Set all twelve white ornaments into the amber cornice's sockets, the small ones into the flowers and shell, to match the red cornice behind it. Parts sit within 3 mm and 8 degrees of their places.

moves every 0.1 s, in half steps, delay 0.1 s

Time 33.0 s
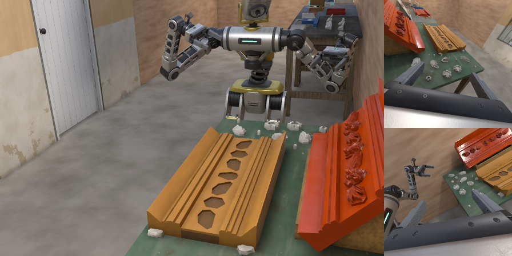C523 R525589706580537452443517419110e469632763 L639614673430538439436505577110e679654746

hold
R500494500 L500494500
R500480500e500482500 L500482500e500482500
R500468500e501468502 L500468500e497466503
R500466500e502466504 L500466500e497464503
R500478500e501476502 L500476500e499476503
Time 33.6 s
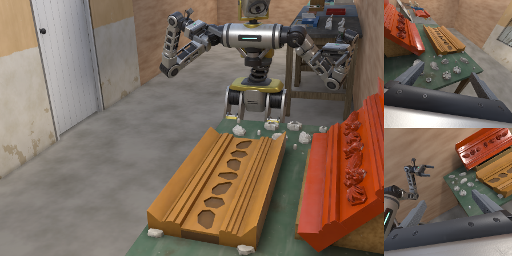C523 R525583706580537452444517419110e469628763 L639609673430538439436505577110e679650745

hold
R500498500
hold
hold
hold
L499514483502500499460
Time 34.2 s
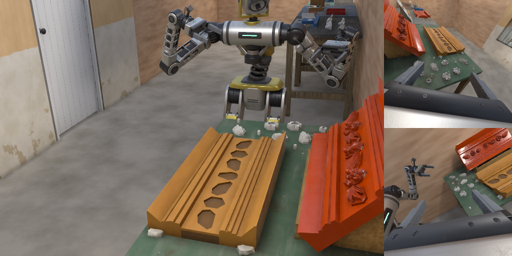C523 R525581706580537452443517419110e469625763 L639607673430538439436505577110e679647746

L502530464503498497460
L504544444505496496466
L502554429507496495500
L504560422507496495500
L505562421507496495500
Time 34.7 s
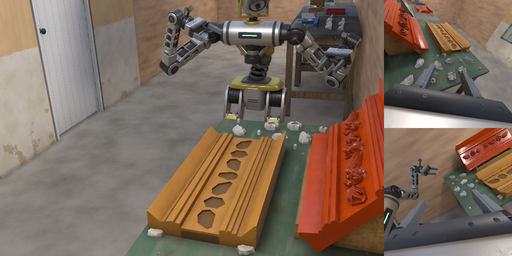C523 R525581706579537452443517419110e469625763 L639616661432542440435504576062e679646744

L504562424507496495500
L504562422506496493500
L505562421506496493500
L505562421507496495500
L502560423507496495500e484492448
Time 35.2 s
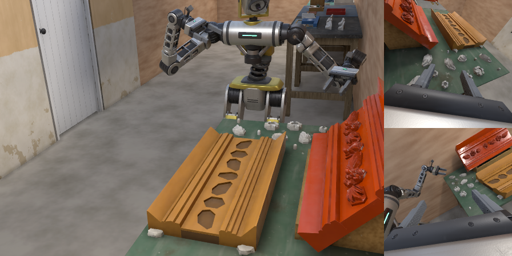C523 R525581706579537452443517419110e469625763 L640633640437549441433502574062e679643734

L499558422507496495500e478492444
L496556421505496496500e473490442
L495554422505498496500e467490443
L491552423504498498500
L488550427504498498500
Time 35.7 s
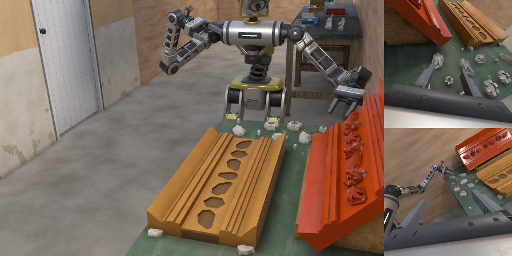C523 R526581706579537452443517419110e469625763 L640650618440556443431501572062e673640719

L489540439
L491528454499498498500
L493514475
L499504492500498500500
L500500500
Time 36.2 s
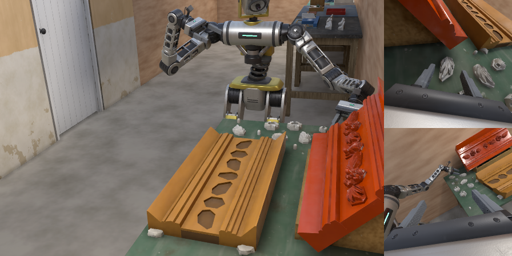C523 R525581706579537452443517419110e469625763 L637659604441557443430500572062e664637707

hold
L497500497
L485508485
L471520473
L466528471
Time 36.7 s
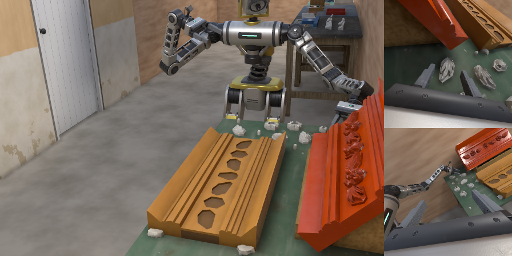C523 R526581706579537452443517419110e469625763 L636660603441557442430500571062e662636706

L471532473
L482530484
L491526493
L497518499
L500510500
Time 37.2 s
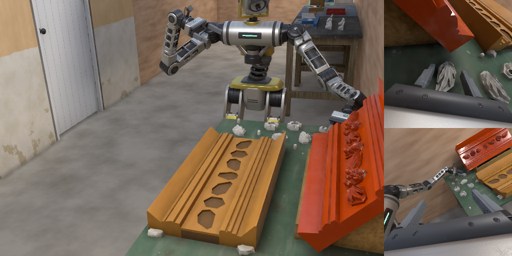C523 R525581706580537452443517419110e469625763 L629669597441557443430500571062e655635700

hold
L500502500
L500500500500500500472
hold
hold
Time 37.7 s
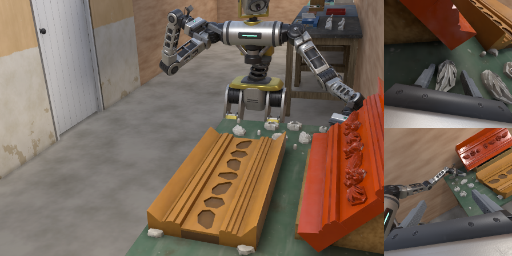C523 R525581706580537452443517419110e469625763 L629670597441557443430500571051e655635700

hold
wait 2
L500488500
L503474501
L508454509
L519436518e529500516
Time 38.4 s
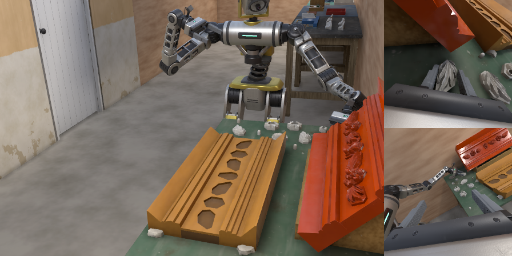C523 R525581706580537452443517419110e469625763 L629666597442557442430500571046e657635701

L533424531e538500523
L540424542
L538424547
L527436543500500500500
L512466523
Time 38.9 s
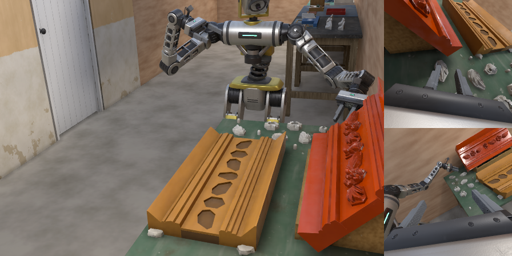C523 R526581706580537452444517419110e469625763 L638647606442557442430500571034e667634708

hold
hold
L497508497500490500528
L492516492500478500500
L489528485500466500500
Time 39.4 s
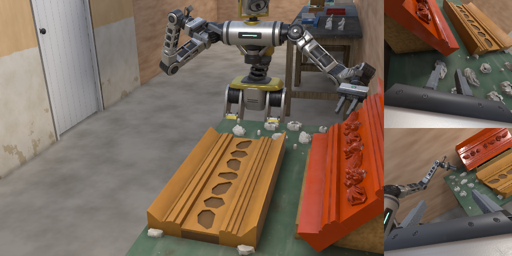C523 R526581706580537452444517419110e469625763 L639644609445558439426500567054e670636711

L488538481500456500500
L484548478500454500500
L482550479500456500500e453540507
L484546483501470502500
L490536487498484501500
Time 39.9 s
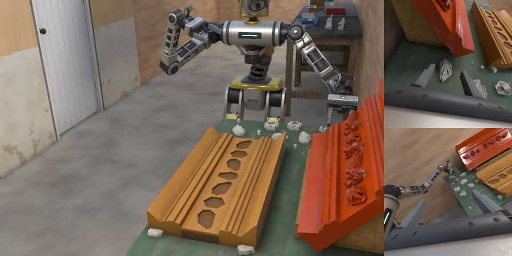C523 R525581706579537452443517419110e469625763 L635656604472558423406500534062e661645714

L497522493
L497510499500498500500
L500500500
hold
hold
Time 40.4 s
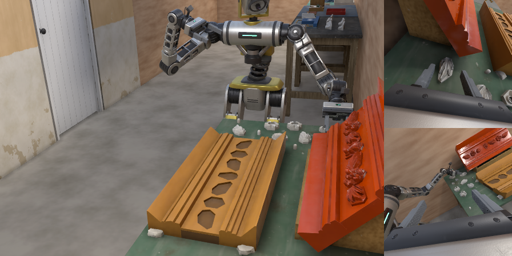C523 R525581706580537452443517419110e469625763 L634660602476557421404500529062e659646714

hold
L497510482
L490520463502500499500
L488530457
L489532464
L493530479
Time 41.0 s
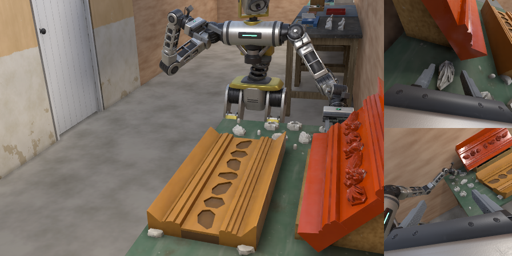C523 R525581706579537452443517419110e469625763 L632663596476558422404500529062e655644709

L498524490
L499518498
L500512500
hold
hold
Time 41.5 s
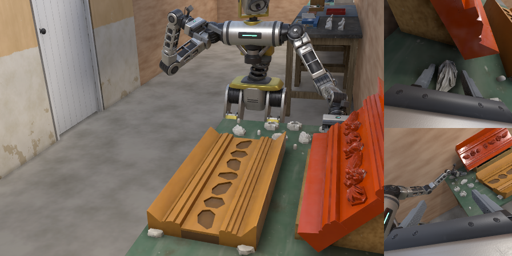C523 R525581706580537452443517419110e469625763 L631670593476558422404500529062e653643707

L500500500500500500472
hold
hold
hold
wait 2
L500488500
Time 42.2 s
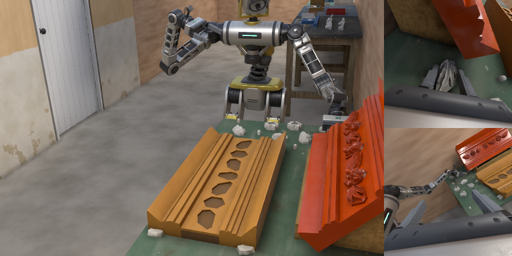C523 R525581706580537452443517419110e469625763 L631670593476558422404500529045e653643707

L498472501
L494446501
L486426502
L473414503500502500500
L465408504
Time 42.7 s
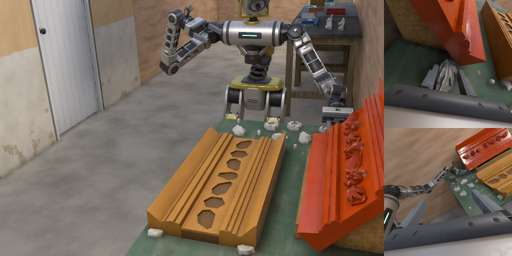C523 R526581706580537452443517419110e469625763 L630659593476558422404500529045e654642706

L457398501496504502500e484480474
L452400501e479478472
L443406505496506502500e477476471
L434416509498508501500e470474471
L424434515500508500500
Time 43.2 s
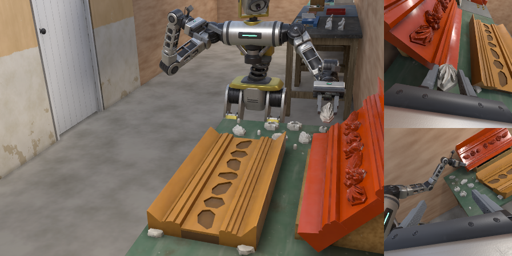C523 R525581706579537452443517419110e469625763 L618633595474558423405500532045e650635699

L413448520500510500500
L405466523498510501500e475484482
L402480525499512503500e474488485
L399496524501512502500e465494489
L397506525500512500500e472492490
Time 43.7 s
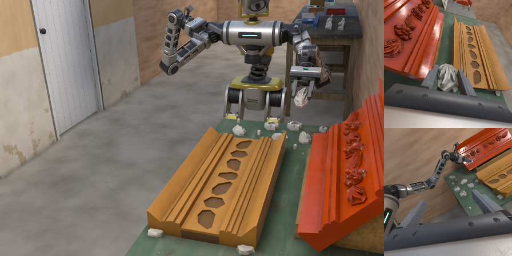C523 R525581706579537452443517419110e469625763 L594621600467557425409500540045e642631693

L402520520500510500500e470498496
L409534517500510500500
L414548513500510500500e467508503
L421558510e477506503
L434568504499504503500e475514507
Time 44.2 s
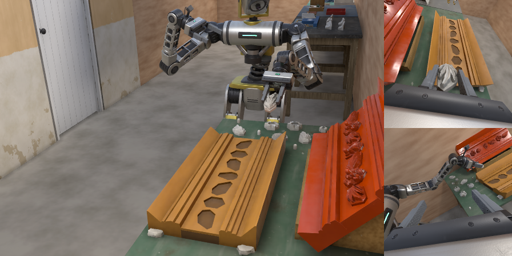C523 R525581706580537452443517419110e469625763 L567628605460558429413500549045e632631692

L444576502501504502500
L452580499500504500500
L455578497e472510510
L464568498e480502504
L473550498e486500502
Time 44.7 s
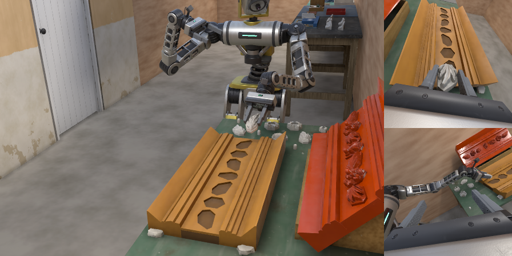C523 R525581706580537452443517419110e469625763 L552649606458557430415500552045e624634695

L487526499
hold
hold
hold
hold
L501500497487500510500
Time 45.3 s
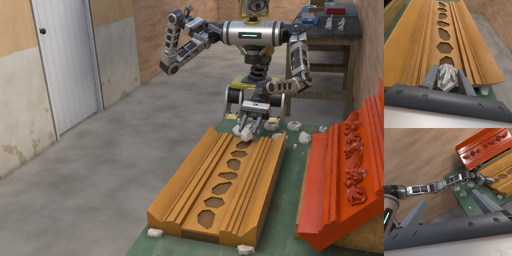C523 R525581706580537452443517419110e469625763 L548656605457557430415500552045e622634695

L501496497475502517500e546504500
L503498501481502512500e559474479
L503500501493502505500
hold
hold
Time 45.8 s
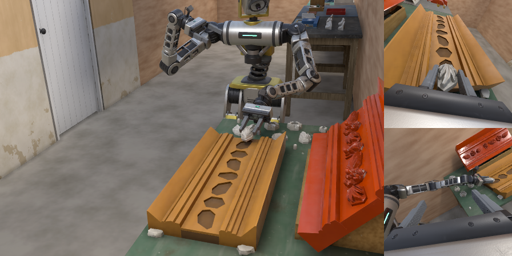C523 R525581706580537452443517419110e469625763 L548656605452544424415499553045e630633693

hold
L491502484506500498500
L482504469510500493500
L478504464511500491500
L480506469509500492500
L489506481507500495500
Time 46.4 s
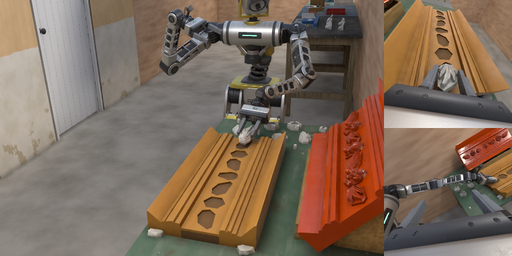C523 R525581706579537452443517419110e469625763 L545657600454551427415499553045e622627690

L496510491
L498512496
L499512498
hold
hold
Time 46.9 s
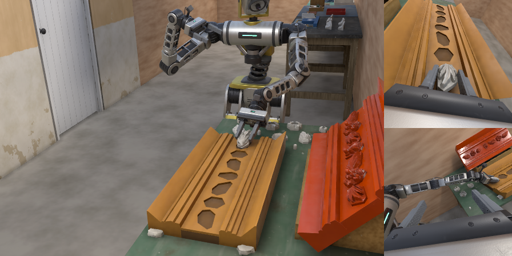C523 R525581706579537452443517419110e469625763 L544659597455554429415500553045e616624689

L501502502
hold
hold
L499504503
L499508503
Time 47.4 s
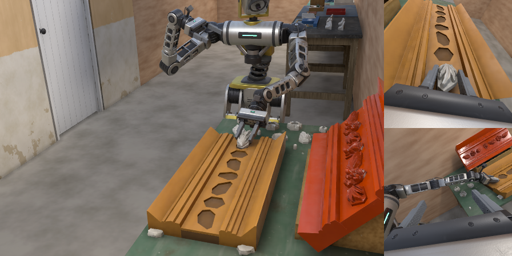C523 R525581706580537452443517419110e469625763 L544659597455553428415500553045e617624690

L498510501
L498514501502500499500
L498518501
L500520500
L500514500
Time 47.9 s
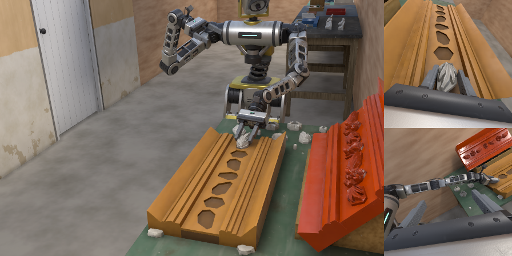C523 R526581706580537452443517419110e469625763 L543661597455553428415500553045e616625690

L500506500
hold
hold
hold
L498504501
L498506501502500499500
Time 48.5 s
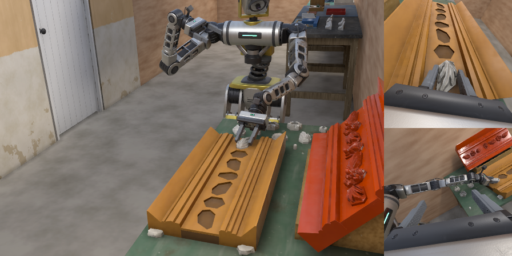C523 R526581706580537452443517419110e469625763 L543663597455553428415500553045e615625690

L498506501
hold
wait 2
Le495508504
Le490514511
Le486516513
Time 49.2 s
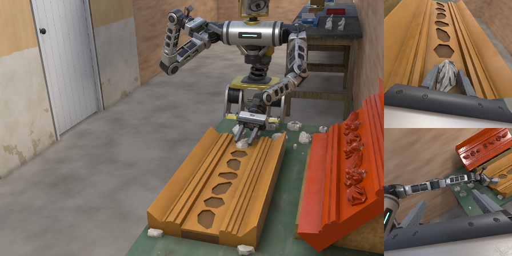C523 R526581706579537452443517419110e469625763 L543663597455554428415500553045e615625691

Le486516513
Le486514513
L500504500
hold
hold
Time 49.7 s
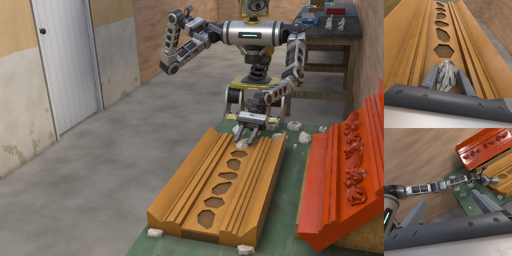C523 R526581706580537452443517419110e469625763 L543663597455554428415500553045e612629693

L500504500500500500510
L500504500500500500508
hold
hold
L500500500
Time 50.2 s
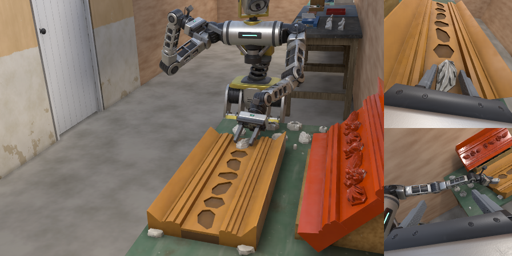C523 R526581706580537452443517419110e469625763 L543663597455553428415500553053e612629693

L500484500
L502464499e515490489
L509444501
L521436504
L546432511502498499500
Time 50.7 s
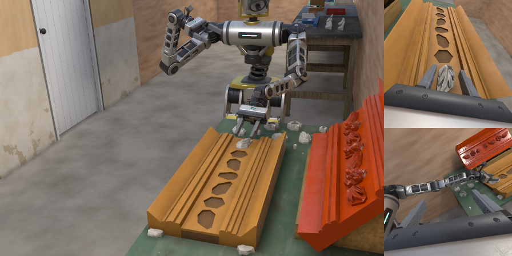C523 R525581706580537452443517419110e469625763 L545654597455554428415500553053e615628692

L570434516502500499524
L582442515498514501500
L583454510495528504500
L575472503494540507500
L566488498492548508500
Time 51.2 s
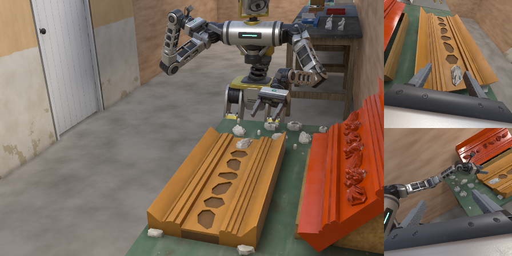C523 R526581706580537452444517419110e469625763 L566639601442551437426500568077e641627691

L563494495490550511500
L559496496490550513500
L559496501492546512500
L556494504494542511500
L559496505495538509500
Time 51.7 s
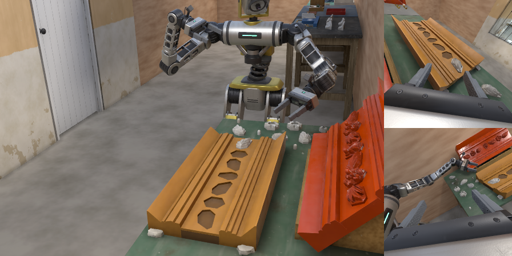C523 R525581706580537452443517419110e469625763 L582638600417541463459500591077e647624690

L568496512496530506500
L585498520499520503500
L593502523500506500500
L587502526501492497500
L580504529503482492500
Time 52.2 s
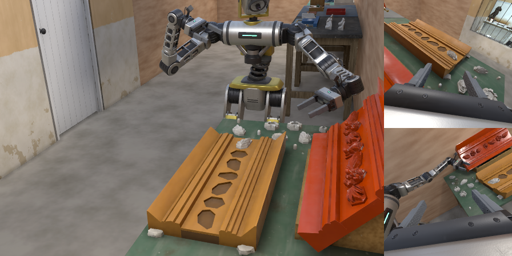C523 R525581706580537452444517419110e469625763 L606637606410537476474500597077e655619691

L576502530504472489500e594536566
L575504533505464487500
L577504537507458486500
L583504541510452487500
L582506543510450487500
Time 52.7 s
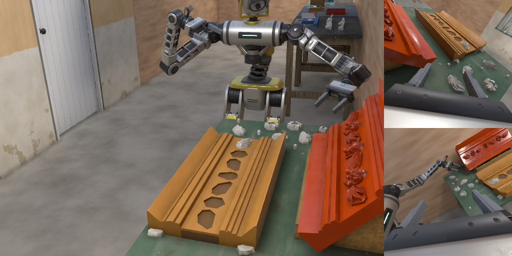C523 R525581706580537452444517419110e469625763 L628638615430550449441500581077e683621713

L569510538509458490500e580408564
L557516530509468492500e557380541
L555520526510472493500e534352518
L568530525508470494500e510350509
L583544525508468494500e495386504
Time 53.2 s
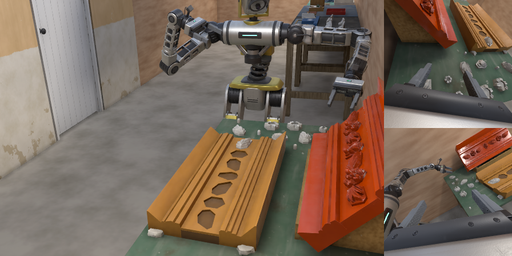C523 R526581706580537452444517419110e469625763 L644642623452559435419500559077e697594723

L586558522508472494500
L578562514507480495500
L561556506503490497500
L541548504502496499500
L520528502
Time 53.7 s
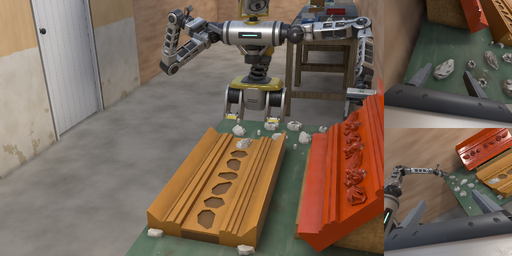C523 R526581706580537452443517419110e469625763 L664657628467564431410500543077e697583725

hold
hold
hold
L488510481
L476520465
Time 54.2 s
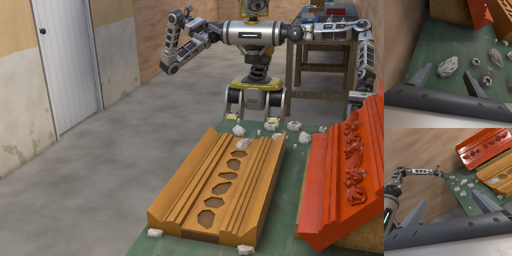C523 R525581706580537452443517419110e469625763 L664660626467564431410500543077e697588724

L480532463
L483530466499498498500
L488528477
L493524490
L499518498
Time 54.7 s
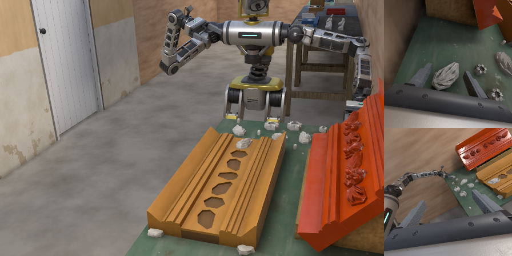C523 R525581706580537452443517419110e469625763 L660668619468565431409500542077e695605722

L500512500
hold
hold
hold
L500500500500500500472
hold
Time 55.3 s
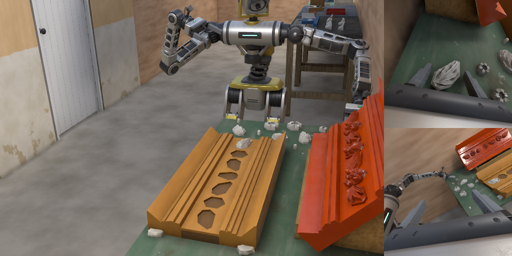C523 R525581706580537452443517419110e469625763 L660670619468565430409500542077e694607722

hold
hold
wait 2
L500488500
L498474501502500499500
L489460505511504495500
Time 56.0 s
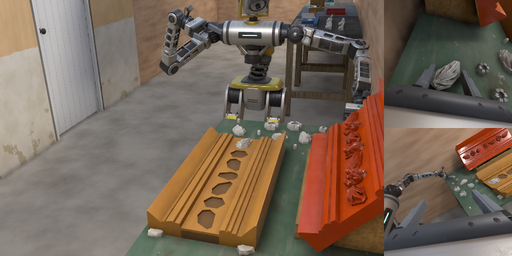C523 R526581706580537452443517419110e469625763 L660669619468565431409500542060e694607722

L476452510523510488500
L467454514537514480500
L459464520544516477500
L448472520542524476500
L437478521535534476500
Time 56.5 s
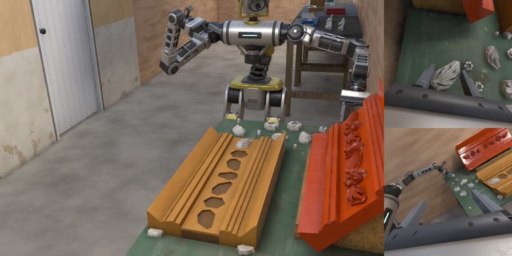C523 R526581706579537452443517419110e469625763 L653658622473584453414500550060e691607716

L420488517515540489500
L407498512494540507500
L406496514484518518500
L407482516479492522500
L408474518477476523500
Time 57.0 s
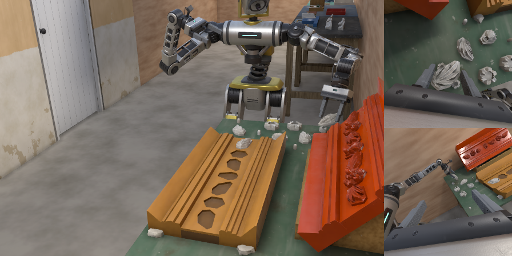C523 R526581706579537452443517419110e469625763 L630654626466588468432500573060e682614708

L411470516476470521500
L413468516477468518500e487530501
L414470517477468518500
L428472514478474516500
L448478511482480510500
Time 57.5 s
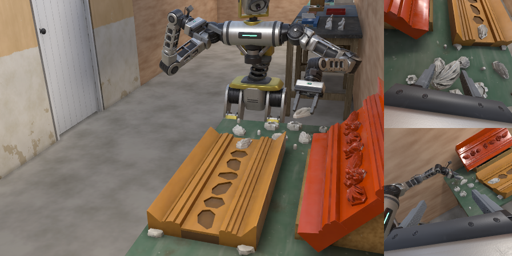C523 R525581706580537452443517419110e469625763 L606646631463571440415500552060e680621709

L472488506490488507500
hold
hold
hold
L500500500
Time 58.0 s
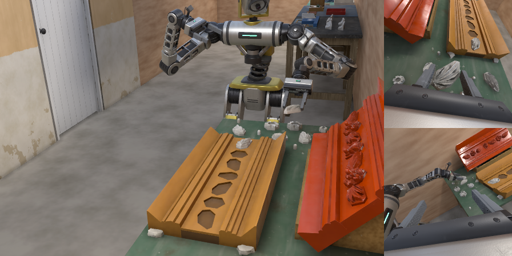C523 R526581706580537452444517419110e469625763 L598643632466564431410499544060e676626708

B497500493
B492500481
L498498501 B486500466
B480501453
R499500503 L498498501 B476501442
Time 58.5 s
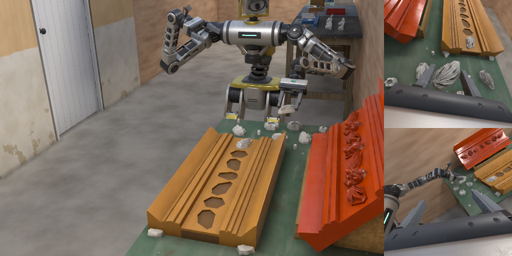C523 R522581712577537448439517423110e469625772 L591644635462564433413499549060e673626706

B473502435
R499500503 B471502431
B470502430
L499498503 B471502432
B474502437
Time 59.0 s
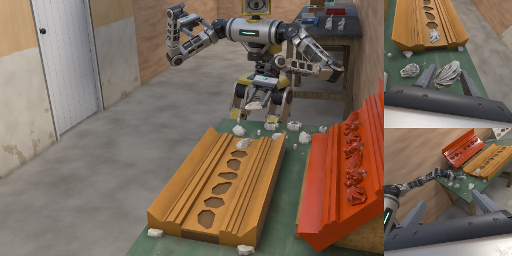C523 R513581743561537430422517440110e476625814 L560643651447564444428500569060e657626699

B478501446
L501502497 B482501457
R499500498 B487500469
L504502498 B493500483
R500500496 L504500498 B501500493
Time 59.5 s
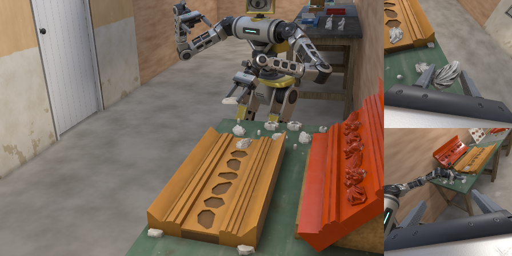C523 R511581768547537420412517456110e489625845 L539643668437564456442500581060e644626697

L501500497 B511500492
B522500482
R496502500 B533499471
L496502500 B542498462
R496502502 B550498454
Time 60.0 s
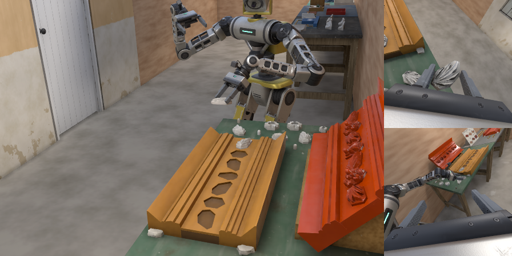C523 R500581768540537417409517463110e481625847 L520643666434564461449499586060e622626686

B557498448
L498500501 B561497444
B564496442
B564496441
B563497442
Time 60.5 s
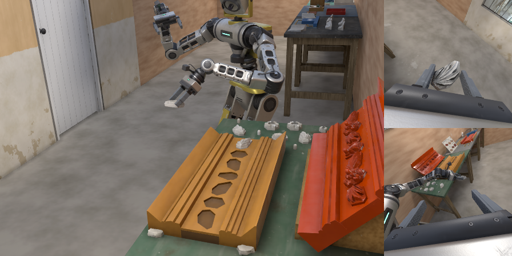C523 R469581771524537411403517481110e467625851 L470643668428564474465500594060e578626668

B560497446
B554497451
B547498457
B539499464
B529499473
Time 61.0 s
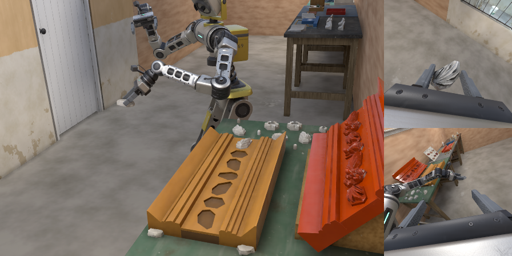C523 R436582781506537407401517501110e451625860 L417644679424564489485500599060e523626658

L502498499 B519499483
R504498498 L506496498 B508500493
B503500501
B505500506
B510500511
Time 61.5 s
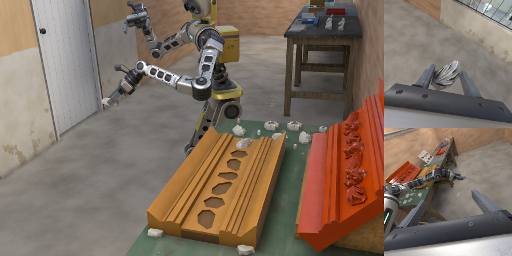C523 R428581784501537407402517506110e445625862 L403643684423564493490500600060e508626657

B516500515
B521501520
B525501524
L499502498500498500500 B529501528
B533501533
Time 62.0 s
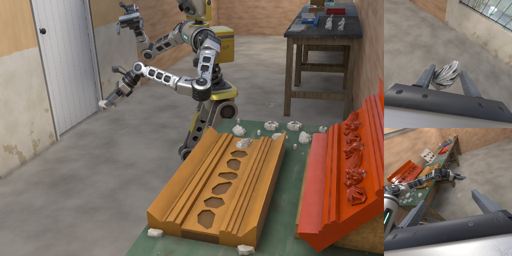C523 R418581776507537407401517500110e432625855 L400643674424564488484500599060e507626654

B537501537
B541501541
R499500498 L500500500 B545502544
B549502548
B552502551
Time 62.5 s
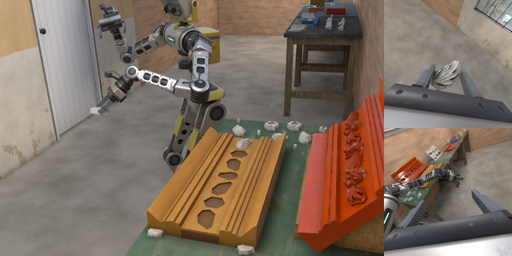C523 R399581755520537409403517485110e401625835 L396643652427564476469500595060e504626648

B555503554
B558503557
L501500497 B561504561
B563504563
B565504565
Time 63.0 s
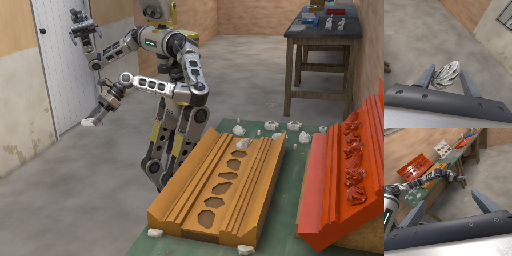C523 R375581715542537417409517462110e353625788 L397643614435564459447500585060e503626635

B567504567
B569504568
B570504570
B571505571
R502500499 L502500499 B572505572
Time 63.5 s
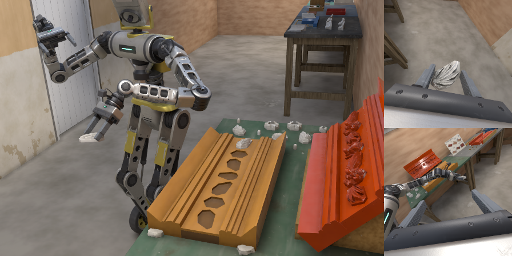C523 R361581672560537429421517442110e325625743 L406643578446564445429500570060e504626625

B573505572
B573505573
B573505573
B573505572
B572505571
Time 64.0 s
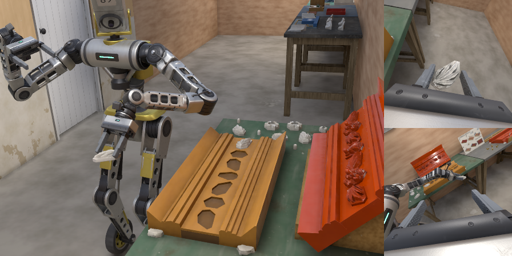C523 R359581617577537449440517422110e305625676 L428643540463564432412500547060e509625613

B571505571
B570504570
B569504568
B567504566
B565504564
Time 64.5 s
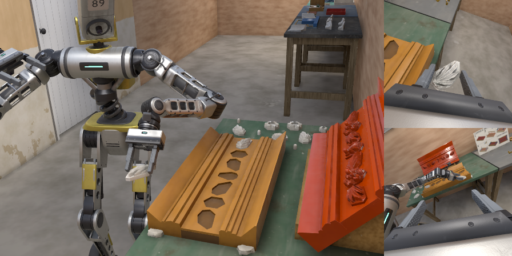C523 R371581566588537472463517409110e303625608 L459643510483564425402500522060e517625602

B562504562
B559503560
B557503557
B554503553
L500500500 B551502550
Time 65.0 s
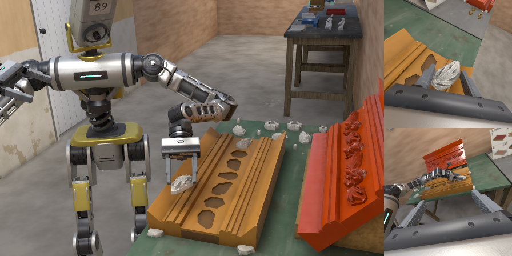C523 R393581525593537493486517402110e317625550 L491643492501564423400500498060e526625595

B547502547
B544502544
B540501540
L500500500 B536501536
L497498499 B532501531
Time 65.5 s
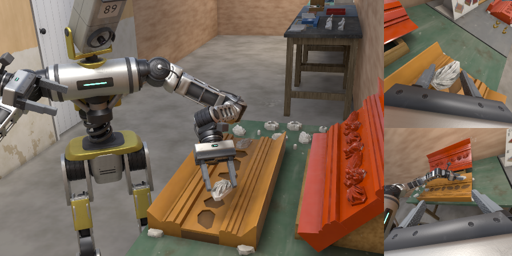C523 R415581499592537510504517402110e336625510 L518643484515564424402499480060e534626591

B527501527
R498500501 B523500523
B519500519
B514500514
L498500501 B509500509
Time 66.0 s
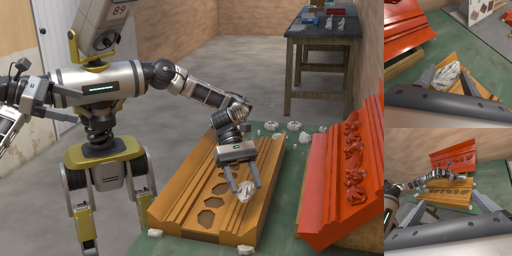C523 R429581486591537519513517402110e349625489 L533643481523564426405500470060e538626589

B505500505
B502500504
B500500510
B499500520
B500500531
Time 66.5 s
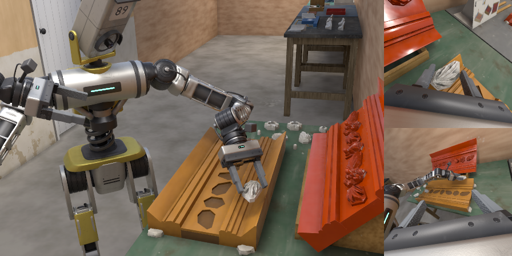C523 R433581484590537522516517403110e353625484 L537643482525564427405500467060e539626591

L503500501 B500500541
R502500499 B500500550
B500500558
L501498502 B501500565
L501500502 B501500570
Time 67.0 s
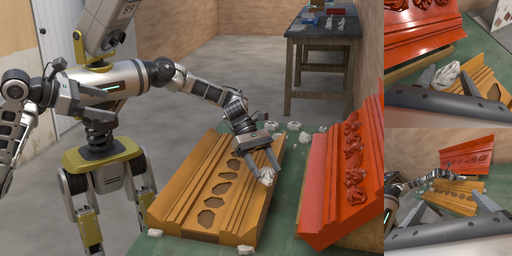C523 R452581489584537539535517408110e376625473 L554643508539564433414500450060e534626618

B500500574
B500500576
B500500577
R500500500 B500500576
B500500574
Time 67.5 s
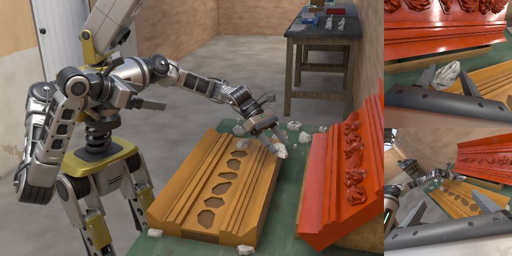C523 R478581503569537562560517422110e410625466 L570643550556564447432500427060e519626650

B500500571
R500500500 B500500566
B500500559
B500500552
R499500498 B500500543
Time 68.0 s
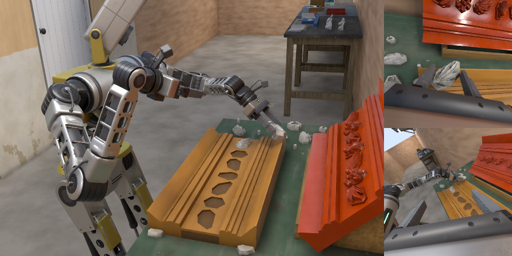C523 R494581519553537576577517438110e434625467 L573643587567564462451499413060e502626670

B500500533
L501498497 B500500523
R499500498 B500500513
L501500497
R499500498
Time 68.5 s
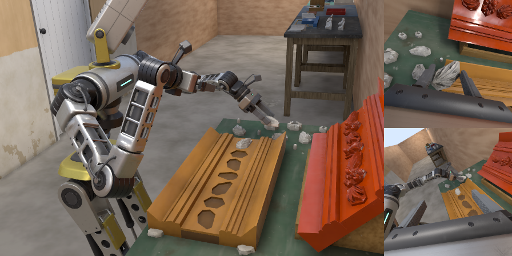C523 R501581529544537582583517447110e447625469 L571643605571564470461500408060e492626679

L499500498
hold
hold
L480504485500508500500
L456508469500518500500
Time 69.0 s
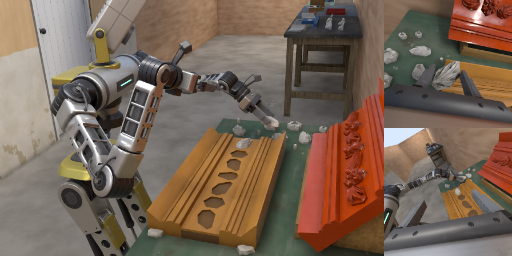C523 R501581528544537582583517447110e447625469 L571643604571564469460500408060e492626678

L435512454500526500500
L420516445500532500500
L413518439500534500500
L411518436500534500500
L413518435501534502500
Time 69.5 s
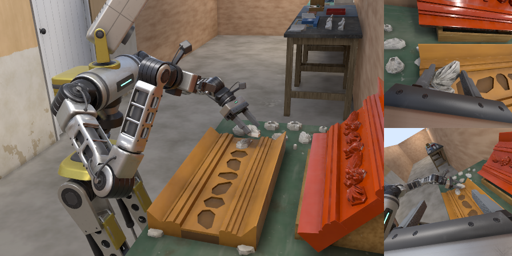C523 R501581528544537582583517447110e447625469 L548648588558564450435500424060e488628681

L415520434501534502500
L425524432500528500500
L437526429500522500500
L453522437500516500500e510534458
L469518453500510500500e509524466
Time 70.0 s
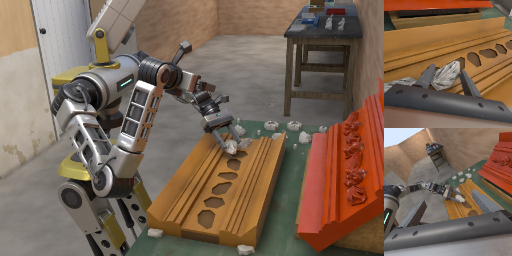C523 R501581528544537582583517447110e447625469 L530654571545564438419500442060e488635674

L485510476
L497502493
L500500500
hold
L502500499
L513502484
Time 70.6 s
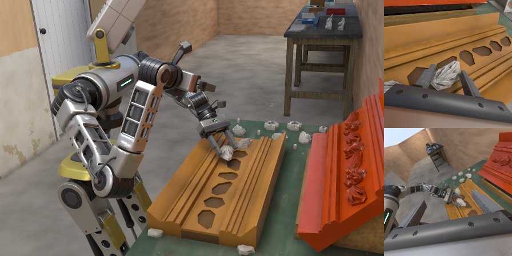C523 R501581528544537582583517447110e447625469 L527656566543564437417500444060e489638669

L525506467
L524512466
L518518475
L510518487
L504516494
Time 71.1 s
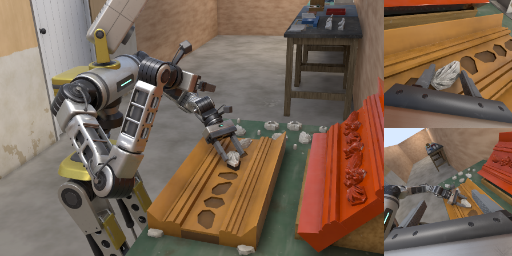C523 R501581528544537582583517447110e447625469 L532659559543564437417500444060e492641662

L501512497
L500506500
L500502500
hold
L500500500
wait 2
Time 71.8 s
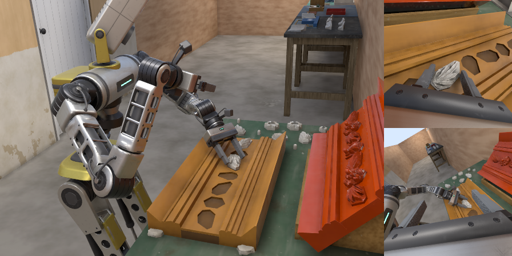C523 R501581528544537582583517447110e447625469 L533661559543564437417500444060e491642662

L500502500
L500504500
L500506500
L500508500
L500508500
L500506500
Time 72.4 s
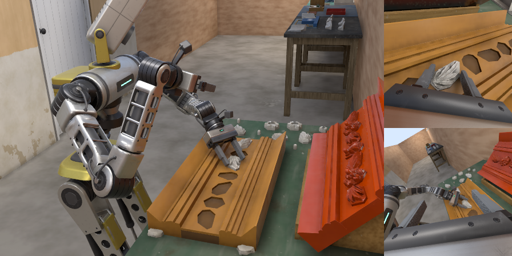C523 R501581528544537582583517447110e447625469 L533663559543564437417500444060e491643662

L500504500
hold
L500502500501500502500
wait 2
L500504500500500500510
L500504500500500500508
hold
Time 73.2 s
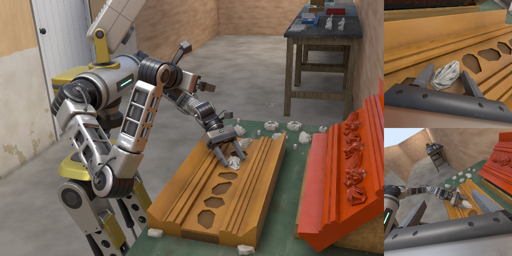C523 R501581528544537582583517447110e447625469 L532663559543564437417500444070e491643662

hold
L500500500
L500486500
L500466500
L500442500
L500426500
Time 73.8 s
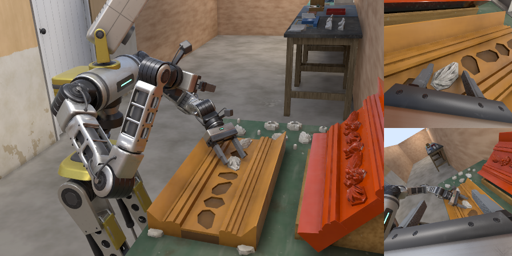C523 R501581528544537582583517447110e447625469 L533660559543565437417500444068e492642661

L502410499
L500398500
L500392500
L502396506
L505408531500494500500
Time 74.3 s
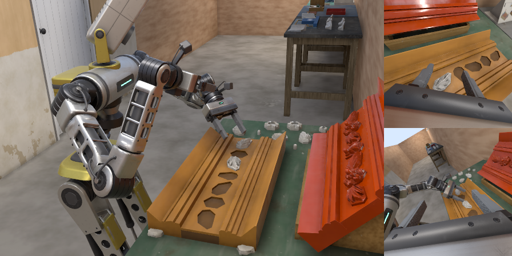C523 R501581528544537582583517447110e447625469 L533634559543564437417500444068e502634656

L508426560500488500500
L511458587500484500500
L516486602500480500500
L516498608500478500500e448470601
L517500610500478500500
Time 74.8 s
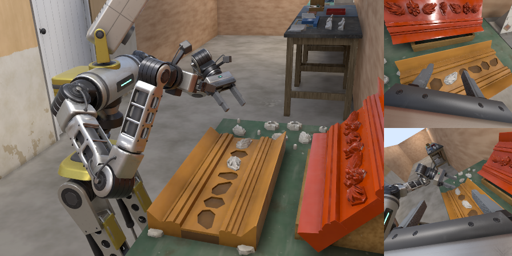C523 R501581528544537582583517447110e447625469 L535618577550564442425500434068e502625667

L523502610500478500500
L527502604500478500500
L526500587500482500500
L526500570500486500500e444444546
L527500562502488499500e459492522
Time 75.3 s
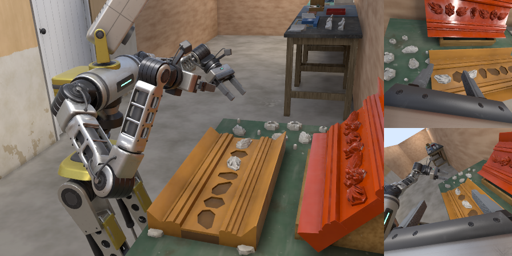C523 R501581528544537582583517447110e447625469 L541618606561564453439500421068e482609693

L538500573502486499500e467538505
L550502590500480500500
L559500597500478500500
L564500594500480500500
L567500591500480500500
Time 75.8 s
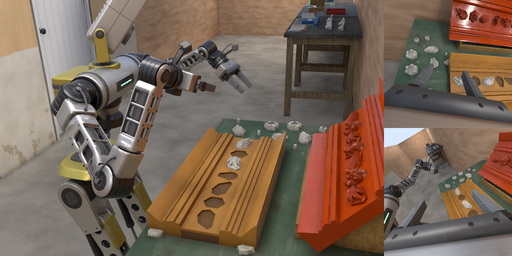C523 R501581528544537582583517447110e447625469 L553618627567564463452500412068e473616695

L567500589502480499500
L566506587502480499500
L565516585500482500500
L550542566500486500500
L531572541502490499500
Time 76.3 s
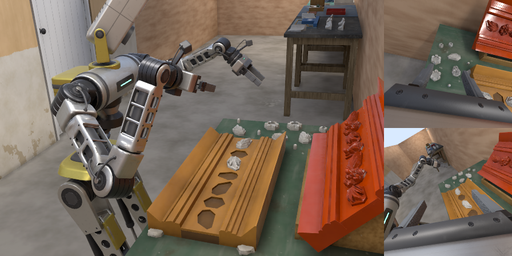C523 R501581528544537582583517447110e447625469 L571620652572565475468499405068e473616695

L514592518
L504598505499498498500
L500600500
L500598500
L500586500
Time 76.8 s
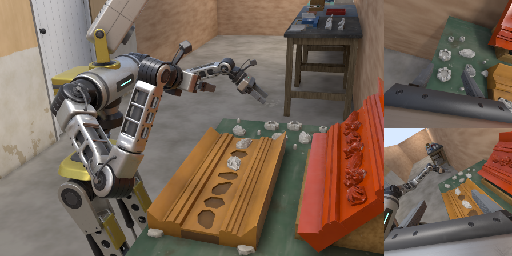C523 R501581528544537582583517447110e447625469 L575644658574564479473500404068e469627692

L500568500
L500542500
L499516498
hold
hold
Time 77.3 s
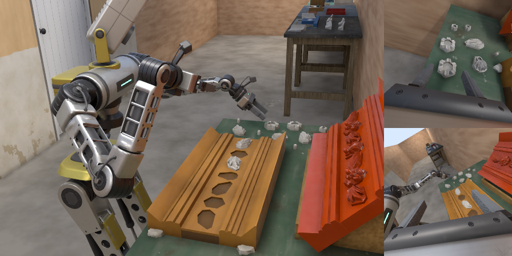C523 R501581528544537582583517447110e447625469 L575660658574564479473500404068e466633689

L515510496
L531520491
L536528489501500502500
L532530488
L521528493
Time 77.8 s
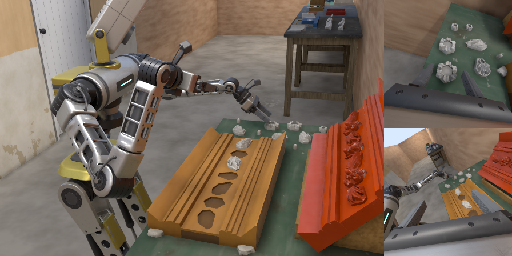C523 R501581528544537582583517447110e447625469 L582664656573565479473500404068e472635685

L508526499
L503518501
L500510500
L500506500
hold
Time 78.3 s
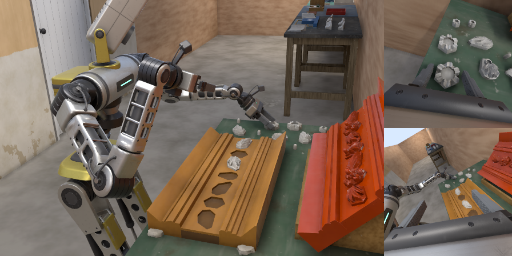C523 R501581528544537582583517447110e447625469 L584670655573565479473500404068e473637683

hold
L500498500500500500476
hold
hold
hold
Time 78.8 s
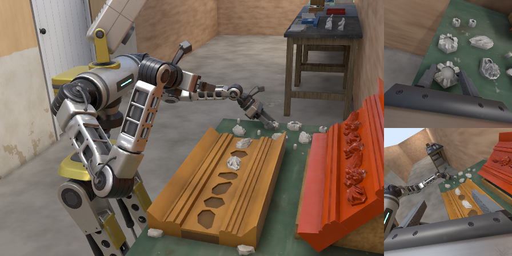C523 R501581528544537582583517447110e447625469 L584670655573565479473500404055e473637683

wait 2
L500488500
L499474498
L493454488500502500500
L483440477500506500500
L472432460500512500500
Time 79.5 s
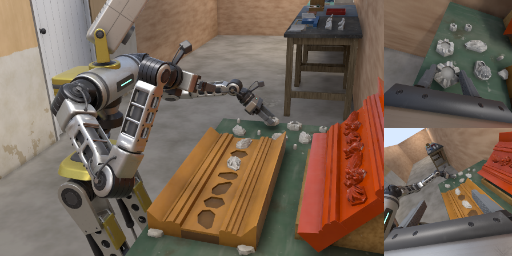C523 R501581528544537582583517447110e447625469 L582660653573565478471500404055e473634686

L463434444500518500500
L454444433500528500500
L448458424500538500500
L441476419498546501500
L436488417497552499500
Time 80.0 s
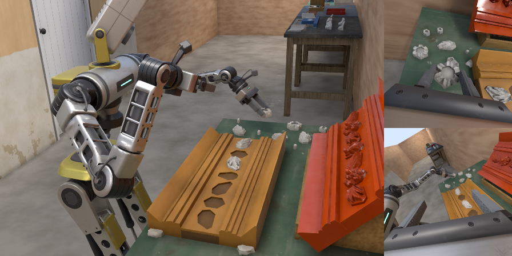C523 R501581528544537582583517447110e447625469 L570647636565565461448501415055e472628690

L432498418499556498500
L432500418500556500500
L434506417498554501500
L438510418498550501500
L441514419500542500500
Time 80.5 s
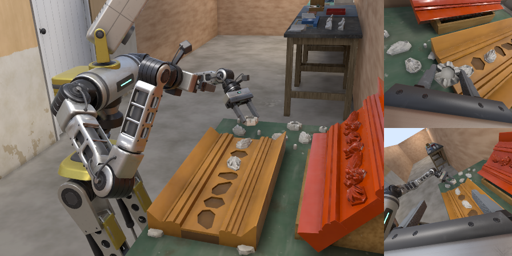C523 R501581528544537582583517447110e447625469 L552647613537564433413500451055e473627690

L446518421500536500500
L452524423500530500500
L458528427500522500500
L467526438500514500500
L478520455498510501500
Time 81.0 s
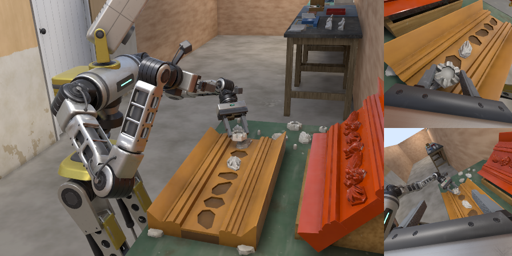C523 R501581528544537582583517447110e447625469 L538654591517565425402500478055e479633683

L490512476
hold
hold
hold
L505502481502500499500
L507506460503500501500
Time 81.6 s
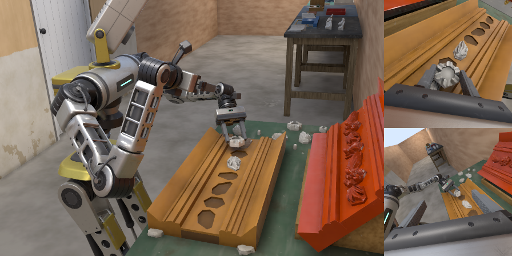C523 R501581528544537582583517447110e447625469 L537656587514564425402500481055e480636679

L509512459
L506516469
L504518483
L501516493502500499500
L501512497
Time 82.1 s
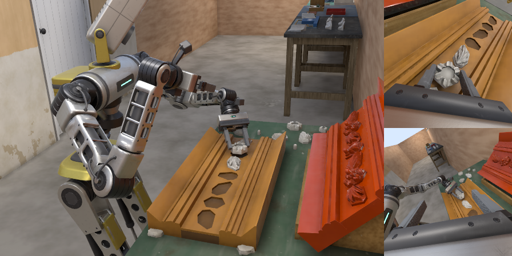C523 R501581528544537582583517447110e447625469 L538659578514565425402500482055e484640672

L500506500
L500504500
hold
hold
hold
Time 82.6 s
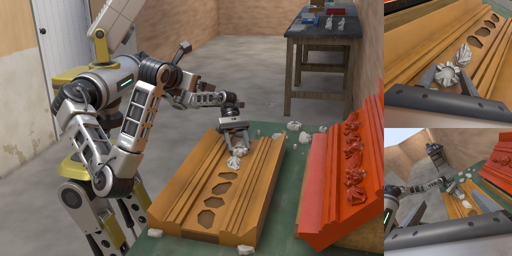C523 R501581528544537582583517447110e447625469 L538661578514566426402500482055e484641672

L497500499498500501500
L497502499
L500506500
L500508500
L500508500
L500508500
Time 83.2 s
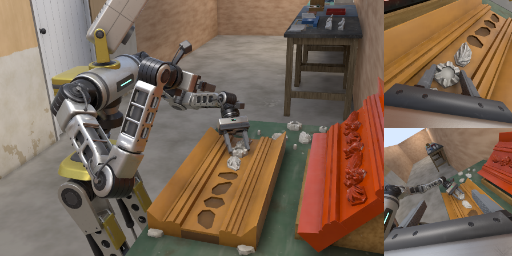C523 R501581528544537582583517447110e447625469 L538663578514565425402500482055e483642672

hold
hold
L500502500500500500510
L500502500500500500508
hold
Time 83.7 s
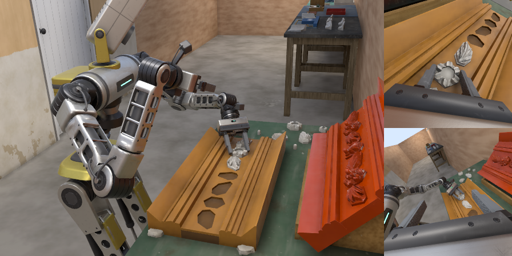C523 R501581528544537582583517447110e447625469 L538663578514565425402500482062e483642672

hold
L500500500e498506494
L500484500
L501466502
L503452512
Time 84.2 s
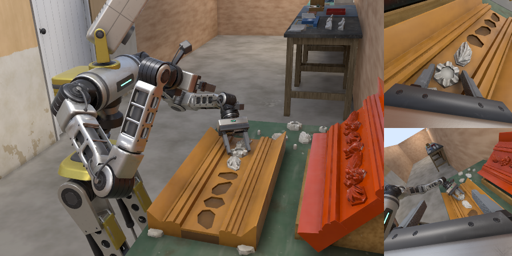C523 R501581528544537582583517447110e447625469 L538662578514565425402500482063e483642671

L503446527500498500500
L504460559
L506478589503498501500
L508492603
L506496604503498501500e455458557
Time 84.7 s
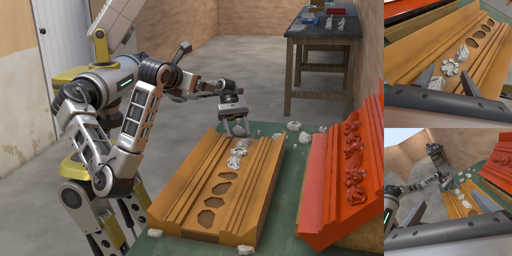C523 R501581528544537582583517447110e447625469 L539651594515566426402500480063e479631684

L506500604503498501500e453462548
L506502604504498500500e455466541
L506502604504496500500e456476530
L506502604504496500500e459488520
L506506604505496502500
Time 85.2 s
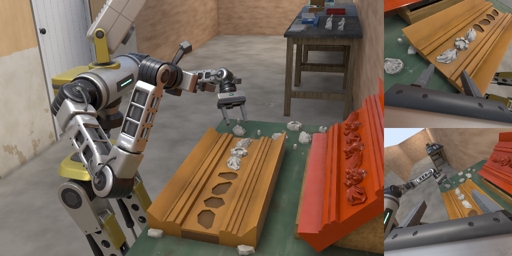C523 R501581528544537582583517447110e447625469 L541651620517568428403500477063e469624693

L508512603
L510524598503498501500
L511536591503496501500
L511540571
L509534551503498501500
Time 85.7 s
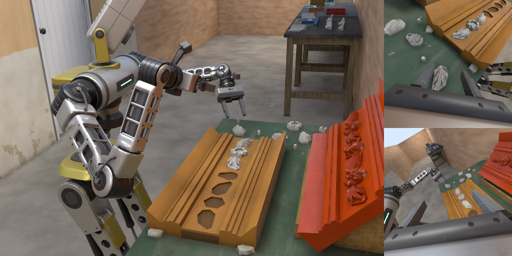C523 R501581528544537582583517447110e447625469 L543655647518570431403500475063e462624695

L505520526503500501500
hold
L500502500
hold
hold
hold
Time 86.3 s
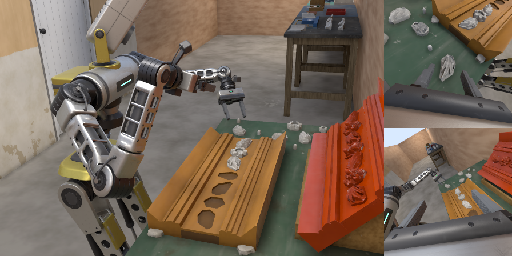C523 R501581528544537582583517447110e447625469 L544660654518571432403500474063e462625695

L504510483
L507520466
L508528462
L507532465
L506530478
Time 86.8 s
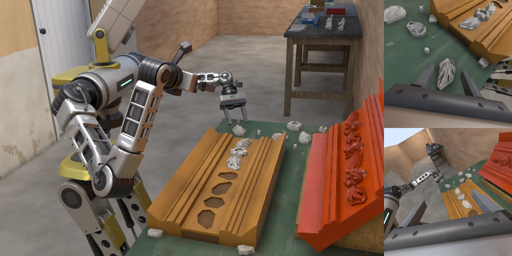C523 R501581528544537582583517447110e447625469 L545665647518571432403500474063e463626694

L502526490
L501518497
L500512500
hold
hold
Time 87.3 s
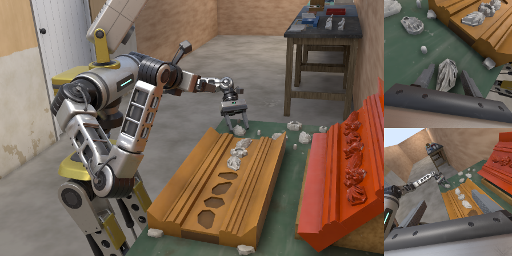C523 R501581528544537582583517447110e447625469 L546670645518571432403500474063e464628692

L500500500500500500470
hold
hold
hold
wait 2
L500488500
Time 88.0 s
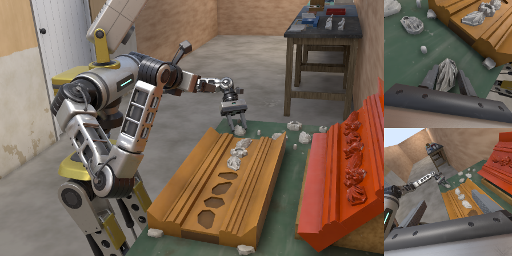C523 R501581528544537582583517447110e447625469 L546670645518571432403500474046e464629692

L499472498
L496452485500502500500
L492438466500506500500
L490430446500510500500
L486432428500512500500
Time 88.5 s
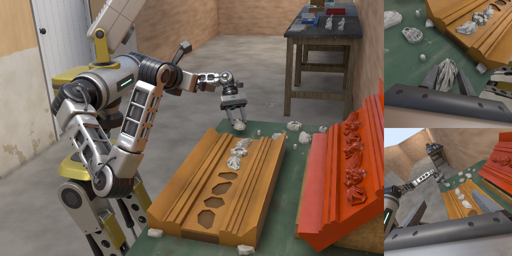C523 R501581528544537582583517447110e447625469 L545661641517571431403500476046e465625694

L483444414500516500500
L482458408497520499500
L481476401497522499500e548510475
L480490398498522501500e552528460
L479496396500524500500e555536450
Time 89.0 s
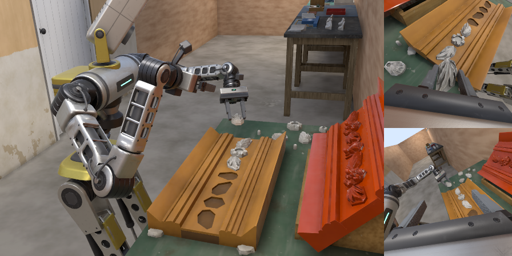C523 R501581528544537582583517447110e447625469 L540647618505571430400500492046e476621692

L480498398500524500500e557540441
L480498398500524500500
L480500398499524498500
L480500398497524499500
L481500399498524501500
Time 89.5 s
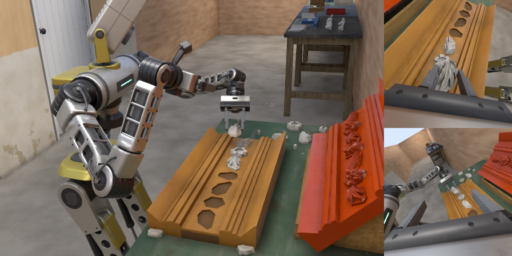C523 R501581528544537582583517447110e447625469 L535647589489571431401500516046e492631675

L481500399500522500500
L479500400500522500500
L479504400500522500500
L480510402500520500500
L479514405499516498500
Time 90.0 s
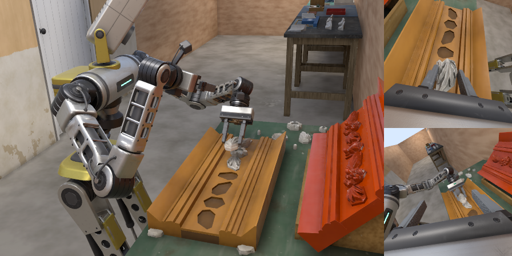C523 R501581528544537582583517447110e447625469 L529647561473571435407500537046e504635651

L479518407497514499500e509508415
L478524409498512501500
L478528414500510500500
L483524429499508498500
L486518447500506500500
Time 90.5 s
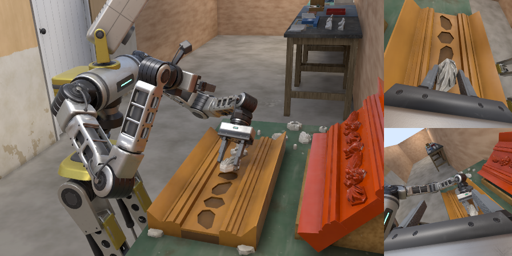C523 R501581528544537582583517447110e447625469 L523653535464571439413500550046e507636628

L493510473500502500500
hold
hold
hold
L489502481
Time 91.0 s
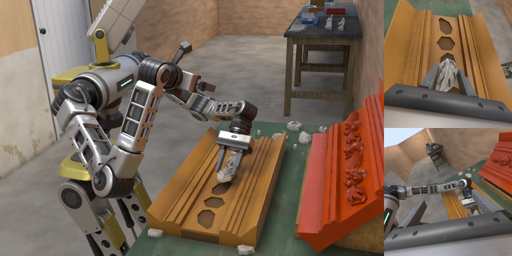C523 R501581528544537582583517447110e447625469 L521656527463571440415500552046e507635621

L480506463
L478512464
L484518474
L491518484
L497514493
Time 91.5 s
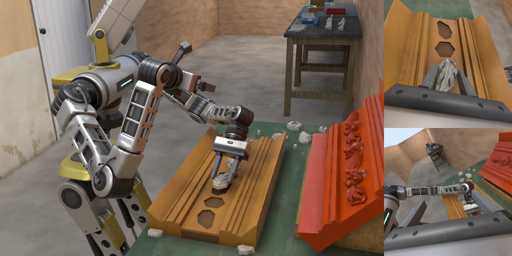C523 R501581528544537582583517447110e447625469 L517659520463571440415500552046e505636616

L499512498
L500508500
hold
hold
hold
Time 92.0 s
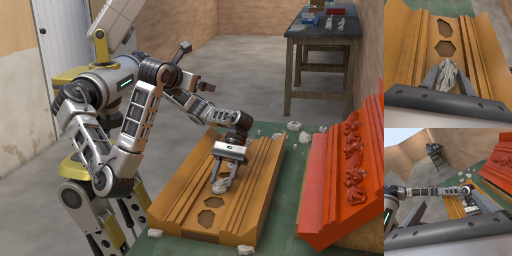C523 R501581528544537582583517447110e447625469 L516662519463571440415500552046e505637616

L498502501503502501500
L497504503
L498504501
L500508500
L500508500
L500508500
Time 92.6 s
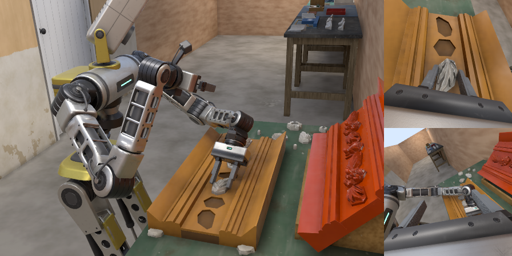C523 R501581528544537582583517447110e447625469 L516663520462571441415499553046e504637615

hold
hold
hold
L500502500500500500510
L500502500500500500507
hold
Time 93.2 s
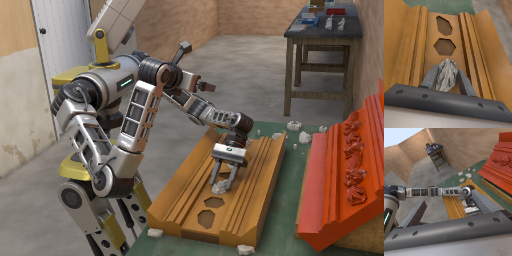C523 R501581528544537582583517447110e447625469 L516663520462571441415499553055e504637616

L500502500
L500494500
L500476500
L502454504
L507440510500496500500e511486504
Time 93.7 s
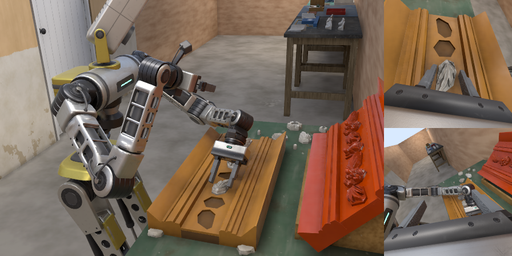C523 R501581528544537582583517447110e447625469 L516660520462571441415499553053e505636616

L521438528500486500500
L540444552498476501500
L552456569498464501523
L556468574496456502500
L558482573496450502500
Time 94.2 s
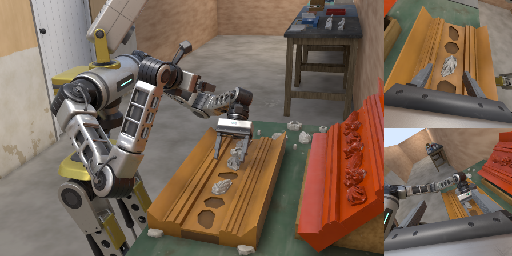C523 R501581528544537582583517447110e447625469 L526645532477570433405500532076e508634626

L557494571496446502500e480518574
L556498569496444502500e475518568
L557500571497444499500e473514564
L557500571497446499500
L555500572497446499500
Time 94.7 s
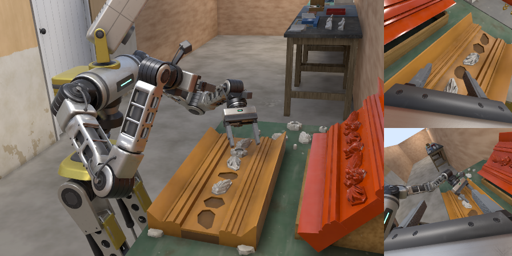C523 R501581528544537582583517447110e447625469 L541644553514568428402500480076e502638647

L556500574497444499500
L557500576497444497500
L555500577497444497500
L553500577497444499500
L548500571497450499500
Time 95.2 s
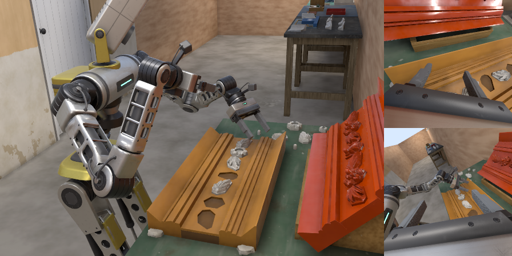C523 R501581528544537582583517447110e447625469 L557643574551565444426500433076e495640659

L540500557499460498500
L525500537499474498500
L511500515499488498500
hold
hold
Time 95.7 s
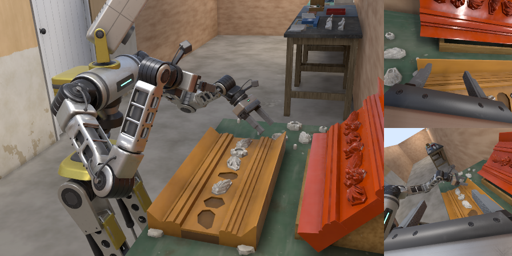C523 R501581528544537582583517447110e447625469 L564643585565563458446500416076e493641661

hold
hold
B498500505
B492500519
L499500503 B484499536
B479499548
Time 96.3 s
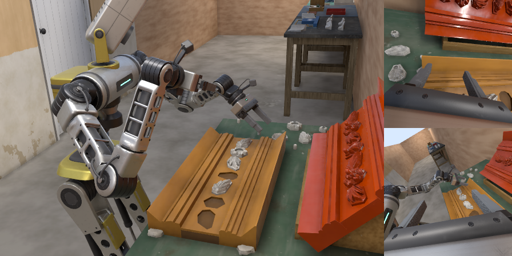C523 R501582532541537583585517451110e448625470 L562643591567564461450500414076e490641664

R499498503 L497498503 B479499549
R501500502 B483500539
B491500521
R501502497 L501500497 B501500499
R502502495 L502502495 B512499478
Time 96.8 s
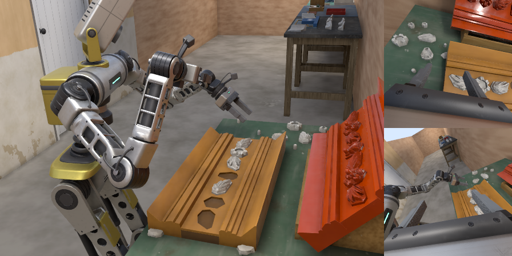C523 R498581547529537588591517463110e455625479 L550643613571563470461500408076e467641676

B521499461
L505502496 B526499451
R501500497 B525499451
B519499462
B509500481
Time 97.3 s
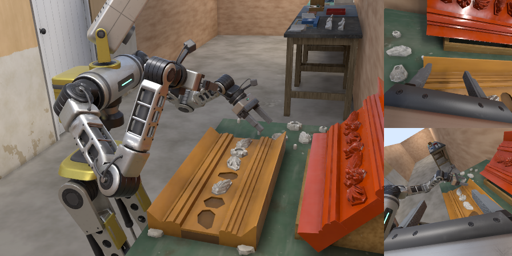C523 R503581528544537582584517448110e449625469 L566644585565564459447500415076e494641661

L497498503
R498498505
hold
L500500500
hold
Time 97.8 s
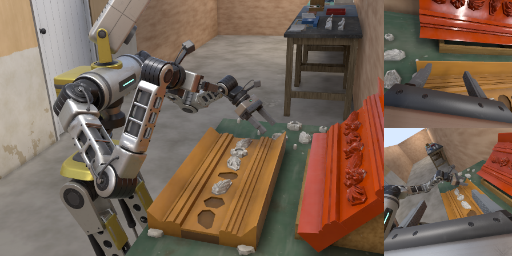C523 R503581528544537582583517447110e449625469 L566643584565564458446500416076e495641661

R501500502
hold
hold
hold
L518504505501486502500
L540508513502470506500
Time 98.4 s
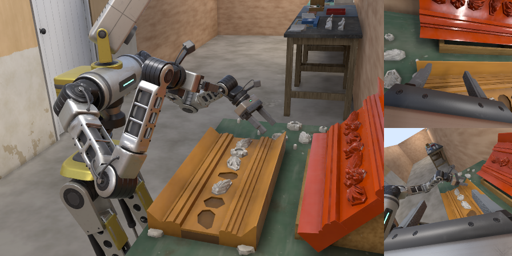C523 R503581528544537582583517447110e449625469 L566643584565563458446500416076e495641661

L560512518503456507500
L573516523504444509500e542484445
L576518524502440510500e557456456
L576516524502438510500e563436464
L568516527500438511500e560432457
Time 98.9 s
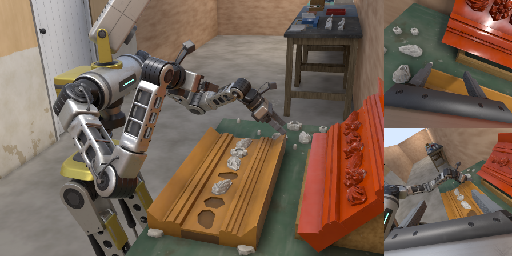C523 R503581528544537582583517447110e449625469 L583647589571569490487499401076e505637649

L560514529499438509500e549440446
L542514528498438510500e537450440
L524512526496440511500e528452444
L507512527495440509500e523450453
L493510529494440507500e520452461
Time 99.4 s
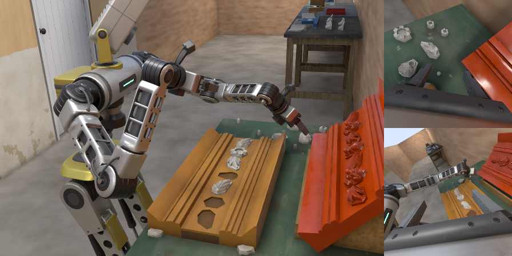C523 R503581528544537582583517447110e449625469 L597651598556577532550500413076e519618632

L473508529492438508500e514460472
L458506529492438508500e509466485
L449506528492440506500e508472499
L448508531490440507500e507476506
L461516541489440505500e508478508
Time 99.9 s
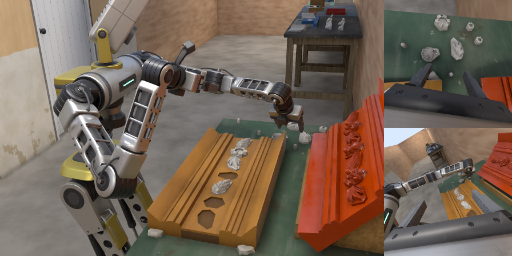C523 R503581528544537582583517447110e449625469 L587653606525583550590499456076e521609629

L479524546491442504500e503478503
L496530547493454503500
L509528542494468501500
L508518523497484499500
L503504507500496500500
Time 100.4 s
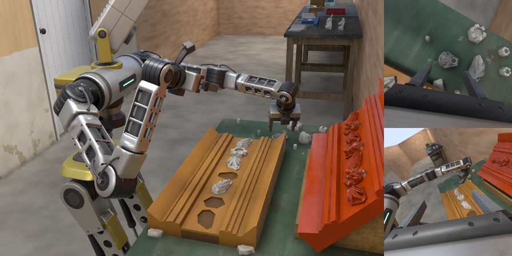C523 R503581528544537582583517447110e449625469 L584659617502587550600500496076e522607628

hold
hold
L500510515500504500500
L501520532500508500500
L501528539500508500500
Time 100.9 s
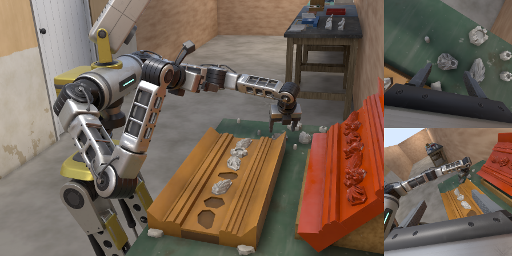C523 R503581528544537582583517447110e449625469 L584661619502587550600500497076e522607629

L501532532
L500530520500502500500
L499526509
L500518504
L500512500
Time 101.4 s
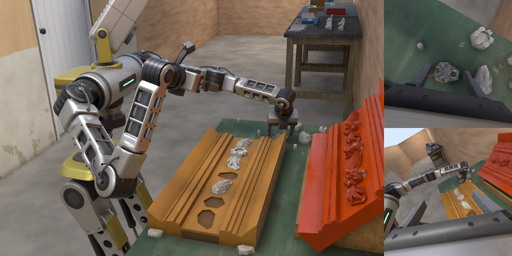C523 R503581528544537582583517447110e449625469 L584669626504587550600500493076e521611635

hold
hold
L500500500500500500474
hold
hold
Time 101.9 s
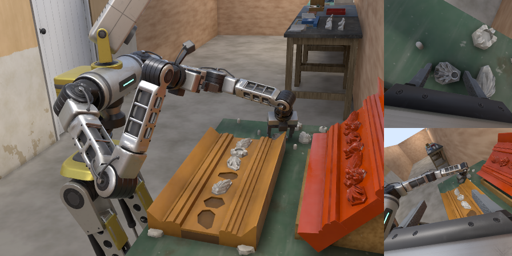C523 R503581528544537582583517447110e449625469 L584670626504587550600500493075e520612634

hold
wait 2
L500488500
L499472498500502500500
L492452486499512498500
L482438473500524500500
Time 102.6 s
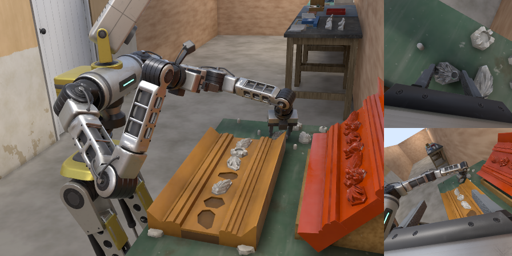C523 R503581528544537582583517447110e449625469 L584667626504587550600500492061e521611635

L470430456500536500500
L463432444501548502500
L462446442501556502500
L466462447501560502500
L471478454500562500500
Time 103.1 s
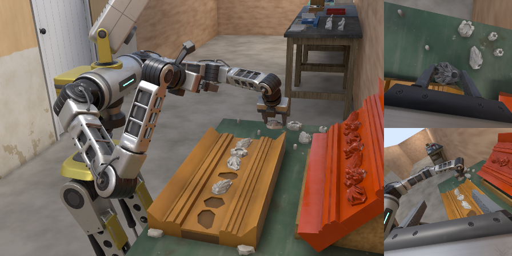C523 R503581528544537582583517447110e449625469 L576650614523586545589500455061e520606647

L476492458498562501500
L477500462499560503500
L477502462500560500500
L477500462500560500500
L476500460500560500500
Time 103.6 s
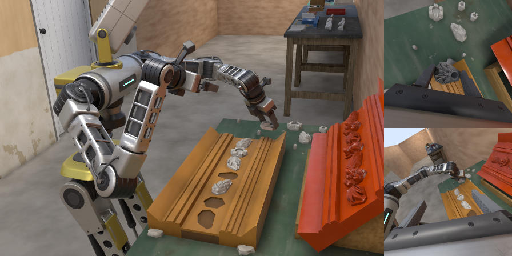C523 R503581528544537582583517447110e449625469 L569647601545586522544500410061e517605657

L474500461500562500500
L474500461500562500500
L473500462500560500500
L473500462498560501500
L473500462498562501500
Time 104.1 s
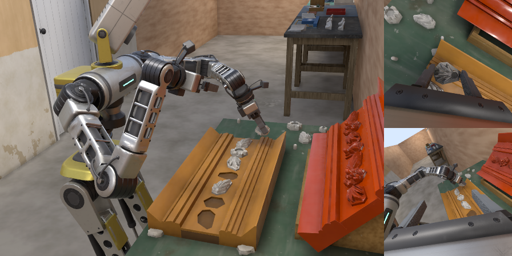C523 R503581528544537582583517447110e449625469 L562647591550586496492500400061e515604662

L470500461500562500500
L468498461500560500500e495490513
L469498463500560500500
L469500463500562500500
L467500464500562500500
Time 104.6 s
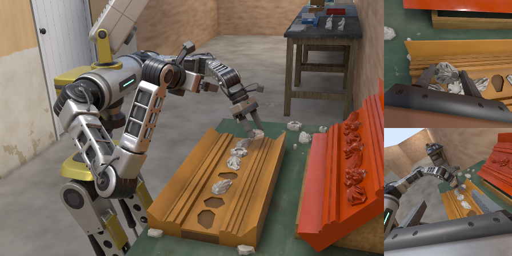C523 R503581528544537582583517447110e449625469 L553647579537587467433500425061e512603667

L467500464500560500500
L467500464500560500500
L464502461500562500500
L459506456500562500500
L456514447500560500500
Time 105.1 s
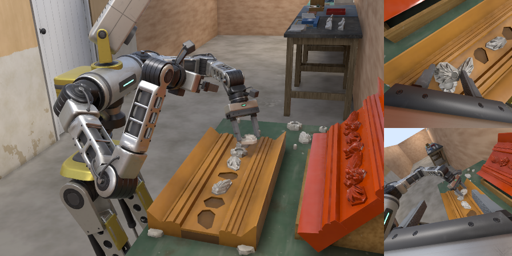C523 R503581528544537582583517447110e449625469 L544647570515587452405500469061e513604665

L452520438500558500500
L447526432499554498500
L448530429499548498500
L456528438500536500500
L469522454500522500500
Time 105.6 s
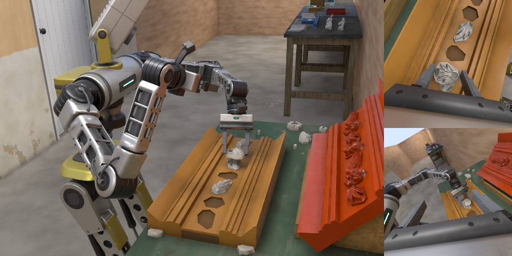C523 R503581528544537582583517447110e449625469 L529654551487587452403500526061e519610646

L483512477500510500500
L495504493500504500500
hold
hold
L495502483e503494488
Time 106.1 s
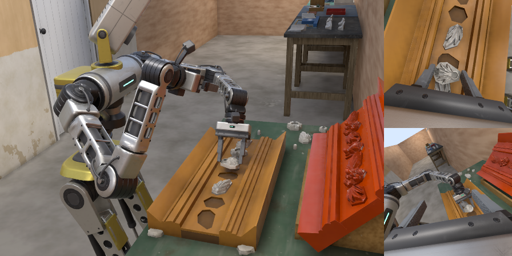C523 R503581528544537582583517447110e449625469 L526657546483587453406500533061e520611643

L488504468
L488510468
L492516477
L496518486
L497516493
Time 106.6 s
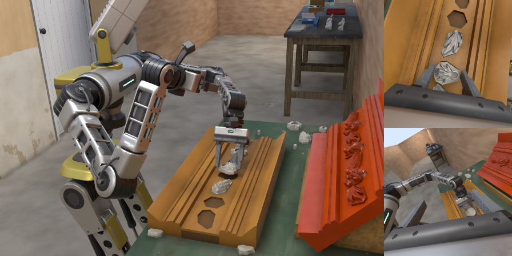C523 R503581528544537582583517447110e449625469 L524659540483587453406500533061e520612636

L499512498
L500506500
L500502500499500498500
hold
hold
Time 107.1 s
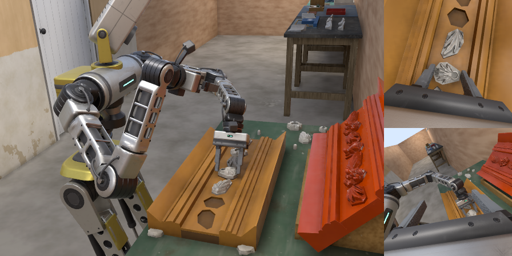C523 R503581528544537582583517447110e449625469 L524662539484587453406500533061e520613636

hold
L501502502501500502500
L500506500
L500508500
L500508500
L500508500
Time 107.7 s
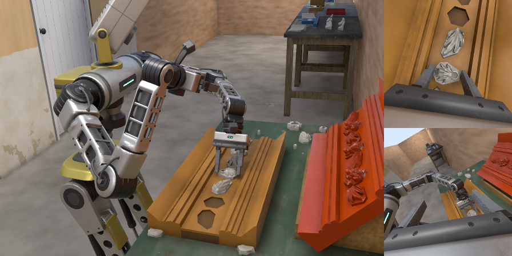C523 R503581528544537582583517447110e449625469 L524663539483587453406500533061e520613636

L500508500
hold
L500504500
hold
hold
L500500500
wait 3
L500500500500500500510
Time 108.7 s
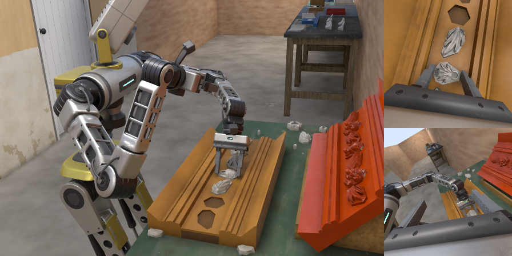C523 R503581528544537582583517447110e449625469 L524664539483587453406500533061e520614636

L500500500500500500508
hold
hold
L500494500
L500480500
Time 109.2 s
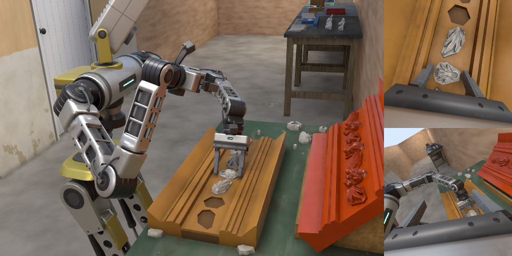C523 R503581528544537582583517447110e449625469 L524663539483587453406500533069e520614636

L502464504496498502500
L508454509493494503500
L518456523483486505500
L534474538468474507500
L544490553458464509460
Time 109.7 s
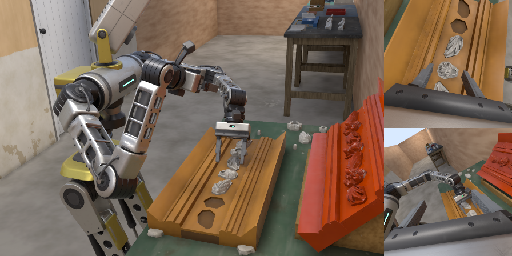C523 R503581528544537582583517447110e449625469 L527654543485581443403500525069e520611642

L547494565457458506460
L544496572461454501473
L538496579469450498500
L534496583477446497500
L525496583484446498500e434498574
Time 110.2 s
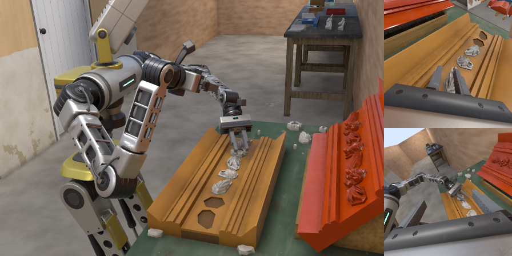C523 R503581528544537582583517447110e449625469 L539652563516555418402500481028e505616672

L517498584490446498500e428512561
L517498586494446496500
L518498588494446496500
L515498576495456498500
L510500559497468499500e462500523
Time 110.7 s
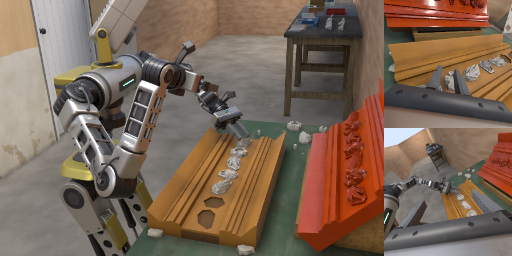C523 R503581528544537582583517447110e449625469 L544651588558547434425499434028e484617690

L509500551499474498500e456522515
L506500550500476500500e444542507
L506504569503472503500e435536511
L506504595504464505500e429516517
L504504610507464510500e429498522
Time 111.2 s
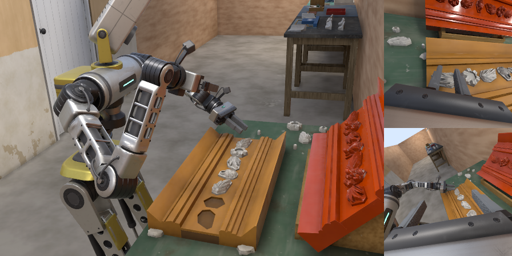C523 R503581528544537582583517447110e449625469 L545651604572548450443500418028e472622693

L500504611508470514500e428496516
L497506610510476518500e435486517
L495508609511480521500e447472518
L492508608510484524500e451476512
L492508608508484523500e447504499
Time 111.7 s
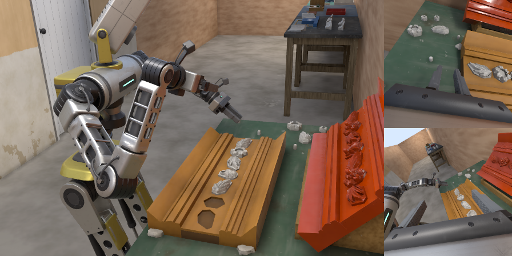C523 R503581528544537582583517447110e449625469 L544653634572563472464500407028e454618699

L491510606505484517500e442532486
L492514603504482509500e441540480
L493516601502478499500e440546471
L493518599499476492500e438540468
L493518586497478488500
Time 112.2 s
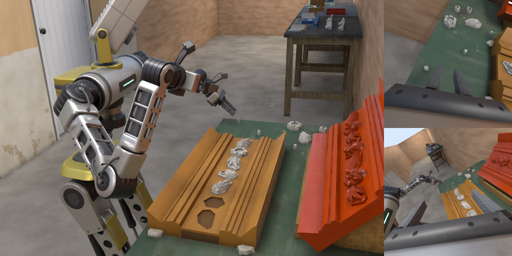C523 R503581528544537582583517447110e449625469 L542656663570570487481500402028e438625695

L496516567499482487500
L498510542500488489500
L498504516500494496500
L499500503
hold
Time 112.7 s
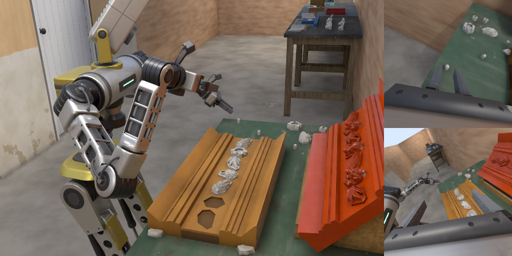C523 R503581528544537582583517447110e449625469 L541659675576564494493500400028e428631689

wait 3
L501500497
hold
hold
L504500500
L517510499
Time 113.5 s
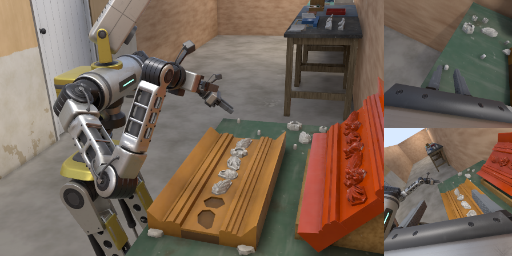C523 R503581528544537582583517447110e449625469 L541659675576564495493500400028e428631689

L532520499
L539528499
L536532498
L522532499
L509526501
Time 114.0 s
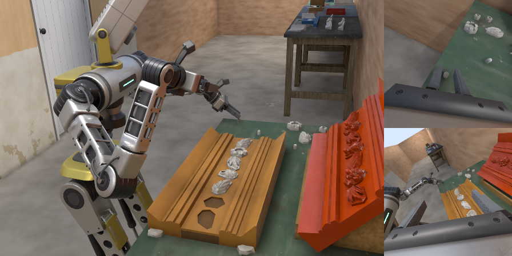C523 R503581528544537582583517447110e449625469 L550666675576564495493500400028e436633690

L502518499
L500510500
hold
L500502500
L500500500500502500472
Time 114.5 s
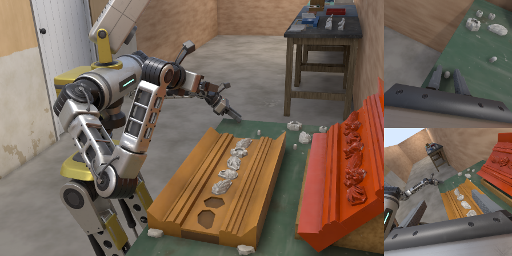C523 R503581528544537582583517447110e449625469 L550669675576564495493500400028e437635689

L500500500
hold
hold
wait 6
L498488501
L498474501
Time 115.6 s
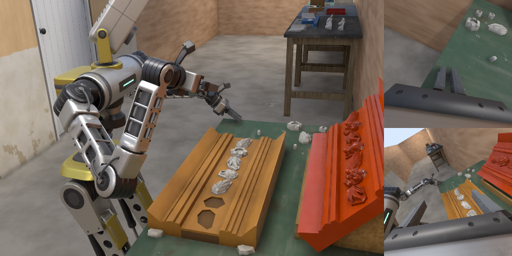C523 R503581528544537582583517447110e449625469 L550669675576564494492500400012e437635689

L500450500e504482514
L500430496e506474519
L496428476500508500500
L491436449500518500500
L486462423500528500500
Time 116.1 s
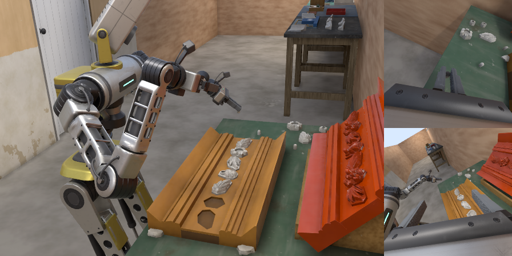C523 R503581528544537582583517447110e449625469 L550655673576564492490500401012e438629693

L482488403500534500500
L478500394499536498500e515486509
L477500392499538498500
L478500394500538500500
L479500396500538500500
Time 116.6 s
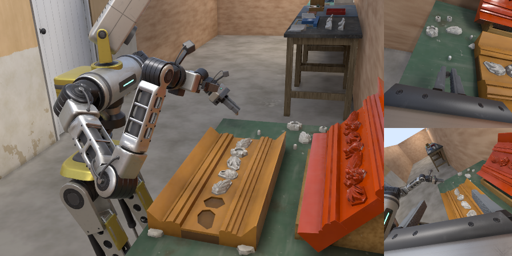C523 R503581528544537582583517447110e449625469 L545650647571564469460500409012e442626695

L476500395498538501500e551474513
L475500396498538501500
L476500395500538500500
L478500398500536500500
L481500415498530501500e581450500
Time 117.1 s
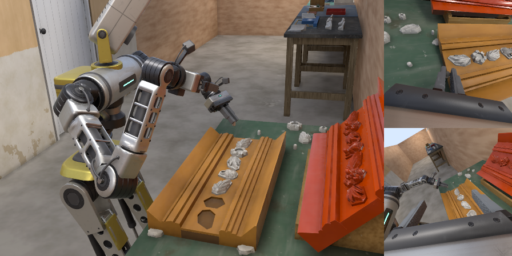C523 R503581528544537582583517447110e449625469 L538650614553564444427501431012e463616698

L482500434498526501500e564460496
L485500441500522500500e548504484
L486500432500524500500e539562464
L480498413500532500500e544590444
L474498398500538500500
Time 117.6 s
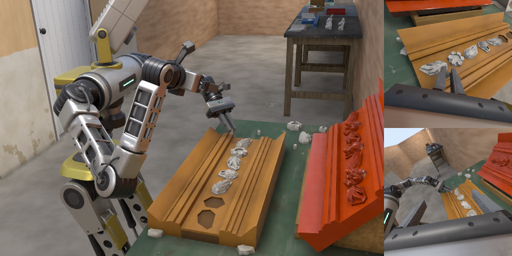C523 R503581528544537582583517447110e449625469 L533650594537564433412500452012e477623691

L475498396500538500500
L474498398500538500500
L474498400500538500500
L474498400498536501500
L473500403498536501500
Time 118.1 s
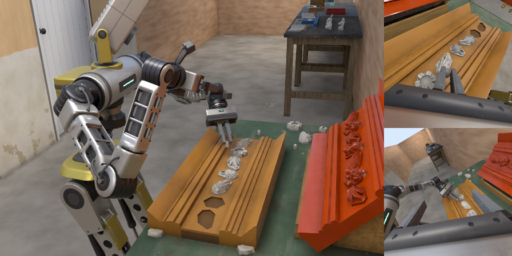C523 R503581528544537582583517447110e449625469 L526650568513565425401500483012e490637672

L477508421500530500500
L486518447499520498500
L493516473500510500500
L499506492
hold
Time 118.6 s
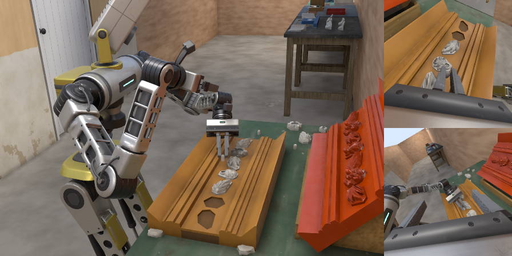C523 R503581528544537582583517447110e449625469 L521653549494565424400500508012e498641654

hold
L500500500
hold
L500500496
L499502477
L498506460499500498500
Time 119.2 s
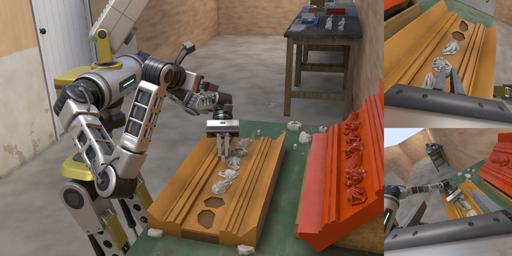C523 R503581528544537582583517447110e449625469 L521653549494565424400500507012e498642654

L498512460
L497514468
L499512483
L499510494
L501508497
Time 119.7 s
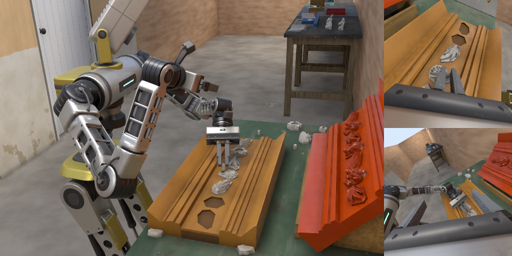C523 R503581528544537582583517447110e449625469 L521656540495564424400501507012e500644647

L502506499
L500504500
hold
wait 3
L501502502
L501506502499500503500
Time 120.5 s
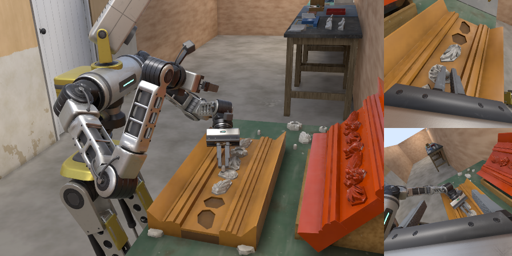C523 R503581528544537582583517447110e449625469 L521657540495564424400501507012e499644647

L500510500
L500510500500500500500
L500510500
L500506500
hold
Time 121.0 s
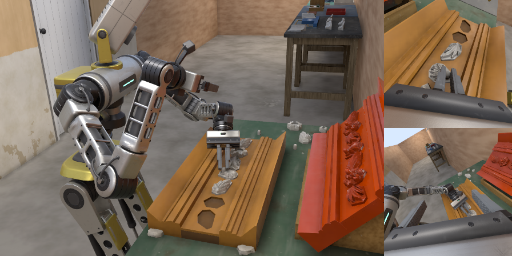C523 R503581528544537582583517447110e449625469 L521660540494564423400500507012e498645647

hold
L500500500500500500510
L500500500500500500509
hold
hold
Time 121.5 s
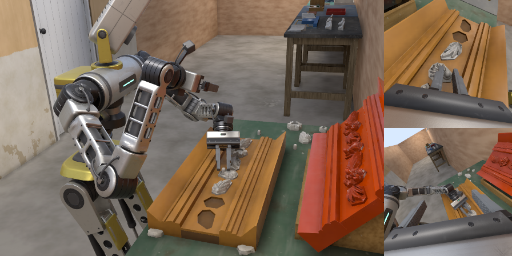C523 R503581528544537582583517447110e449625469 L521660540494564423400500507021e498645647

L500498500
L500484500
L501464502
L508448508500496500500
L519440518500492500500
L543444538502482499500
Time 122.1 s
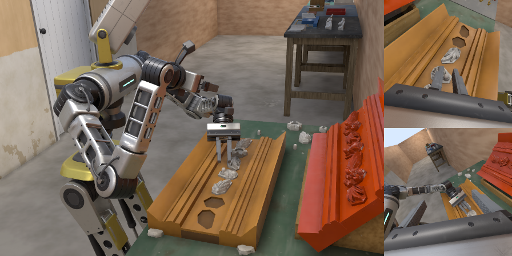C523 R503581528544537582583517447110e449625469 L523649542497564423400500504021e502641647

L565454559502472499540
L577466572501464502540
L579476577503456501540e489486546
L580488579503450501540
L581498583503446501531
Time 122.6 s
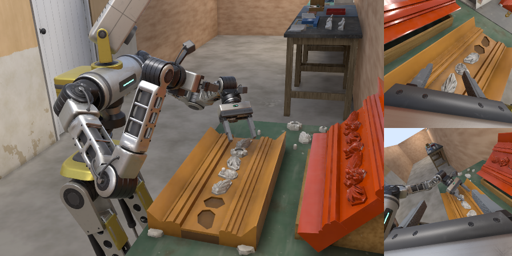C523 R503581528544537582583517447110e449625469 L541641560521566427404500472086e502636657

L580502585503444501500
L578502586503444501500
L578500586503444501500
L578502586503444503500
L578506586503446503500
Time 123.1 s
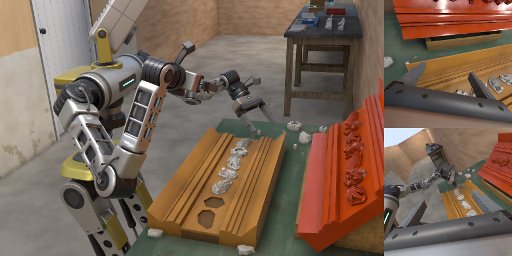C523 R503581528544537582583517447110e449625469 L565641586556568452436499423103e498634667

L578508584503448501500
L576516580503450501500
L574524577501456502500
L572532571501462502500
L570540568501466502500
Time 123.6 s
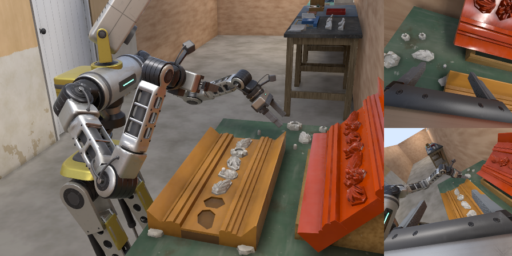C523 R503581528544537582583517447110e449625469 L584645606569570479472499404103e499633666

L567548560501470502500
L564552553501476502500
L552546541502484499500
L538536527502490499500
L519522514
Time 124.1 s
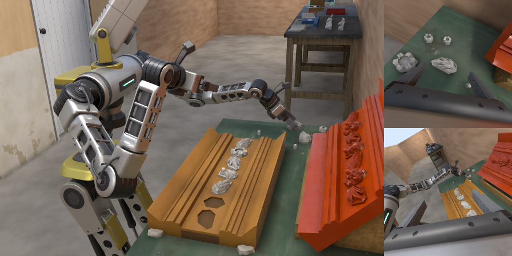C523 R503581528544537582583517447110e449625469 L601658621571571496495500400103e502634660

hold
hold
hold
L518510501500502500500
L535522500500504500500
L540530498
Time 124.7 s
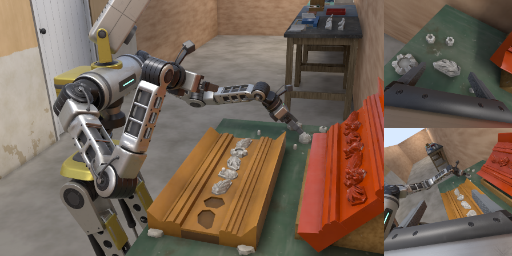C523 R503581528544537582583517447110e449625469 L604660622571571497495500400103e503634658

L533532497498502501500
L522530499
L509524501
L503518501
L500512500
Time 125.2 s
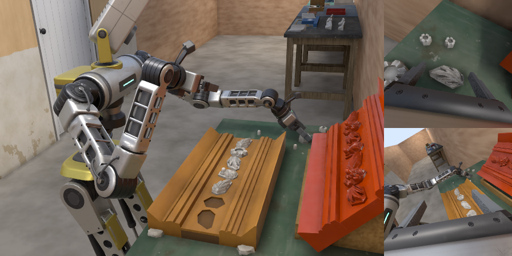C523 R503581528544537582583517447110e449625469 L612669622570571495493499400103e506634652

hold
hold
L500500500500500500474
hold
hold
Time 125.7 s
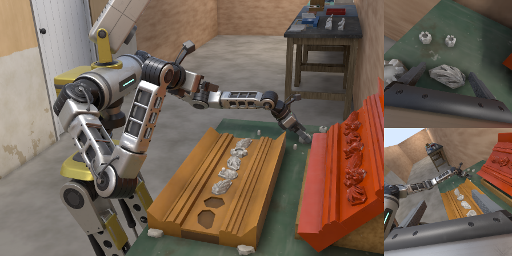C523 R503581528544537582583517447110e449625469 L611670622570571495493500400102e506634652

hold
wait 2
L500488500
L499472498500502500500
L492450491499506498500
L483432481499512498500
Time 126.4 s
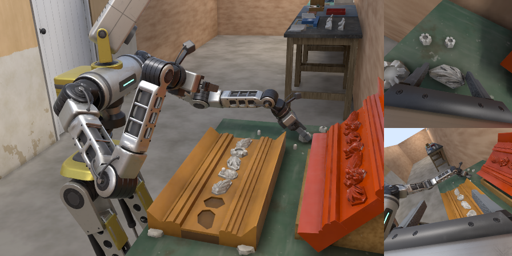C523 R503581528544537582583517447110e449625469 L611667622570571495493499400088e506633653

L472420471500518500500
L466414460500524500500
L458416453500532500500e503486516
L454422448500538500500
L445438439501546502500
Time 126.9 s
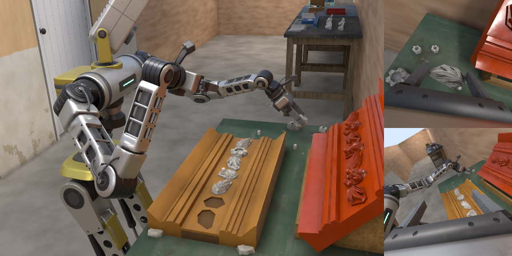C523 R503581528544537582583517447110e449625469 L602644611568570478470500405088e506628659

L439454435500554500500
L437474434500560500500
L437490436500562500500
L438498437500562500500
L439500439498560501500
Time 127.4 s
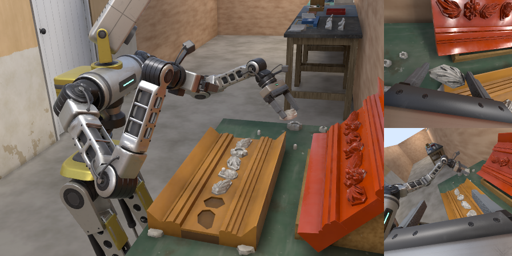C523 R503581528544537582583517447110e449625469 L587635596550571450429500429088e506626662

L437498440498560501500
L437500440500560500500
L436500443500560500500
L437500444500560500500
L436500447500560500500e519500453
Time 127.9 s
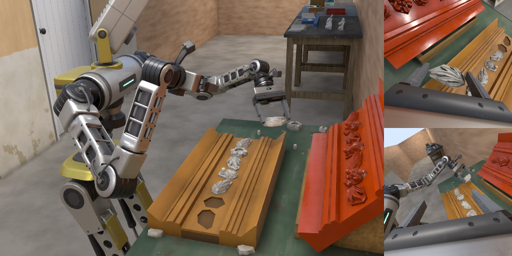C523 R503581528544537582583517447110e449625469 L569635579514571431402500480088e509626657

L436500447500560500500
L436500447500560500500
L434502448500560500500
L431508445500558500500
L427514442500556500500
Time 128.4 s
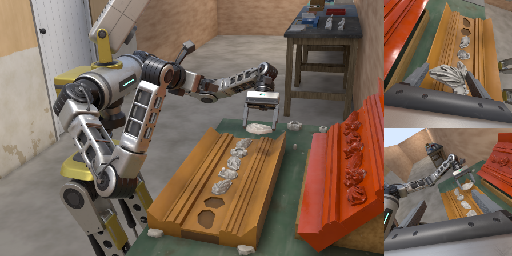C523 R503581528544537582583517447110e449625469 L551635564474571434407500537088e514625643

L428522439500552500500
L431528441500546500500
L432534442500538500500
L435536445500532500500
L448532455500522500500
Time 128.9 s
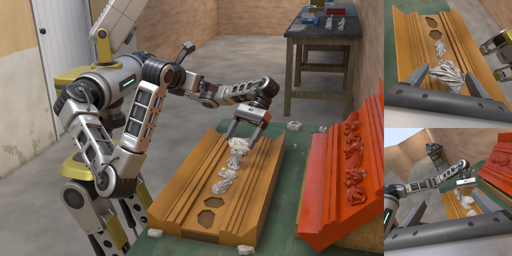C523 R503581528544537582583517447110e449625469 L531642548447571454434500575088e515625625

L463526466500514500500
L481514482
L496504495500502500500
hold
hold
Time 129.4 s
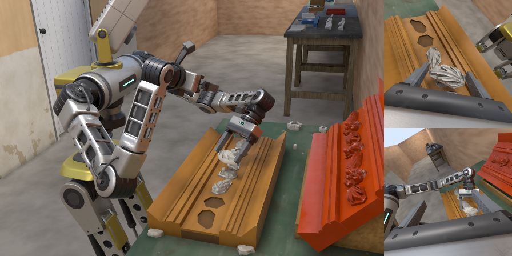C523 R503581528544537582583517447110e449625469 L523648540441571461445500583088e514626618

B501500499
B507500490
B519500473
L501502497 B531499456
R504502494 L502502495 B539498445
B542497441
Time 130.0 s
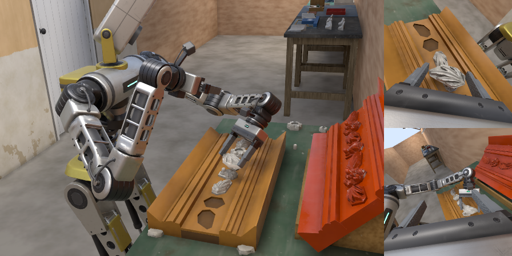C523 R505581519550537578579517441110e447625464 L526648530438571465451500587088e523626608

B538498445
B530499457
B518500475
L500498504 B505500489
R498498505 B499500486
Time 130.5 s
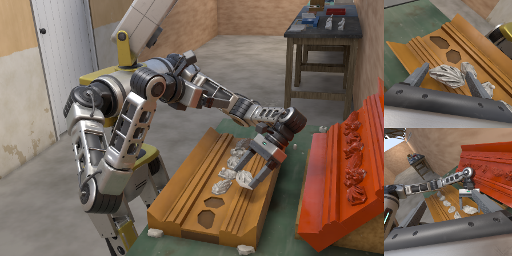C523 R510581496563537568567517428110e442625453 L532648503433571477468499595088e543626581

B498500469
L498500496 B499500452
R498502496 B500499443
R497500499 B501500441
B501500447
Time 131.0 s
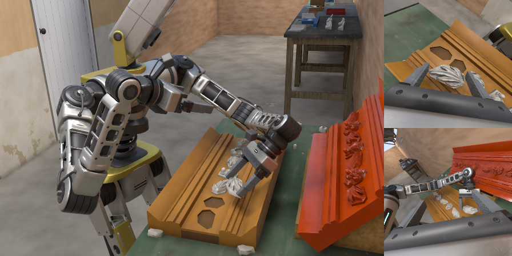C523 R499581489572537559557517420110e426625454 L522648492430570486481500598088e543626568

B500500459
B500500476
R501500502
R505500502 L503500503
hold
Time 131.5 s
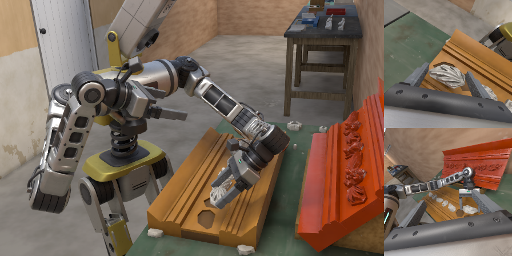C523 R488581482579537549546517413110e411625457 L511648482429571496494500600088e542626554

hold
hold
L499516498
L498532496500502500500
L497538497
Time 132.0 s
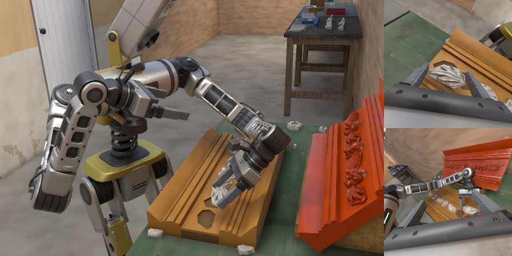C523 R488581482579537549546517413110e412625457 L512649482429571495493500600088e542627555

L497534499
L498520501
L500506500
hold
hold
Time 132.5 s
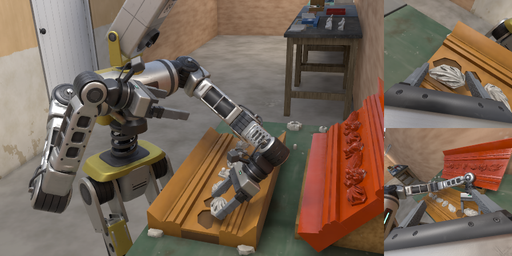C523 R488581482579537549546517413110e412625457 L511656482429571496494500600088e541629555

L480502498
L457506497499500498500
L457512497
L469516498
L482518499
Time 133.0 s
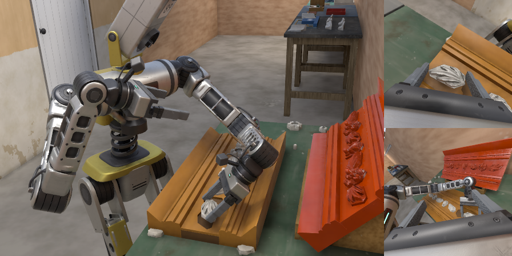C523 R488581482579537549546517413110e412625457 L503659481430571496494500600088e539632555

L491516499
L498512501
L500508500
hold
hold
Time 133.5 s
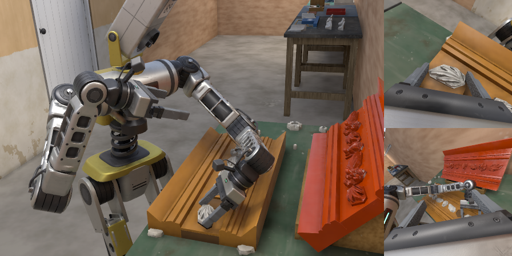C523 R488581482579537549546517413110e412625457 L502662481430571496494500600088e538633555

hold
L501500502502500499500
L501502502
L500506500
L500508500
L500508500
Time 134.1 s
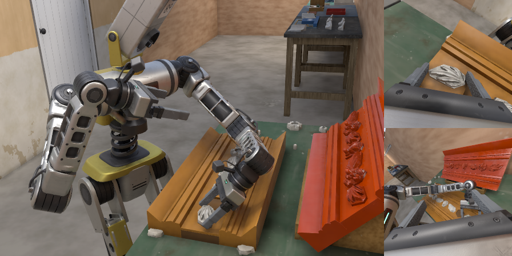C523 R488581482579537549546517413110e412625457 L502662481430571496494499600088e538633555

L500506500
L500504500
hold
hold
L500502500500500500510
L500502500502500499508
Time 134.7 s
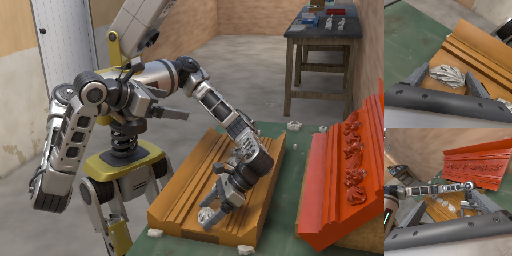C523 R488581482579537549546517413110e412625457 L502663481430571496494500600088e538633555

hold
hold
L500492500500500500500
L500476500
L503456503500496500500
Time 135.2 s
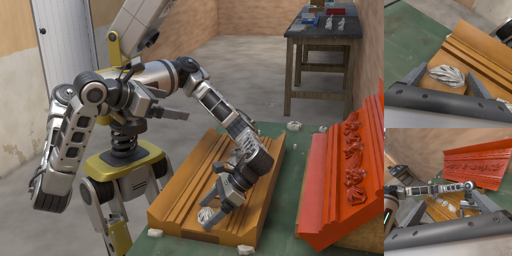C523 R488581482579537549546517413110e412625457 L502662482430572496494500600096e538633555

L508442509500492500500
L521442528500480500500
L541448550500462500500e538520579
L554460566501452502460
L559470572501452502460
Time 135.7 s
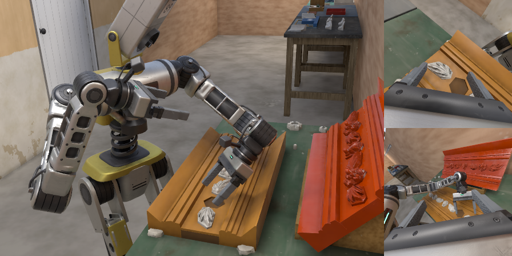C523 R488581482579537549546517413110e412625457 L509648490433572481472500596096e545633565

L559482577501454502460
L560492579500458500482
L560498579500460500500
L560500579501460502500
L563500580501458502500e494480627
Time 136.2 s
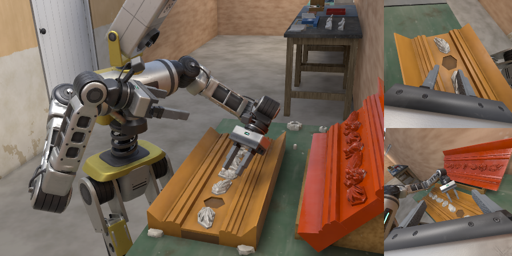C523 R488581482579537549546517413110e412625457 L526644511447571454434500575043e552635599

L563500582500458500500
L558502573500462500500
L548502562500470500500e486438600
L543502554500474500500e484438583
L540500552500474500500e468470568
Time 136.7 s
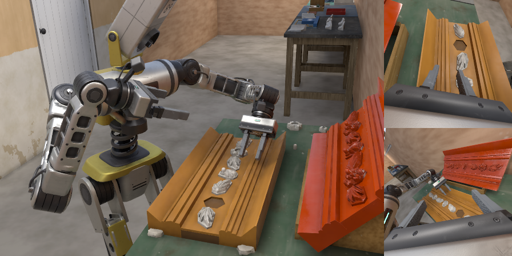C523 R488581482579537549546517413110e412625457 L541644531466571438412500548043e549624632

L543500555500472500500e447516553
L548502562502470499500e436538543
L554502570503464501500
L563502580501460502500
L568504586500458500500
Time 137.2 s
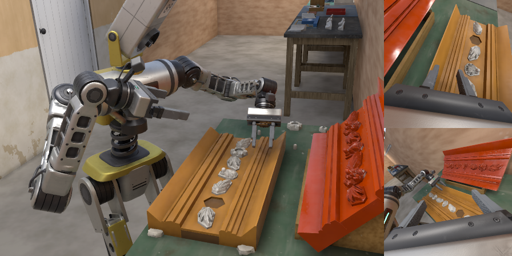C523 R488581482579537549546517413110e412625457 L554644548486571431402500520043e534626647

L567504589502458499500
L566504587502458499500
L566504587501456502500
L567504589501456502500
L567502589500458500500
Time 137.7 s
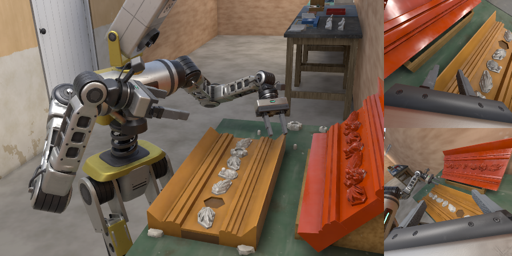C523 R488581482579537549546517413110e412625457 L573644573515571431402500479043e516634653

L565502590500458500500
L565504590500458500500
L565502590502458499500
L565500590502458499500
L565502590500458500500
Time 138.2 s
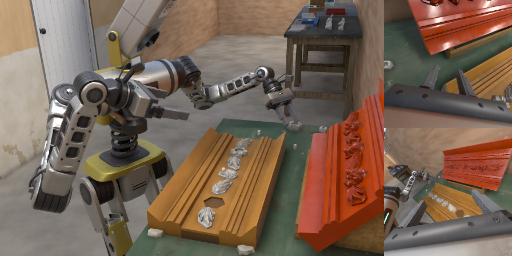C523 R488581482579537549546517413110e412625457 L591644598541571442418500443043e508636654

L563504590500458500500
L564506588500458500500
L565512585500460500500e510484509
L565522581502462499500e514484507
L564530577502462499500e519494498
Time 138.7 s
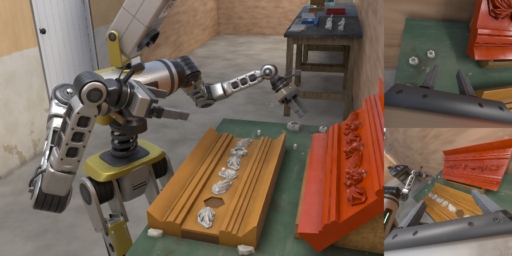C523 R488581482579537549546517413110e412625457 L609646622559571462446499416043e510634655

L565538570500464500500
L563544566500468500500
L553544553502474499500
L541538539502480499500
L525522522501488497500
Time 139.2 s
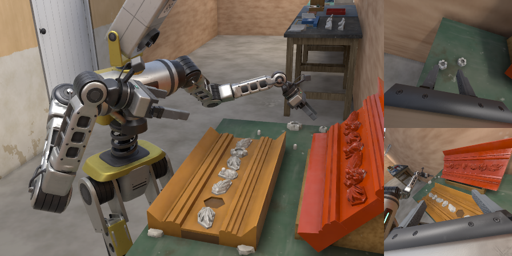C523 R488581482579537549546517413110e412625457 L625657640568571481473500404043e516633653

L509508507
L500502500500500500500
hold
hold
L511508495
L527518491
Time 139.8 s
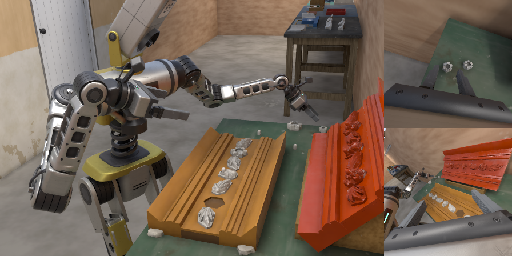C523 R488581482579537549546517413110e412625457 L627659642569571484477500403043e518633652

L533528490
L531534491
L523532492
L512528497
L504520498
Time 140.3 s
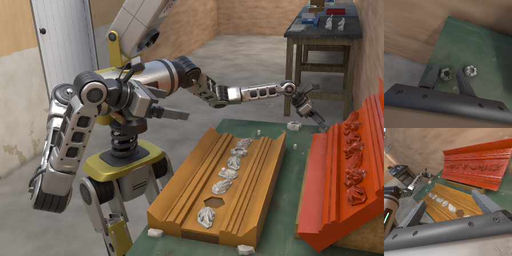C523 R488581482579537549546517413110e412625457 L634667640569571483477500403043e525633649

L500512500
L500506500
hold
hold
L500500500500500500474
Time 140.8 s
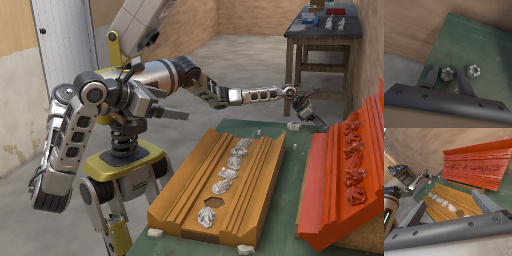C523 R488581482579537549546517413110e412625457 L635670640569571484477500403043e525634648

hold
hold
hold
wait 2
L500488500
L497474499
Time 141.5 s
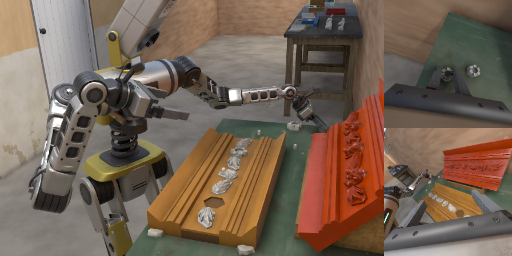C523 R488581482579537549546517413110e412625457 L635670640569571484477500403028e525634648

L491450489500502500500
L481432476500506500500
L469424459500512500500
L458430444500516500500
L448450431498524501500
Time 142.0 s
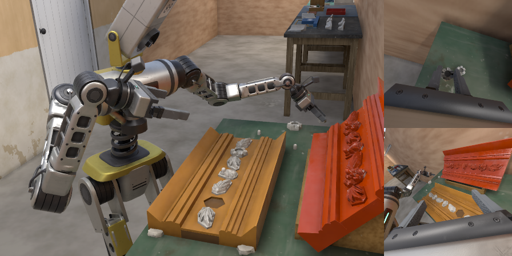C523 R488581482579537549546517413110e412625457 L630653633568570479471500404028e522631653

L440470421499530503500
L437486418500534500500
L436496417500536500500
L436502417498536501500
L436504417498536501500
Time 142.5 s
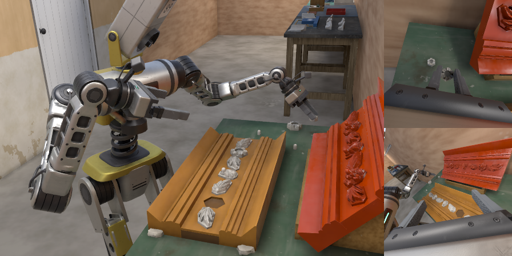C523 R488581482579537549546517413110e412625457 L615647613560571463447501415028e517632654

L435502419500536500500
L437502420500536500500
L447502433499530503500
L459500450499522503500
L477500473500512500500
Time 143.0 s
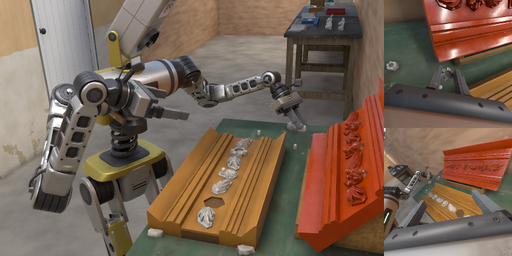C523 R488581482579537549546517413110e412625457 L598648592545571445423500437028e514634654

hold
L500500500
hold
hold
hold
B497500505
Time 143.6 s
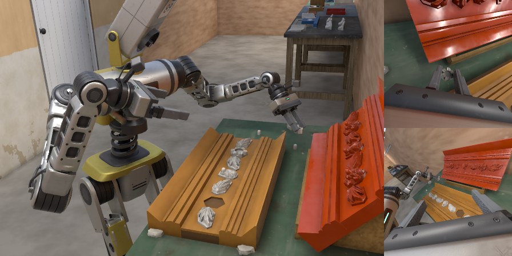C523 R488581482579537549546517413110e412625457 L595647588542571443419500441028e514634654

B486500518
L499500503 B473499536
B462498551
R500498504 L498498505 B456498558
R501500502 L499500503 B456498558
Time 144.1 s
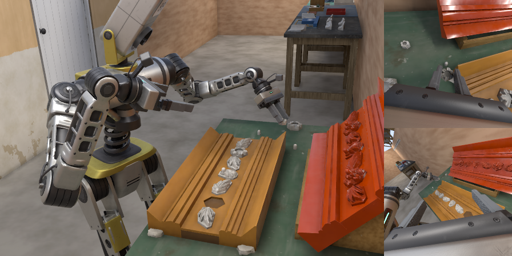C523 R490581501571537560558517421110e418625465 L579647622550571450429500430028e489634675

B462498551
B473499537
L502500495 B487500518
R502502495
L504500494
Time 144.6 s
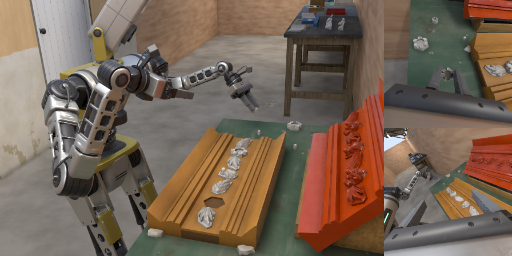C523 R489581516563537568567517428110e421625472 L563648646555571456438500422028e468634689

L501500497
hold
hold
hold
L489500481500508500500
L477502457500518500500
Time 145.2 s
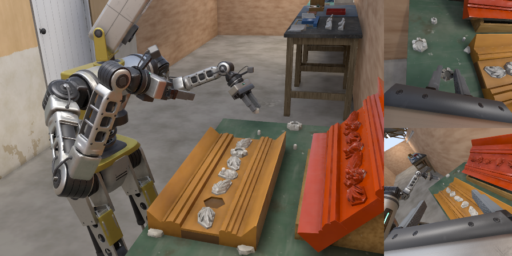C523 R489581515563537568567517428110e421625472 L564648645555571456437500422028e469634688

L466504436500528500500
L457506421500536500500
L451506412500538500500
L450504410498538501500
L451504412498538501500
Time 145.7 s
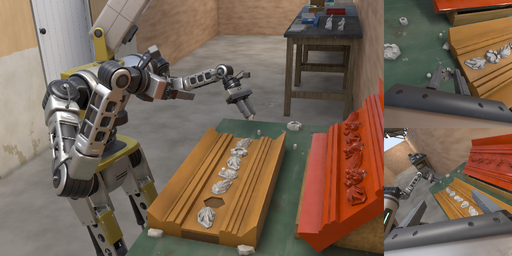C523 R489581515563537568567517428110e421625472 L554649627541571443419500442028e470634688

L454506413500538500500
L456508412500534500500
L460508413498528501500
L465510415498522501500
L472510419500518500500
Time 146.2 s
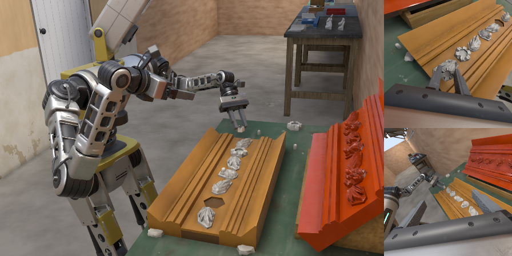C523 R489581515563537568567517428110e421625472 L542651603520571432404500471028e480631688

L478510433500512500500
L486508452500506500500
L493504475
hold
hold
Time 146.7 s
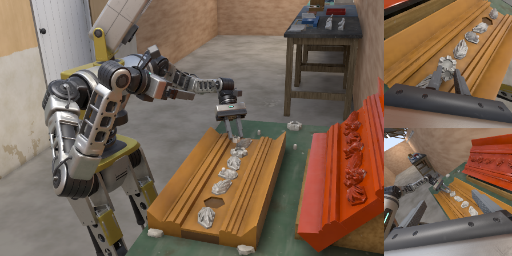C523 R489581515563537568567517428110e421625472 L536653587513571431402500481028e491629684

hold
hold
hold
L502500499
L504500498
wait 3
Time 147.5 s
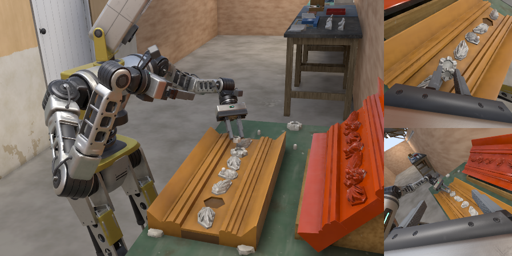C523 R489581515563537568567517428110e421625472 L537653587513571431402500481028e492630684

L502502480
L505506461497502499500
L507510460
L504514470
L503512481
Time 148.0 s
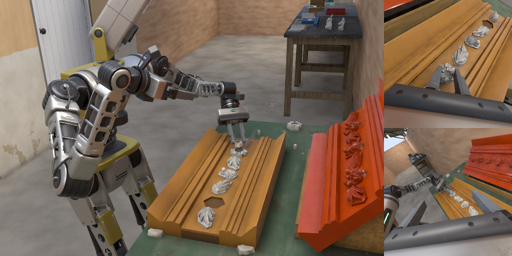C523 R489581515563537568567517428110e421625472 L538655579513570430402500482028e496631680

L501510491
L501510497
L500508500
hold
hold
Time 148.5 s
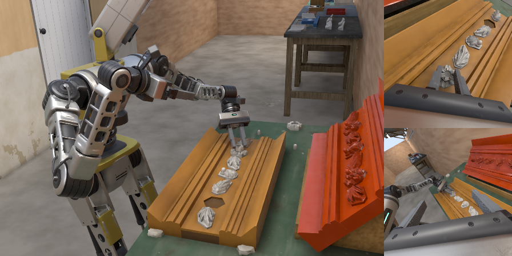C523 R489581515563537568567517428110e421625472 L538658578513570430402500482028e497633678

hold
L500502500
L500504500502500499500
L500506500
L500508500
L500510500
L500508500
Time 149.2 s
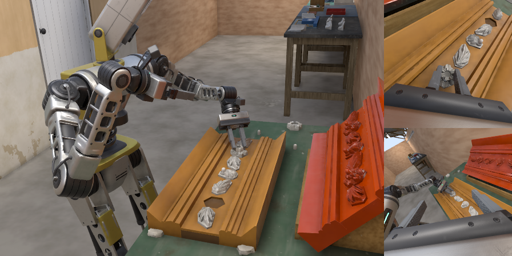C523 R489581515563537568567517428110e421625472 L538659578513571431402501482028e497634678

hold
hold
L501502502501500502510
L501502502501500502507
L500498500
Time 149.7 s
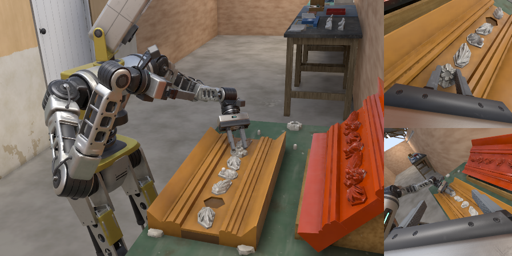C523 R489581515563537568567517428110e421625472 L538660578513571431402500482038e497634678

L500482500
L501466502
L508452508499498498500
L517448519499494498500
L536462543500486500500
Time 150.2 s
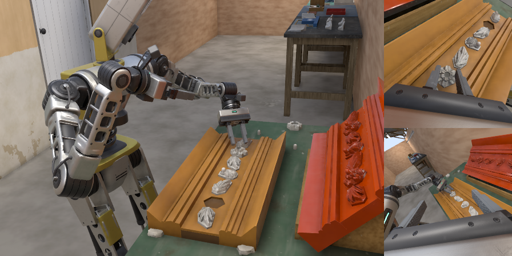C523 R489581515563537568567517428110e421625472 L539652579514571431402501480035e499630680

L554480566498480501535
L563490580497472499500
L564494583497464499500
L564496583497458499500
L563498586497454499500
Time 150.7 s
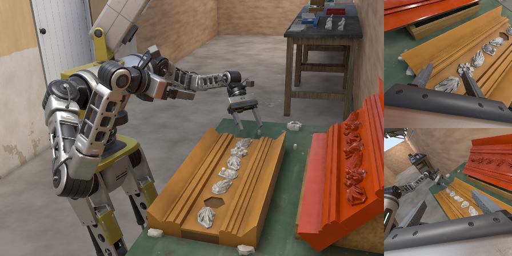C523 R489581515563537568567517428110e421625472 L553647596529569434408500460070e491628685

L562502589497452499500
L562502589498450496500
L562502589498452496500
L562504589498454496500
L562508584499458498500
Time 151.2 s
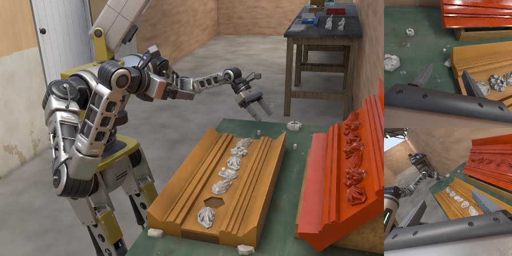C523 R489581515563537568567517428110e421625472 L572647623559567454439500421070e482634685

L563514580499462498500
L564520577498466496500
L561526572498470496500
L561534565501474497500
L558538560502480499500
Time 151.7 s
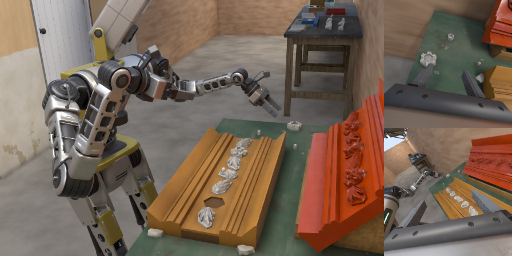C523 R489581515563537568567517428110e421625472 L587651643571565473465499406070e484636683

L548534547500486500500
L536526533499492498500
L520514515501496497500
L506504504
hold
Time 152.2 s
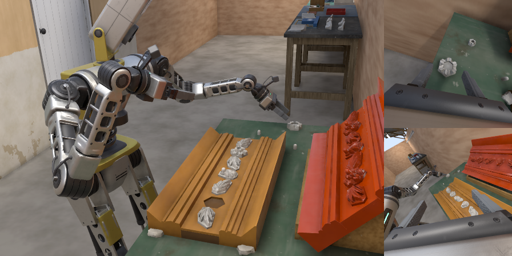C523 R489581515563537568567517428110e421625472 L599659654575564482477500403070e489636680

hold
hold
L517510493
L534522488500498500500
L538530488
L533532490
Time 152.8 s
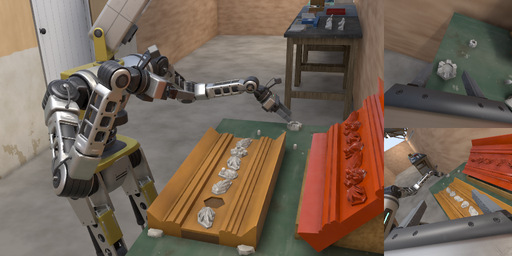C523 R489581515563537568567517428110e421625472 L603662653575564483478500403070e492637679

L521530493
L509526496498500501500
L502518499
L500510500
L500504500
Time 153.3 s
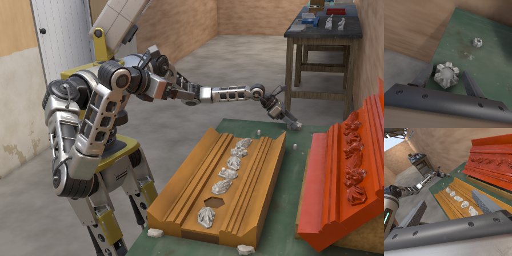C523 R489581515563537568567517428110e421625472 L608669651575564483478500402070e496638675

L500502500
hold
L500500500500500500474
hold
hold
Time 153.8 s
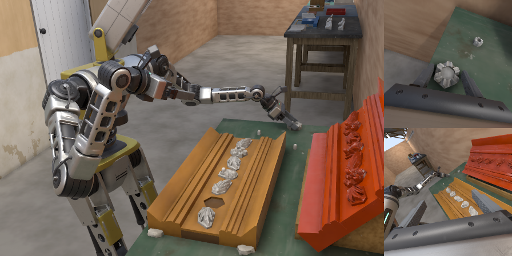C523 R489581515563537568567517428110e421625472 L608670651575564483478499402055e496638675

hold
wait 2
L500488500
L499472498
L493450488500506500500
L484432474500512500500
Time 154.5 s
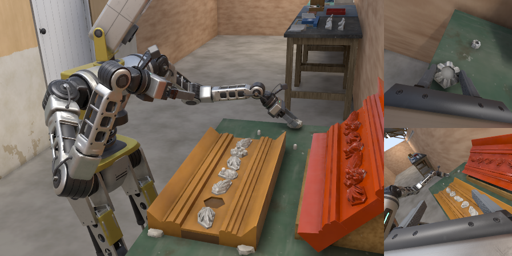C523 R489581515563537568567517428110e421625472 L608666651574564482477499403055e496637675

L477422456500520500500
L468420442500528500500
L461426430500532500500
L454438419500536500500
L450458410500540500500
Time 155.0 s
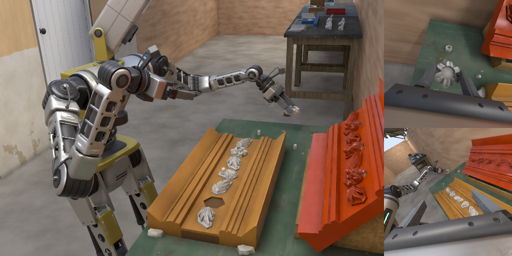C523 R489581516563537568567517428110e421625472 L599645636568564465455500411055e497630681

L446476406500542500500
L445490402500544500500
L442496401498544501500
L443500403498544501500
L441500403500544500500e524502481
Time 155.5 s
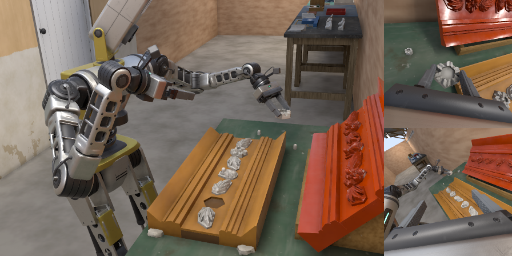C523 R489581515563537568567517428110e421625472 L584640609549564441423500436055e500627681

L441500403500544500500e528506475
L441500403498544501500e531508467
L442498405498544501500e533510460
L440500406500544500500e535516450
L440500406500544500500
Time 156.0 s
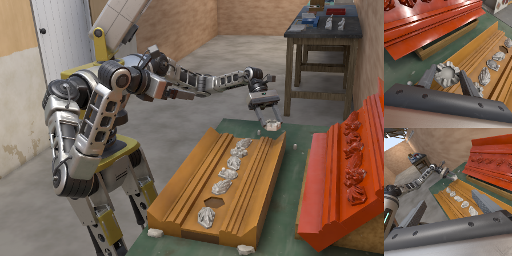C523 R489581516563537568567517428110e421625472 L567640582520565426404500473055e508628673

L440500406498544501500
L441498408500544500500
L440500411500542500500
L440500411498542501500
L440500411498544501500
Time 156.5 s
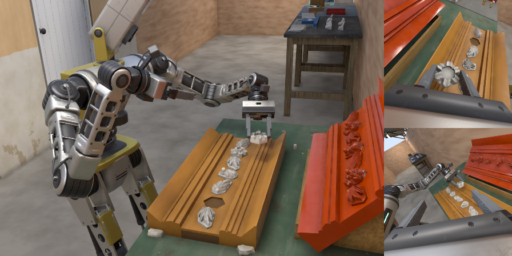C523 R489581515563537568567517428110e421625472 L550641556488565425401500515055e518633654

L440502411500542500500e520508404
L441506412499540498500e515506402
L442512416499538498500
L445518417500536500500
L447526418500532500500
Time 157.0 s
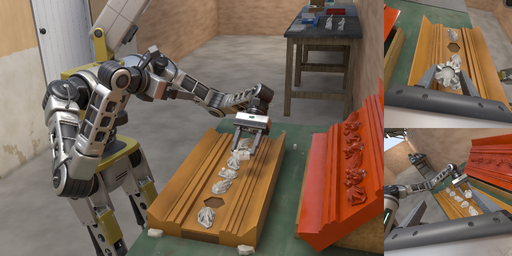C523 R489581516563537568567517428110e421625472 L532643529457564436417500556055e523634623

L447532423500530500500
L449538426500526500500
L453542431500522500500
L463538444498516501500
L474530459497512499500
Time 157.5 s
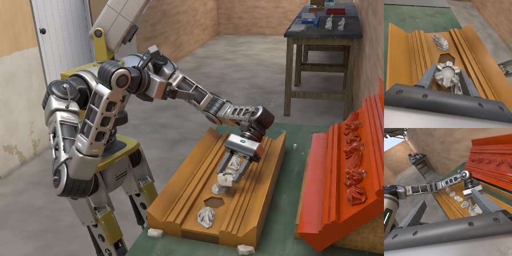C523 R489581515563537568567517428110e421625472 L520653511444564448432499573055e520632605

L486516478499506498500
L495504493
hold
hold
L484504487
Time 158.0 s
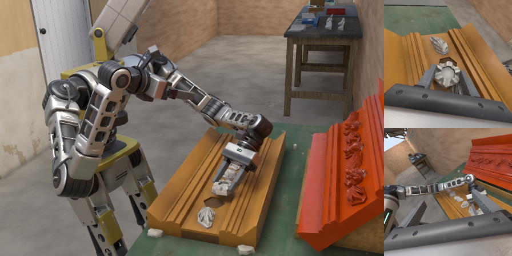C523 R489581516563537568567517428110e421625472 L517656507442564450435500576055e518632599

L467508473501500502500
L466514471
L474516481
L484518489
L493514494
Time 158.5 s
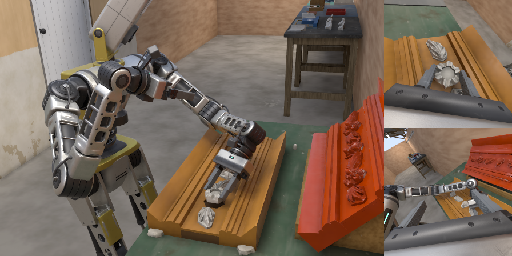C523 R489581515563537568567517428110e421625472 L510659501442564450435499576055e515633595

L499512498
L500508500
hold
hold
hold
L500502500502500499500
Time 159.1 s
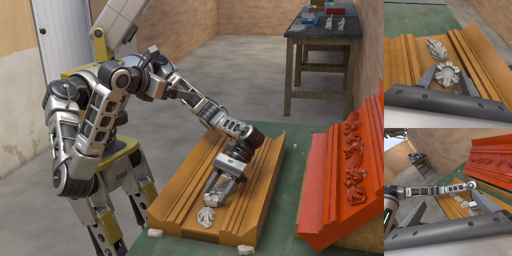C523 R489581515563537568567517428110e421625472 L509661501442564450435499576055e515634595

hold
L500504500
L500508500
L500508500
L500506500
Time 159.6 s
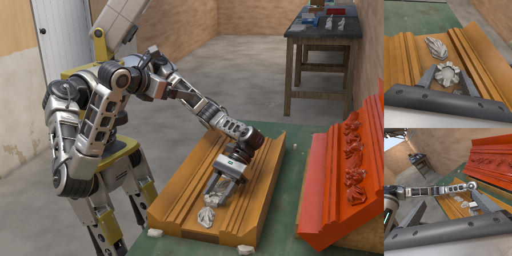C523 R489581515563537568567517428110e421625472 L510663501442565451435499576055e514634595

L500504500
hold
hold
L500502500500500500510
L500502500500500500508
hold
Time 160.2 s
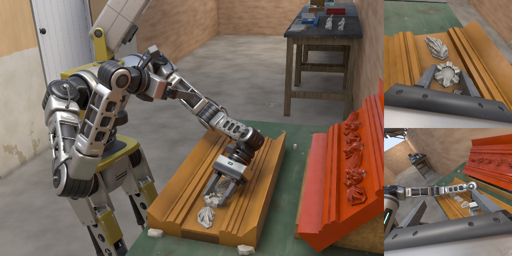C523 R489581516563537568567517428110e421625472 L509663501442564450435500576065e514634595

hold
L500494500e496502495
L500476500
L503456503500498500500
L510442509500494500500
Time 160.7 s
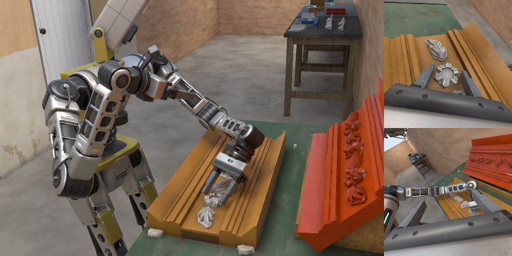C523 R489581515563537568567517428110e421625472 L510660501442565450435499576063e514634595

L526440526500484500500
L550448546500472500500
L565460561499462503479
L570470568497460503500
L570482572498460501500e507520586
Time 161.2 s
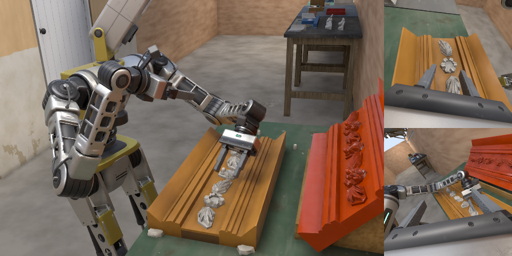C523 R489581515563537568567517428110e421625472 L524645514458564435416499554042e521635613

L571492574498458501500
L574498575498458501500
L574500575498460501500
L574500575498460501500
L573500578500460500500
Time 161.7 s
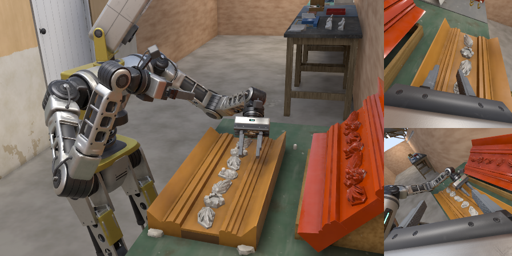C523 R489581515563537568567517428110e421625472 L542644533484562424402500521042e520638632

L573500578500458500500e484500568
L574502577498458501500
L575502579498460501500
L574500581499460498500
L573500579499458498500
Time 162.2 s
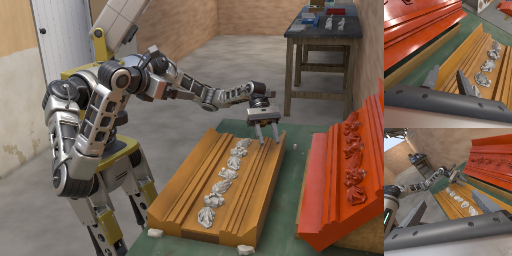C523 R489581515563537568567517428110e421625472 L563644556515561422402499481042e516637651

L573500579497458499500
L574500581497458499500e481494537
L573500584500458500500e484496529
L573500584500458500500
L573500584499458498500
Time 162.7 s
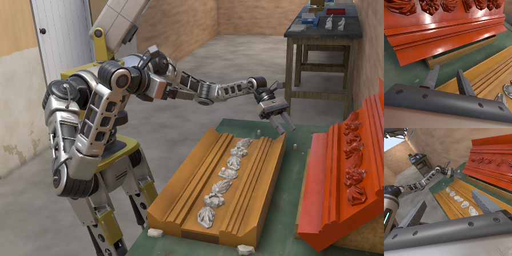C523 R489581515563537568567517428110e421625472 L583644579544560434417499444042e511634664

L573502584499460498500
L572504582499460498500
L572508582499460498500
L572512580499462498500
L572520576499464498500
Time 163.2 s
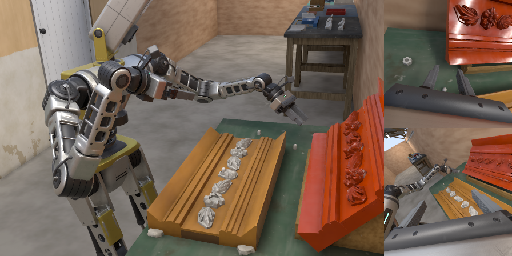C523 R489581515563537568567517428110e421625472 L605646604569558457447499415042e510633667

L572530571501466497500
L569538564502470499500
L567544558500472500500
L558542549499476498500
L546538537501484497500
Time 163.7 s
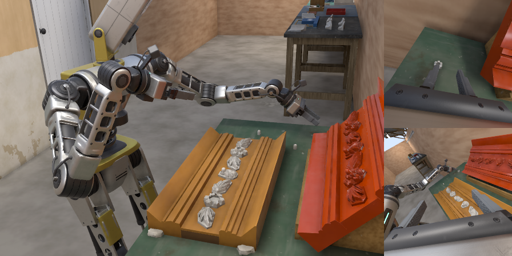C523 R489581515563537568567517428110e421625472 L622655620578558476471499404042e513634661

L529526522502490499500
L512512508
hold
hold
L517508493500502500500
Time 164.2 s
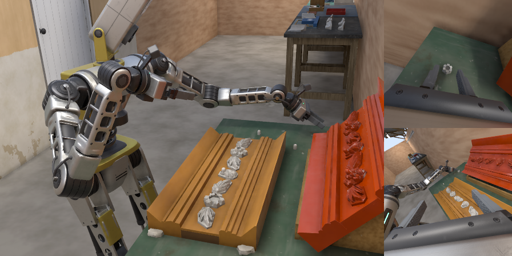C523 R489581515563537568567517428110e421625472 L628659625580558482477500403042e516635657

L534520488499504498500
L538528488499504498500
L533532490500504500500
L521530493
L509526496
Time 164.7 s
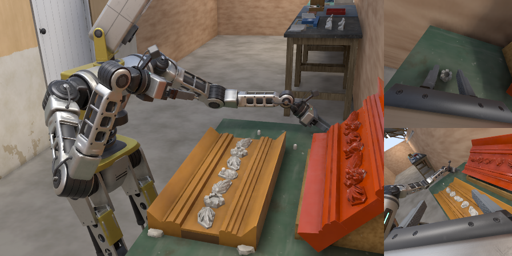C523 R489581515563537568567517428110e421625472 L636666622579557479474500403042e521632648

L502518499
L500510500
hold
hold
L500500500500500500475
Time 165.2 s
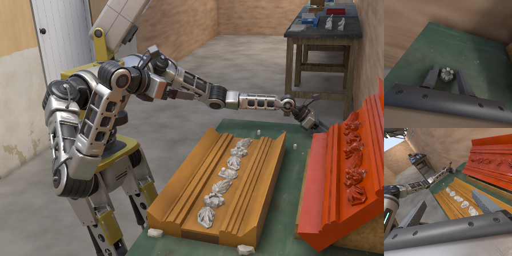C523 R489581515563537568567517428110e421625472 L637669622579557479474500403042e522632646

hold
hold
hold
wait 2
L500488500
L499474498
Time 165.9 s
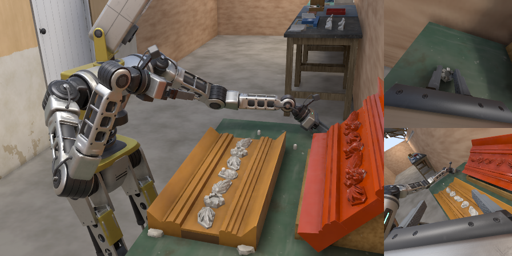C523 R489581515563537568567517428110e421625472 L636669622579557479474500403028e522632646

L489452490500506500500
L476434475500514500500
L462426458498524501500e487498532
L449428443498530501500
L441438434500536500500
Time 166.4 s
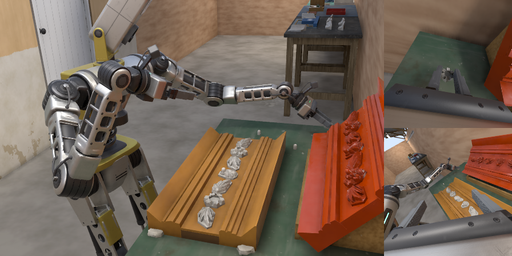C523 R489581516563537568567517428110e421625472 L630653615576557468462500408028e520631652

L432450427500540500500
L425470421500544500500
L421486417500546500500
L421496417498546501500
L419500417498548501500e495512493
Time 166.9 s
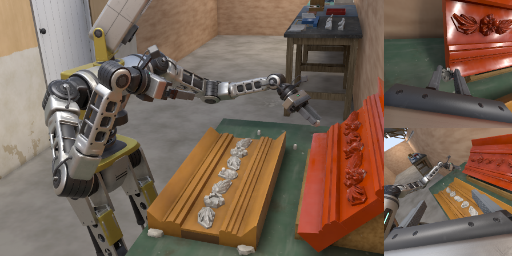C523 R489581515563537568567517428110e421625472 L610643594558557442429500429028e517631659

L416502416501548502500
L417500418500546500500
L417500418500546500500
L418500420500546500500
L418500422498546501500
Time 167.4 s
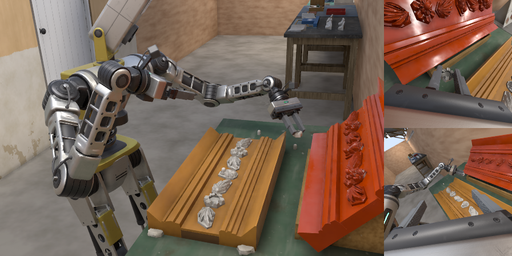C523 R489581516563537568567517428110e421625472 L587644571527557423406500467028e517633656

L417500423498546501500e510512457
L417500425500546500500e511510450
L417500425500546500500e512506447
L416500427500544500500e513504444
L416500427500544500500
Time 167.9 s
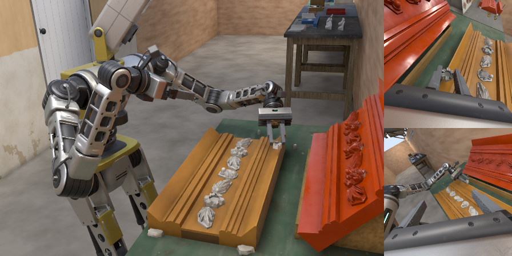C523 R489581515563537568567517428110e421625472 L562644547488557419401500515028e520636641

L418500426500544500500
L419502428501544502500
L420506430500542500500
L421510432500540500500
L423514433500536500500
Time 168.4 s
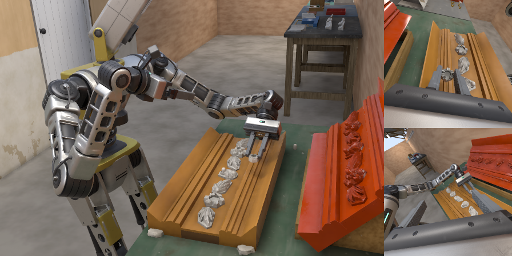C523 R489581515563537568567517428110e421625472 L539645527456557431416500554028e522635621

L428518433500532500500
L430524434500528500500
L432526438500524500500e478500429
L445524448500520500500
L461520460500514500500
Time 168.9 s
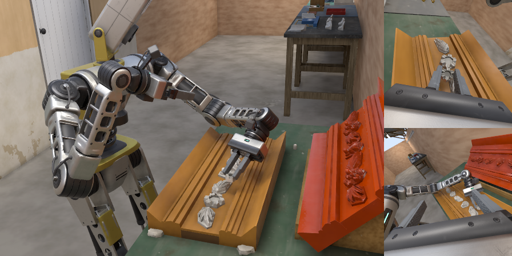C523 R489581515563537568567517428110e421625472 L521651511440557444431500573028e519634605

L481512480
L493504494
hold
hold
L483502486499500498500
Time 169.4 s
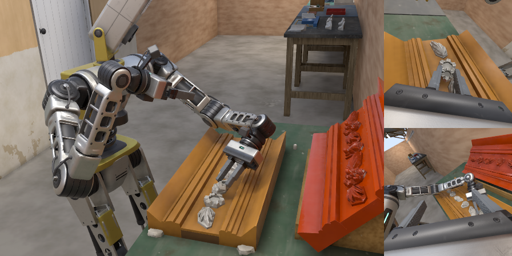C523 R489581515563537568567517428110e421625472 L517653507438557446435500576028e517633599

L464506472
L463510470
L473514479
L484514487
L493512494
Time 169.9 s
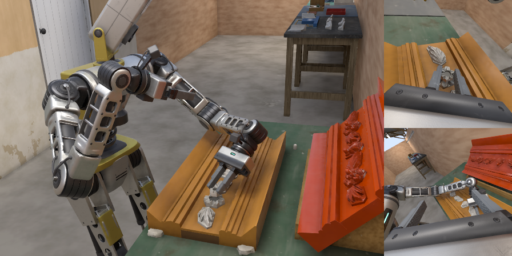C523 R489581515563537568567517428110e421625472 L510655501438558446435500576028e514634596

L499508498
L500506500
L500504500
hold
hold
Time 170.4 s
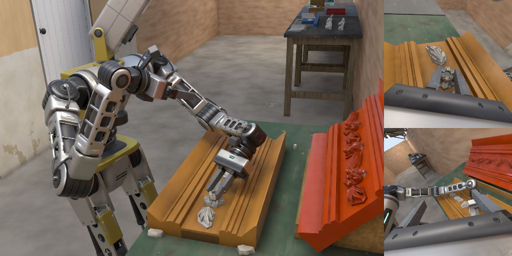C523 R489581515563537568567517428110e421625472 L509657501438558446435500576028e514635596

hold
L500500500500502500500
L498502501
L498506501
L500510500
L502510499
L500508500
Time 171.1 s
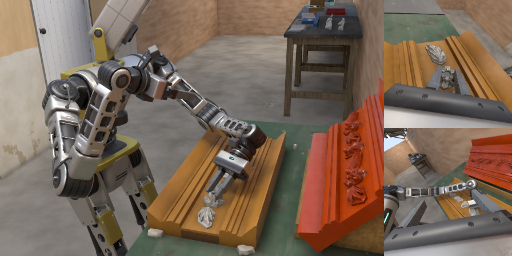C523 R489581515563537568567517428110e421625472 L509658501438558447435500576028e513635595

hold
L500502500
hold
hold
L500502500500500500510
L500502500500500500507
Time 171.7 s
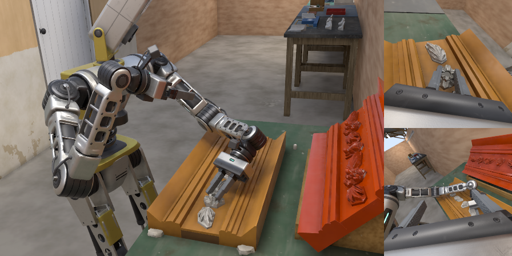C523 R489581515563537568567517428110e421625472 L509660501438557447435500576039e513635595

hold
hold
L500490500
L500474500
L503456503
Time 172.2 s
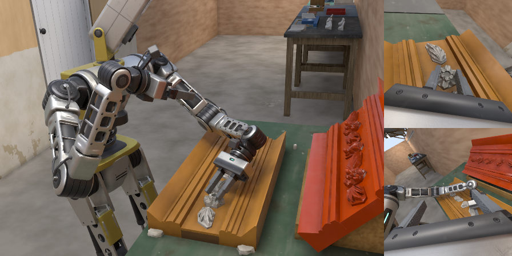C523 R489581515563537568567517428110e421625472 L509658501438557447435500576035e513635595

L508444509500496500500
L523442527499492498500
L540450552501486497500e525502548
L553460568504482498493e522508562
L558470575504480498500
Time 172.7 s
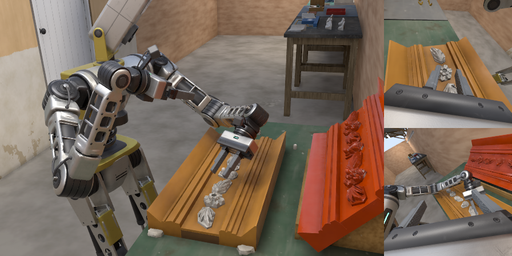C523 R489581515563537568567517428110e421625472 L518643511445559441428501569029e519634606

L559482577502480499500
L560494579502478499500
L563498580504476498500
L561500581504476498500
L561502581504478498500
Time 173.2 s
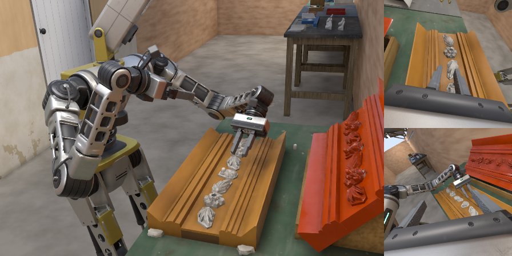C523 R489581515563537568567517428110e421625472 L535641534460562432414500551028e523635628

L561502581504478498500e494498568
L561500581504476498500e493496564
L561502581504476498500e493492564
L562502582504478498500e492488562
L562502582504478500500
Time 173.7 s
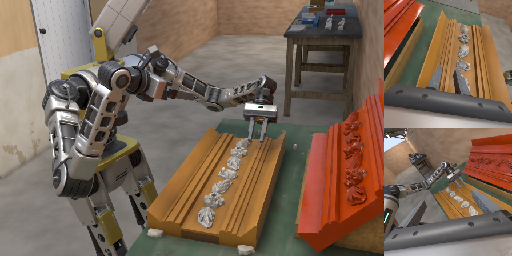C523 R489581515563537568567517428110e421625472 L550641554475564427406500533028e521634643

L561502581504476500500
L562502582504476498500
L562502582504476498500
L562502582504476500500
L561506581504478500500
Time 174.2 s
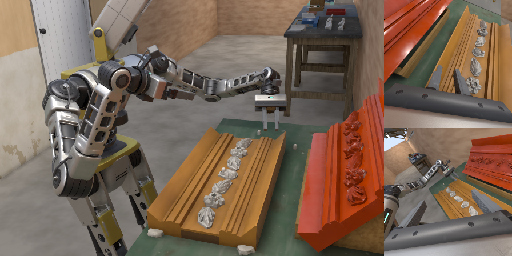C523 R489581515563537568567517428110e421625472 L567641577492567426401500511028e518629659

L562512578504478500500e491488525
L561524576504478500500e493494518
L561534572504480500500e495494513
L558544564504482500500e497498503
L555554557504484498500
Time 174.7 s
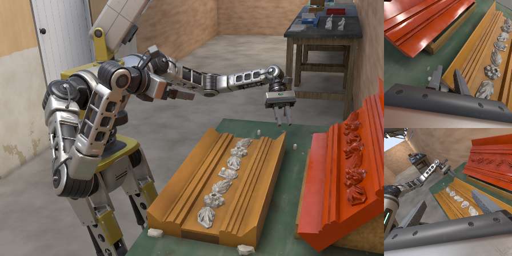C523 R489581515563537568567517428110e421625472 L584647599507569428400499490028e516626666

L546556546502488499500
L536548533503490501500
L523532518
L509514507
hold
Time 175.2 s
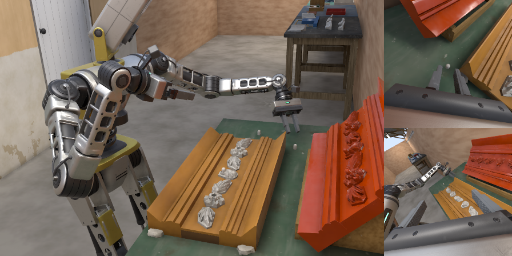C523 R489581515563537568567517428110e421625472 L594659608512571430402499482028e517627663

hold
hold
L502510484
L503520466499498498500
L502528460
L502532464
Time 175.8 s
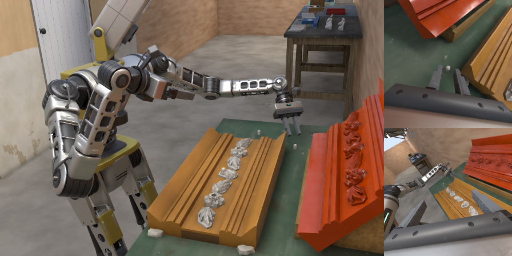C523 R489581515563537568567517428110e421625472 L594662604513571431402500481028e517628661

L501532478
L501526491
L501518497
L500510500
L500504500
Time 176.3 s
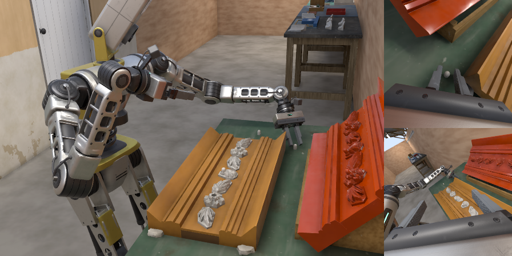C523 R489581516563537568567517428110e421625472 L595669599514571430402500481028e518631657

hold
L500500500500500500472
hold
hold
hold
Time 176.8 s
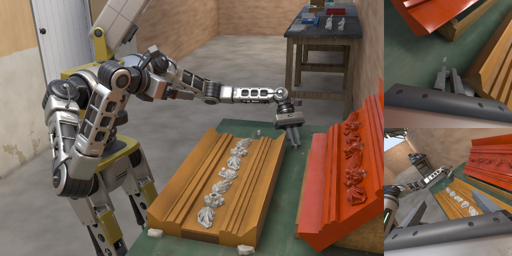C523 R489581515563537568567517428110e421625472 L595670599514571430402500481012e518631657

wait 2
L500488500
L500472500
L500446500
L500424500
L500408500
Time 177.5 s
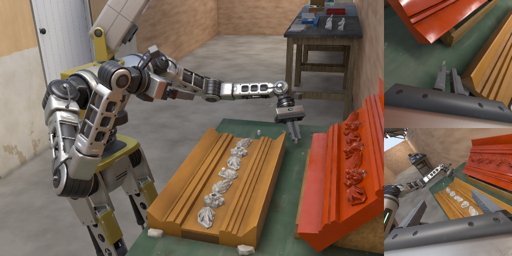C523 R489581515563537568567517428110e421625472 L595658599514571431402500481012e519628660

L500400500e516470506
L500396500e519470498
L499394498
L499394498
L493400494500502500500
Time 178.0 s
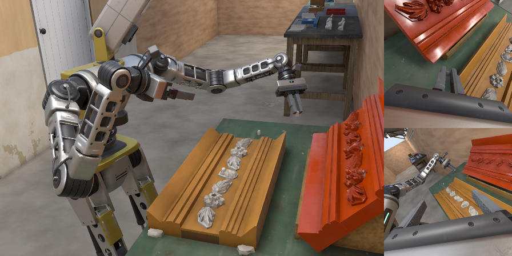C523 R489581515563537568567517428110e421625472 L595632599514571431402500481012e523620660

L472416480500506500500
L447434462500508500500
L426464449500510500500
L416488442498512501500
L413500439498514501500e489526500
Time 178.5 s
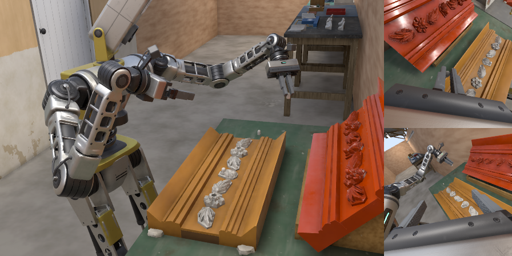C523 R489581515563537568567517428110e421625472 L581615590510571430401501487012e525614660

L412500438498514501500
L412502438499514503500
L414500437501514502500
L418500431500514500500
L421500427500514500500
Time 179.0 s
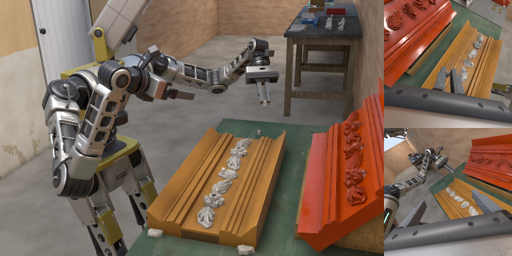C523 R489581516563537568567517428110e421625472 L555615570500571429400500501012e524620657

L425500426498514501500
L430498423498514501500
L432500418500514500500e515514428
L436500417500512500500e514512420
L441500412500512500500
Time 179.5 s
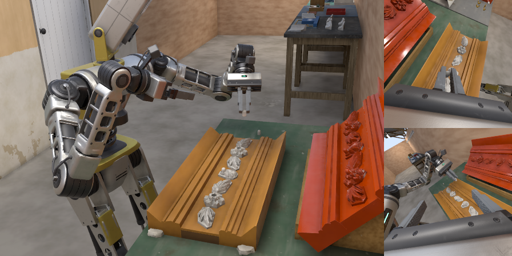C523 R489581516563537568567517428110e421625472 L537615550491571430401500513012e528623644

L446500410500514500500
L450498408498514501500
L450500408498512501500
L450502408500512500500
L453506411500512500500
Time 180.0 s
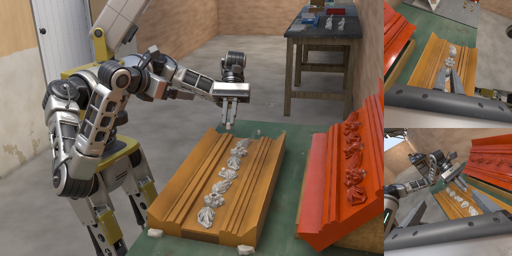C523 R489581516563537568567517428110e421625472 L522615525482571432403500525012e530623620

L460528423500510500500
L468556440498508501500
L481580467498506501500e475544491
L495592489e475552513
L500596500
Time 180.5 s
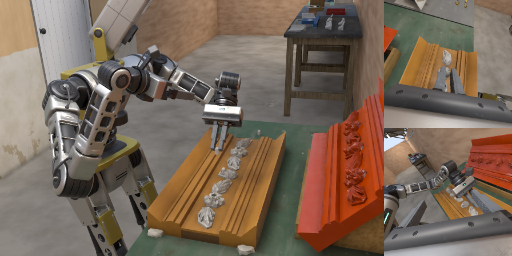C523 R489581515563537568567517428110e421625472 L514632509476571433406500533012e523629608

L501594502
L501580502
L501558502
L500532500
hold
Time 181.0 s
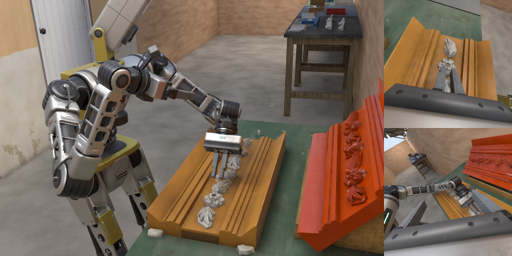C523 R489581515563537568567517428110e421625472 L514650509476571433406500533012e520637613

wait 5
L500498500
hold
hold
hold
L491504480
L483506461
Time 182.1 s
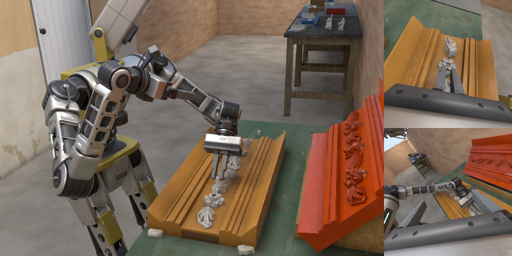C523 R489581515563537568567517428110e421625472 L514650509476571433406500533012e519637613

L483510461
L490514472499500498500
L496514485
L497512493
L497510497
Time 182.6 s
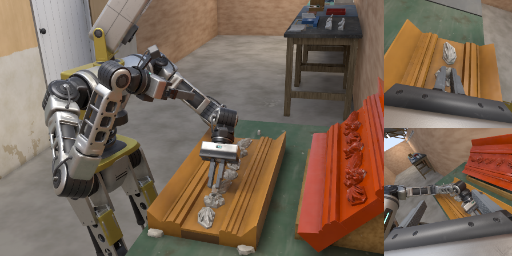C523 R489581515563537568567517428110e421625472 L510653501477571433406500533012e517637606

L500508500
hold
hold
hold
L500502500500498500500
L500504500
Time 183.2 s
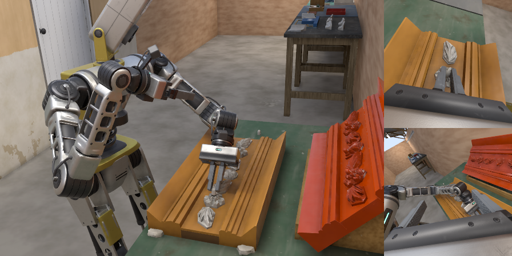C523 R489581515563537568567517428110e421625472 L510655501477571433406500533012e517638606

L500508500
L500510500
L500510500
L500508500
hold
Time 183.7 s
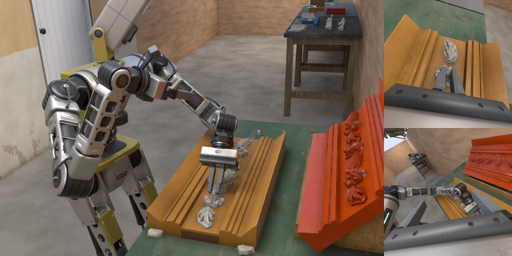C523 R489581515563537568567517428110e421625472 L510657500477571433405500533012e516639606

L500502500
hold
hold
L500500500500500500510
L500500500500500500509
hold
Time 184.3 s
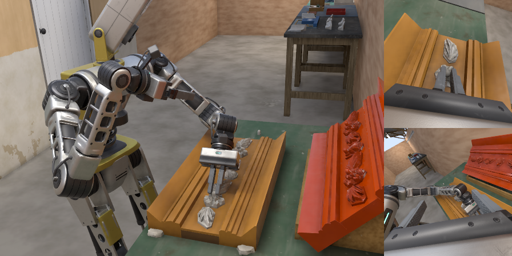C523 R489581515563537568567517428110e421625472 L510657500477571433405500533022e516639606

hold
L500496500
L500482500
L501464502
L504448509
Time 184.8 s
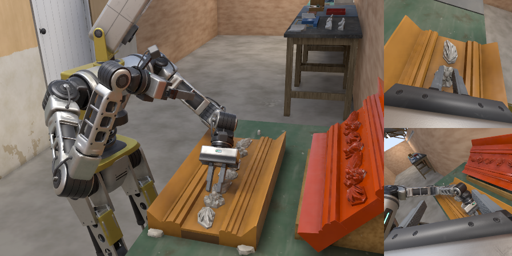C523 R489581515563537568567517428110e421625472 L510655501477571433405500533021e516638606

L508440525500496500500e515486509
L518444553500492500500e518492536
L530454579500488500507e521496563
L535466592500484500500
L535478596501484502500
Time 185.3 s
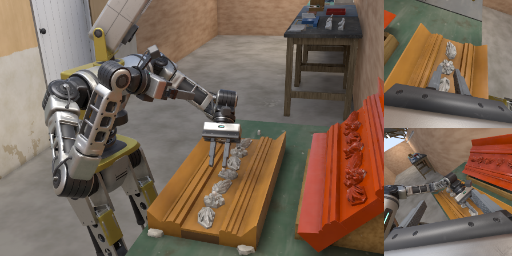C523 R489581515563537568567517428110e421625472 L515640514483570431403501525028e521635614

L534490599501486502500
L533498601500486500500
L535502601500484500500
L535502601501484502500
L535502601501484502500e476482606
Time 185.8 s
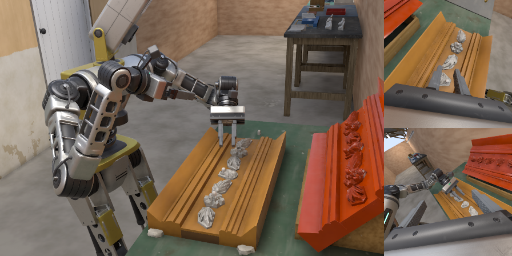C523 R489581515563537568567517428110e421625472 L526638545494570429400500509028e521633647

L535500601500484500500e468474607
L533502601502484499500
L534502599502486499500
L529500583500488500500
L522500567501490502500
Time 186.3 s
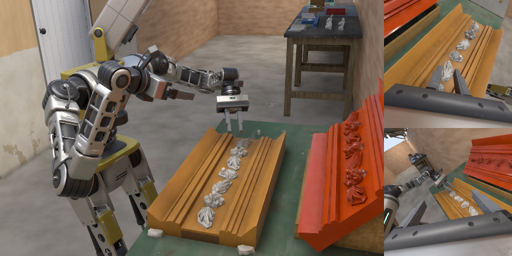C523 R489581516563537568567517428110e421625472 L535638572504570429400500494028e510621676

L519502559501490502500
L521500559500490500500e458478544
L523500564500492500500e448532525
L526502570500490500500e443554514
L528502581502486499500
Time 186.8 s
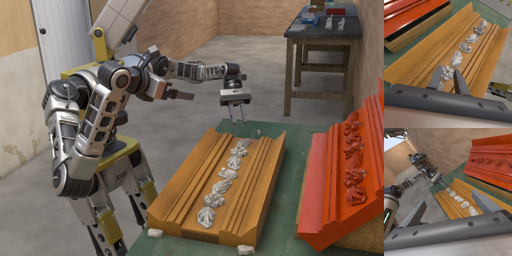C523 R489581515563537568567517428110e421625472 L541638589510570429401500485028e498620686

L532502595502484499500
L534504603501484502500
L534506605501484502500
L535512602501484502500
L536520600501484502500
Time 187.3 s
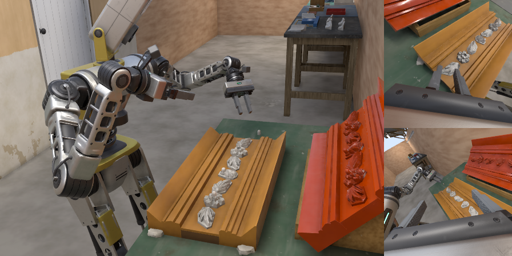C523 R489581515563537568567517428110e421625472 L550639617521570432404500471028e482630688

L538534593502484499500
L537546586502486499500
L535558581501488502500
L535564572501488502500
L530562555500490500500
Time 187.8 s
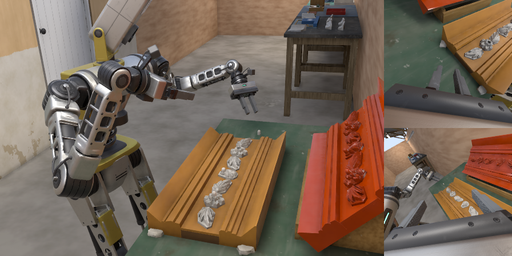C523 R489581516563537568567517428110e421625472 L560651640529571435409500459028e476634687

L521552539500494500500
L511534521
L506512508
L501502502
hold
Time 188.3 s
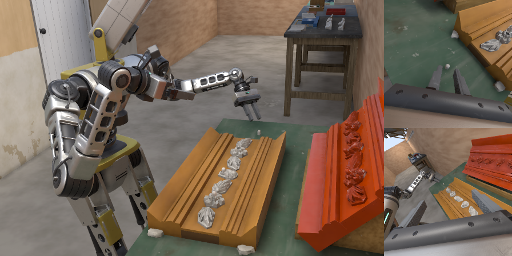C523 R489581515563537568567517428110e421625472 L563659645530570436410500457028e476635686

L499500498
L505508487
L510518474502498499500
L514526468
L514532466
L509534476
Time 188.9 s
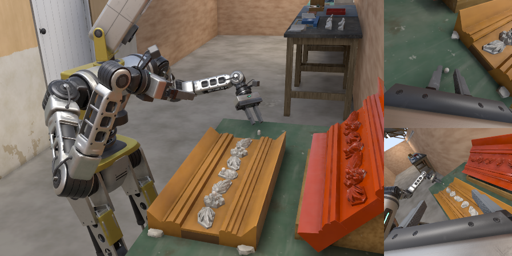C523 R489581515563537568567517428110e421625472 L565662641531571437410500456028e477636685

L504528489
L501520497
L500512500
L500506500
hold
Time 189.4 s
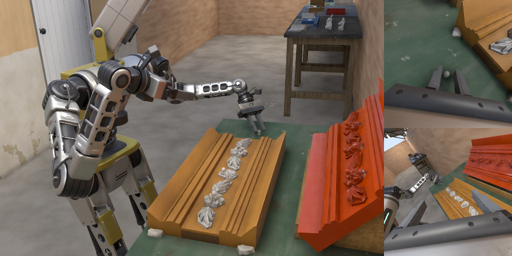C523 R489581515563537568567517428110e421625472 L566669637531571437410500456028e478638683

hold
L500500500500500500472
hold
hold
hold
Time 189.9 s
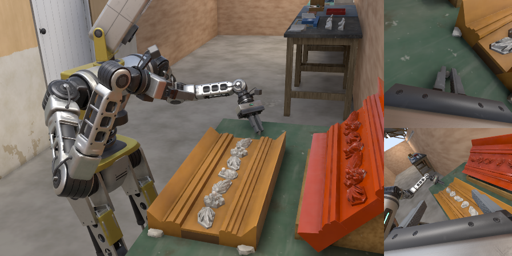C523 R489581515563537568567517428110e421625472 L566670637531571437410500456012e478638683

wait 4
L500502500
hold
hold
L502490499
L499476498
L496454491500502500500
L489436481500504500500
L480428463500508500500
L471432447500512500500
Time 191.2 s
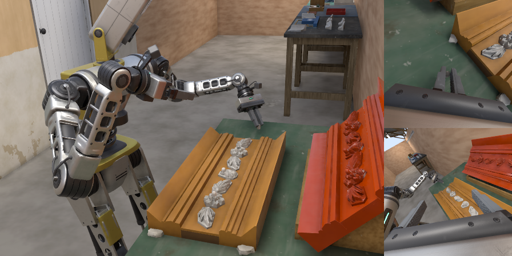C523 R489581515563537568567517428110e421625472 L565658634530571436409501458012e480634685

L463446433498520501500
L454462424498530501500
L448482420498536501500
L446496419500538500500
L449502417500534500500
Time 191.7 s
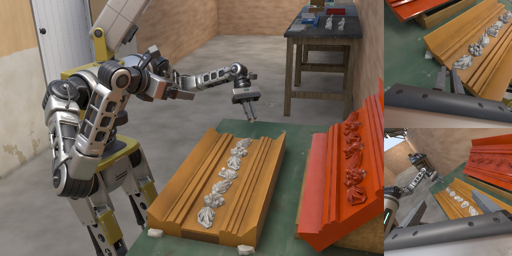C523 R489581515563537568567517428110e421625472 L554647616515571431402500479012e485631686

L453504416498530501500
L455508417498524501500
L462510421500518500500
L472508436500510500500
L484508452498504501500
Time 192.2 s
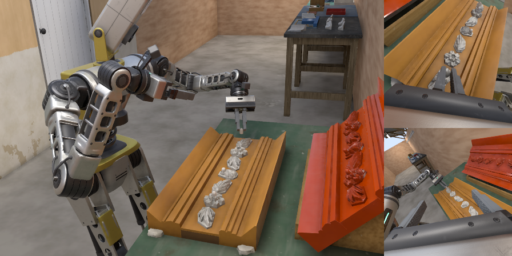C523 R489581515563537568567517428110e421625472 L540649592496571430400500506012e497628682

L491504473498502501500
hold
hold
hold
L499504478499500498500
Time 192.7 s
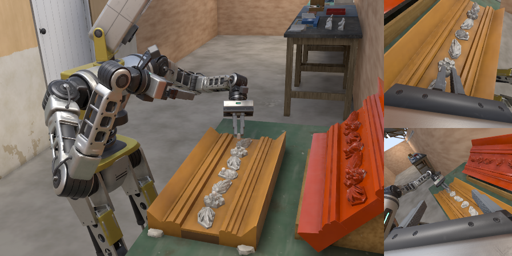C523 R489581515563537568567517428110e421625472 L539650587494571430400499507012e499628681

L497508458
L497510458
L497514468
L498514481
L499512492
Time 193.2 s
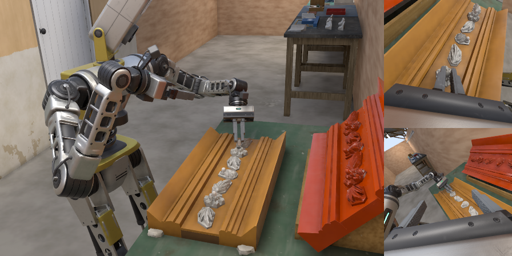C523 R489581515563537568567517428110e421625472 L538653578495571429400500507012e503631676

L499510498
L500506500
hold
hold
L498502501501500497500
L499506503
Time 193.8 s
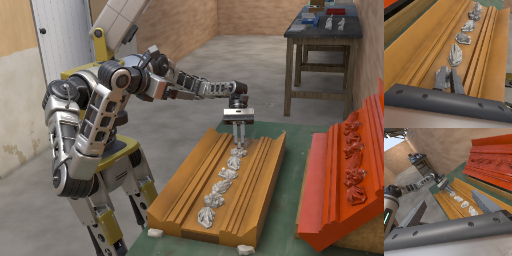C523 R489581515563537568567517428110e421625472 L538655577495571429400500507012e502632675

L499508503
L500508500
L500510500
L500510500
hold
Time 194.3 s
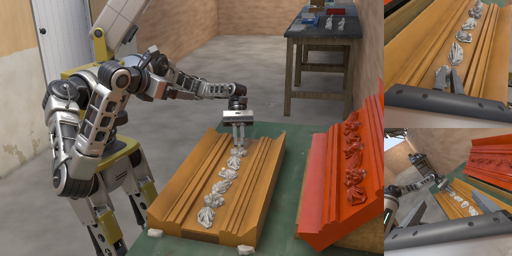C523 R489581515563537568567517428110e421625472 L538657578496571430400501507012e501632676

hold
L500502500503500501510
L500502500503500501509
L500502500500500500500
hold
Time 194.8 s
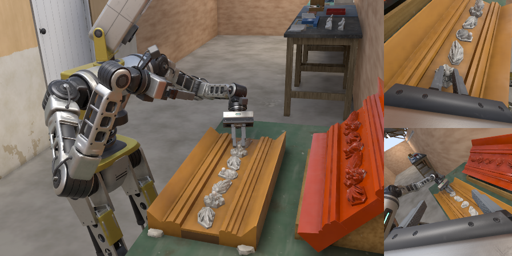C523 R489581515563537568567517428110e421625472 L538657578495572430400501507021e502632676

L500498500
L500482500
L500464500e508494499
L501452502
L501442506
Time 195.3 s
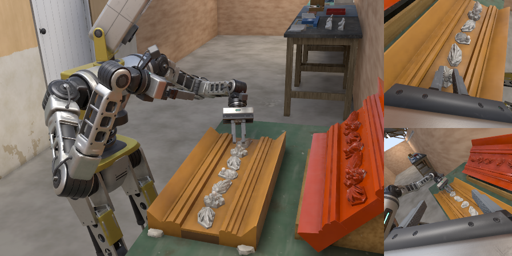C523 R489581515563537568567517428110e421625472 L538652578496571430400501507021e502631676

L502434519
L502430536500500500540
L504446555500500500540e484476529
L504468570500500500540e464498528
L507486577500500500516
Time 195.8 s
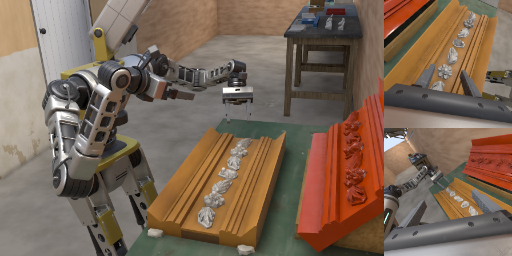C523 R489581515563537568567517428110e421625472 L538636588496571430400502507061e503624680

L507498577
L504502566
L503502549
L502504525
hold
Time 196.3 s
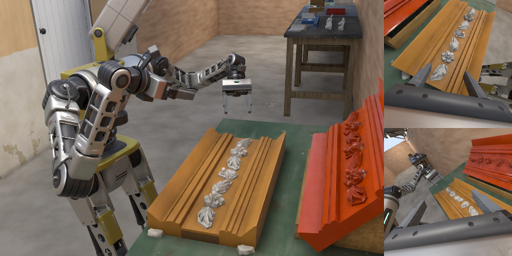C523 R489581515563537568567517428110e421625472 L540635605496571430400501507077e493629684

hold
L502500499
hold
hold
hold
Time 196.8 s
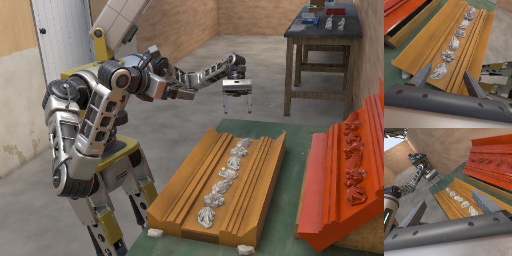C523 R489581515563537568567517428110e421625472 L540635605496571430400501507077e492629684

hold
hold
hold
hold
hold
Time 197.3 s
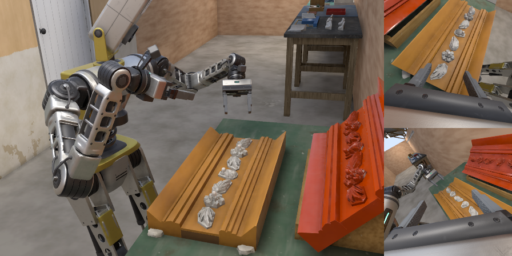C523 R489581515563537568567517428110e421625472 L540635605496571430400501507077e492629684

done
